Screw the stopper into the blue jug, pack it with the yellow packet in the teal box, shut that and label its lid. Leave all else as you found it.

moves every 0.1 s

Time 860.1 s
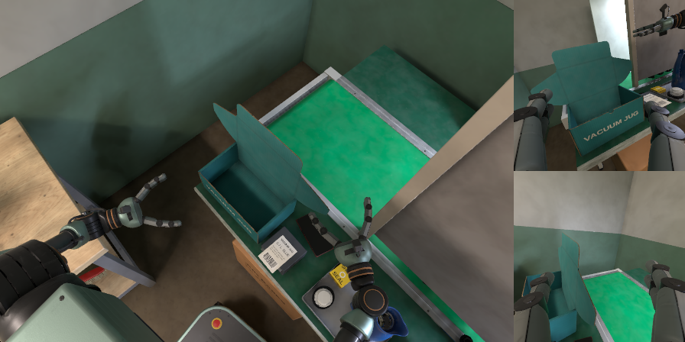C565 R552723320482507598597482519126t500425646i512574647m488574647e514706200 L429751338593507537534527410126t500575645i512426647m488426647e361686267

R500499498t500501500i500499500m500499500 L500499499t500499500i500501500m500501500
R503501494497501501500t500509500i500491500m500491500 L505495499500497502500t500491500i500509500m500509500
R506505488492502502500t500512500i500488500m500488500 L513488499500494506500t500488500i500512500m500512500
R511510479485504504500t500511500i500489500m500489500 L521481499499490508500t500489500i500511500m500511500
R515513471480507506500t500508499i500490499m500490499 L528475500496488508500t500491500i500511500m500511500
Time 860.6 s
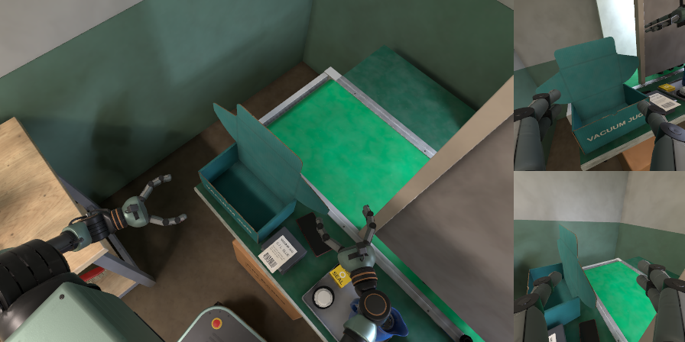C565 R555726314485521597598489517107t500437646i512561647m488561647e514707197 L435747339587515546541529413108t500563646i512438647m488438647e356682264

R517515467477511507500t500507500i500489500m500489500 L533473500492487507500t500493500i500511500m500511500
R517515467476513507500t500506500i500489500m500489500 L536472499488488505500t500494500i500504500m500504500
R518515468476515507500t500506500i500490500m500490500 L539474498484490504500t500494500i500504500m500504500
R518515469476516507500t500507500i500496500m500496500 L541476497480492503500t500503500
R515512475480515507500t500507500i500496500m500496500 L537481497480495501500t500495501i500509500m500509500
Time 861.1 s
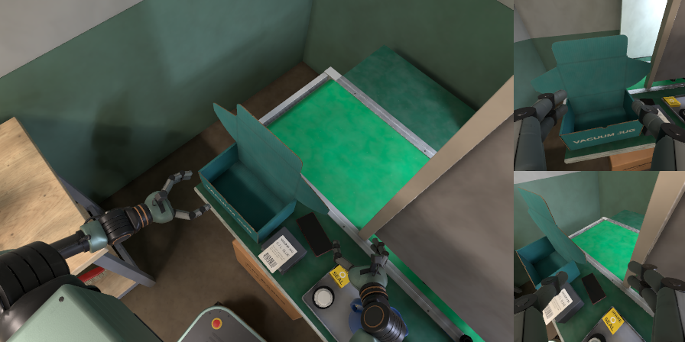C565 R563734300501555584600503497086t500446646i512548647m488548647e514707188 L452735339577533555554513417093t500556646i512446647m488446647e353678262

R510509482485512506500t500501500i500499500m500499500 L530487496483499500500t500498500i500502500m500502500
R507506487489510504500t500503501i500493500m500493500 L525491495486502499500i500502500m500502500
R505504489491509503500t500501500i500498500m500498500 L523491495487502499500t500489499i500507500m500507500
R505504489491508504500t500505500i500499500m500499500 L527491495484503499500t500499499i500498500m500498500
R505504488491508504500t500509499i500495500m500495500 L539488495479507497500
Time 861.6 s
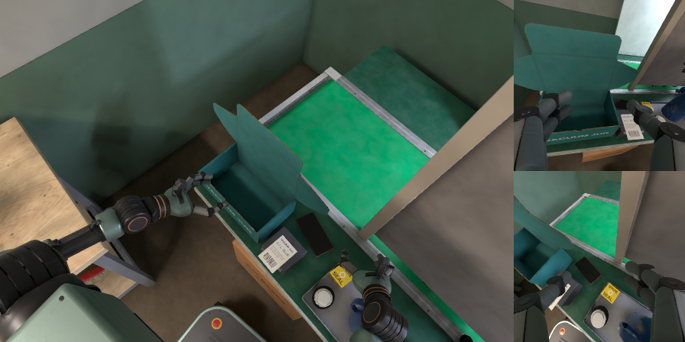C565 R568738292510572568597509477077t500451646i512545647m488545647e513707190 L468730336579547541552485416080t500549646i512452647m488452647e359685265

R505503490492507503500t500502500i500501500m500501500 L549486494474512494500
L553485494473515493500t500503500
R501500498t500498500 L550485495475517492500
L547483496476519490500
L542482495477520489500
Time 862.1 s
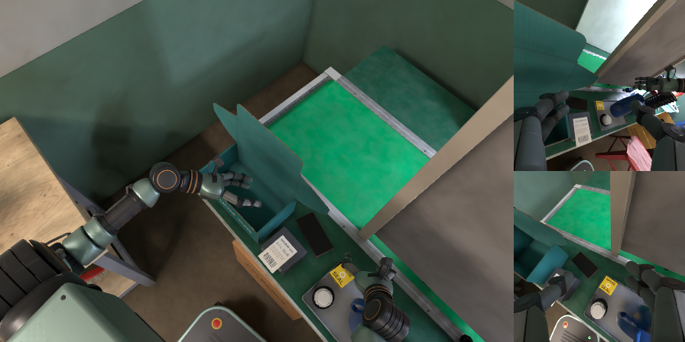C565 R569739290512576564595509471075t500453646i512545647m488545647e513707191 L494723333590542495523443421088t500553646i512448647m488448647e384699276

L540481493479521489500
L536482491480521489500
L533482489481521489500
L527483488483519490500
L519486489487515492500
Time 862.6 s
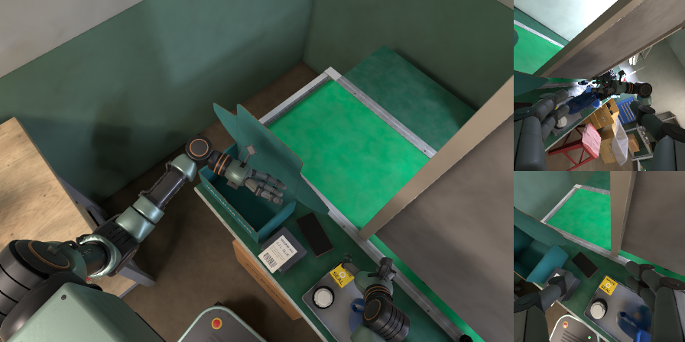C565 R569739290512576564595509471075t500453646i512545647m488545647e513707190 L510714328588519456488420441088t500553646i512448647m488448647e412702289

L511491491492510495500
L504495494496505498500
L500498497
hold
hold
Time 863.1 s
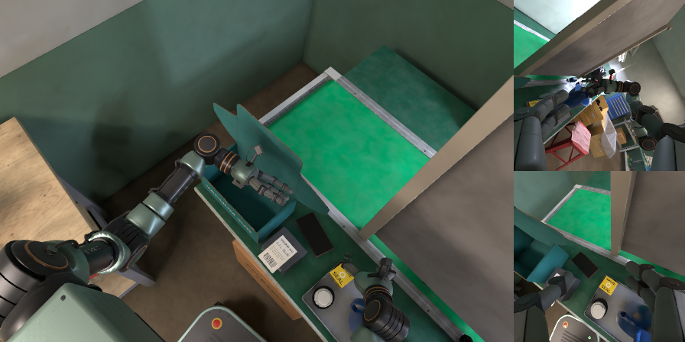C565 R569739289512576564595509471075t500453646i512545647m488545647e513707190 L513712326584511447479416449088t500553646i512448647m488448647e418701292

hold
hold
B496507497
R499498499500501500500 B490519491
B482534484
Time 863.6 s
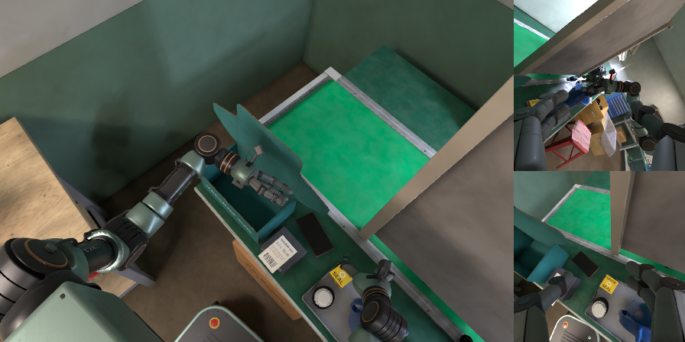C565 R567740288512576564595510469075t500453646i512545647m488545647e510707190 L512712325583512446479416449088t500553646i512448647m488448647e416701292

B477545479
B473550477
R495498501 B473551476
B476546478
B482536483
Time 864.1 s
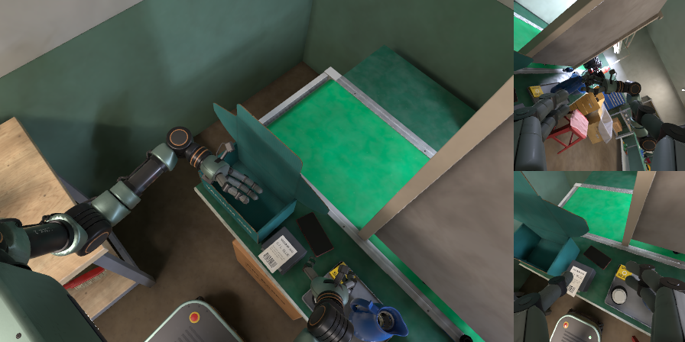C565 R543739285519576562592509462075t500453646i512545647m488545647e481707192 L490711327579511439474417451088t500553646i512448647m488448647e396701301

B489522489
hold
hold
hold
hold
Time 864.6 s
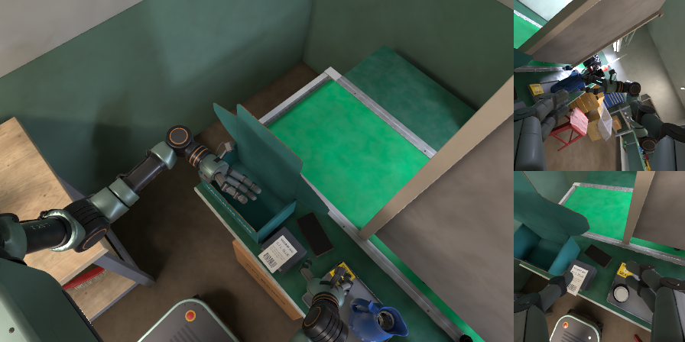C565 R542740285519576562591510460075t500453646i512545647m488545647e475707192 L491712327578511438474416452088t500553646i512448647m488448647e392701303

hold
hold
hold
hold
hold
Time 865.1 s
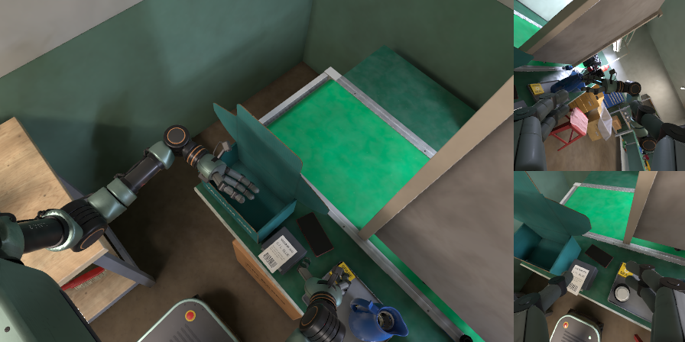C565 R541739285519576562591509461075t500453646i512545647m488545647e475707192 L489712327578511438474416452088t500553646i512448647m488448647e392701303

hold
hold
R499501499 L498501499
R498507499e501508501 L498507499e501507501
R499514499e501516501 L499514499e501515501
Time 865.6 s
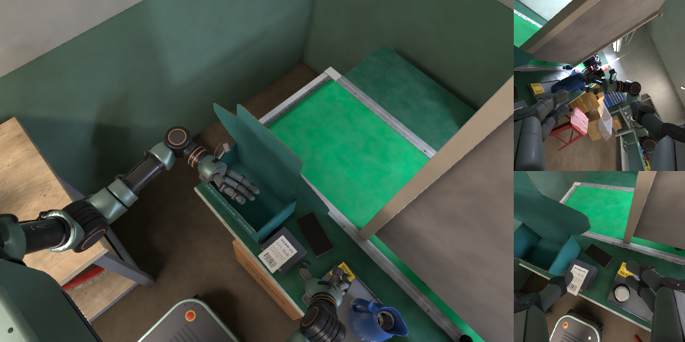C565 R541742285519576562591509461075t500453646i512545647m488545647e475708192 L489714327578511438474417452088t500553646i512448647m488448647e392702303

R499520499e501522501 L500520499e501521501
R500524500e501522501 L500524499e502522501
R500527499e500523500 L500527499e502522500
R499524499e500522500 L499524499e501522500
R499520499e501521500 L499521499e501521501
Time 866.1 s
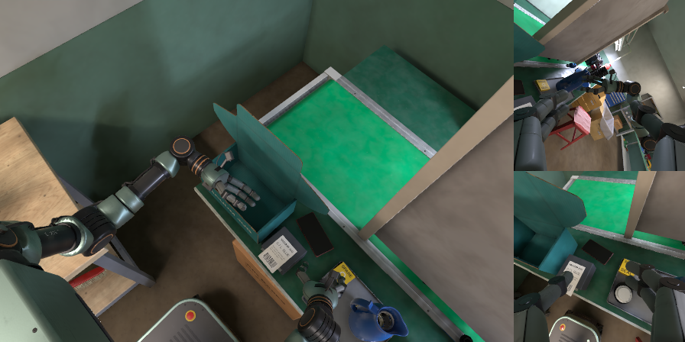C565 R541754285519576562591509460075t500453646i512545647m488545647e475719192 L490726327578511438474417452088t500553646i512448647m488448647e392713303

R499521499e501522501 L499521499e501521501
R500521499e501522501 L499521499e501522501
R500521499e501522501 L500520499e501521501
R500521499e501522501 L500521499e501522501
R499520499e501522501 L499520499e501522501
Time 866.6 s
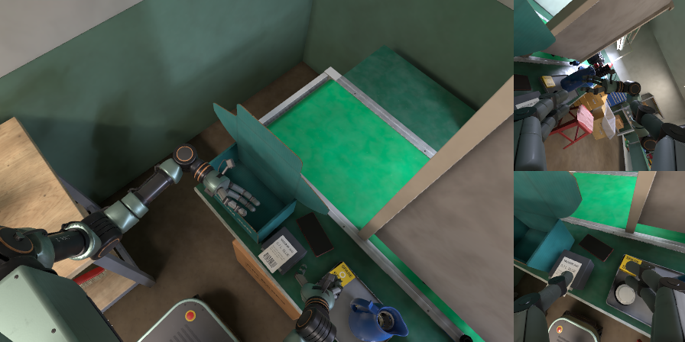C565 R541765285519576562591509460075t500453646i512545647m488545647e475730192 L490738327578511438474416452088t500553646i512448647m488448647e392724303

R499521499e501523501 L499521499e501522501
R499521499e501522501 L499521499e501522501
R499521499e501522501 L500521499e501522501
R500520499e501522501 L500520499e501522501
R500517499e501522501 L499517499e500521501
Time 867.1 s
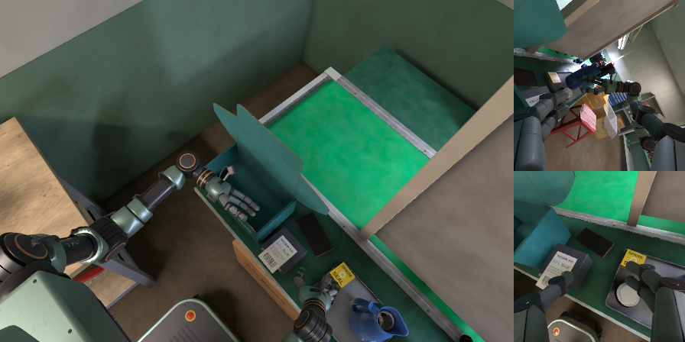C565 R541776285519576562591509460075t500453646i512545647m488545647e475742192 L490749327578511438474416452088t500553646i512448647m488448647e392736303

R500511499e502518502 L499512499e500518501
R499504500
hold
hold
hold
R500500499
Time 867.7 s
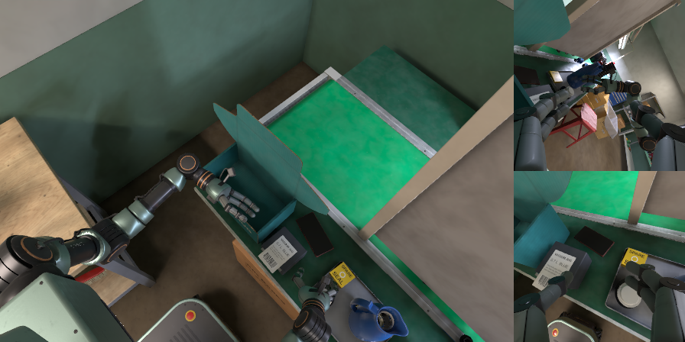C565 R541778285519576562591509461075t500453646i512545647m488545647e475747193 L490751327578511438474416452088t500553646i512448647m488448647e392740303

R500501498500501500500 L500500498499500500500
R498503494497504502500 L499502492495503498500
R495505488494509503500 L499506484489506495500
R496508483491514505500 L499511474482509492500
R500510479488518506500 L499513468478510491500
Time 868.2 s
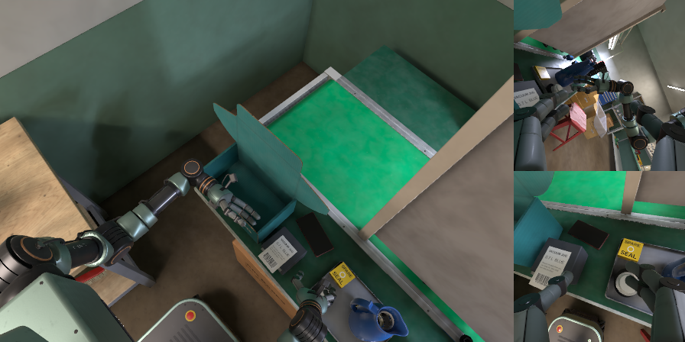C565 R540781280522581554586510449075t500453646i512545647m488545647e472747194 L489753321573497432465412467088t500553646i512448647m488448647e396741301

R513507479485519505500 L499511470481509492500
R524505480484519503500 L499508476485507494500
R523508486488513501500 L499504487492504496500
R514514491493508500500
R504511496 L499499499500500500500
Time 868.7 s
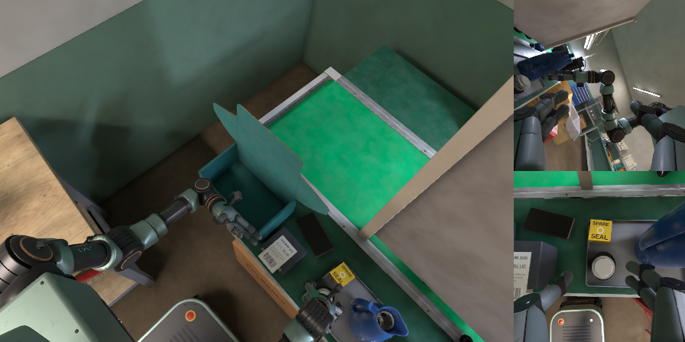C565 R549786272529591529569501428075t500453646i512545647m488545647e476746199 L489757311565474429454411491088t500553646i512448647m488448647e402740298

hold
R499499499
hold
hold
hold
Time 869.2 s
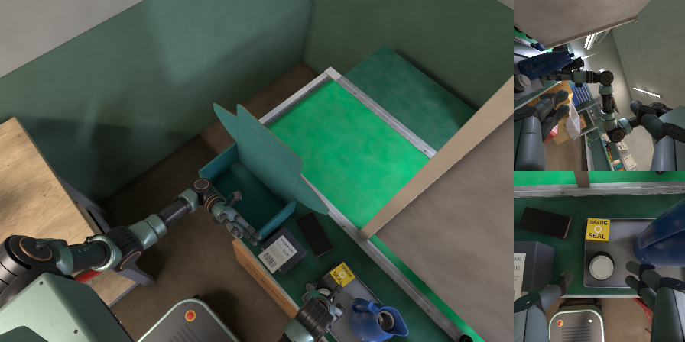C565 R549787272529591528569500427075t500453646i512545647m488545647e476746199 L489757311565475429455411491088t500553646i512448647m488448647e402741298

R501509500
R503519500
R505526500
R505527501
R504526501
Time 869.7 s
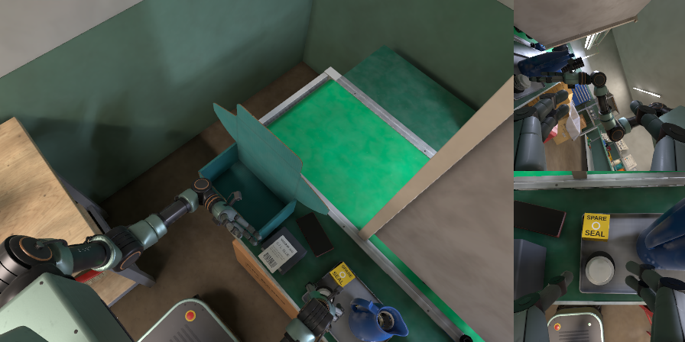C565 R551795272529591528569500427075t500453646i512545647m488545647e478746199 L489757311565475429455411490088t500553646i512448647m488448647e402741298

R503524501
R502520500
R501517500
R500516499
R499515499
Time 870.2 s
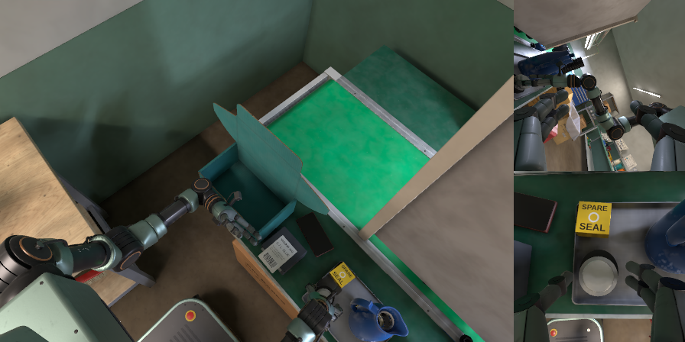C565 R552808273529591528569500427075t500453646i512545647m488545647e479745200 L489757311565475429455411490088t500553646i512448647m488448647e402741298

R499509499
hold
hold
Rt500504500i500496500m500496500
Rt500505500i500495500m500495500
hold
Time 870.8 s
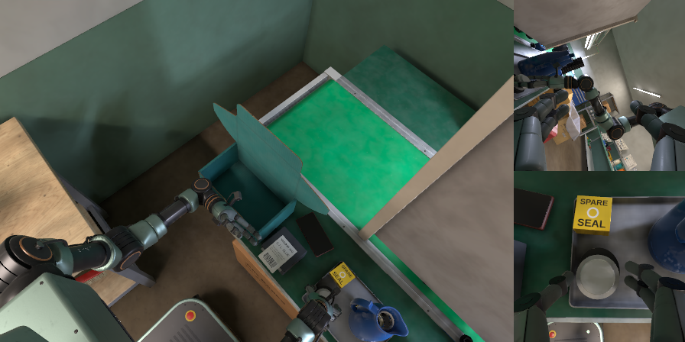C565 R552810272529591528569500427070t500456646i512543647m488543647e479745200 L489757311565475429455411490088t500553646i512448647m488448647e402741298

Rt500505500i500495500m500495500
Rt500504500i500495500m500495500
Rt500505500i500495500m500495500
Rt500505500i500495500m500495500
Rt500505500i500495500m500495500
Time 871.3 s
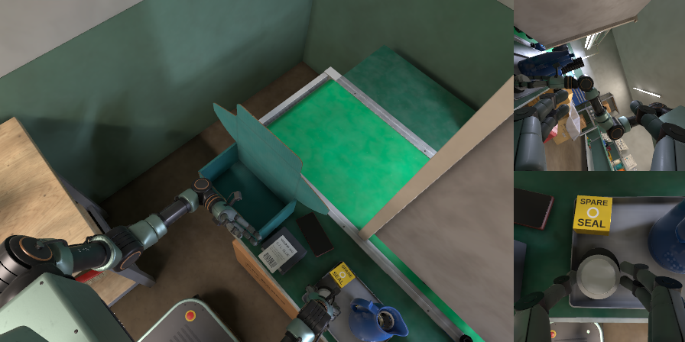C565 R552810272529591528569500427059t500461646i512537647m488537647e479745200 L489757311565475429455411490088t500553646i512448647m488448647e402741298

Rt500505500i500495500m500495500
Rt500502500i500495500m500495500
Ri500499500m500499500
Rt500510498i500494499m500493499
Rt500519495i500488497m500487497
Rt500524493i500483496m500482496
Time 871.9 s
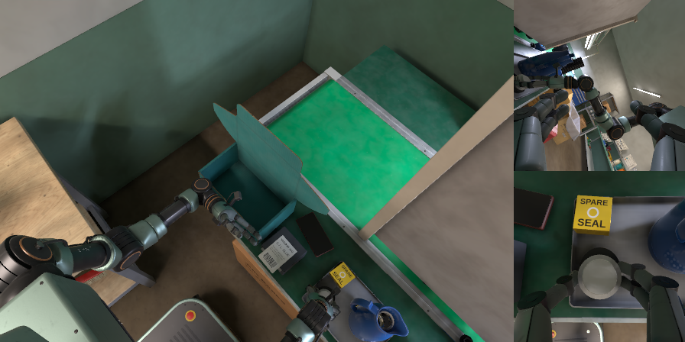C565 R552810272529591528569500427050t500466645i512533647m488534647e479745200 L489757311565475429455411490088t500553646i512448647m488448647e402741298

hold
Rt500523494i500482496m500481496
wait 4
R499498499
hold
hold
hold
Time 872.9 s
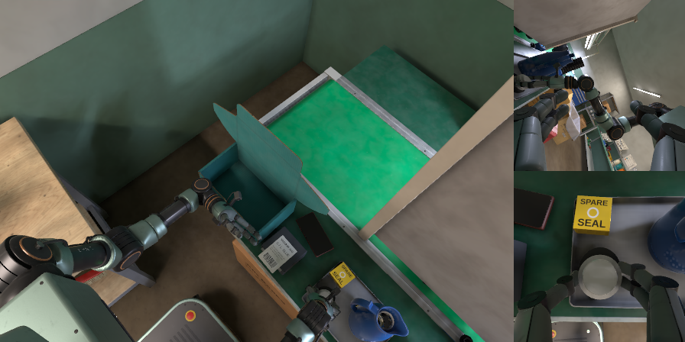C565 R552810272529591528569500427049t500467645i512533647m488533647e479745200 L489757311565475429455411490088t500553646i512448647m488448647e402741298

R499490499
R499480500
R498469501502499501500
R494464503506499503500
R485460506513496507500 L499499499
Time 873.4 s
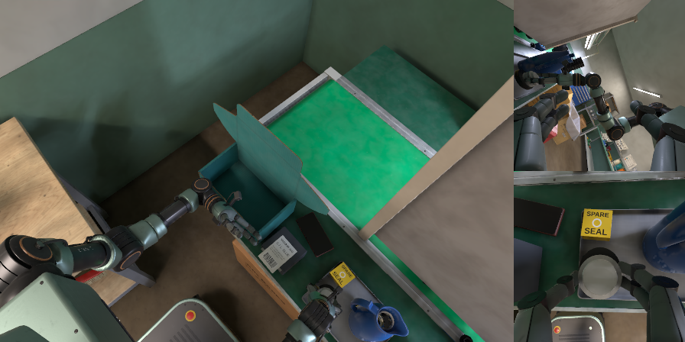C565 R551799273528591532569504428049t500467645i512533647m488533647e479746198 L489757311565475429455411491088t500553646i512448647m488448647e402741298

R474462510519493511500
R468465512522491513500
R464466514524489514500
R464467513525489514500
R464465512525489515500
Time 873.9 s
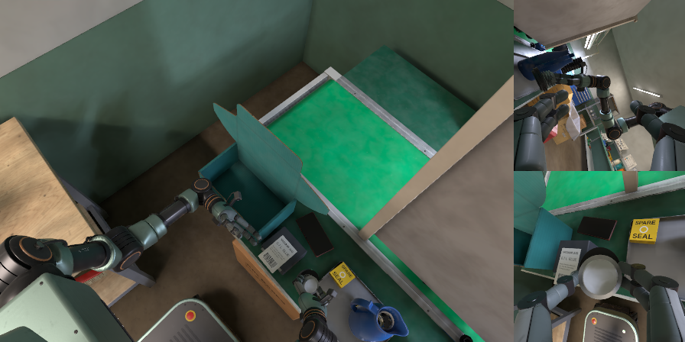C565 R535781280502575566574543448049t500467645i512533647m488533647e479746185 L489757311565475429455411491088t500553646i512448647m488448647e402741298

R465464511525490515500
R465462510525490515500
R465462509526490516500
R467464508525491515500
R469466509525493515500
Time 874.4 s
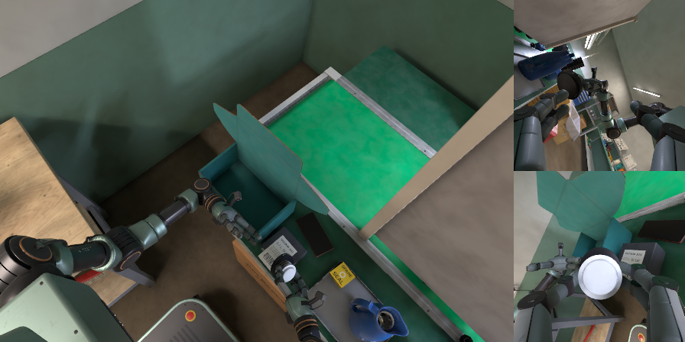C565 R518764286475542587565574483049t500467645i512533647m488533647e478745176 L489757311565475429455411490088t500553646i512448647m488448647e402741298

R471470508523495514500
R478476506520497512500
R485483503514498508500
R492490502508499504500
R496496500
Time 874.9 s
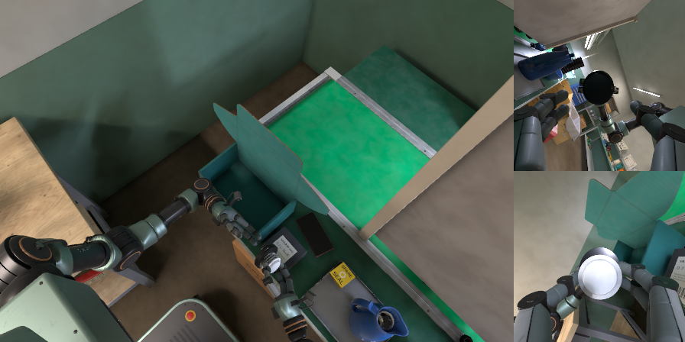C565 R506750289464506593550586514049t500467645i512533647m488533647e472746177 L489757311565475429455411490088t500553646i512448647m488448647e402741298

hold
R499499499
L500499498
L506497492501500499500
L513495485502500498500
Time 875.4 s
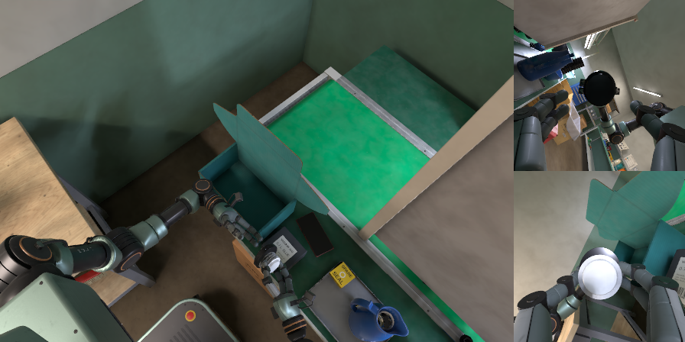C565 R506750289464505593550586514049t500467645i512533647m488533647e472746177 L491756310565475428454412490088t500553646i512448647m488448647e403741297

L517493481502500497500
L517493480502500497500
L514494482
L512494485
L511494487501500500500
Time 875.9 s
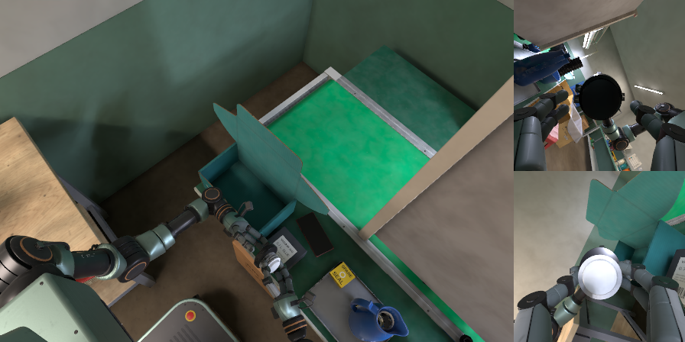C565 R506750289464505593550586514049t500467645i512533647m488533647e472746177 L499754301564474428452413488088t500553646i512448647m488448647e407741291

L509495489
L505496492
hold
L500499499
Lt500494500i500503500m500503500
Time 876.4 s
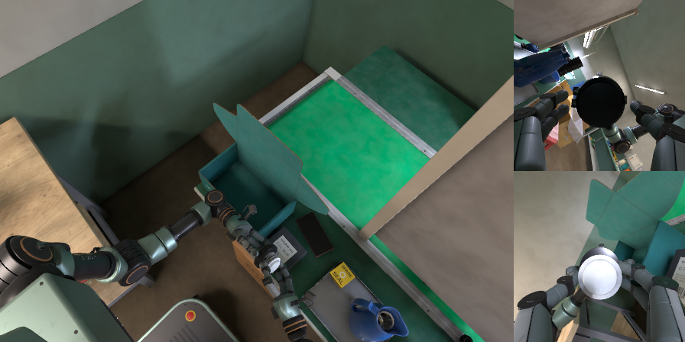C565 R506750289464505593550586514049t500467645i512533647m488533647e472746177 L501753298564475428452413487088t500553646i512448647m488448647e408742289

Lt500493500i500504500m500504500
hold
Lt500498500i500504500m500504500
Li500504500m500504500
Li500504500m500504500
Lt500498500i500504500m500504500
Lt500497500i500504500m500504500
Lt500497500i500505500m500505500
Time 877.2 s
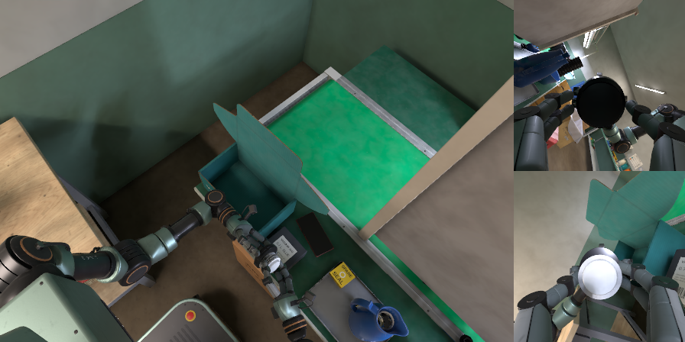C565 R506750289464505593550586514049t500467645i512533647m488533647e472746177 L501753298564475428452413487073t500546646i512456647m488456647e409741289

Lt500497500i500505500m500505500
Lt500496500i500505500m500505500
Lt500501500i500505500m500505500
Lt500501500i500505500m500505500
Lt500496500i500503500m500503500
Lt500485499i500508499m500508499
Lt500476496i500514497m500514497
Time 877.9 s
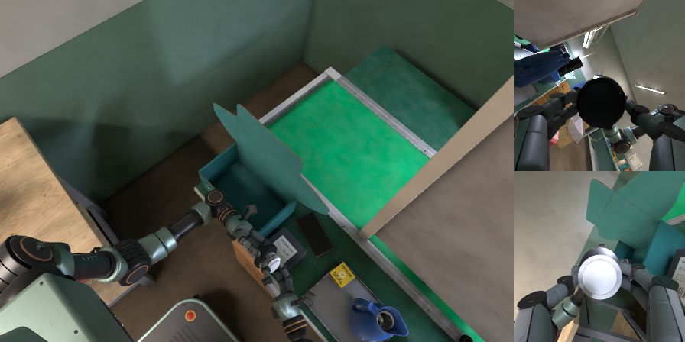C565 R506750289464505593549586514049t500467645i512533647m488533647e472746177 L501753298564475428452413487066t500545646i512462647m488462647e409741289

Lt500474495i500517496m500518496
Lt500474495i500519496m500520496
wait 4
L498499499
hold
hold
hold
Rt500511498i500490498m500490498
Rt500499500i500499500m500499500
Rt500499500i500502500m500502500
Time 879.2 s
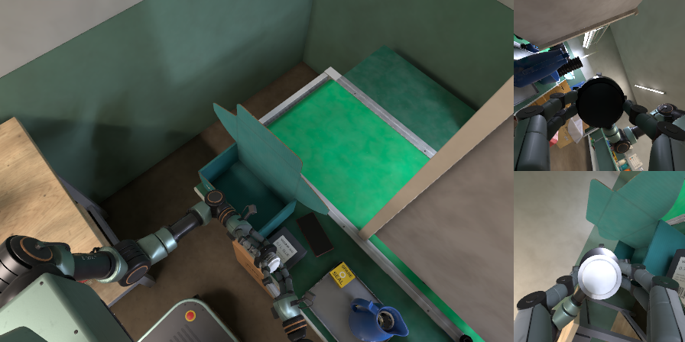C565 R506750289464505593549586514053t500465645i512534647m488535647e472746177 L501753298564475428451413487062t500542645i512463647m488462647e408742289

Rt500498500i500503500m500503500
Rt500497500i500504500m500504500
Rt500492500i500508500m500508500
Rt500490500i500510500m500510500
Ri500508500m500507500
hold
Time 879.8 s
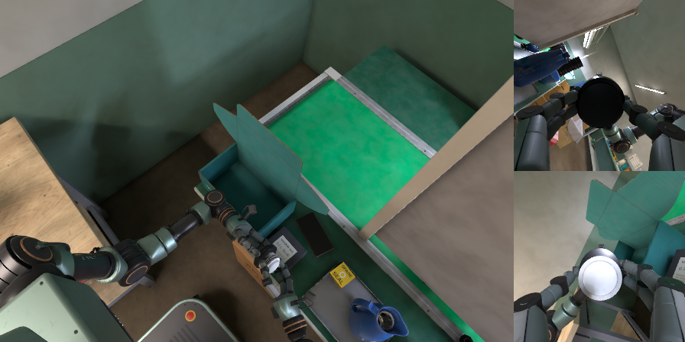C565 R506750289464505593550586514071t500455645i512544647m488544647e472746177 L501753298564475428452413487062t500542645i512463647m488462647e408742289

hold
R502498496
R509495489
R515494481t500492500i500508500m500508500
R519494476t500486500i500517500m500517500
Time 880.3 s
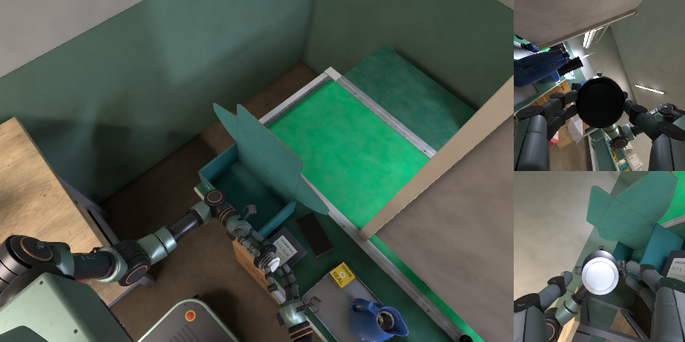C565 R510749285464505593550586514076t500453645i512546647m488546647e477745172 L501753298564475428452413487062t500542645i512463647m488462647e408742289

R525496470501501496500t500476500i500519500m500520500
R532500463501503489500t500477500i500521500m500521500
R536507459500505482500t500486500 L497495504500499502500
R536515459499508475500i500509499m500509499 L494489513501499505500
R533521463498509472500t500496499 L495478518503497510500
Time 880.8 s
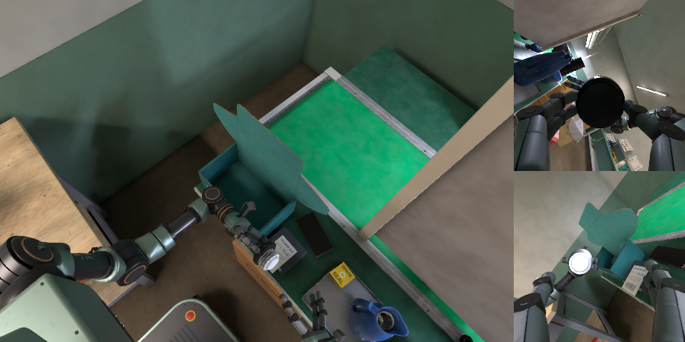C565 R528753265475515596573568509126t500427646i512573647m488573647e492734151 L500750302566479428456411486062t500542645i512463647m488462647e407742289

R530524468496510472500t500498500 L500462517504495514500
R529525471494511473500i500501500 L504449513504492516500
R531525469492514473500 L504441511503489517500
R535524466492515475500 L503438511501486516500
R538523465492515478500 L500435512500483514500
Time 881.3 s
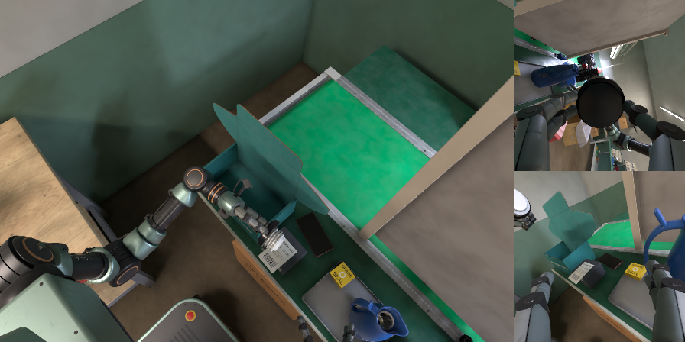C565 R546766249507531595595528484126t500425646i512574647m488574646e496721135 L502724309581504441487404475062t500542645i512463647m488462647e401743289

R542522465494514481500 L496436513500481512500
R544519466496512484500 L494437514499480511500
R546517469499511487500 L494438514498479510500
R550514473502511488500 L494436515496478510500
R545511481504510489500 L493439515494477509500
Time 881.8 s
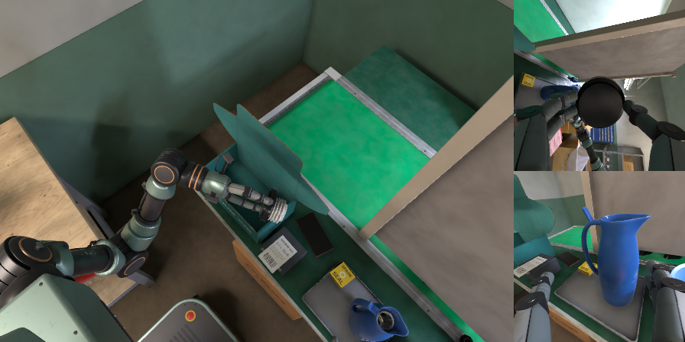C565 R568775234531530590594506466126t500425646i512574647m488574646e499719134 L500696316593519470512403477062t500542645i512463647m488462647e406741295

R535511493504507492500 L492439517492476509500
R520510503502504496500 L492445515491478508500
R508505505501502498500 L493456511491482507500
L494471505492487505500
R498498500 L495485501
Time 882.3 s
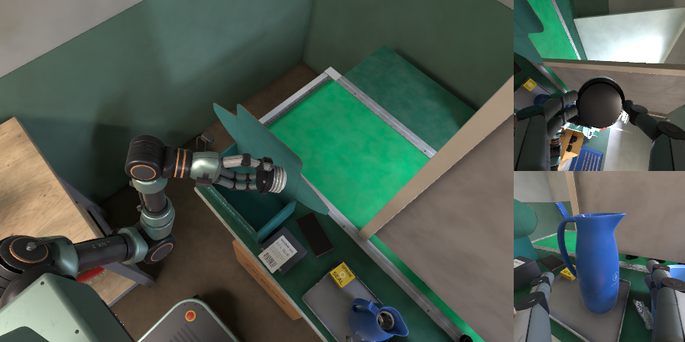C565 R579779233539524589591500459126t500425646i512574647m488574646e499725142 L498671323595530500530405500062t500542645i512463647m488462647e427728302

L497495500499498501500
hold
hold
hold
hold
R498499500
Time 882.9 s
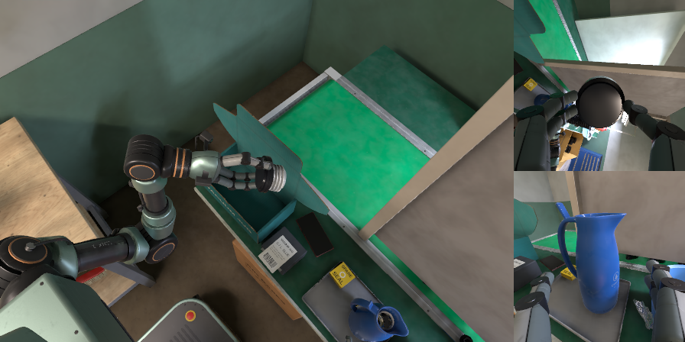C565 R579779233539524589591500459126t500425646i512574647m488574646e499725142 L497670323595531501531405500062t500542645i512463647m488462647e429727301

hold
hold
hold
R502505508
R506513517500499500500
R509519523
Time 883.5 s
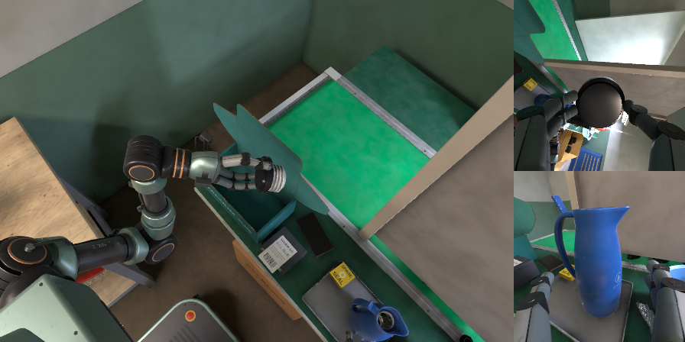C565 R581782238539524589592500460126t500425646i512574647m488574646e498729147 L497670323595531501531405500062t500542645i512463647m488462647e429727301

R510521524500499500500
R508519522500499500500
R507516519
R505514516
R505514515499500500500
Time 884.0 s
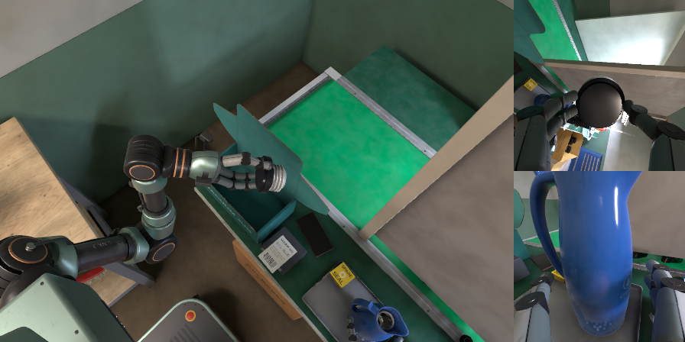C565 R585791247538523590592500461126t500425646i512574647m488574646e501736164 L497670323595531501531405500062t500542645i512463647m488462647e429727301

R505513515
R505511514
R503506509
R500502503
hold
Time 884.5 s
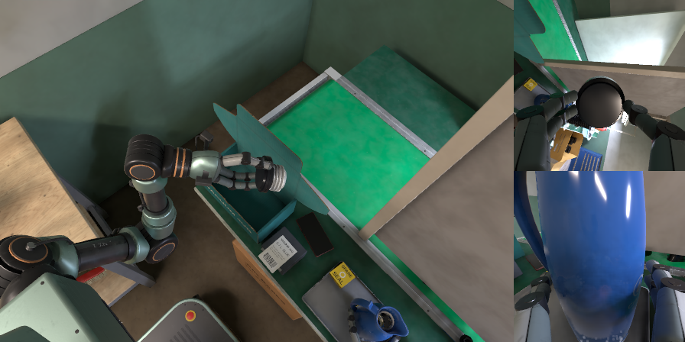C565 R587796253538524589592500461126t500425646i512574647m488574646e504737173 L497671323595531501531405500062t500542645i512463647m488462647e429727301

Rt500504500i500496500m500496500
Rt500505500i500495500m500495500
Rm500495500
Rt500504500i500496500m500495500
Rt500503500i500496500m500495500
Rt500503500i500496500m500495500
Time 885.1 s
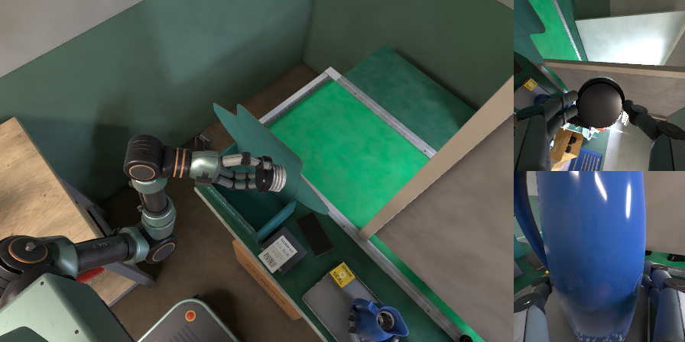C565 R587796253538524589592500461116t500432646i512566647m488565647e504737173 L497671323595531501531405500062t500542645i512463647m488462647e429727301

Rt500503500i500496500m500496500
Rt500503500i500496500m500496500
Rt500503500i500496500m500496500
Rt500503500i500496500m500496500
Rt500503500i500496500m500496500
Rt500503500i500496500m500496500
Rt500498500i500496500m500501500
Ri500496500m500501500
Rt500505500i500498500m500496500
Rt500516501i500491501m500488501
Rt500525501i500484501m500481501
Rt500526501i500480501m500479501
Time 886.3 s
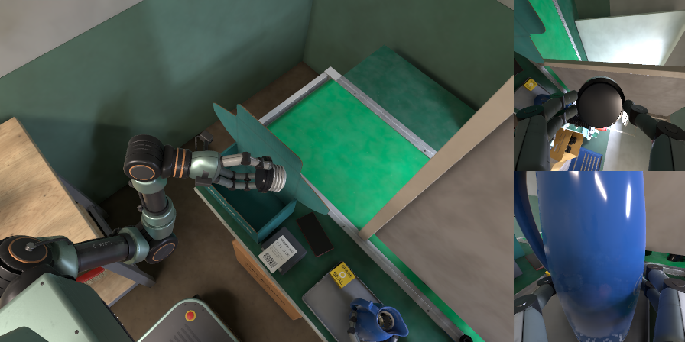C565 R587796253538524589592500461101t500439646i512557647m488558647e504738173 L497670323595531501531405500062t500542645i512463647m488462647e429727301

Rt500527500i500478500m500478500
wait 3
R499490499
R499480500
R500469501500499499500
R498464504500498498500
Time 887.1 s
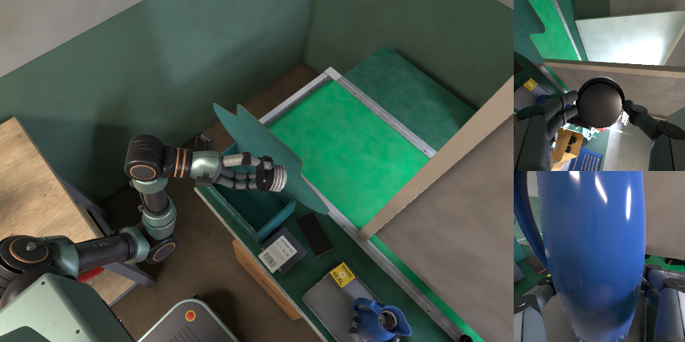C565 R587791253537525589592500461100t500439646i512556647m488557646e503737168 L498671323595531500531405500062t500542645i512463647m488462647e429727301

R494457512499496495500
R489452523498493491500
R484449533497491486500
R480453538497490483500
R478454541497490481500
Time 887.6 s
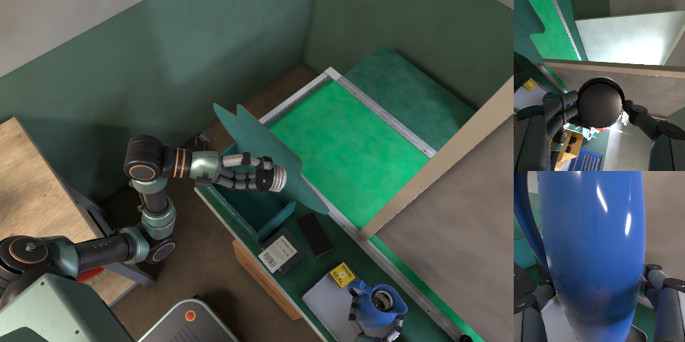C565 R582769265531523592594481473100t500439645i512556647m488557646e502736163 L498670323595531501531405500062t500542645i512463647m488462647e429727302

R477455541498491480500
R477457540498491480500
R477457541499492479500
R477456541499493480500
R477458541500493481500
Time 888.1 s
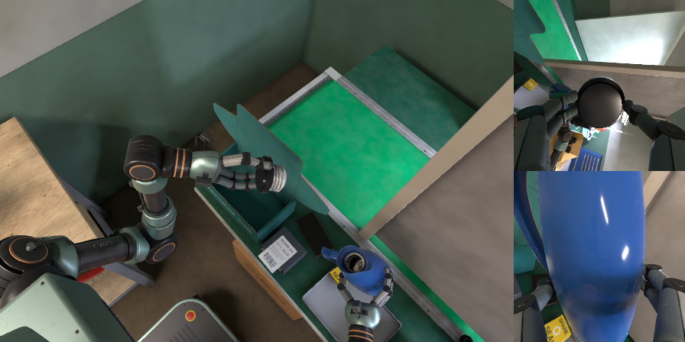C565 R570747286524516596584448488101t500439645i512556647m488557646e499740174 L498671323595531501531405500062t500542645i512463647m488462647e429727301

R477457540500493482500
R476456541501493483500
R477457540501494484500
R477456540501494485500i500481501m500479501
R478454540500494485500
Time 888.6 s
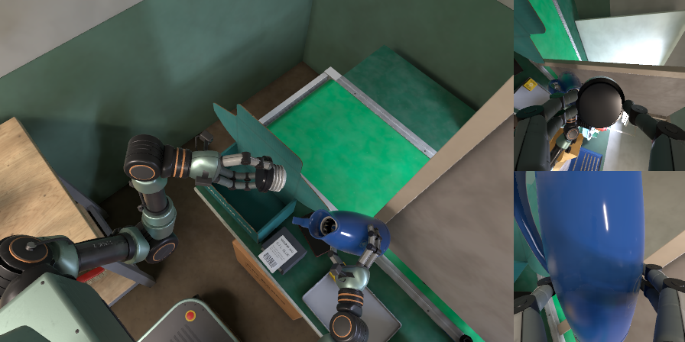C565 R559726307517510598566425496101t500438645i512556647m488557646e496742195 L497671323595531501531405500062t500542645i512463647m488462647e429727301

R481453540498494485500
R486454539495495484500
R491451538493495483500
R497448535489496482500
R501449529486498484500
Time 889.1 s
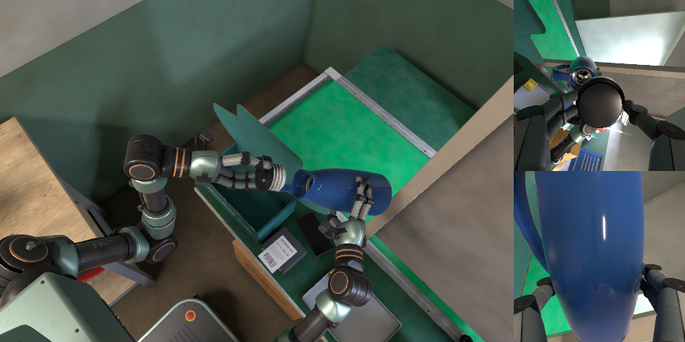C565 R553703328512516598542410510101t500438645i512555647m488556647e498734222 L497671324595531501531405500062t500542645i512463647m488462647e429727301

R496457519488500488500
R489469509492501492500
R489484501
hold
hold
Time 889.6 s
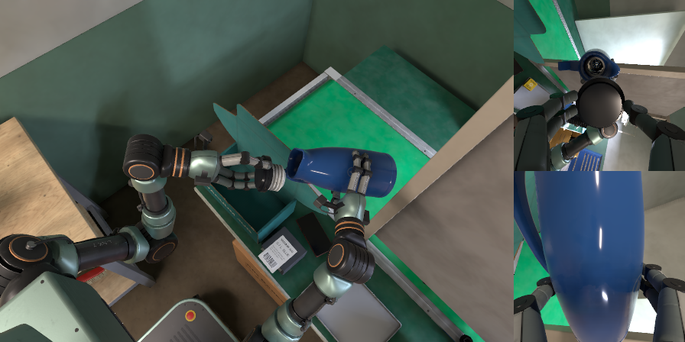C565 R551690333515527595530407522101t500438645i512555647m488556647e499726234 L497670324595531501531405500062t500542645i512463647m488462647e429727301

hold
hold
hold
R498497498
hold
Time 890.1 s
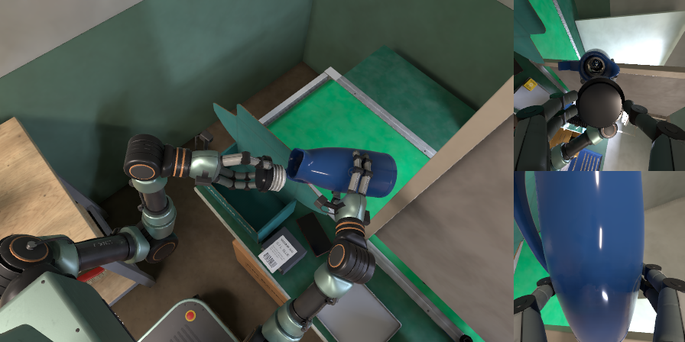C565 R551691333515527595530407521101t500438645i512555647m488556647e499726234 L497671324595531501531405500062t500542645i512463647m488462647e429727301

hold
R498498498
hold
hold
B500500503
B501501511
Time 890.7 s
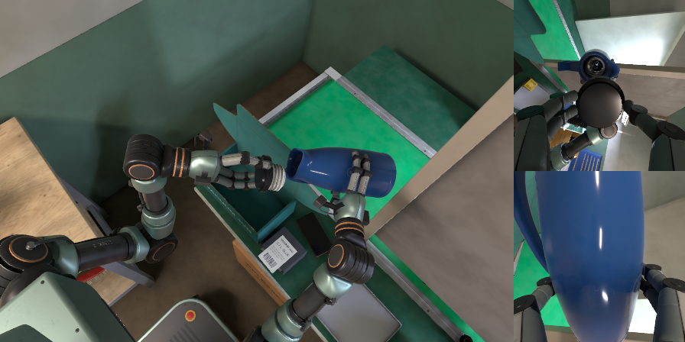C565 R551691333515527595530407521101t500438645i512555647m488556647e498726234 L497671324595531501531405500062t500542645i512463647m488462647e428727301

B503501524
B505502537
B506502549
B507503559
B508503568
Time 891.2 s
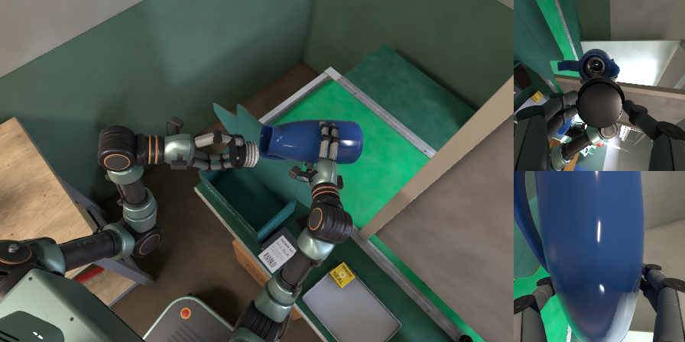C565 R531691357499527596526407526101t500438645i512555647m488556647e496726248 L480671339594531516531405505062t500542645i512463647m488462647e418727305

B509503574
B510503580
Rt500529501i500482500m500480501 B510504582
B510504582
B510504580
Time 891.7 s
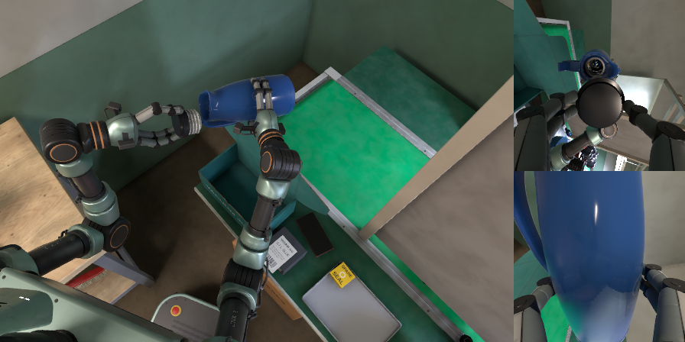C565 R490691389472527592518407532101t500438645i512555647m488556647e486726274 L446671357585531542528405513062t500542645i512463647m488462647e395727307

B509504577
B508503569
B507503560
B506502549
B505502539
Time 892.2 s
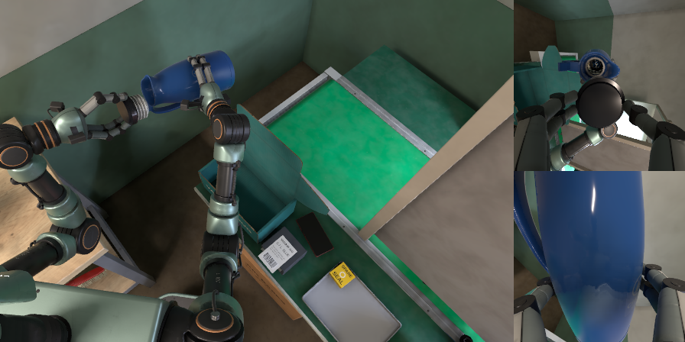C565 R452691404453527584511407535101t500438645i512555647m488556647e473726293 L416671364574531559524405519062t500542645i512463647m488462647e377727304

B503501526
B502500513
hold
hold
hold
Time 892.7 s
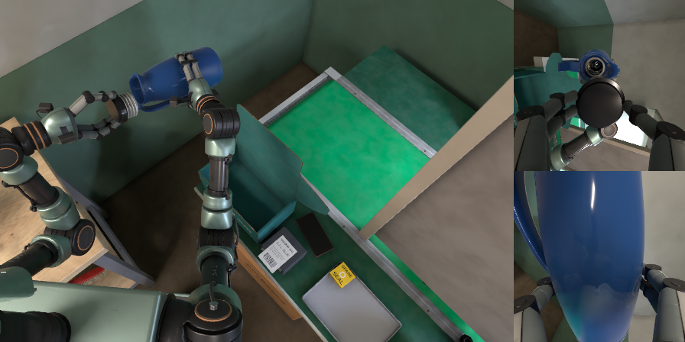C565 R446691406450527582509407536101t500438645i512555647m488556647e470726297 L411671364572531562524405520062t500542645i512463647m488462647e373727303

hold
hold
L495502507499500499500
L493506515
L490508521499500499500
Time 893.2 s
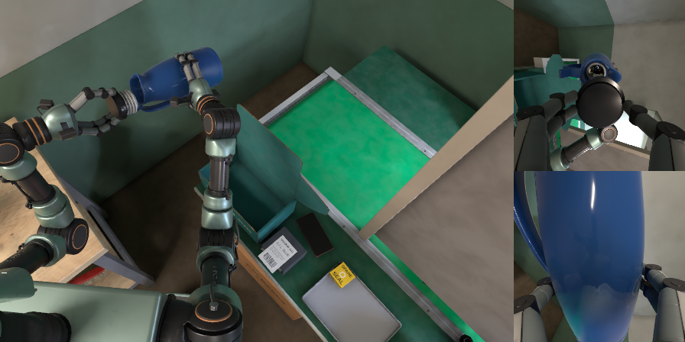C565 R446691406450527582509407536101t500438645i512555647m488556647e470726297 L410672369573531561523405521062t500542645i512463647m488462647e368728304

L491509521498500498500
L495508520498500497500
L500507518497499497500
L506506514497499497500
L511505510496498496500
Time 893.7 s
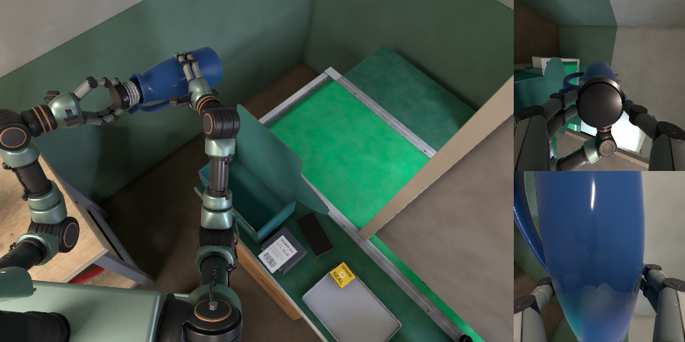C565 R446691406450527582509407536101t500438645i512555647m488556647e470726297 L409677379574531560518405526062t500542645i512463647m488462647e362728305

L512504507496498497500
L509502505497498498500
L507501504498499498500
L506502504498499498500
L506502504498499498500
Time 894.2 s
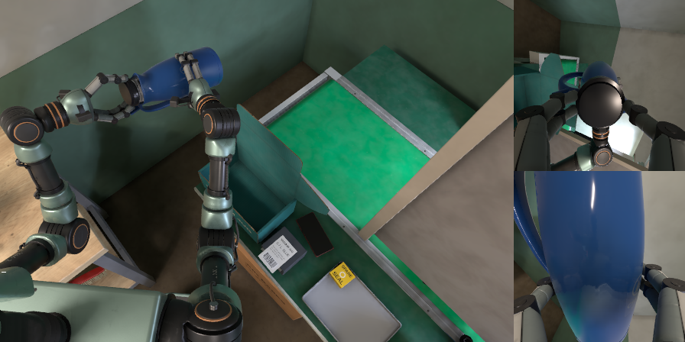C565 R446691406450527582509407536101t500438645i512555647m488556647e470726297 L413679382573531560514406531062t500542645i512463647m488462647e369727304

L506501503499499498500
L504500501
hold
L501499499
hold
L501499499500501501500
R499497497500499499500 L502499500505503505500
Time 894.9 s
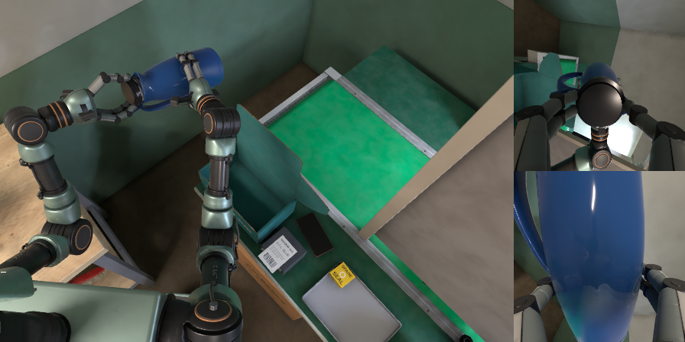C565 R447691407450527582510407536101t500438645i512555647m488556647e470726297 L415679383573530561512406532062t500542645i512463646m488462647e371727304

L502498500513505511500
R499496497499498498500 L502497500522509518500
R498496497497498497500 L502497499529513525500
R498495497497498496500 L502497499534515529500
R498496497497498496500t500530501m500481500 L502497499536516531500
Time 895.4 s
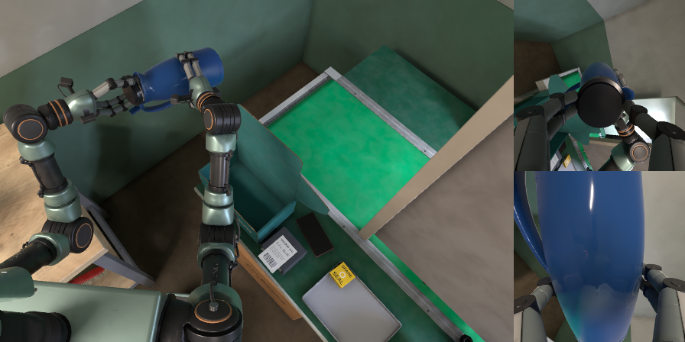C565 R447691407450532580506409540101t500438645i512555647m488556647e471724299 L415678383573531560546412490062t500542645i512463646m488462647e372727304

R498496497496497496500 L502497499537516531500
R499495497496497496500 L503497499538516532500
R499495498497497496500 L503498498537516531500
R499495498497498496500 L503498498537516532500
R499496497496498496500 L503499498538516532500
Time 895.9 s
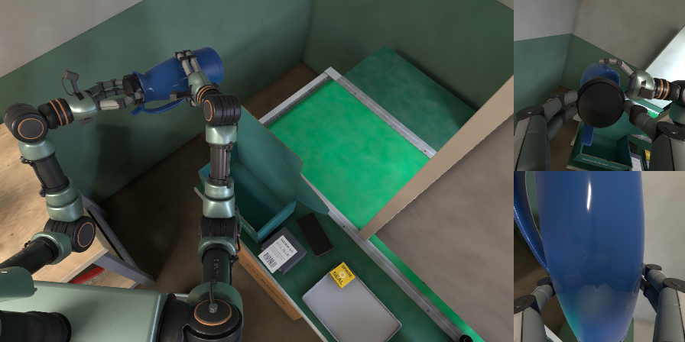C565 R447691407449541576498411547101t500438645i512555647m488556647e471720303 L416678383573532561569471434062t500542645i512463646m488462647e374726305

R498495497496498496500 L503499497538516532500
R498495497496498496500 L502500497538516532500
R498496497496498496500 L502500497537515532500
R499496497496497497500 L502501498537515532500
R499496498496497497500 L502501498538515532500
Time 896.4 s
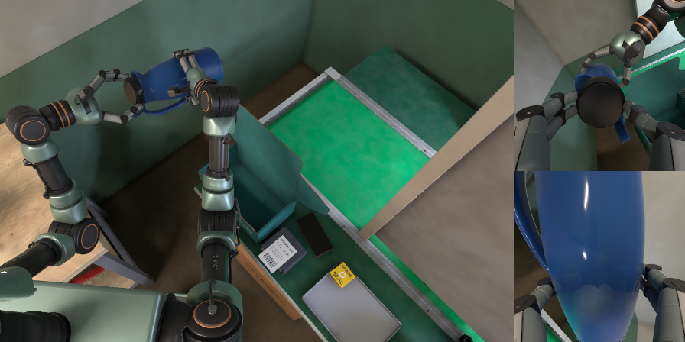C565 R446691407450549571491415553101t500438645i512556647m488557647e472716306 L417678382572532562542551425062t500542645i512463646m488462647e377726304

R499495498496498496500 L502501498538516532500
R499495497496498496500 L502501498537515531500
R498495497496498497500 L501501498538515532500
R498496497495498497500 L500502498538516532500
R498496497495498497500 L500502498538516532500
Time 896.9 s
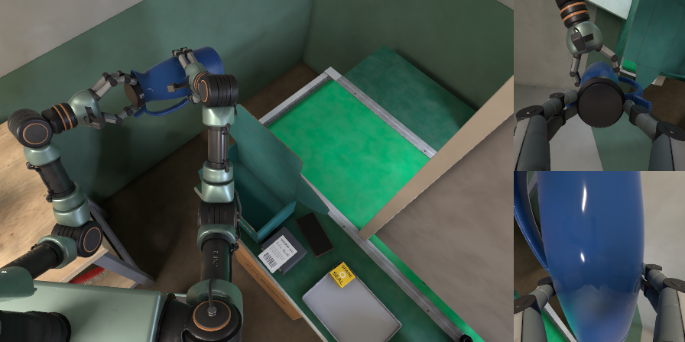C565 R446690407451557566485420558101t500439645i512556647m488557647e472711310 L417679382571532563483594472062t500542645i512463646m488462647e378727302

R499496497496498496500 L500502499538516531500
R498496498496498496500 L500502499538516532500
R498496497495498497500 L500501500538516531500
R498496497495498497500 L500501500538516531500
R499496497496498496500 L500501500537516531500
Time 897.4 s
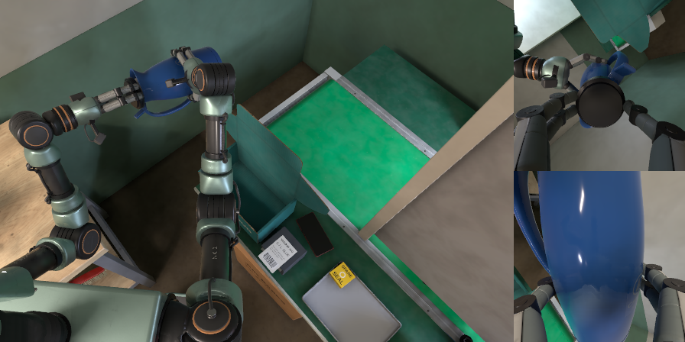C565 R447690407453565560478426564101t500439645i512556647m488557647e471706313 L417680382572530563438568539062t500542645i512463646m488462647e377728301

R498496498496497496500 L500500500538516532500
R498496497496497497500 L499500501537516531500
R498496497496497497500 L499500501538516531500
R498497497496498496500 L500499501537516530500
R498496498496498496500 L500499501535515529500
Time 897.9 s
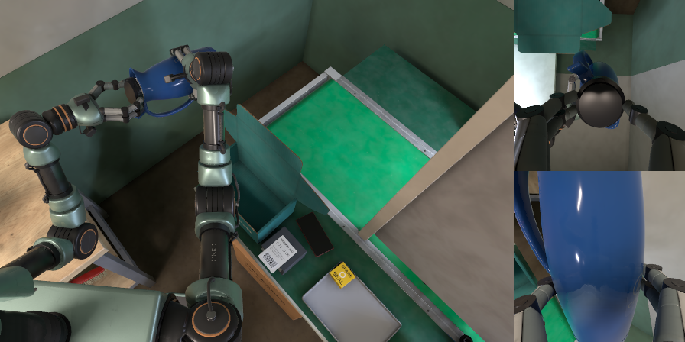C565 R446690407456572554472432568101t500439646i512556647m488557646e471700316 L416680383573529562438490578062t500542645i512463646m488462647e374729301

R498496497496497497500 L500498501532514527500
R498496497497497497500 L500498500529512524500
R498497497498498498500 L500499500525511521500
R498497497498498498500 L500499500522509518500
R499497497498498498500 L501498500518508515500
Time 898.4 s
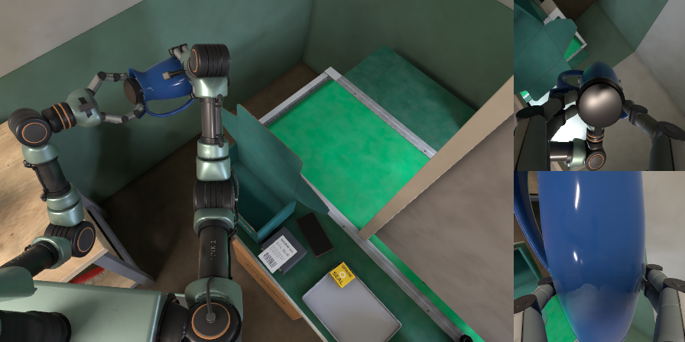C565 R446690407457576549468437570101t500439646i512556647m488557646e471697317 L416680383573529562467436569062t500542645i512463646m488462647e373728302

R499496497498498498500 L501498499514506512500
R499497496498499498500 L501499499510505509500
L501499499506503506500
L501499499504502504500
R498496497498498498500
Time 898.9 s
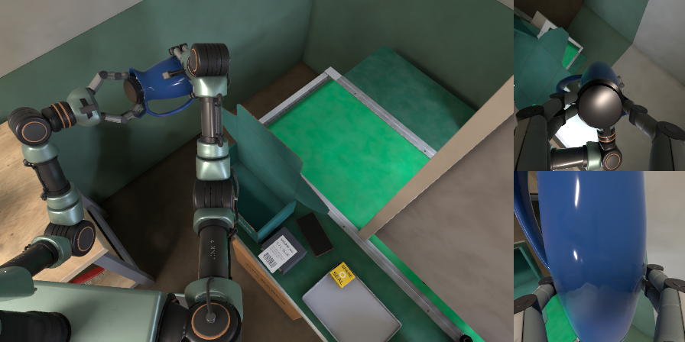C565 R446690407458576549468437570101t500440646i512557646m488558646e471697317 L416680384573530561478425562062t500542645i512463646m488462647e373728302

hold
hold
Lt500481497i500514498m500515498
Lt500493500i500505500m500505500
Lt500501500i500499500m500499500
Lt500502500i500498500m500498500
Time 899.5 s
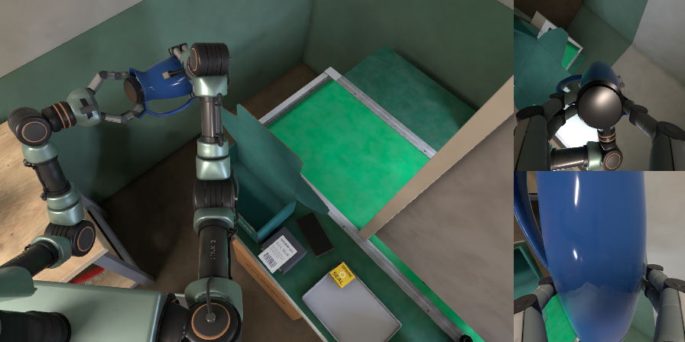C565 R446690408458576549467437570101t500440646i512557646m488558646e471696318 L416680384573530562479424562064t500543646i512462647m488461647e373728302

Lt500503500i500497500m500497500
Lt500503500i500497500m500497500
Lt500503500i500497500
Lt500501500
L498498496t500499500i500499500
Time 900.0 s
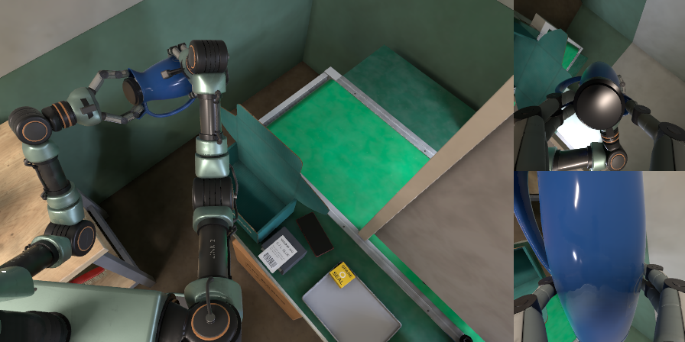C565 R446690407458578547465439571101t500440646i512557647m488558646e470695318 L416680384573530561481423561071t500547645i512458647m488458647e373728303

L492495491i500498500m500498500
L484493485t500503500i500494500m500494500
L477491481t500512500i500486500m500486500
R500499496500499500500 L474492479497500498500t500516500i500481500m500481500
R501506491502494498500 L474500480486498493500t500512500i500484500
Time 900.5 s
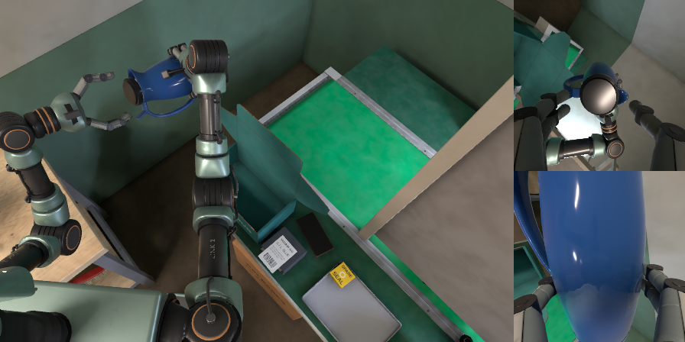C565 R446690407458578547465439571101t500440646i512557647m488558646e471695318 L409678378573530561481423561085t500552646i512450647m488449647e361729303

R503516486505488495500 L478511482475495489500t500509500
R507526479508482493500 L486520487467493486500
R510532474510478491500 L493524492465492486500
R513536470511476490500 L498525495464491486500
R514538469511475489500 L500525496464490486500
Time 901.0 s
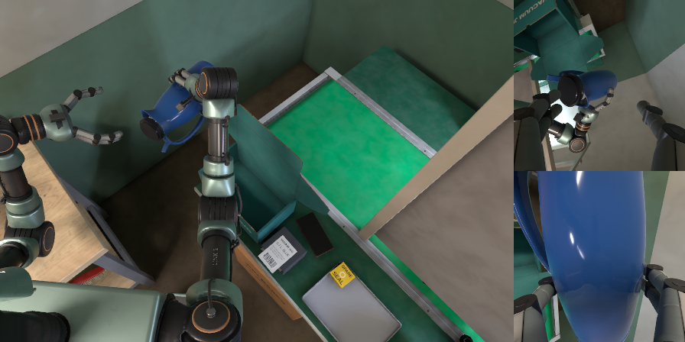C565 R449704397454577544438437546101t500440646i512557647m488558646e473710310 L401687372575543550458473587109t500564646i512437647m488438647e346729301

R514539469511475488500 L501525497464489487500
R515539469511476488500 L501525497464488488500
R517540468511476487500 L502524497464487488500
R520540469510476486500 L503524498464486488500
R522540470510476486500 L504522498464486489500
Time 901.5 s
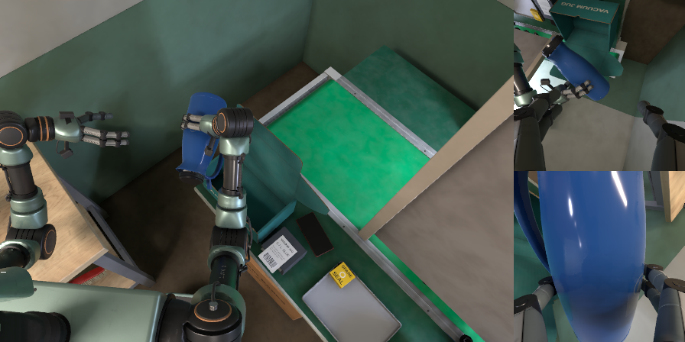C565 R457725382454580539414449502101t500440646i512557647m488558646e479727296 L402701371577553535441537572110t500564646i512437647m488438647e347730300

R524542470510476485500 L505522497464485489500
R527542471509477485500 L505520497465485490500
R529541471509478484500 L505520497465484490500
R532540472509478484500 L506519498465484491500
R532539473508479484500 L507519498464484491500
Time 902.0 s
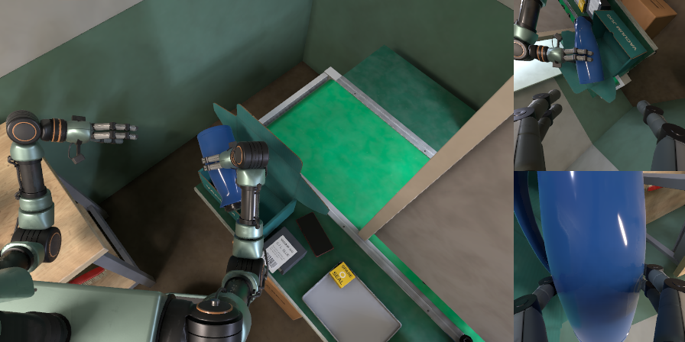C565 R470745369460584536411473463101t500440646i512557647m488558646e491738278 L404711370579557523439576524110t500564646i512437647m488438647e350732299

R529530478506482486500m500478500 L507518498464484491500
R521520485504487490500 L506518498465484492500
R511509491503493494500 L506518498464483493500
R503502496 L507516498464483493500
L508515498464483493500
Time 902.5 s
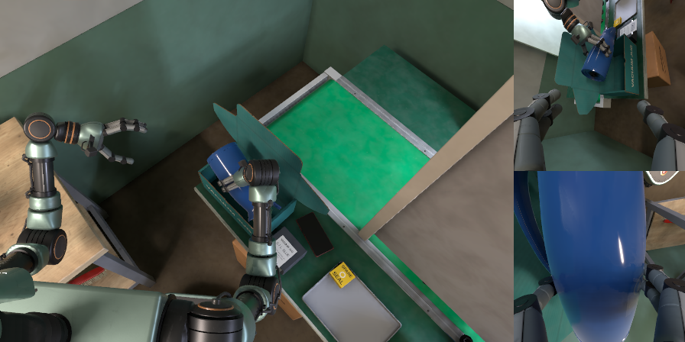C565 R481758361467588535419493441101t500440646i512557647m488558646e498740268 L409722369583555509456575450110t500564646i512437647m488438647e353733297

L508516499464483494500
L508515499465484494500
L509515498464484494500
L509515498464485495500
L508514498466486496500
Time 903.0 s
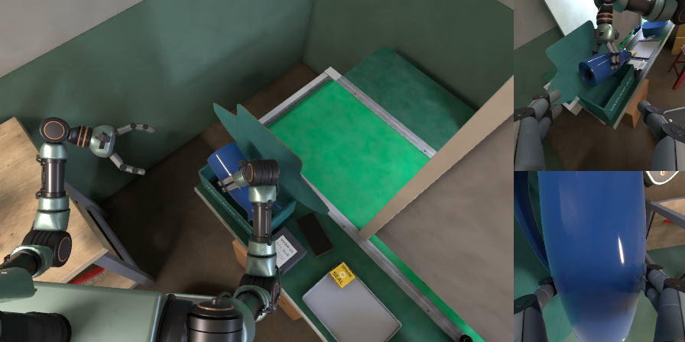C565 R481758361467588535419493442101t500440646i512557647m488558646e497740268 L413730369587548500483530406110t500564646i512437647m488438647e356734296

L506511499472489497500
L504508499480492498500
L502503499489495499500
hold
hold
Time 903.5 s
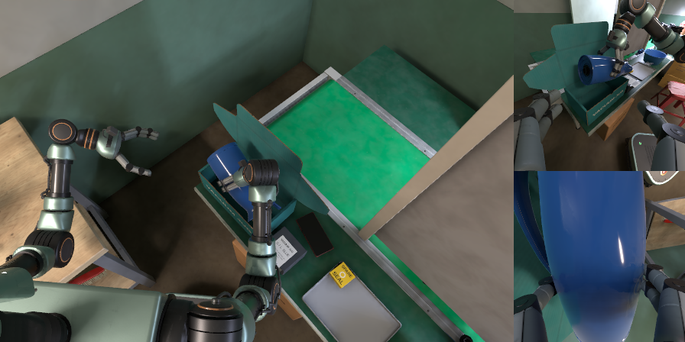C565 R481758361467588535419493442101t500440646i512557647m488558646e497740268 L416734369589545496496499400110t500564646i512437647m488438647e358734296

L499499498
R500499500
R501506505497500500500
R501514511494500499500
R500521515492499499500
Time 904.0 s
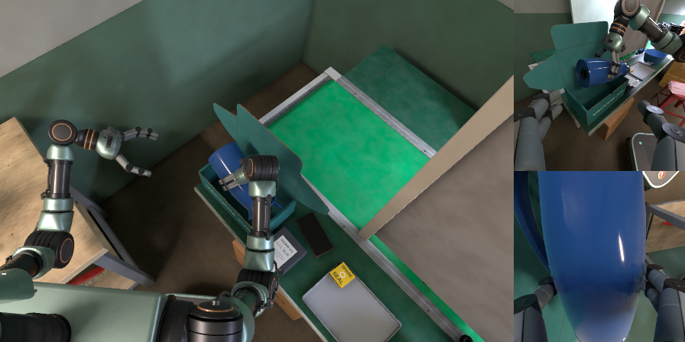C565 R481762363467589531419491442101t500440646i512557647m488558646e496739272 L415734369589545497496500400110t500564646i512437647m488438647e358734296

R500525517491499499500
R501528514491500499500
R501530511492500499500
R500531505494500499500
R500531503496500499500
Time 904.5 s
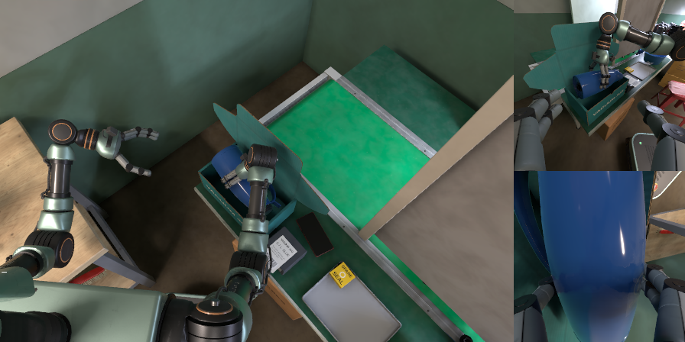C565 R481780370468593516420482443101t500440646i512557647m488558646e491736282 L415734369589545497496500400110t500564646i512437647m488438647e358734296

R500532500497500499500
R500531500497500500500
R500529498
R500526498
R500524498500500499500
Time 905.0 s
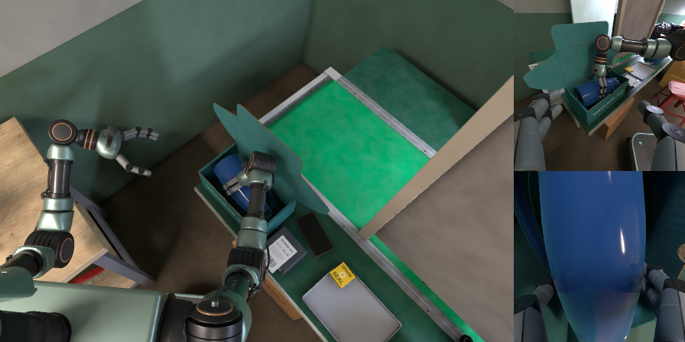C565 R481796370468594512420480444101t500440646i512557647m488558646e490735284 L415734369589545497496500400110t500564646i512437647m488438647e358734296

R500523499
R500516499
R500511499
R500508499
R500507499
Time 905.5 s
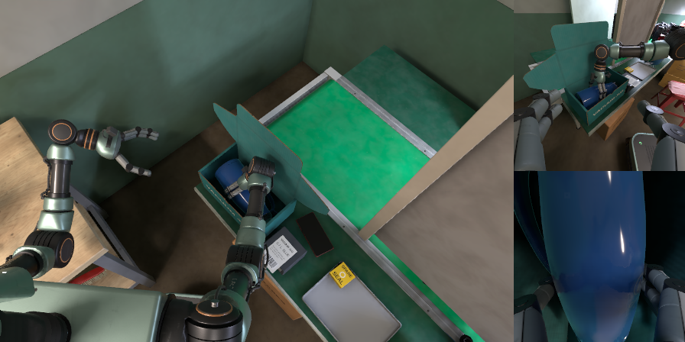C565 R482805371469594512420481444101t500440646i512557647m488558646e489734286 L415734369589545497496500400110t500564646i512437647m488438647e358734296

R500504498
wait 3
R500500499t500521501i500485500m500483501
Rt500507501i500495501m500494501
Rt500499500i500501500m500501500
Rt500498500i500502500m500502500
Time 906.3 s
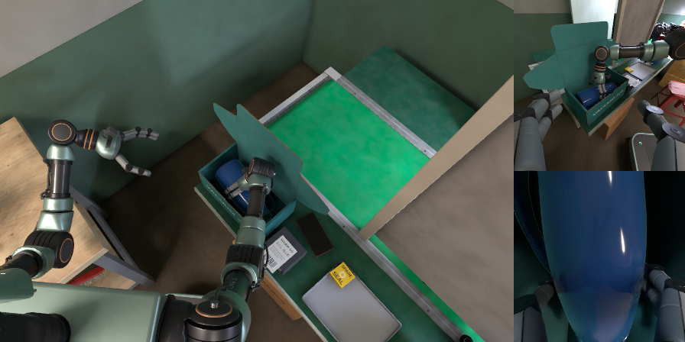C565 R482806371469594512420481444103t500439646i512558646m488559646e489734286 L415734369589545497496500400110t500564646i512437647m488438647e358734296

Rt500497500i500503500m500503500
Rt500496500i500504500m500504500
Rt500496500i500505500m500505500
Rt500498500m500503500
Rm500501501
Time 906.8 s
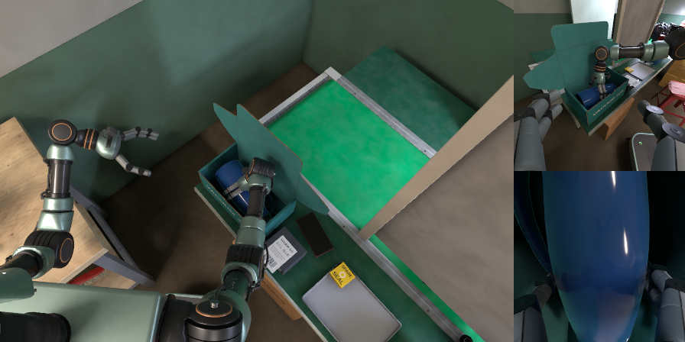C565 R482806371469594512420481444114t500434646i512564646m488565646e489734286 L415734369589545497496500400110t500564646i512437647m488438647e358734296

hold
R500497499
R501488498t500501500
R503476497
R505467497
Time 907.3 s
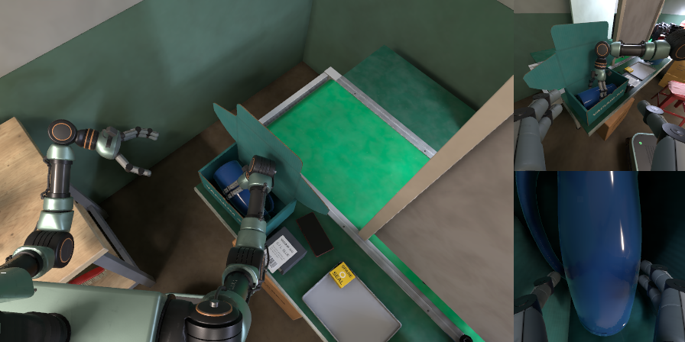C565 R482800370469594512420481444113t500435646i512565646m488565647e489734284 L415734369589545496496500400110t500564646i512437647m488438647e358734296

R506463497t500504500i500495500m500496500
R505459498t500512500i500487500m500489500
R504457496500501500500i500487500m500489500
R504455486500502498500t500509500i500487500m500489500
R506455472500502495500t500505500i500494500m500489500
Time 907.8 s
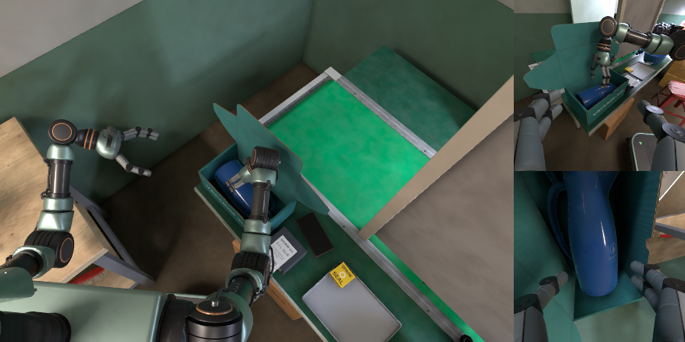C565 R485781368470595513419482445090t500446646i512552646m488554647e492736281 L415734369589545496496500400110t500564646i512437647m488438647e358734296

R509468456500503492500t500504500i500494500m500490500
R513485446499504490500t500505500i500495500m500495500
R517497441499503490500i500499500m500501500
R521503442498501490500i500494500m500495500
R527507444496499491500t500500499i500499500m500498500
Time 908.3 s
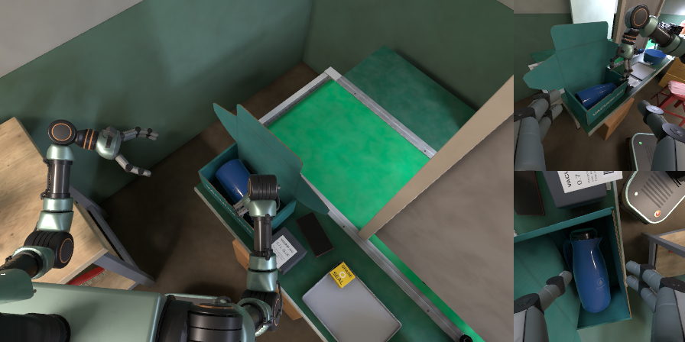C565 R494774339488598513414497449076t500451646i512545646m488545647e498742259 L415734369589545496496500400110t500564646i512437647m488438647e358734296

R533507449494497492500t500503500m500498500
R540507456492495493500t500508500i500494500m500495500
R546508460490493494500t500503500i500501500m500501500
R550507466489494495500i500501500
R553505471488495495500
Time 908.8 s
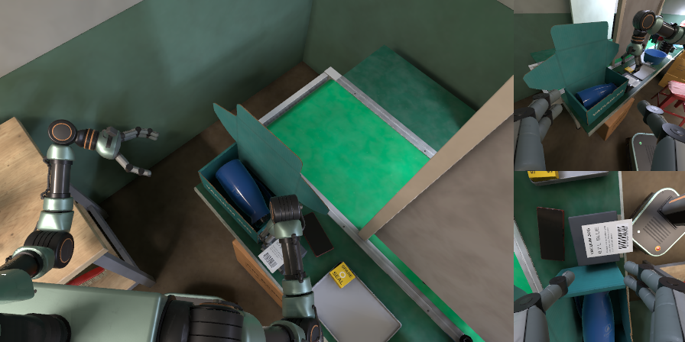C565 R516778319499600498419498442071t500455645i512544646m488544647e522734242 L415734369589545497496500400110t500564646i512437647m488438647e358734296

R555503475489497495500
R555502477490499495500
R557503478490500493500
R556504479491501492500
R554507478491501492500
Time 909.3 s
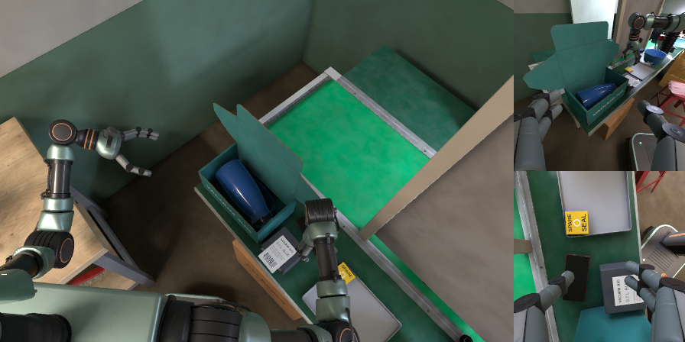C565 R545780307510598480419496441073t500455645i512544646m488544647e538719239 L416734369589545497496500400110t500564646i512437647m488438647e358734296

R554509477492501491500
R552513476492500490500
R547517476492500490500
R533520480494500493500
R518520487496500495500
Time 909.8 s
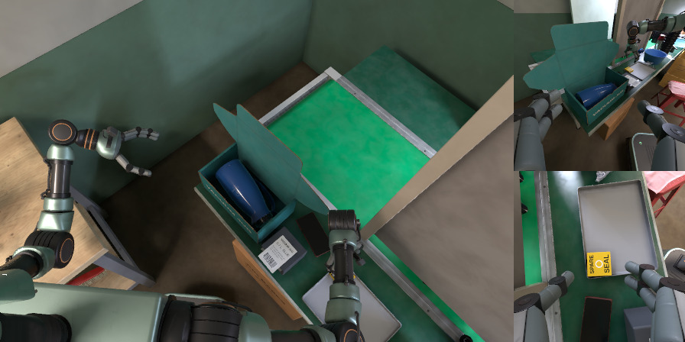C565 R568788297522592468418499442073t500455645i512544646m488545647e541716239 L416734369589545497496500400110t500564646i512437647m488438647e358734296

R506513494
hold
hold
hold
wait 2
R499498500
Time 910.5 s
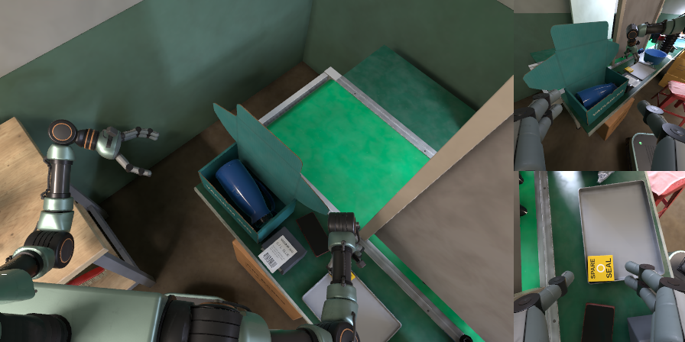C565 R570791296524591467418500442073t500455645i512544646m488545647e539719239 L416734369589545497496500400110t500564646i512437647m488438647e358734296

hold
hold
R499499500
hold
hold
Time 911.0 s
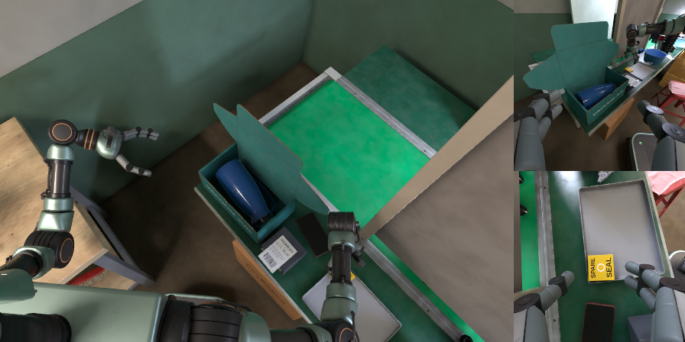C565 R569791296524591467418500442073t500455645i512544646m488545647e538719240 L416734369589545497496500400110t500564646i512437647m488438647e358734296

R500507498
R500516497
R500523496
R500525496
R500525496
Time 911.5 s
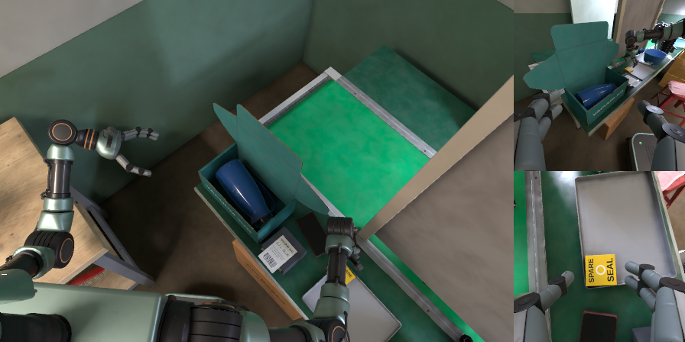C565 R570801295523591467418500442073t500455645i512544646m488545647e534723241 L416734369589545497496500400110t500564646i512437647m488438647e358734296

R500523497
R500520498
R499518499
R499516499
R499513499
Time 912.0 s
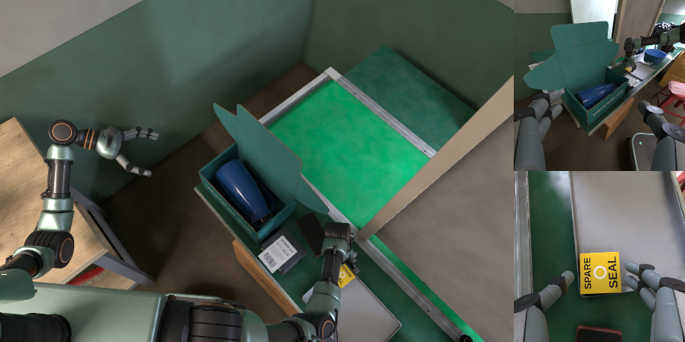C565 R570811294524591467418500442073t500455645i512544646m488545647e529728245 L416734369589545497496500400110t500564646i512437647m488438647e358734296

R497508497
R495502495
R493500494
R492499493
R492500493
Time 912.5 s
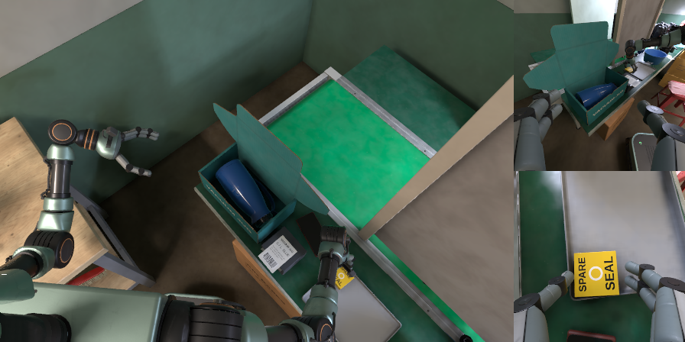C565 R568813292524591467419500442073t500455645i512544646m488545647e528729243 L416734369589545497496500400110t500564646i512437647m488438647e358734296

R493500493
R494502495
R495503496
R497504496
R498503497
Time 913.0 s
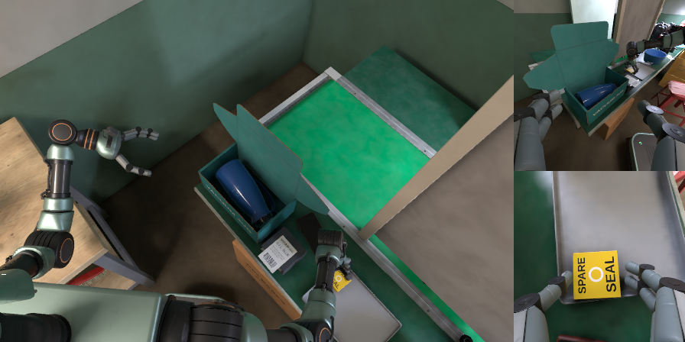C565 R566815290524591467419500442073t500455645i512544646m488545647e527730240 L415734369589545497496500400110t500564646i512437647m488438647e358734296

hold
hold
Rt500504500i500495500m500496500
Rt500505500m500495500
Rt500505500i500495500
Rt500505500i500495500m500495500
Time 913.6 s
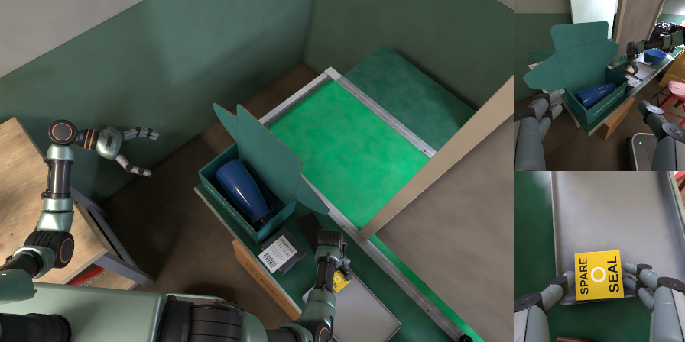C565 R565815290524591467418500442065t500459645i512540646m488541647e527730240 L416734369589545497496500400110t500564646i512437647m488438647e358734296

Rt500505500i500495500m500495500
Rt500505500i500495500m500495500
Rt500501500i500499500m500499500
Rt500505500i500497500m500497500
Rt500509499i500493499m500493499
Rt500512498i500491499m500491499
hold
Rt500512498i500490499m500490499
R499499499
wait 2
R499489499t500509499i500492499m500493499
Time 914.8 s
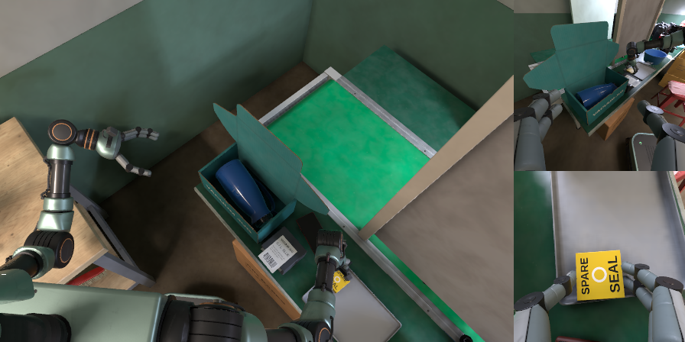C565 R565815290524591467418500442058t500462645i512537646m488538647e527730240 L416734369589545497496500400110t500564646i512437647m488438647e358734296

R498478500501501500500t500508499i500494499m500494499
R496465505502502497500t500506499m500495499
R490459511505504494500i500495500
R477459521510508489500t500505500i500496500m500496500
R465464528515512486500
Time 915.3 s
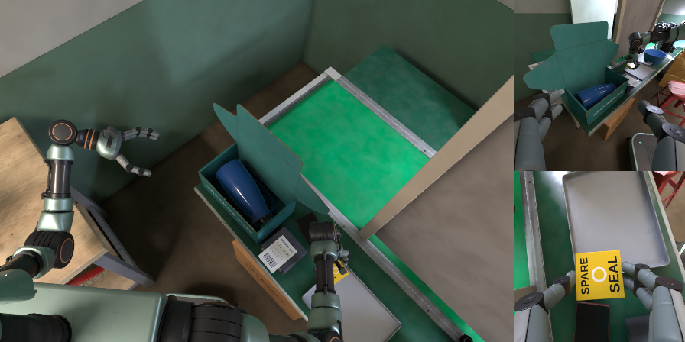C565 R561800295530591472416511447060t500461645i512538647m488538646e532725235 L416734369589545496496500400110t500564646i512437647m488438647e358734296

R458468534519516485500t500505500m500497500
R456469536522518485500
R456469535525521487500
R456468533526523490500i500496500
R456467530526524495500
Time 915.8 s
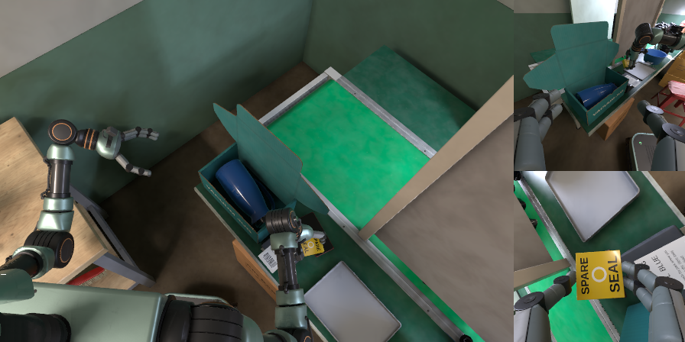C565 R538782314546589497411546495060t500461646i512538647m488538647e517736236 L415734369589545496496500400110t500564646i512437647m488438647e358734296

R456467529525524499500
R456469530524526502500t500504500
R456473532524529505500
R461482536522530507500t500504499
R466490541521531508500
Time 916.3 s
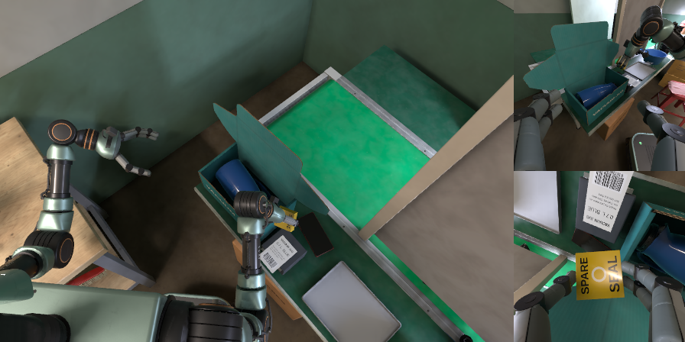C565 R516770332543590512422530554060t500461646i512538647m488538647e492745248 L415734369589545497496500400110t500564646i512437647m488438647e358734296

R474500546519531507500
R479509549519531507500
R482522550517529505500
R485532543514525504500
R492538528510516502500
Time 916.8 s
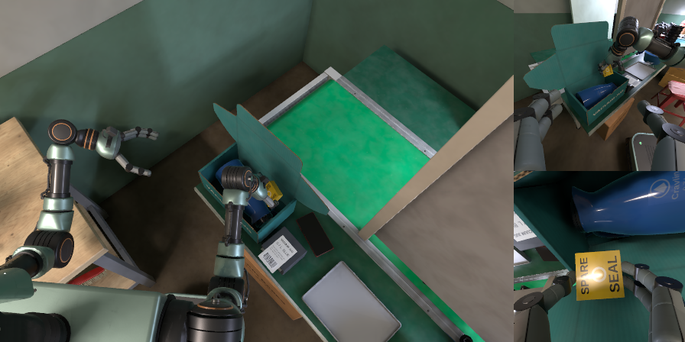C565 R506779356542589516457503590060t500461645i512538647m488538647e476743267 L415734369589545497496500400110t500564646i512437647m488438647e358734296

R499540514506508501500
R506537504
R509531502501500501500
R508524501
R504520500
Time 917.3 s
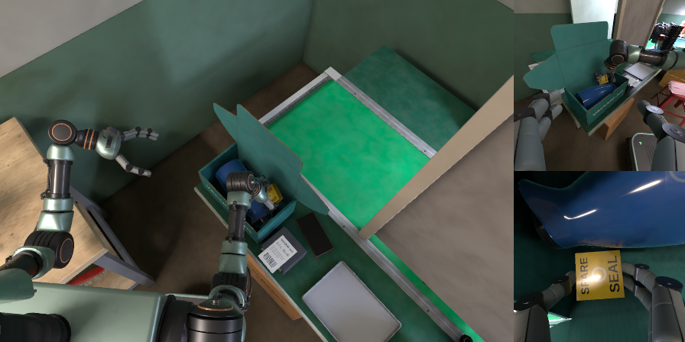C565 R509796359542589518461500592060t500461645i512538647m488538647e478743269 L415734369589545497496500400110t500564646i512437647m488438647e358734296

R501516499
R500515499
R500515499
R500514499
R500508499
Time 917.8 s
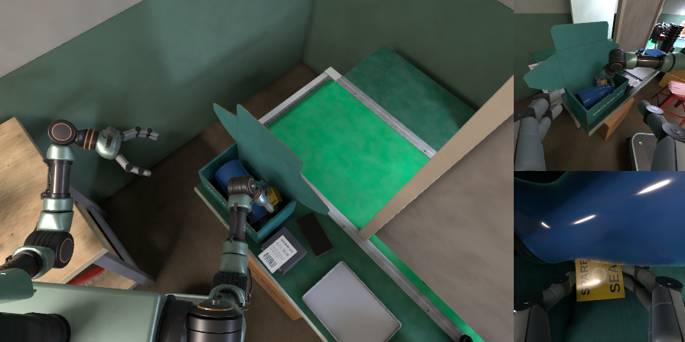C565 R509804359542589518461500592060t500461645i512538647m488538647e479742269 L415734369589545497496500400110t500564646i512437647m488438647e358734296

hold
hold
Rt500503500i500498500m500498500
R500500499t500501500i500499500m500499500
Rt500499500i500501500m500501500
Rt500498500i500502500m500502500
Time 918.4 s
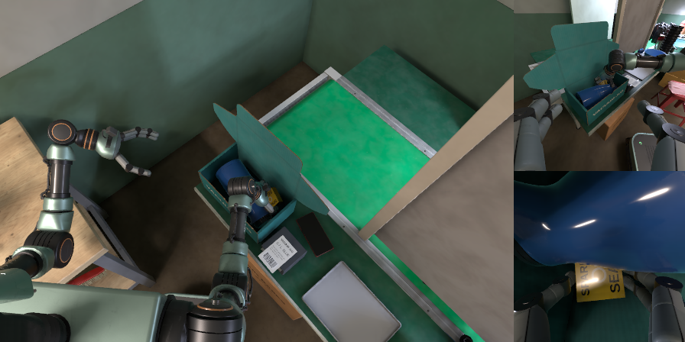C565 R509804359542589518460500592062t500460645i512538647m488539647e479742269 L415734369589545497496500400110t500564646i512437647m488438647e358734296

Rt500497500i500504500m500504500
Rt500497500
hold
Ri500502500m500501500
R500497499
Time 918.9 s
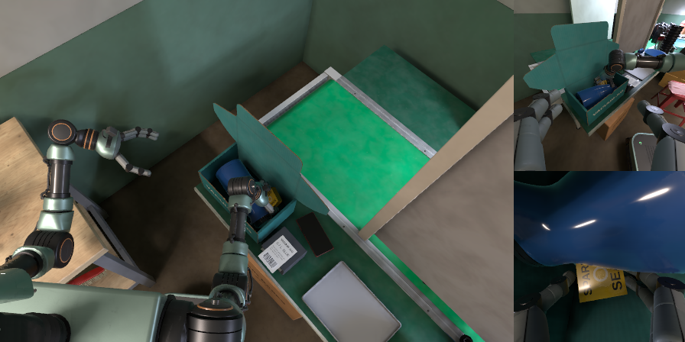C565 R509804359542589518460500592069t500457645i512542647m488543647e479742269 L415734369589545497496500400110t500564646i512437647m488438647e358734296

R500489499
R499479499
R496470498
R493466497t500498500i500501500m500501500
R491462496
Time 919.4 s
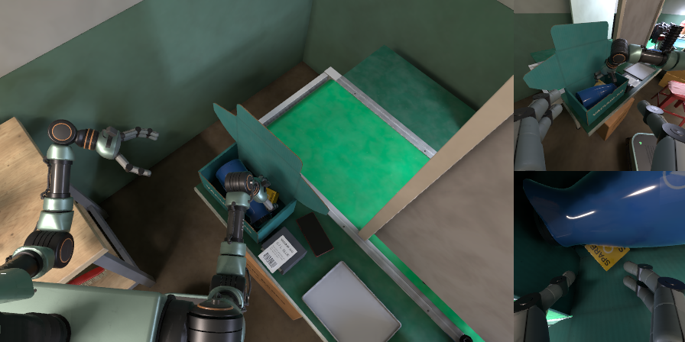C565 R507792358542589518460500592070t500456645i512543647m488543647e477743268 L415734369589545496496500400110t500564646i512437647m488438647e358734296

R489459497500501501500 L500499499
R482454500502501506500m500501500
R474452505503502513500 L500499499501500499500
R463458510505502519500 L500502497506502497500
R455465513505502523500 L500505494512504495500
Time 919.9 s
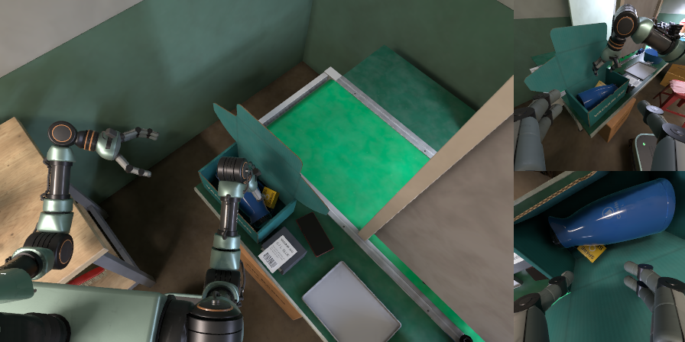C565 R494770361524595522464487592071t500455645i512543647m488544647e474741272 L415734368590543497494505400110t500564646i512437647m488438647e357735295

R451470514505502525500 L500508491519505493500
R450469516505503526500 L500510489524506491500
R451468518504503526500 L500511488526506491500
R454466521503504525500 L500511488526506491500
R459463524502506523500 L500512488527504491500
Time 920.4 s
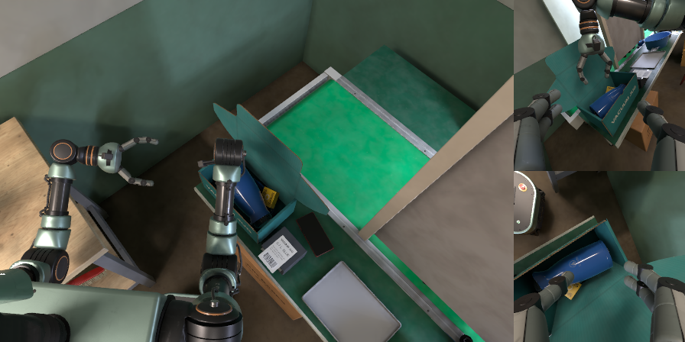C565 R468754370484594529479468592071t500455645i512543647m488544647e472737282 L416739363596529503488547413110t500564646i512437647m488438647e354740285

R463460528502507521500 L500512488527503491500
R468457530501508519500 L500512487527502491500
R471456531500509518500 L500512487527502492500
R475455531499510516500 L500512486527501492500
R477454532499510515500 L501511487527500492500
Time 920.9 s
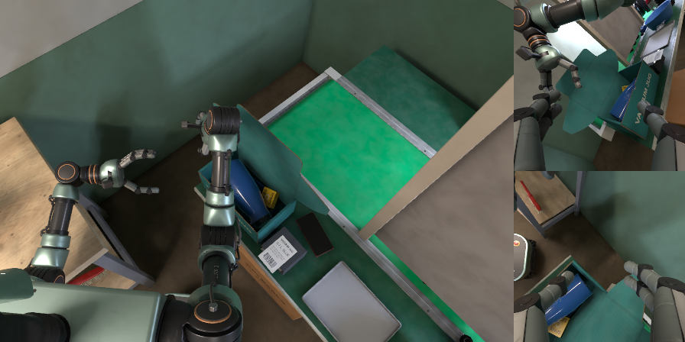C565 R452732387461586533505466594071t500455645i512543647m488544647e471725298 L416746357599511510496583445110t500564646i512437647m488438647e352744273

R478453532498510515500 L501510488522499493500
R478453532498510515500 L501507491517498495500
R478453530498510515500 L500504495509499497500
R478455527498510516500 L500501497
R481462521498508514500 L500499499501500500500
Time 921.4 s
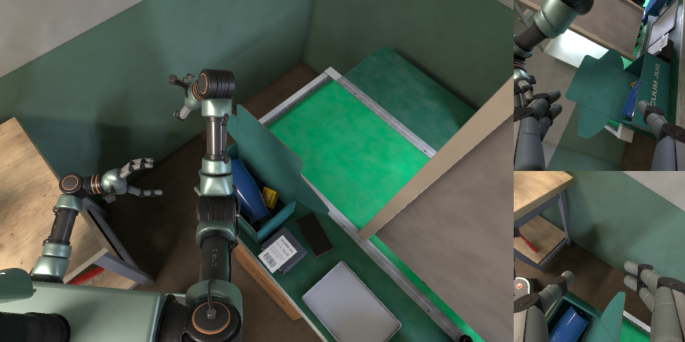C565 R440709403445575538529475592072t500455645i512543647m488544647e471708312 L416748355599502513503593463110t500564646i512437647m488438647e352745268

R485473514498505511500
R492485507499502506500
hold
hold
hold
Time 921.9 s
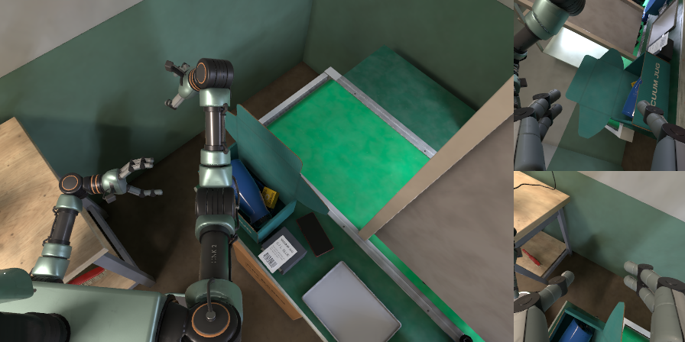C565 R437704406441571538533479592072t500455645i512543647m488544647e471703315 L416748355599502513503593463110t500564646i512437647m488438647e352745268

hold
hold
R501500498 L501499498
hold
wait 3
B502501493
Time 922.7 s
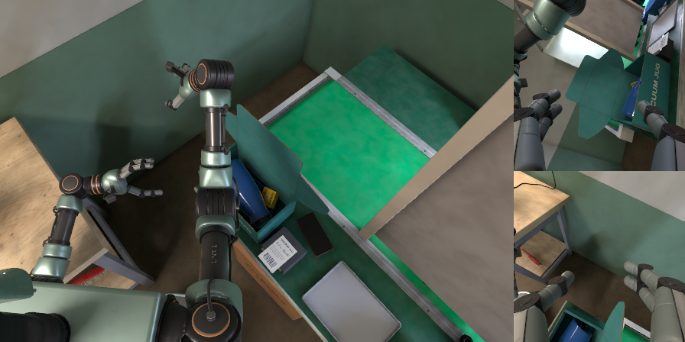C565 R437704405441571538533479592072t500455645i512543647m488544647e472703315 L416748355599502513503593463110t500564646i512437647m488438647e352745267

B505502481
R501499499 B509504466
L501499501 B513505452
B516507441
B519507431
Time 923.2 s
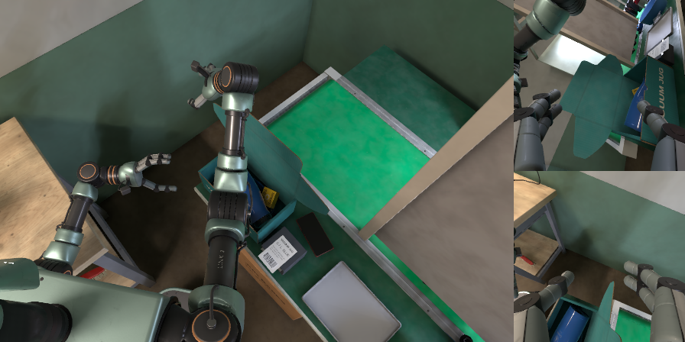C565 R458704406446571545545479587072t500455645i512543647m488544647e480703312 L430748359600502500498593463110t500564646i512437647m488438647e356745281

B521508424
B521508422
B521508422
B520507424
B520507426
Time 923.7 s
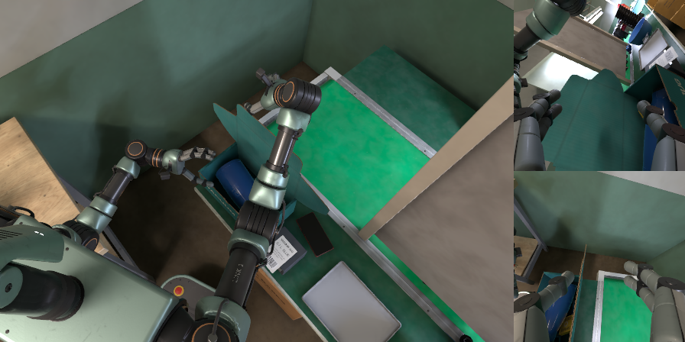C565 R502704400461571558567479571072t500455645i512543647m488544647e498703303 L462748362596502473488593465110t500564646i512437647m488438647e370745306

B518507434
B515506443
B511505457
B508503471
B504502486
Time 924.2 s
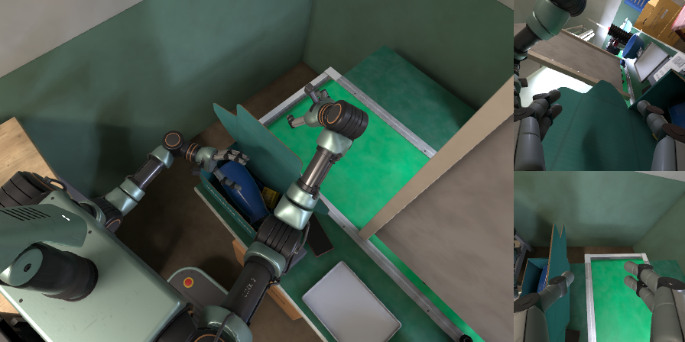C565 R529704389471571564578479559072t500455645i512543647m488544647e508703294 L483748359590502457482593468110t500564646i512437647m488438647e382745321

R498498498
hold
hold
hold
hold
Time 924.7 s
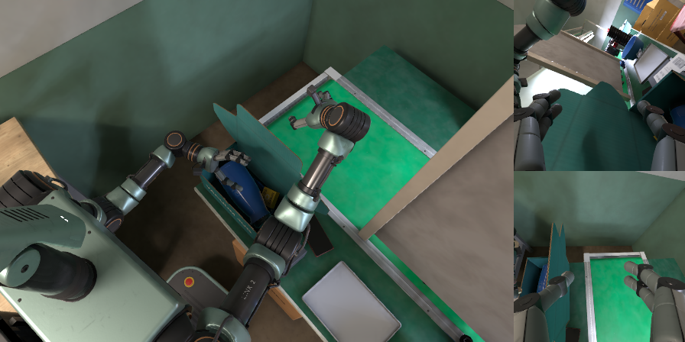C565 R530704388472571565579479557072t500455645i512543647m488544647e508703294 L484748358589502455482593468110t500564646i512437647m488438647e383745321

hold
hold
hold
R497506497500496504500t500501500m500499500 L503506503505497497500
R494515496499493507500 L508513508509494494500
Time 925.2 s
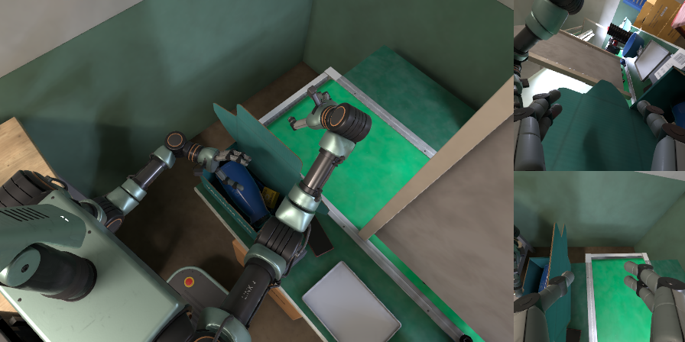C565 R529706388468570563578481560071t500455645i512543647m488543647e508703294 L485750359591502458485595472110t500564646i512437647m488438647e383745321

R493521495499490510500 L511518512512491491500
R492523495499489511500 L513519513513490491500
R492523494500488511500 L512521513514490491500
R491522494500489511500 L512520513514490490500
R492520495499491509500 L513518511513491492500
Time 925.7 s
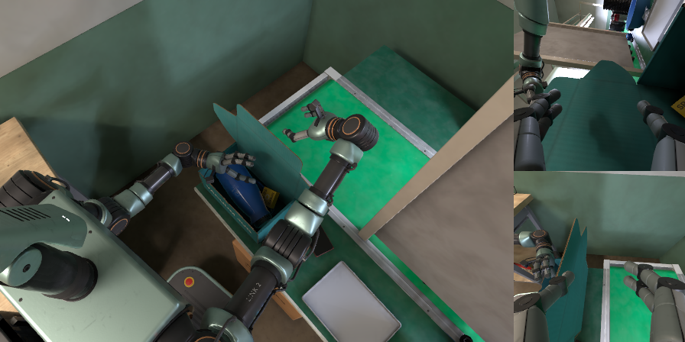C565 R525717386444563554567496574071t500455645i512543647m488543647e513702291 L492760367596494473504600493110t500564646i512437647m488438647e387745321

R494521496499493507500 L515514508511492493500
R496519497500495504500 L516507503507495496500
R497516497500498502500 L515502498
R494509494 L509499497
R489503489
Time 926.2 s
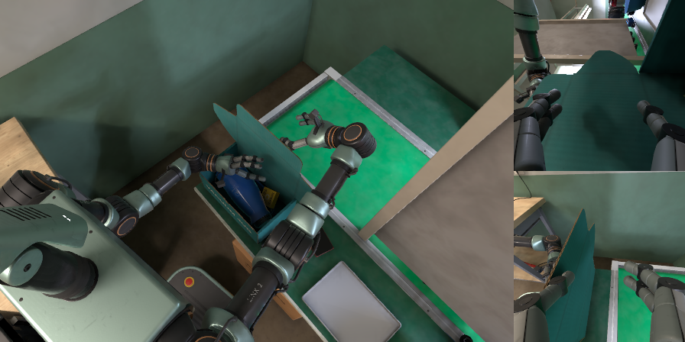C565 R523726384438560550563500578070t500455645i512543647m488543647e513703291 L499763368597491478509600501110t500564646i512437647m488438647e394744322

R480499482
R474499476
R470502473
R470504472
R476506478
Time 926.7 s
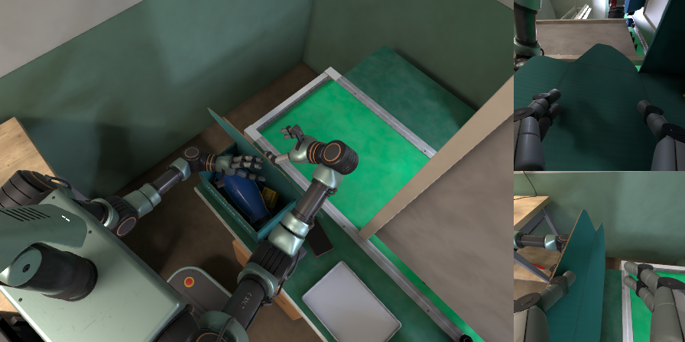C565 R510727372439561551564499577067t500459645i512543647m488543647e503720283 L498763368597491477509600502110t500564646i512437647m488437647e394744322

R485506486
R487509489
R488512489t500493501 L502498501
R488515490t500491501
R490517492t500492501i500498500m500499500 Lm500499500
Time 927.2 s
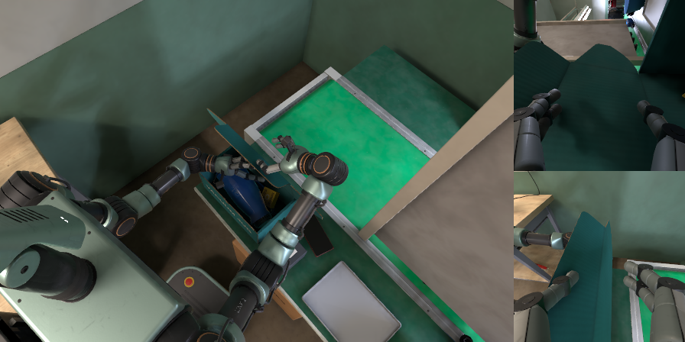C565 R505731367438560551563500577065t500461645i512543647m488543647e497726279 L498763367597491477510599502110t500564646i512437647m488437647e394744322

R492518493t500491501
R493518494t500496501i500496500m500496500
R494519494t500501500i500499500m500498500
R495517495t500507499i500496499m500495499 L500498501t500496500i500503500m500504500
R496515496t500511498i500492499m500492499 L489499499t500488500i500511500m500512500
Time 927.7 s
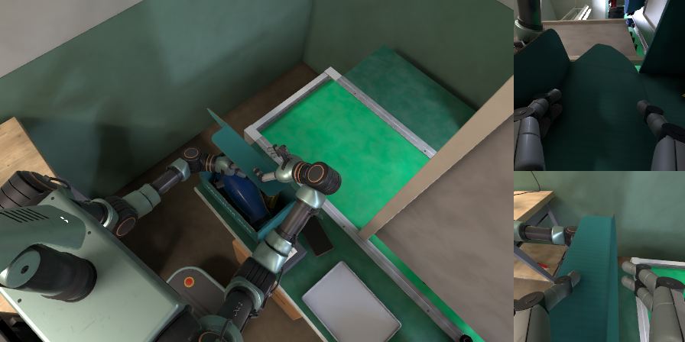C565 R502739364438560550563500578057t500465645i512539647m488539646e493731275 L498763368597491477510600502107t500562646i512438647m488439647e394744322

R498512498t500510499i500492499m500492499 L474501496
R501510500t500497501i500498500m500498500 L458503492t500491500i500511500m500512500
R502508502t500497502i500499501m500499501 L449503490t500495500i500511500m500512500
R502510502t500495502 L446503490499500499500t500496500i500511500m500512500
R502512501t500502500i500496500m500496500 L449501492497502499500t500495500i500511500m500512500
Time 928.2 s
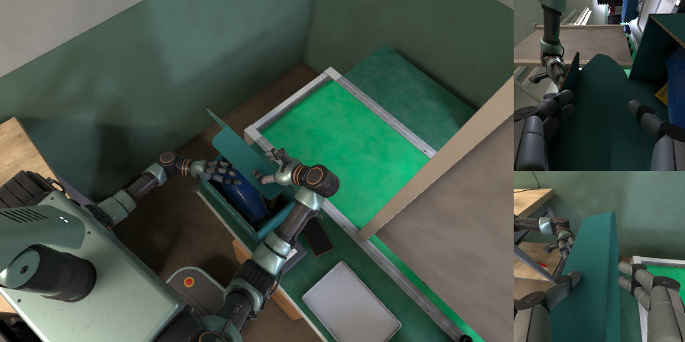C565 R502743364438560550563501578054t500463646i512534647m488534647e493732274 L475765364597491478509600501077t500550646i512456647m488457647e376746316

R504514502t500506499 L454495500492506501500t500493500i500511500m500512500
R507513504t500514497i500492498m500492498 L462490510486510503500t500492500i500512500m500512500
R510512507t500520495i500487497m500488497 L467492519483510506500t500491500i500512500m500512500
R511511508t500519495i500487497m500487497 L470497524482509509500t500491500i500512500m500511500
R511510507t500511498i500492499m500491499 L473500528481507512500t500489500i500506500m500505500
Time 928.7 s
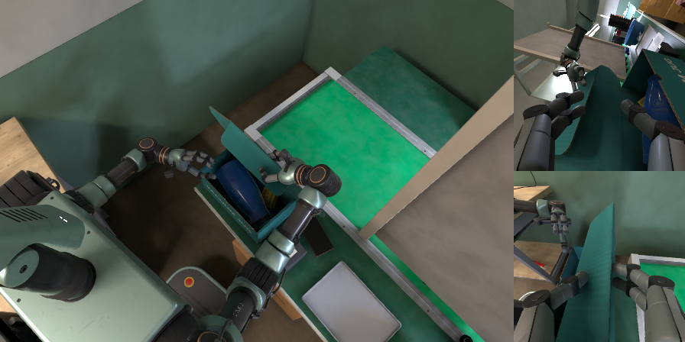C565 R504748367438560550563500578032t500476643i512525645m488525645e495730275 L458762370594493467499597478052t500540646i512470647m488472647e362742325

R510509505t500513497i500490498m500489498 L474501531481505513500t500488500i500506500m500505500
R510507505t500513496i500489498m500489498 L477502532482503514500t500488500i500504500
R508506504t500514496i500489498m500489498 L479503533482501515500t500498499i500504499m500504499
R506504502t500514496i500489498m500489498 L481503534483500516500t500492498i500509498m500508498
R504503499t500514495i500489497m500490498 L482502534483498516500t500497499i500502499m500502499
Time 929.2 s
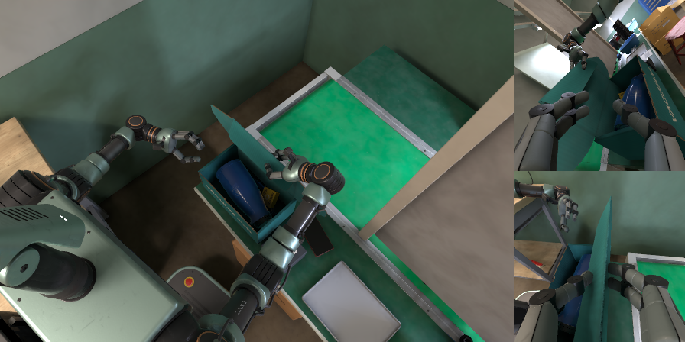C565 R508750370438560550563500578016t500484643i512518644m488517644e498728276 L445765389592506462473579446029t500526645i512479646m488480646e359736340

R502502497t500514495i500488497m500489498 L485501533483497516500t500490498i500505499m500505499
R500502495t500514494i500487496m500489497 L486500533483496516500t500499501i500497501m500496501
Rt500514495m500489497 L488499532484495516500
Rt500512496i500489497 L490499530485494516500
R501501496t500507498i500494499m500494499 L493498529485493516500
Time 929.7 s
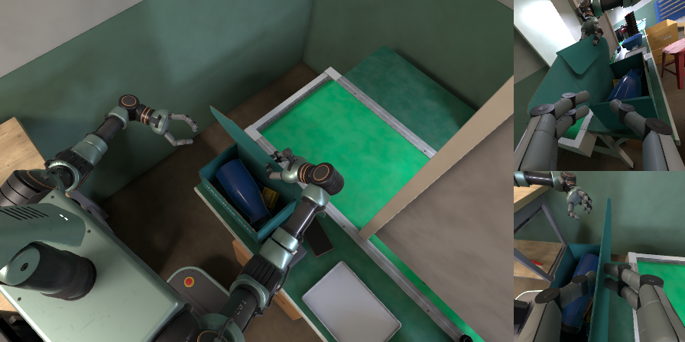C565 R507750369438560551563500578006t500490642i512513644m488513644e498729276 L438766406592522466460550423029t500524645i512478647m488478646e361729352

R500500495t500503499i500497500m500497500 L496498528485492516500
R500499494t500501500i500499500m500499500 L499497527486492516500
R500498494t500501499i500500499m500499499 L501496526487491517500
R500497494t500500499i500500499m500500499 L505495526488490517500
R500495493t500503498i500497498m500497498 L509493527488489518500
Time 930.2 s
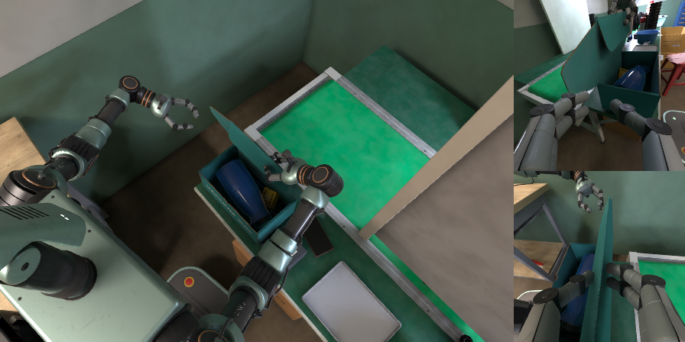C565 R507750367438560550563500577015t500485644i512517645m488517646e497730275 L438765421587540473463517409029t500524645i512478647m488477646e367723361

R500492493t500502498i500498498m500498498 L516491526490488517500
R500489493t500500498i500501499m500500499 L520488526492487517500
R501485493t500489499i500511500m500511500 L520487522496488514500
R501483493t500492500i500507501m500507501 L518486518498490511500
R502483492t500483501i500516501m500516501 L511491510500494507500
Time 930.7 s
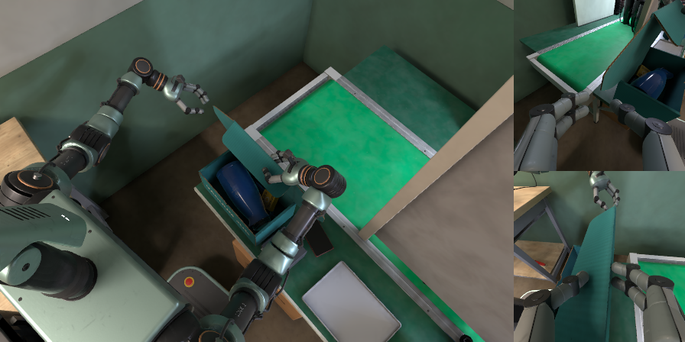C565 R507745365438560550563500578031t500476643i512525645m488524645e497730274 L446761433580557483479500402029t500524645i512478647m488477646e376719366

R503483493i500509501m500507501 L505495503
R503482494t500482501i500510501m500510501
R503481495t500491501i500503501m500504501
R503482495i500505500m500507500
R504484495i500505500m500506500
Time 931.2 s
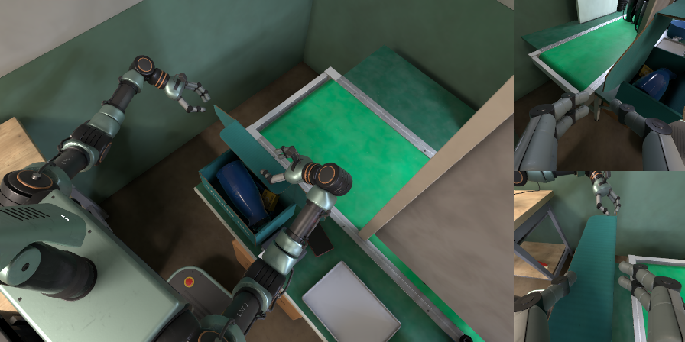C565 R509735362438561550563500578061t500459645i512537647m488536647e499729274 L448760434579559485481500402029t500524645i512478647m488477646e377718367

R503486495t500498500i500506500m500507500
R503487496i500505500
R502490497t500495500i500506500m500506500
R501493497i500504500
R500497498
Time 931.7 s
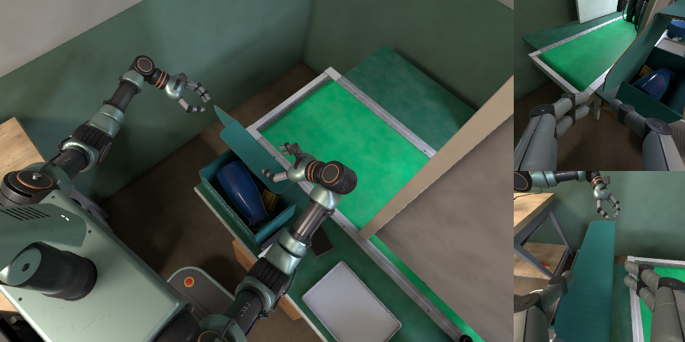C565 R510731361438560550563500578072t500455645i512544647m488544647e501728274 L448760434579559485481500402029t500524645i512478647m488477646e377718367

R500498498t500499500
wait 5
L501499498
hold
hold
L500498498
hold
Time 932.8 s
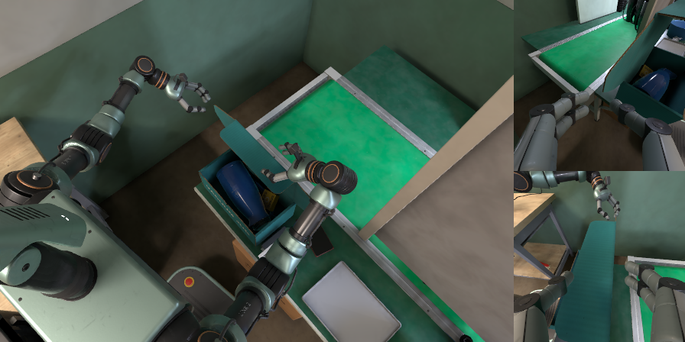C565 R510730361438560550563500578074t500454645i512544647m488545647e501728274 L448760434579559485481500402029t500524645i512478647m488477646e377718367

R506498497500501501500t500492500i500509500m500508500
R517497494499504502500
R530496490498507503500i500507500
R539497487497509503500
R544500484498511503500
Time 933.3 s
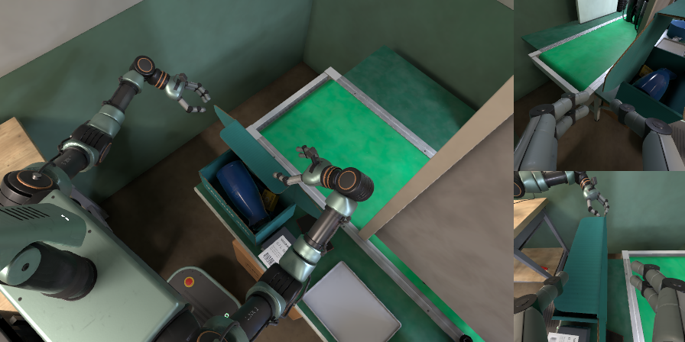C565 R523730358441560554570505571089t500446645i512552647m488552647e509727270 L448760434579559485481500402029t500524645i512478647m488477646e377718367

R544504483499511502500
R542508483499511501500
R541512483500511501500
R540517483500511500500
R537521484501510498500
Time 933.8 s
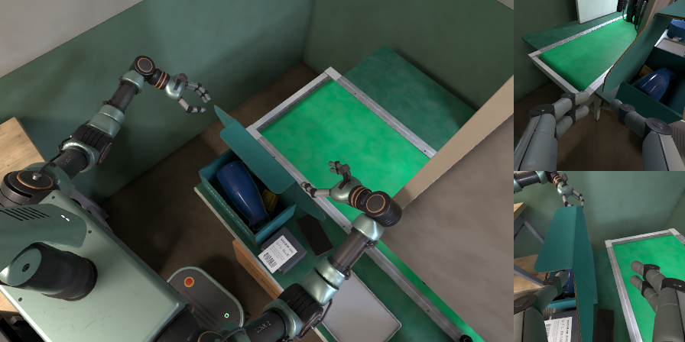C565 R544736350452559564583507556089t500446645i512552647m488553647e520726258 L448760434579559485481500402029t500524645i512478647m488477646e377718367

R534524484501510497500
R532527484502510497500
R530529484502510496500
R528532484502510495500
R525531485501509495500
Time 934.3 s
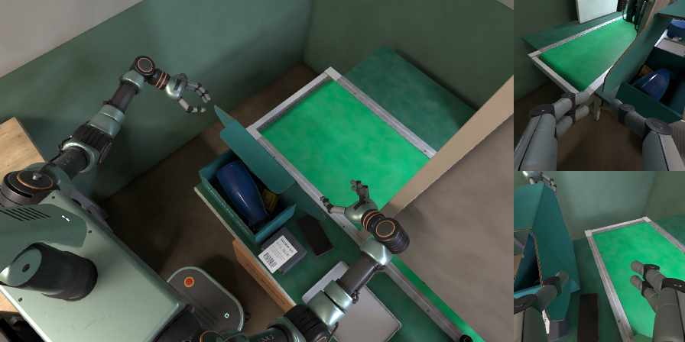C565 R560749343466560572591501542089t500446645i512552647m488553647e523728246 L448760434579559485481500402029t500524645i512478647m488477646e377718367

R519526488501507496500
R513517491501505497500
R505508495
R501501498500501499500
hold
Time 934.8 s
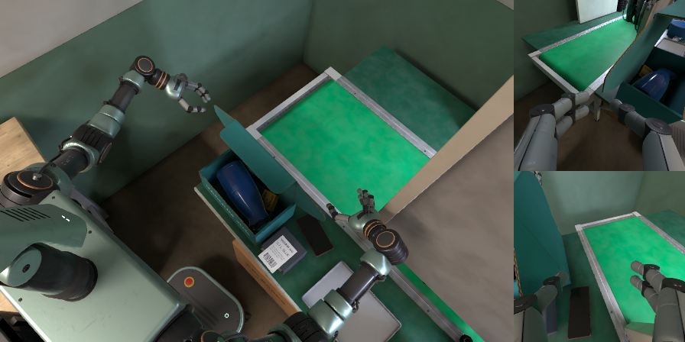C565 R566757340474560575593496536089t500446645i512552647m488553647e522729242 L448760434579559485481500402029t500524645i512478647m488477646e377718367

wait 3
R499498500
hold
hold
R499499499
hold
L500499498
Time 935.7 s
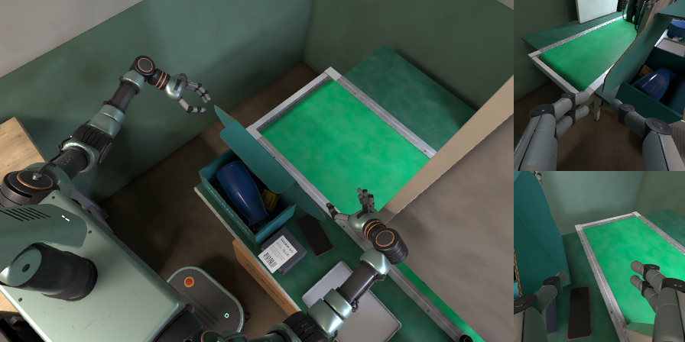C565 R566757340474561575593496536089t500446645i512552647m488553647e522729242 L448760434579559485481500402029t500524645i512478647m488477646e377718367

L507499495500500501500
L515499492500501502500
L520499490500502502500
R499500498 L522499488501502502500
R496502496 L520499487501501502500
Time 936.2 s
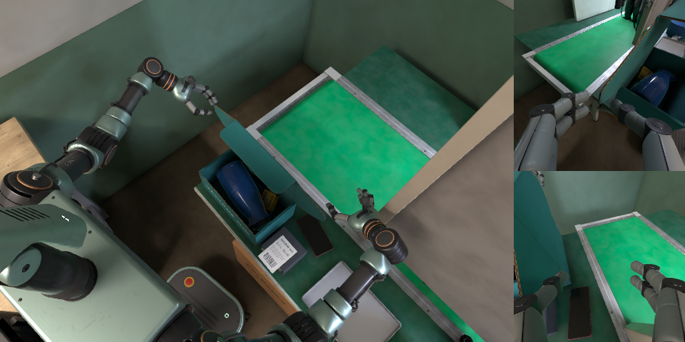C565 R565757340474561575593496536089t500446645i512552647m488553647e522729242 L456760430577562483479500402029t500524645i512478647m488477646e382720365

R492505493500501501500 L516499486
R489506491 L513498486
R489505491500500500500t500499500i500502500m500501500 L510499485
R487503489501497499500 L501499485500498500500
R484500487502495498500t500497500i500503500m500503500 L491500485500495500500
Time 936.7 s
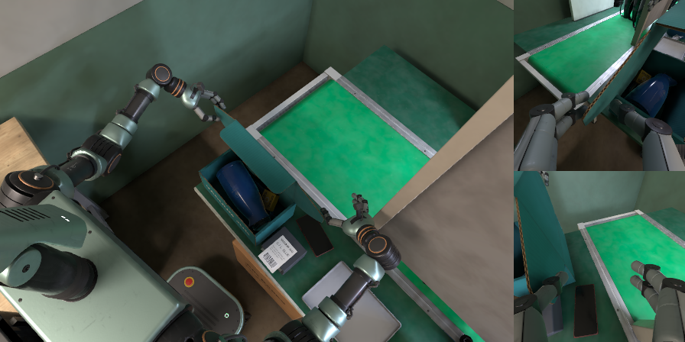C565 R561760336473560575593496536090t500446645i512554647m488553647e520732237 L462760424576563484480500402029t500524645i512478647m488477646e382725361

R479499486503492496500t500497500 L483501482500491499500
R477497487504490495500t500495500i500503500m500504500 L480501478500489499500
R475497489505489495500t500494500i500503500 L481501474500487499500
R474497492506489495500t500494500i500503500m500503500 L484501472500486498500
R473498495506489495500t500493500i500504500m500504500 L488502470500486498500m500502500
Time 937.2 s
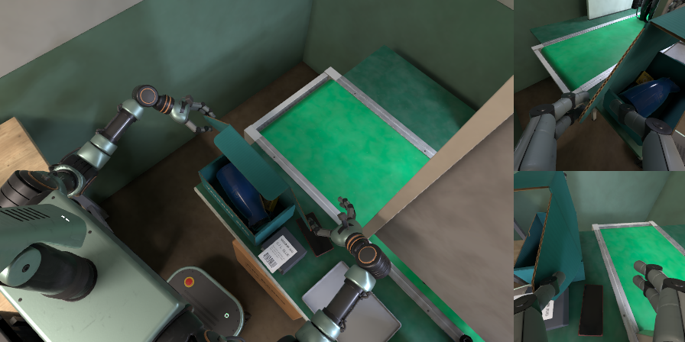C565 R549760331466557574585486550099t500441646i512557647m488557647e516734228 L453761413579562500500501400031t500524645i512478647m488475647e362732348

R471499497505489495500t500494499 L490502469499486498500m500503499
R470499500505489495500t500493499i500504500m500504500 L493503468499486498500m500504499
R469499503506489495500t500493498i500504499m500504499 L496503468500486499500m500505499
R468498507506489495500t500492498i500504500m500504500 L500503467500487499500
R469499508505490495500t500493498i500504500m500504500 L502503468500488498500m500506499
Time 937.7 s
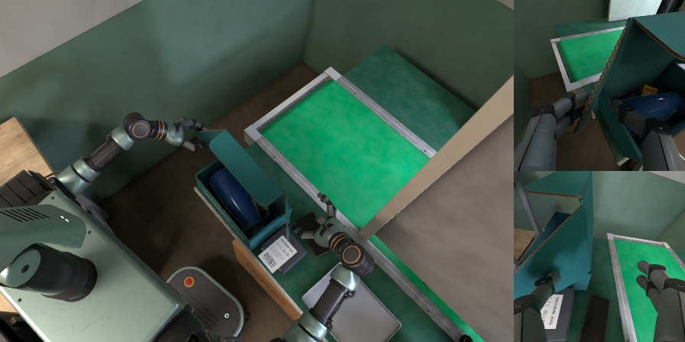C565 R534759332457554572572473564111t500434645i512562647m488563647e509738228 L451763398577560519524500403030t500524646i512478647m488475647e349736331

R470499511505490495500t500492498i500503500 L505504468500489498500
R470499512506489495500 L508503469501489499500
R468499512506489495500t500496500 L512503471501489499500m500504499
R466500512506490495500 L514503473500489499500m500504499
R470499516505490495500t500501501 L515503475500489499500
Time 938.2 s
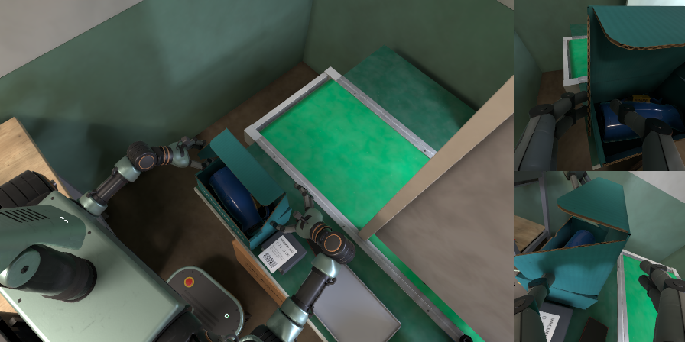C565 R518759338448551568556460572121t500427644i512565647m488565647e499742236 L455765383574558535543500410029t500524646i512477647m488478646e357744307

R476498519506491495500t500503501 L514503478500490499500
R483501513506494494500t500504502 L508507484501493497500
R488506501506498494500t500504502 L500510490502498496500m500499500
R490508494506500493500t500504502 L494513493503500495500m500498501
R491508491507500492500t500504501 L492514495503500495500i500502499m500497501
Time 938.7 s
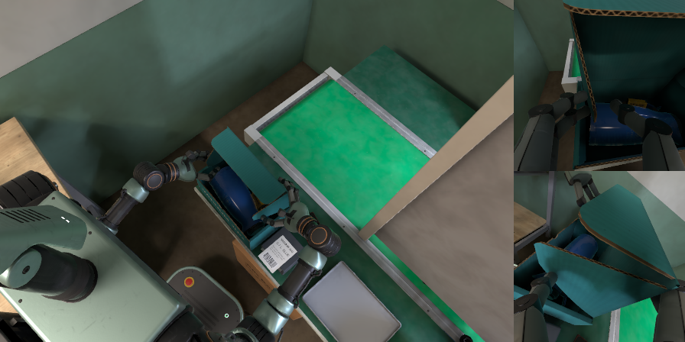C565 R510761342447550569545447572118t500431646i512565647m488565647e492744240 L458769376572553544552500414029t500524646i512476647m488479646e366744289

R492509490507500492500t500502500i500499500 L491515497503501495500
R494511489507500492500t500504501i500496501m500497501 L491515499503502495500
R497511487507501492500t500505501i500495501m500495501 L490515501504503494500i500502500
R498511486506500493500t500505501i500494501 L488514503503504494500i500502500
R496507487501499498500t500504501 L481504499
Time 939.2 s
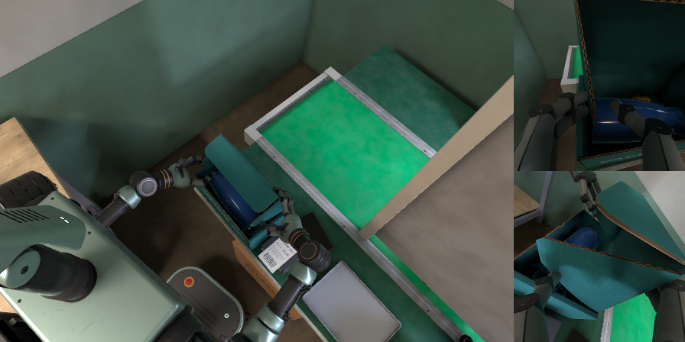C565 R508766336454549574536434566110t500436647i512564647m488562648e486746230 L454776377579544543548500412030t500524646i512476647m488477647e356742291

R493502489495497504500t500502500i500496501 L473493494501501499500i500502500
R491500489492497507500t500500499i500497501m500501500 L466484487
R490500489492497508500t500498499 L465480483
R490500490491496508500i500496500m500502499 L476472474i500500499
R492500491491496507500t500498500i500495501 L491465468501501499500i500499500
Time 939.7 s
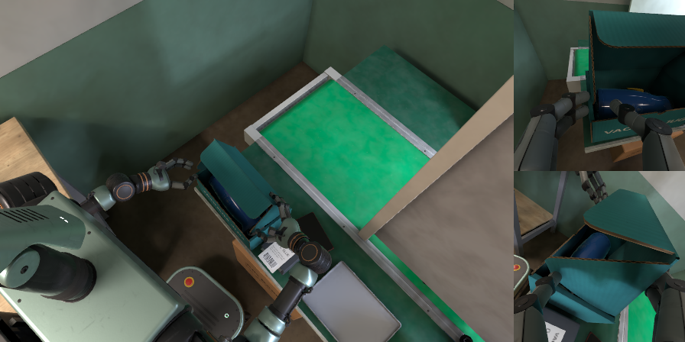C565 R504767331445552566539446575112t500436646i512567646m488562647e487745230 L439769370580543543547500412029t500524646i512478646m488477647e334731292

R494500493492497506500i500496501 L513464470
R495500494494497506500t500499500 L528468477501501498500
R496499495494497506500m500499500 L536471484
R496500494493496506500t500499500 L530491495500502499500
R495499494492496506500i500498501m500500501 L522511506
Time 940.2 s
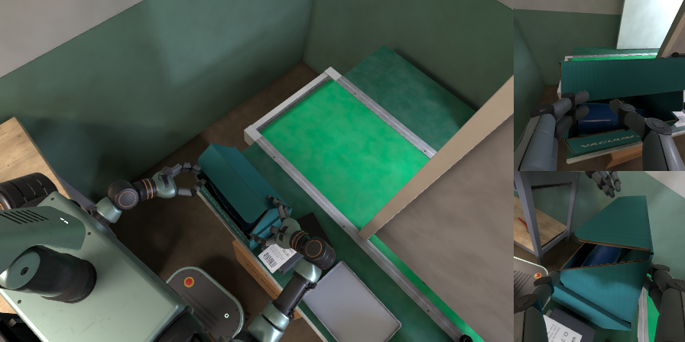C565 R502767328437553556540460582116t500434646i512568646m488567646e490745233 L451755360581541543547500412029t500524646i512477647m488477647e353735273

R494500495492497506500i500497501m500499501 L513525511
R493500496492498506500t500501499m500497501 L509526510
R493502497494500504500t500504501i500493502m500492502 L506524506
R493503498496502503500t500506501i500493502m500490502 L505521504m500498500
R493503499497504502500 L502518502
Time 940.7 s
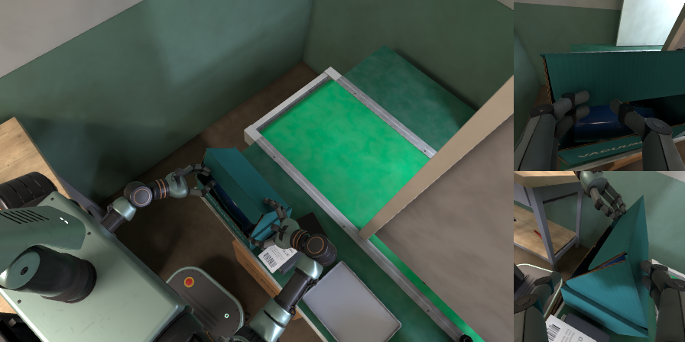C565 R499768326432553550542472586113t500437646i512565647m488568646e490745235 L456768364581540542545500411029t500524646i512478646m488478647e359739277

R492503499496505502500i500496501 L501516501m500499500
R492504499496506502500 L500515500
R492506499496506503500 L499514500i500498501
R492507499495507503500m500494502 L497514498
R492508500494508503500 L496513497i500497501
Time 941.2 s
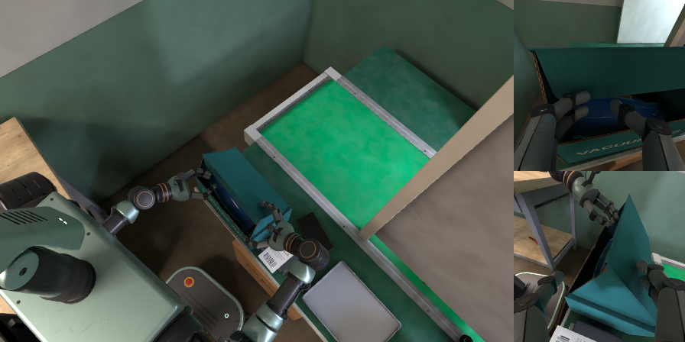C565 R496770326435553554552479583107t500440647i512561648m488566646e485746232 L456775364581540542546500411029t500524646i512479646m488477646e360739278

R492509500494509503500 L495513496
R492511500494509504500 L494512495i500496501
R492512501494510504500 L490505491
R493513501493510504500 L484499486
R495514501494509504500 L477491483
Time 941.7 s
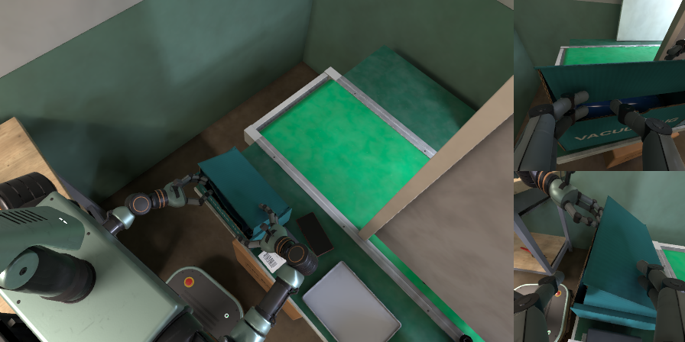C565 R492774326441555560565488575105t500440647i512561648m488563647e478747229 L451780360581541542546500411030t500524646i512476647m488477646e355737275

R497516501495507503500 L472487482
R499516501t500503500i500497500m500495500 L471481483i500500501
R500515501498502501500t500504500i500496500m500495500 L473478484i500501500
R501513502t500506500i500495500m500495500 L476477487i500502499
R501510501t500506500i500494500m500494501 L481481491i500502499
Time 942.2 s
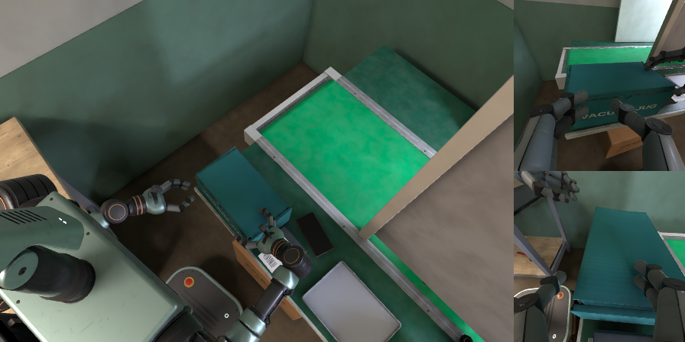C565 R491781327444556561570493571097t500443647i512558648m488558647e475747229 L437770352581541541545500411030t500524646i512476647m488477646e337726272

R501508501t500507500i500494500m500493501 L488486495
R501506501t500507500i500493500m500492501 L493490497
Rt500507500i500494500m500490500 L497494498
Rt500508499i500493500m500489500
Rt500508499i500493500m500488500
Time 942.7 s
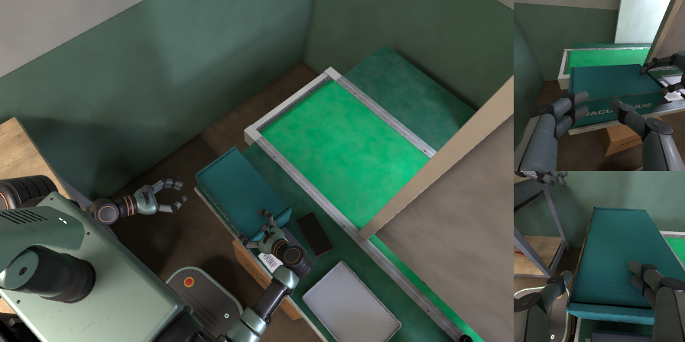C565 R492783328444556561570493571080t500453647i512549648m488553647e475747230 L434766350581541541545500411030t500524646i512477647m488477646e330721273

Rt500509499i500492500m500487500
Rt500509499i500491499m500485500
Rt500510499i500491499m500484500
Rt500514497i500486498m500479498
Rt500515496i500485497m500478497
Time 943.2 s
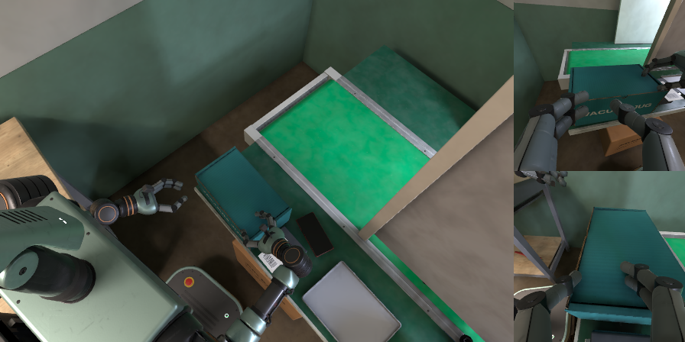C565 R492783328444556561570492571054t500468645i512536647m488542647e475747230 L434766350581541541545500411030t500524646i512477647m488477646e330721273

Rt500493501i500502500m500495500 L499500501
Rt500488502m500501501 L499501502
Rm500505501
R500503499m500505501
R500503500i500502500m500505501
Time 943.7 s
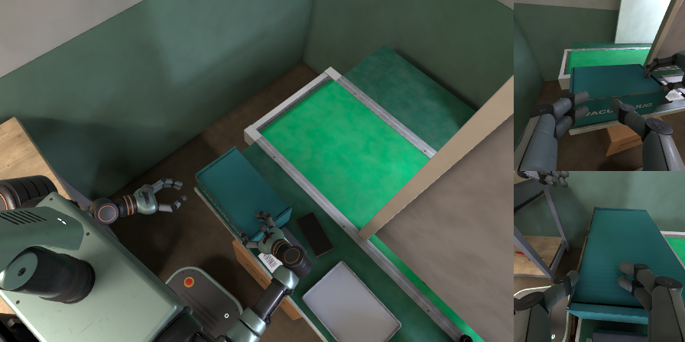C565 R492783327444556561570493571057t500462645i512537646m488535646e475747230 L433766350581541541545500411030t500524646i512477647m488477646e330721275

Rm500506501
R500497500
R500488500m500507501
R500477498502500499500t500508500i500492500m500492501
R499472491507500497500t500512500i500488500m500488500
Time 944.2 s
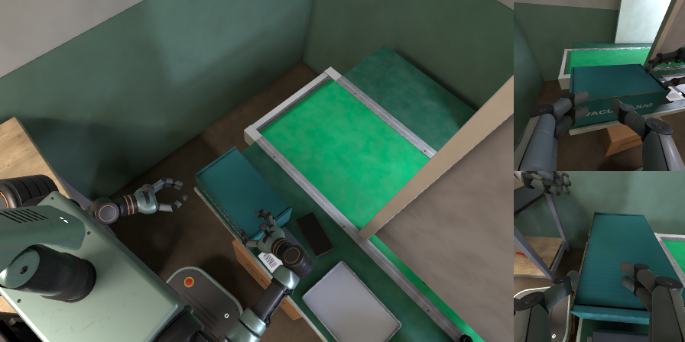C565 R492777327445555562570491571054t500464646i512535647m488536647e475747229 L434767351581541541545500411030t500524646i512477647m488477646e330721274

R497480480514501492500t500512500i500488500
R494494469521502487500t500501500i500499500m500499499
R493507462525503482500t500507498i500495499m500494498
R495514459525505479500t500504500i500497500m500496500
R499518462522508477500i500495500 L504500501500503500500
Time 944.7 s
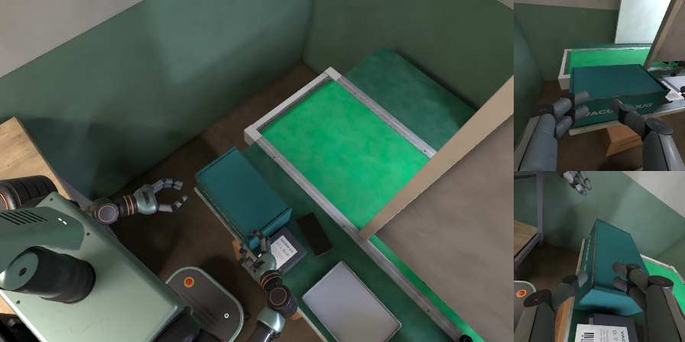C565 R490777311462542583565448556033t500475645i512525646m488526646e468741201 L434766350582541541545500411030t500524646i512477647m488477646e330721275

R503521466518511476500m500496501 L512501505500508501500
R506522470514513475500t500506498i500495499m500495499 L520503509500514501500
R508521474510513475500t500502500i500498500m500498500 L525504511499518501500
R508520477506514476500t500499500i500500501 L526504512499521501500
R508519478502514476500 L526503513499522501500
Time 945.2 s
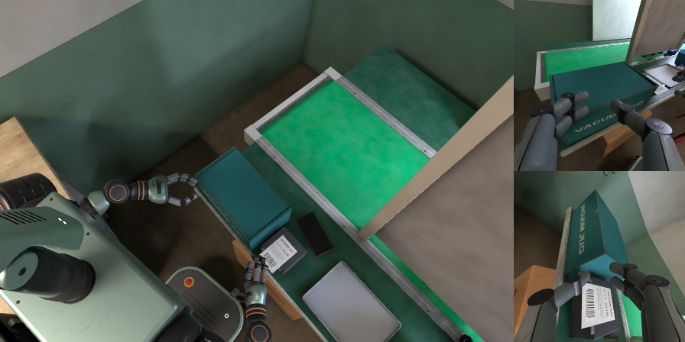C565 R494787297498533594545416530028t500478645i512523647m488523647e456730185 L445768354589542516518500402030t500524646i512477647m488477646e333730290

R507516479500514476500i500501500 L524502513499522501500
R507515480496513477500 L522500513499521501500
R507515480493513477500 L521499514499522501500
R508515488492511481500 L521498515500523500500
R508516500493508486500 L521497516500523499500
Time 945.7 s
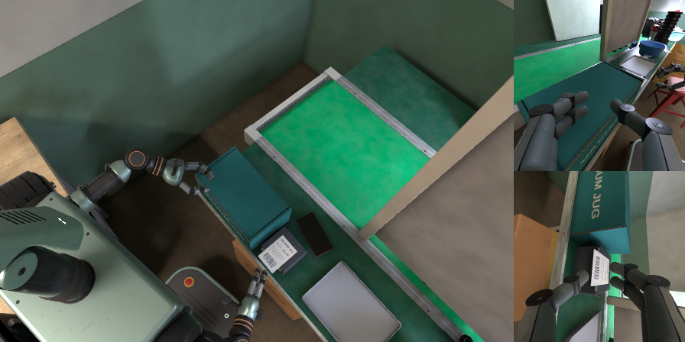C565 R498795288528536589520407531030t500476645i512523646m488523647e443726186 L455768360589543485483499401030t500524646i512477647m488477646e347740312

R508512507495505492500 L521496516500524499500
R504506506497502496500 L521496516501525499500
L519495515501525499500
R500499499500500500500 L518494513501525500500
L515494510501522501500
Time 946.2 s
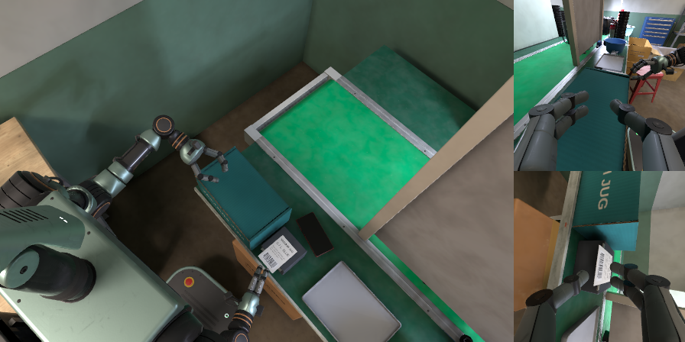C565 R500798290535537586514407535030t500476645i512523646m488523647e441728190 L465766368573541445440501420030t500524646i512477647m488477646e374742333

L512494507501518501500
L506496504500512501500
L502497501500506501500
hold
hold
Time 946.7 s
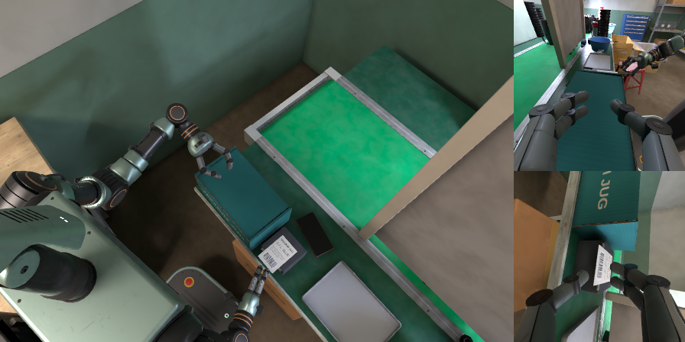C565 R500798290535537586514407535030t500476645i512523646m488523647e441728190 L468765369564542435429500430030t500524646i512477647m488477646e386738341

hold
hold
R500500500
R501501499
hold
hold
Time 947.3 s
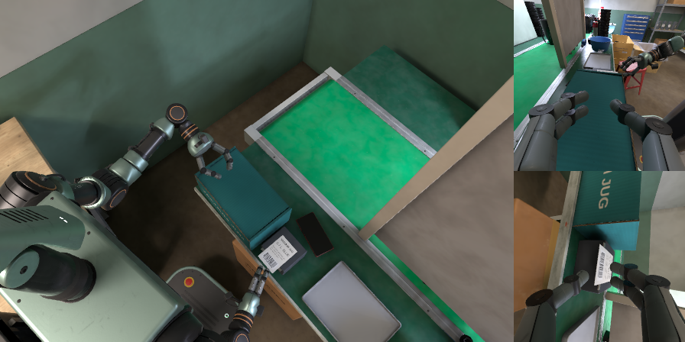C565 R501798290535537586514407535030t500476645i512523646m488523647e441728190 L468765369564542436429500429030t500524646i512477647m488477646e386738341

hold
R503502507
R506505514
R507506517
R506507515
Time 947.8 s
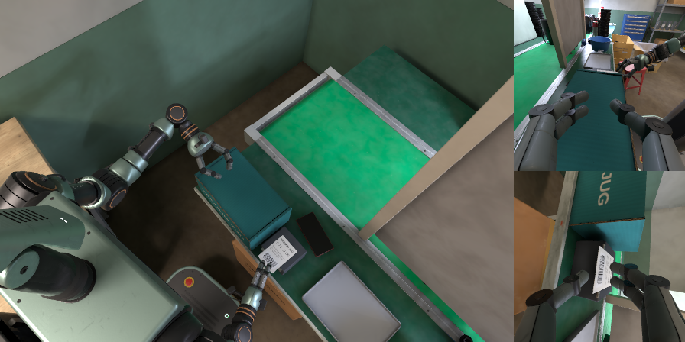C565 R503800294535537586514407535030t500476645i512523646m488523647e442731194 L468765369564542436429500429030t500524646i512477647m488477646e386738341

R506506513
R505505511
R503502507
hold
hold
Rt500503500i500496500m500496500
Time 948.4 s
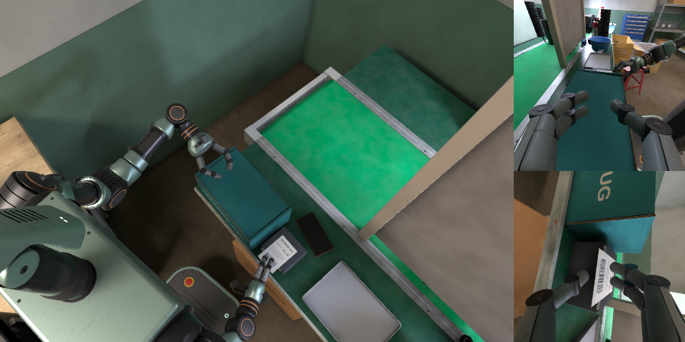C565 R505802299535537586514407535030t500476645i512523646m488523647e444734199 L468765369564542436429500429030t500524646i512477647m488477646e386738341

Rt500504500m500495500
Ri500495500m500495500
Rt500504500i500495500m500495500
Rt500504500i500495500m500495500
Rt500504500i500495500m500495500
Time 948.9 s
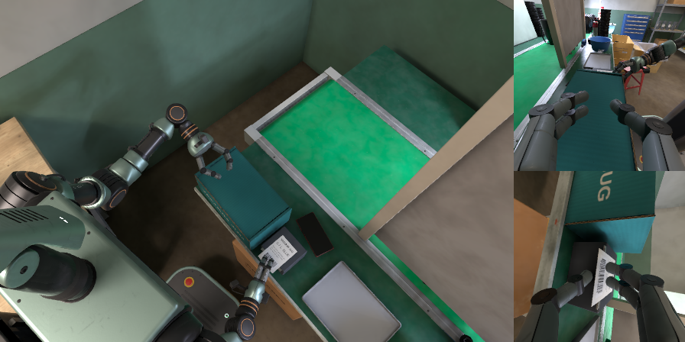C565 R505802299535537586514407535017t500482645i512516646m488516647e444734199 L468765369564542436429500429030t500524646i512477647m488477646e386738341

Rt500504500i500495500m500495500
Rt500504500i500495500m500495500
Rt500504500i500495500m500495500
Rt500504500i500495500m500495500
Rt500504500i500495500m500495500
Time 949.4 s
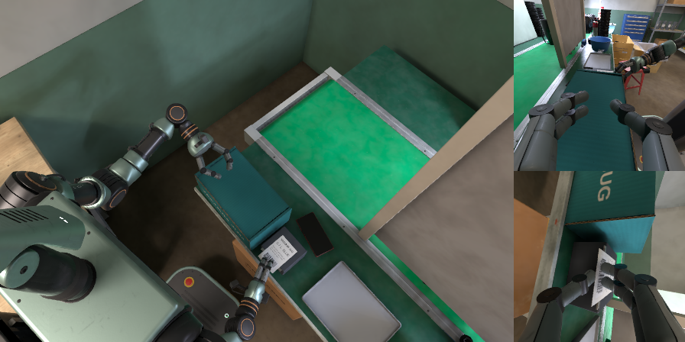C565 R505802299535537586514407535004t500488645i512509647m488509647e444734199 L468765369564542436429500429030t500524646i512477647m488477646e386738341

Rt500504500i500495500m500495500
Rt500504501i500495500m500496500
Rt500500501i500499500m500499499
Rt500505497i500496497m500495497
Rt500511493i500492495m500490495
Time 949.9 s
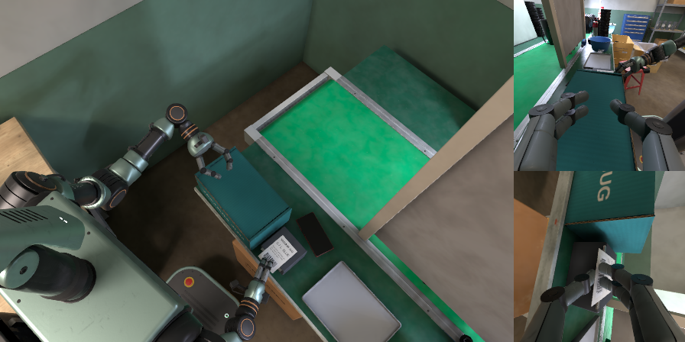C565 R505802299535537586514407535000t500490645i512506646m488506646e444734199 L468765369564542436429500429030t500524646i512477647m488477646e386738341

Rt500515491i500488494m500487494
Rt500514493i500489495
hold
Rm500489495
hold
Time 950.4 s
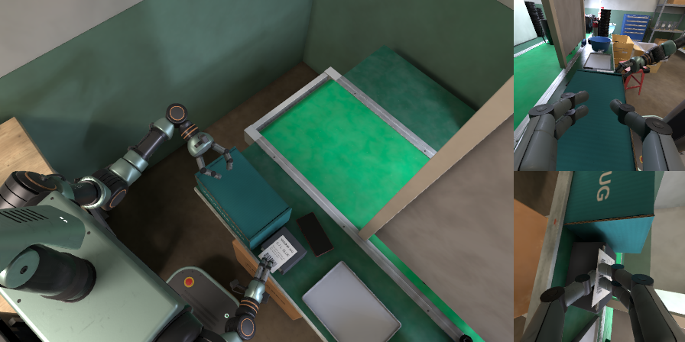C565 R505802300535537586514407534000t500492644i512506646m488505646e444734199 L468765369564542436429500429030t500524646i512477647m488477646e386738341

R499499498
R498491497
R496481496
R494473494
R494469494
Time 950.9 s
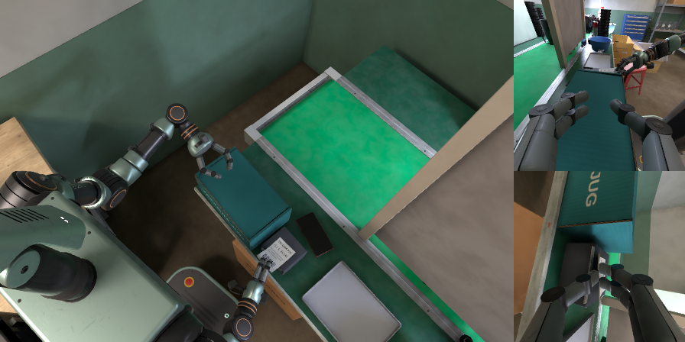C565 R503794298535538586514407535000t500493644i512505646m488505646e441731196 L468765369564542436429500429030t500524646i512477647m488477646e386738341

R495469495
R495470496
R495469497
R496468498501499499500
R499463505501496496500
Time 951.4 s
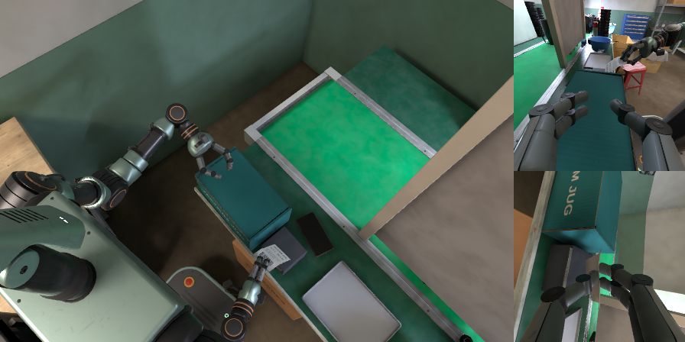C565 R501781297535537586514407535000t500493644i512505646m488505646e434725191 L468765369564542436429500429030t500524646i512477647m488477646e386738341

R501458514502492493500
R503457526503486490500
R502461536504481488500
R499471542505477490500
R495482544505474495500
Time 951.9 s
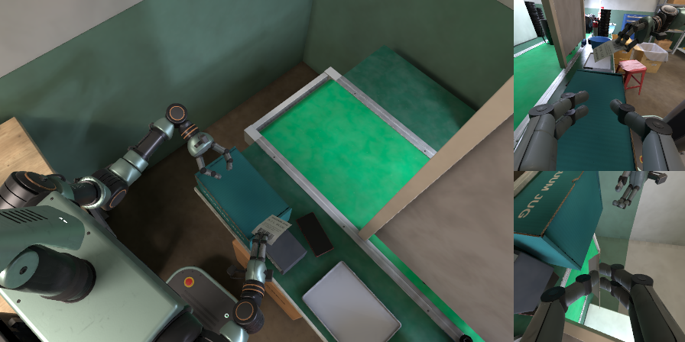C565 R500761314512527595488405529000t500493644i512505646m488505646e442731195 L468765369564542436429500429030t500524646i512477647m488477646e386738341

R492494541503474501500
R491500538502475507500
R491504534500475511500
R492505531499475513500
R494506527497476514500
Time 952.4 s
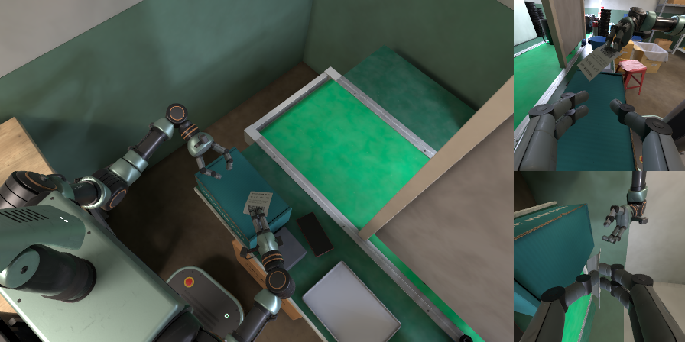C565 R495762332467524591491403522000t500493644i512505646m488505646e464744213 L468765369564542436429500429030t500524646i512477647m488477646e386738341

R497505524496477514500
R499503523496476512500
R501501523496475511500
R502500523496475507500
R501499523497474503500
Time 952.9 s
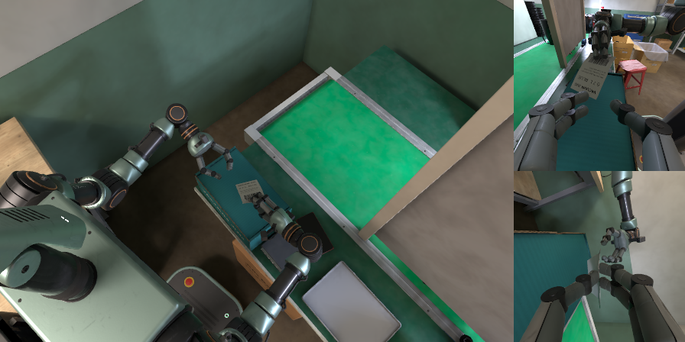C565 R494763343431520570499404527000t500493644i512505646m488505646e484746240 L468765369564542436429500429030t500524646i512477647m488477646e385738341

R498498521499473499500
R495498519501474496500
R493500513502479495500
R493500509502485495500
R495500503501492496500
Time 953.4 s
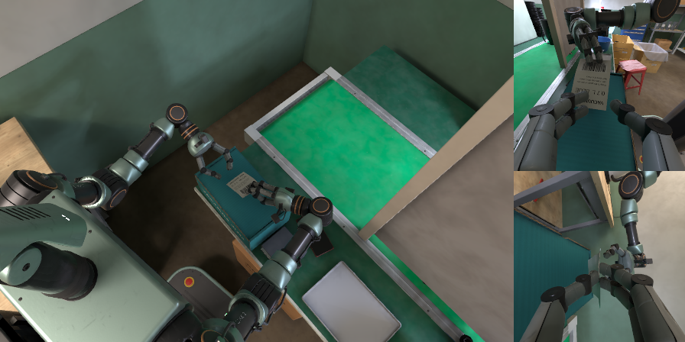C565 R492763351411523538485404522000t500493644i512505646m488505646e497735266 L468765370564542436429500429030t500524646i512477647m488477646e385738341

R498499500501497498500
hold
R500499499
R500500499
R499508499498500499500
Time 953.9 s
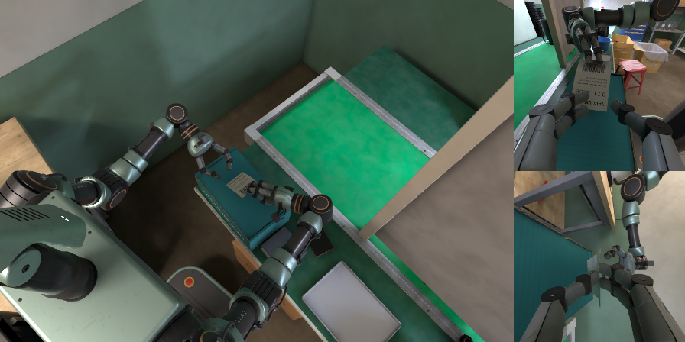C565 R491764351410525536482404521000t500493644i512505646m488505646e497734267 L468765369564542436429500429030t500524646i512477647m488477646e385738341

R500517498496500497500 L501500498
R500522496494501495500 L505506492
R501521495493501494500 L510513486
R503519494491500492500 L514519481500501500500
R504516494489500490500 L515521480
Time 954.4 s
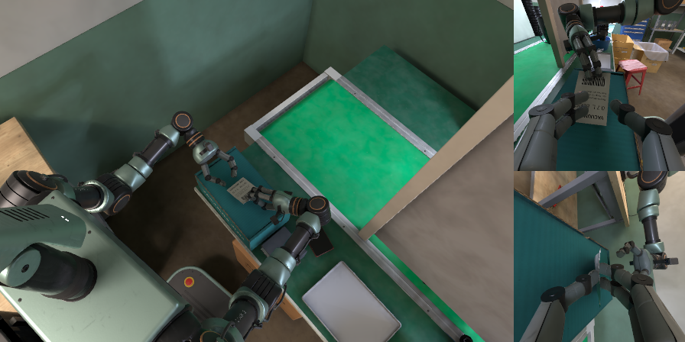C565 R492774350413536533475409531000t500493644i512505646m488505646e497734268 L471770365564542435429500430030t500524646i512477647m488477646e388740338

R504513494487500489500 L512521483
R502511495486500489500 L508520488
R501509497487500489500 L504518493
R501507498489500490500 L502517496
L500514498
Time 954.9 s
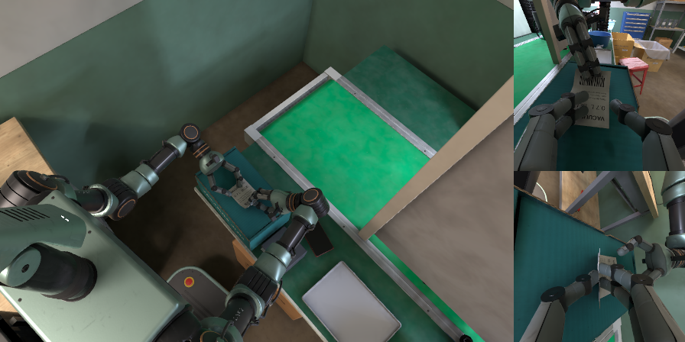C565 R494781348422559522458425551000t500493644i512505646m488505646e494734270 L475781360563542435429500430030t500524646i512477647m488477646e392740334

R501500498497500498500 L500512499
L500506499
R500499498500500500500t500508496i500492496m500491496
R499499500t500503499i500498499m500497499
R499497501t500499500i500501500m500501500
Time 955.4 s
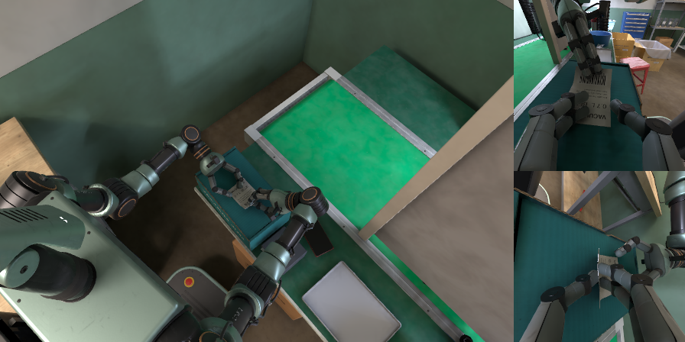C565 R494781348423559522458426552000t500492644i512505646m488506646e494734270 L476782360564541435428501430029t500524646i512477647m488479645e393740335

R498496502t500498500i500503500m500502500 Lm500498502
R498495502t500497500i500504500m500503500 Lm500497502
Rt500496500i500505500m500504500
R500498499t500491501i500508501m500508500 Lm500496502
R504499494t500490501
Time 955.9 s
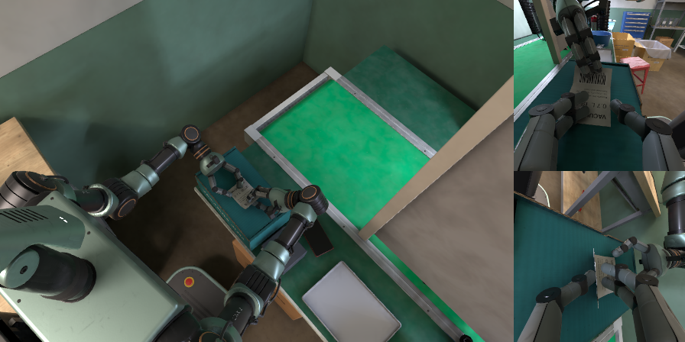C565 R493779348423559522458426552009t500486644i512512646m488511646e493733271 L476782360564541435429501430029t500524646i512477647m488479646e393740335

R508498489t500490501m500506500
R510498486t500492501 Lm500495502
R511497486t500501500i500501500
R512498486t500504500i500501500 Lm500495502
R511497486t500498500i500507500m500507500 Lm500494502
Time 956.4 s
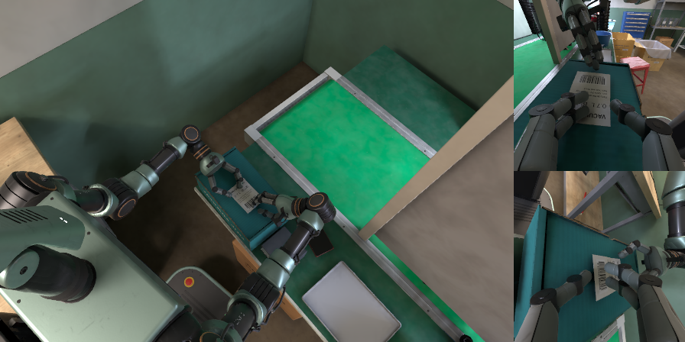C565 R499778342423559522458426552017t500481645i512515647m488516646e496735266 L476782360564541435429501430029t500524646i512477647m488478646e393740335

R512495487500501500500t500488500i500515500m500515500
R513491489500504500500
R516482493500509500500
R520474495500514500500m500504500 Lm500493503
R522469496500516500500
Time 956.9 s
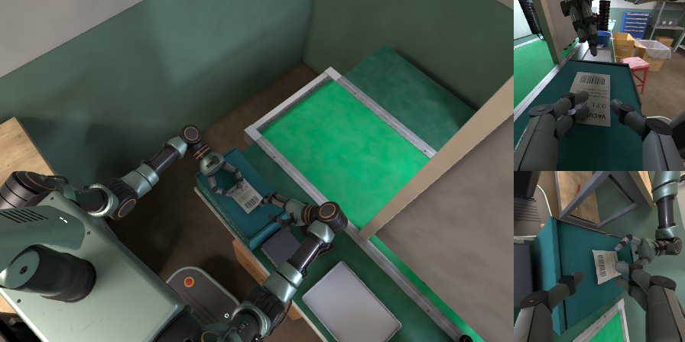C565 R506772338426560531464426556044t500469645i512530647m488530646e499738258 L476782360564541435428501430029t500524646i512477647m488478646e393740335

R522468497500516501500
R519471497500515501500
R516477498500512501500 Lm500493502
R509487499500507500500
R503495500 Lm500492502
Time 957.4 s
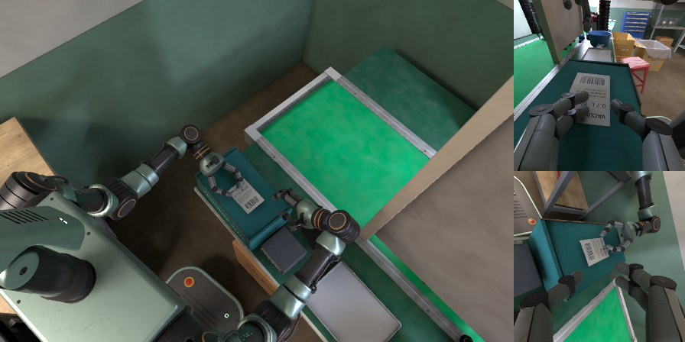C565 R515759337435560547477426563045t500468645i512530647m488530646e503739250 L476782360564541435429501430029t500524646i512477647m488478647e393740335

R500499500
hold
L499504499m500491502
L500497498
L501490497
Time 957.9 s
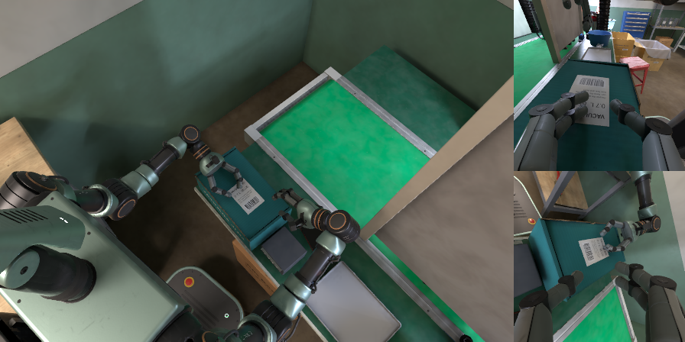C565 R515759337435560546477426563045t500468645i512530647m488530646e503739250 L475782360564542435429501430030t500524646i512477647m488476647e393740334

L506487492500499501500
L510488485m500503499
L512493481500499500500m500506498
L512497483500499500500m500507498
L509504488500499500500
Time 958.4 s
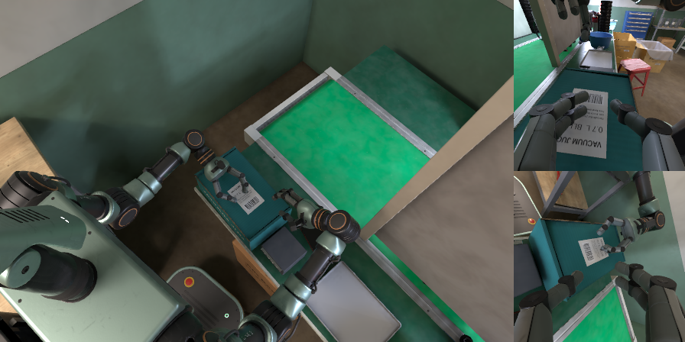C565 R515759337435560546477426563045t500468645i512530647m488530646e503739250 L481778353564543436430500429030t500524646i512477647m488476647e394742328

L505509493
L501513497
L500512499
L500506499
L499503498
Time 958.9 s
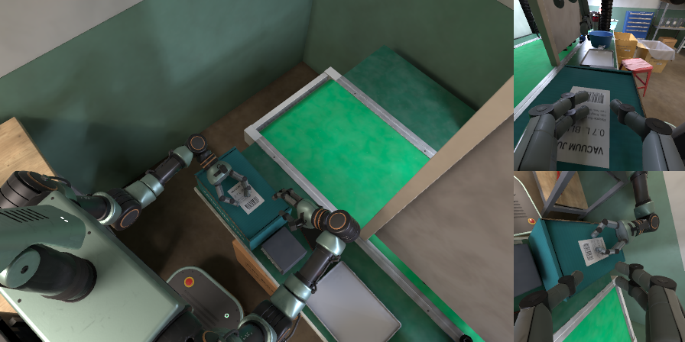C565 R515759337435560546477426563045t500468645i512530647m488530646e503739250 L482782352565542437430501429029t500524646i512477647m488478646e396742327

L500495497
L503487494m500499501
L510484487
L514490482
L512499483
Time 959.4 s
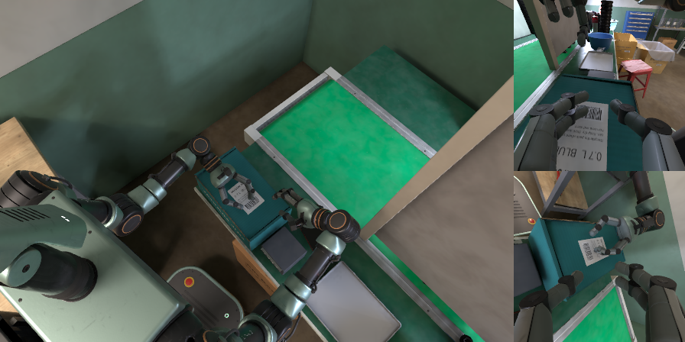C565 R515759337435560546477426563045t500468645i512530647m488530646e503739250 L487778346565542437430500429030t500524646i512477647m488477647e398743323

L507508489
L503513495
L501513498
L500508499
L499504499
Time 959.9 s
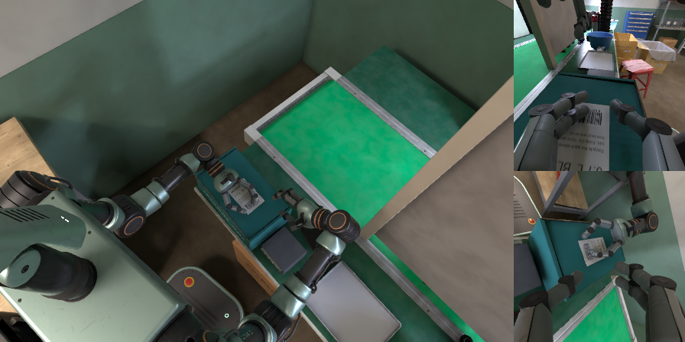C565 R515759337435560546477426563045t500468645i512530647m488530646e503739250 L489782345565542437430501429029t500524646i512477647m488478646e400742322

hold
hold
hold
L497494500
L495483501t500504500i500496500m500494501
L490475506t500513500i500487500m500486500
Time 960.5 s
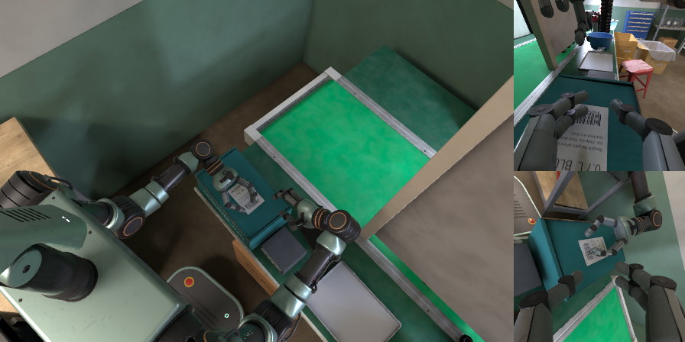C565 R515759337435560546477426563045t500468645i512530647m488530646e503739250 L488780345565542437430500428031t500524646i512477647m488477647e399743321

L482473512t500517500i500483500m500483500
L473473519
L466472524
L462472526
L462472526
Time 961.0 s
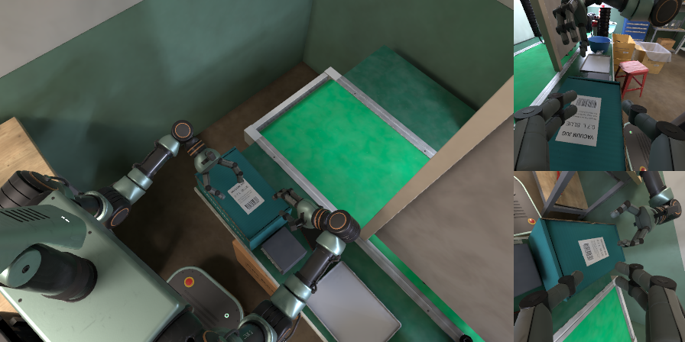C565 R515759337435560546477426563045t500468645i512530647m488530646e503739250 L472765356565543437430500428064t500541646i512460647m488460647e388743329

L463473525
L464474524
L469477521
L476482516
L487490508
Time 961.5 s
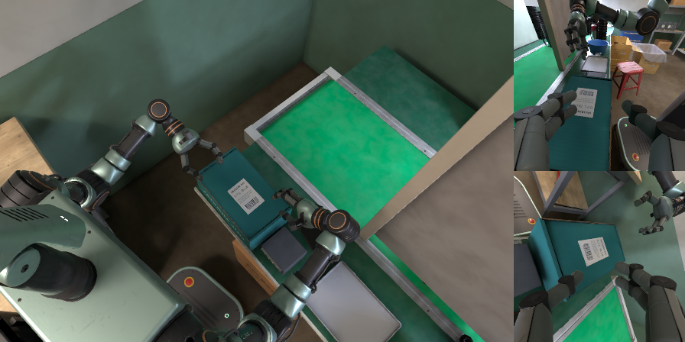C565 R515759337435560546477426563045t500468645i512530647m488530646e503739250 L457754367565543437430500428064t500541646i512460647m488460647e373739340

L495496502
L500499499
hold
hold
hold
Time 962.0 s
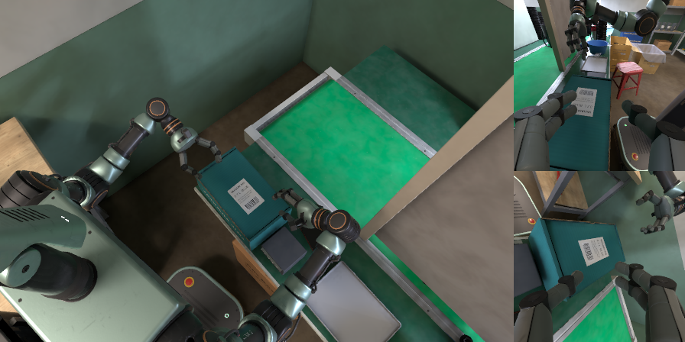C565 R515759337435560546477426563045t500468645i512530647m488530646e503739250 L457753367565542437430500429064t500541646i512460647m488460647e371738341

hold
hold
hold
hold
hold
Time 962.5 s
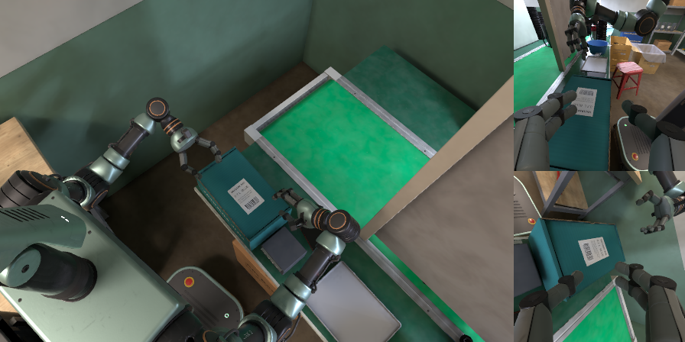C565 R515759337435560546477426563045t500468645i512530647m488530646e503739250 L457753367565542437430500429064t500541646i512460647m488460647e372738341

done
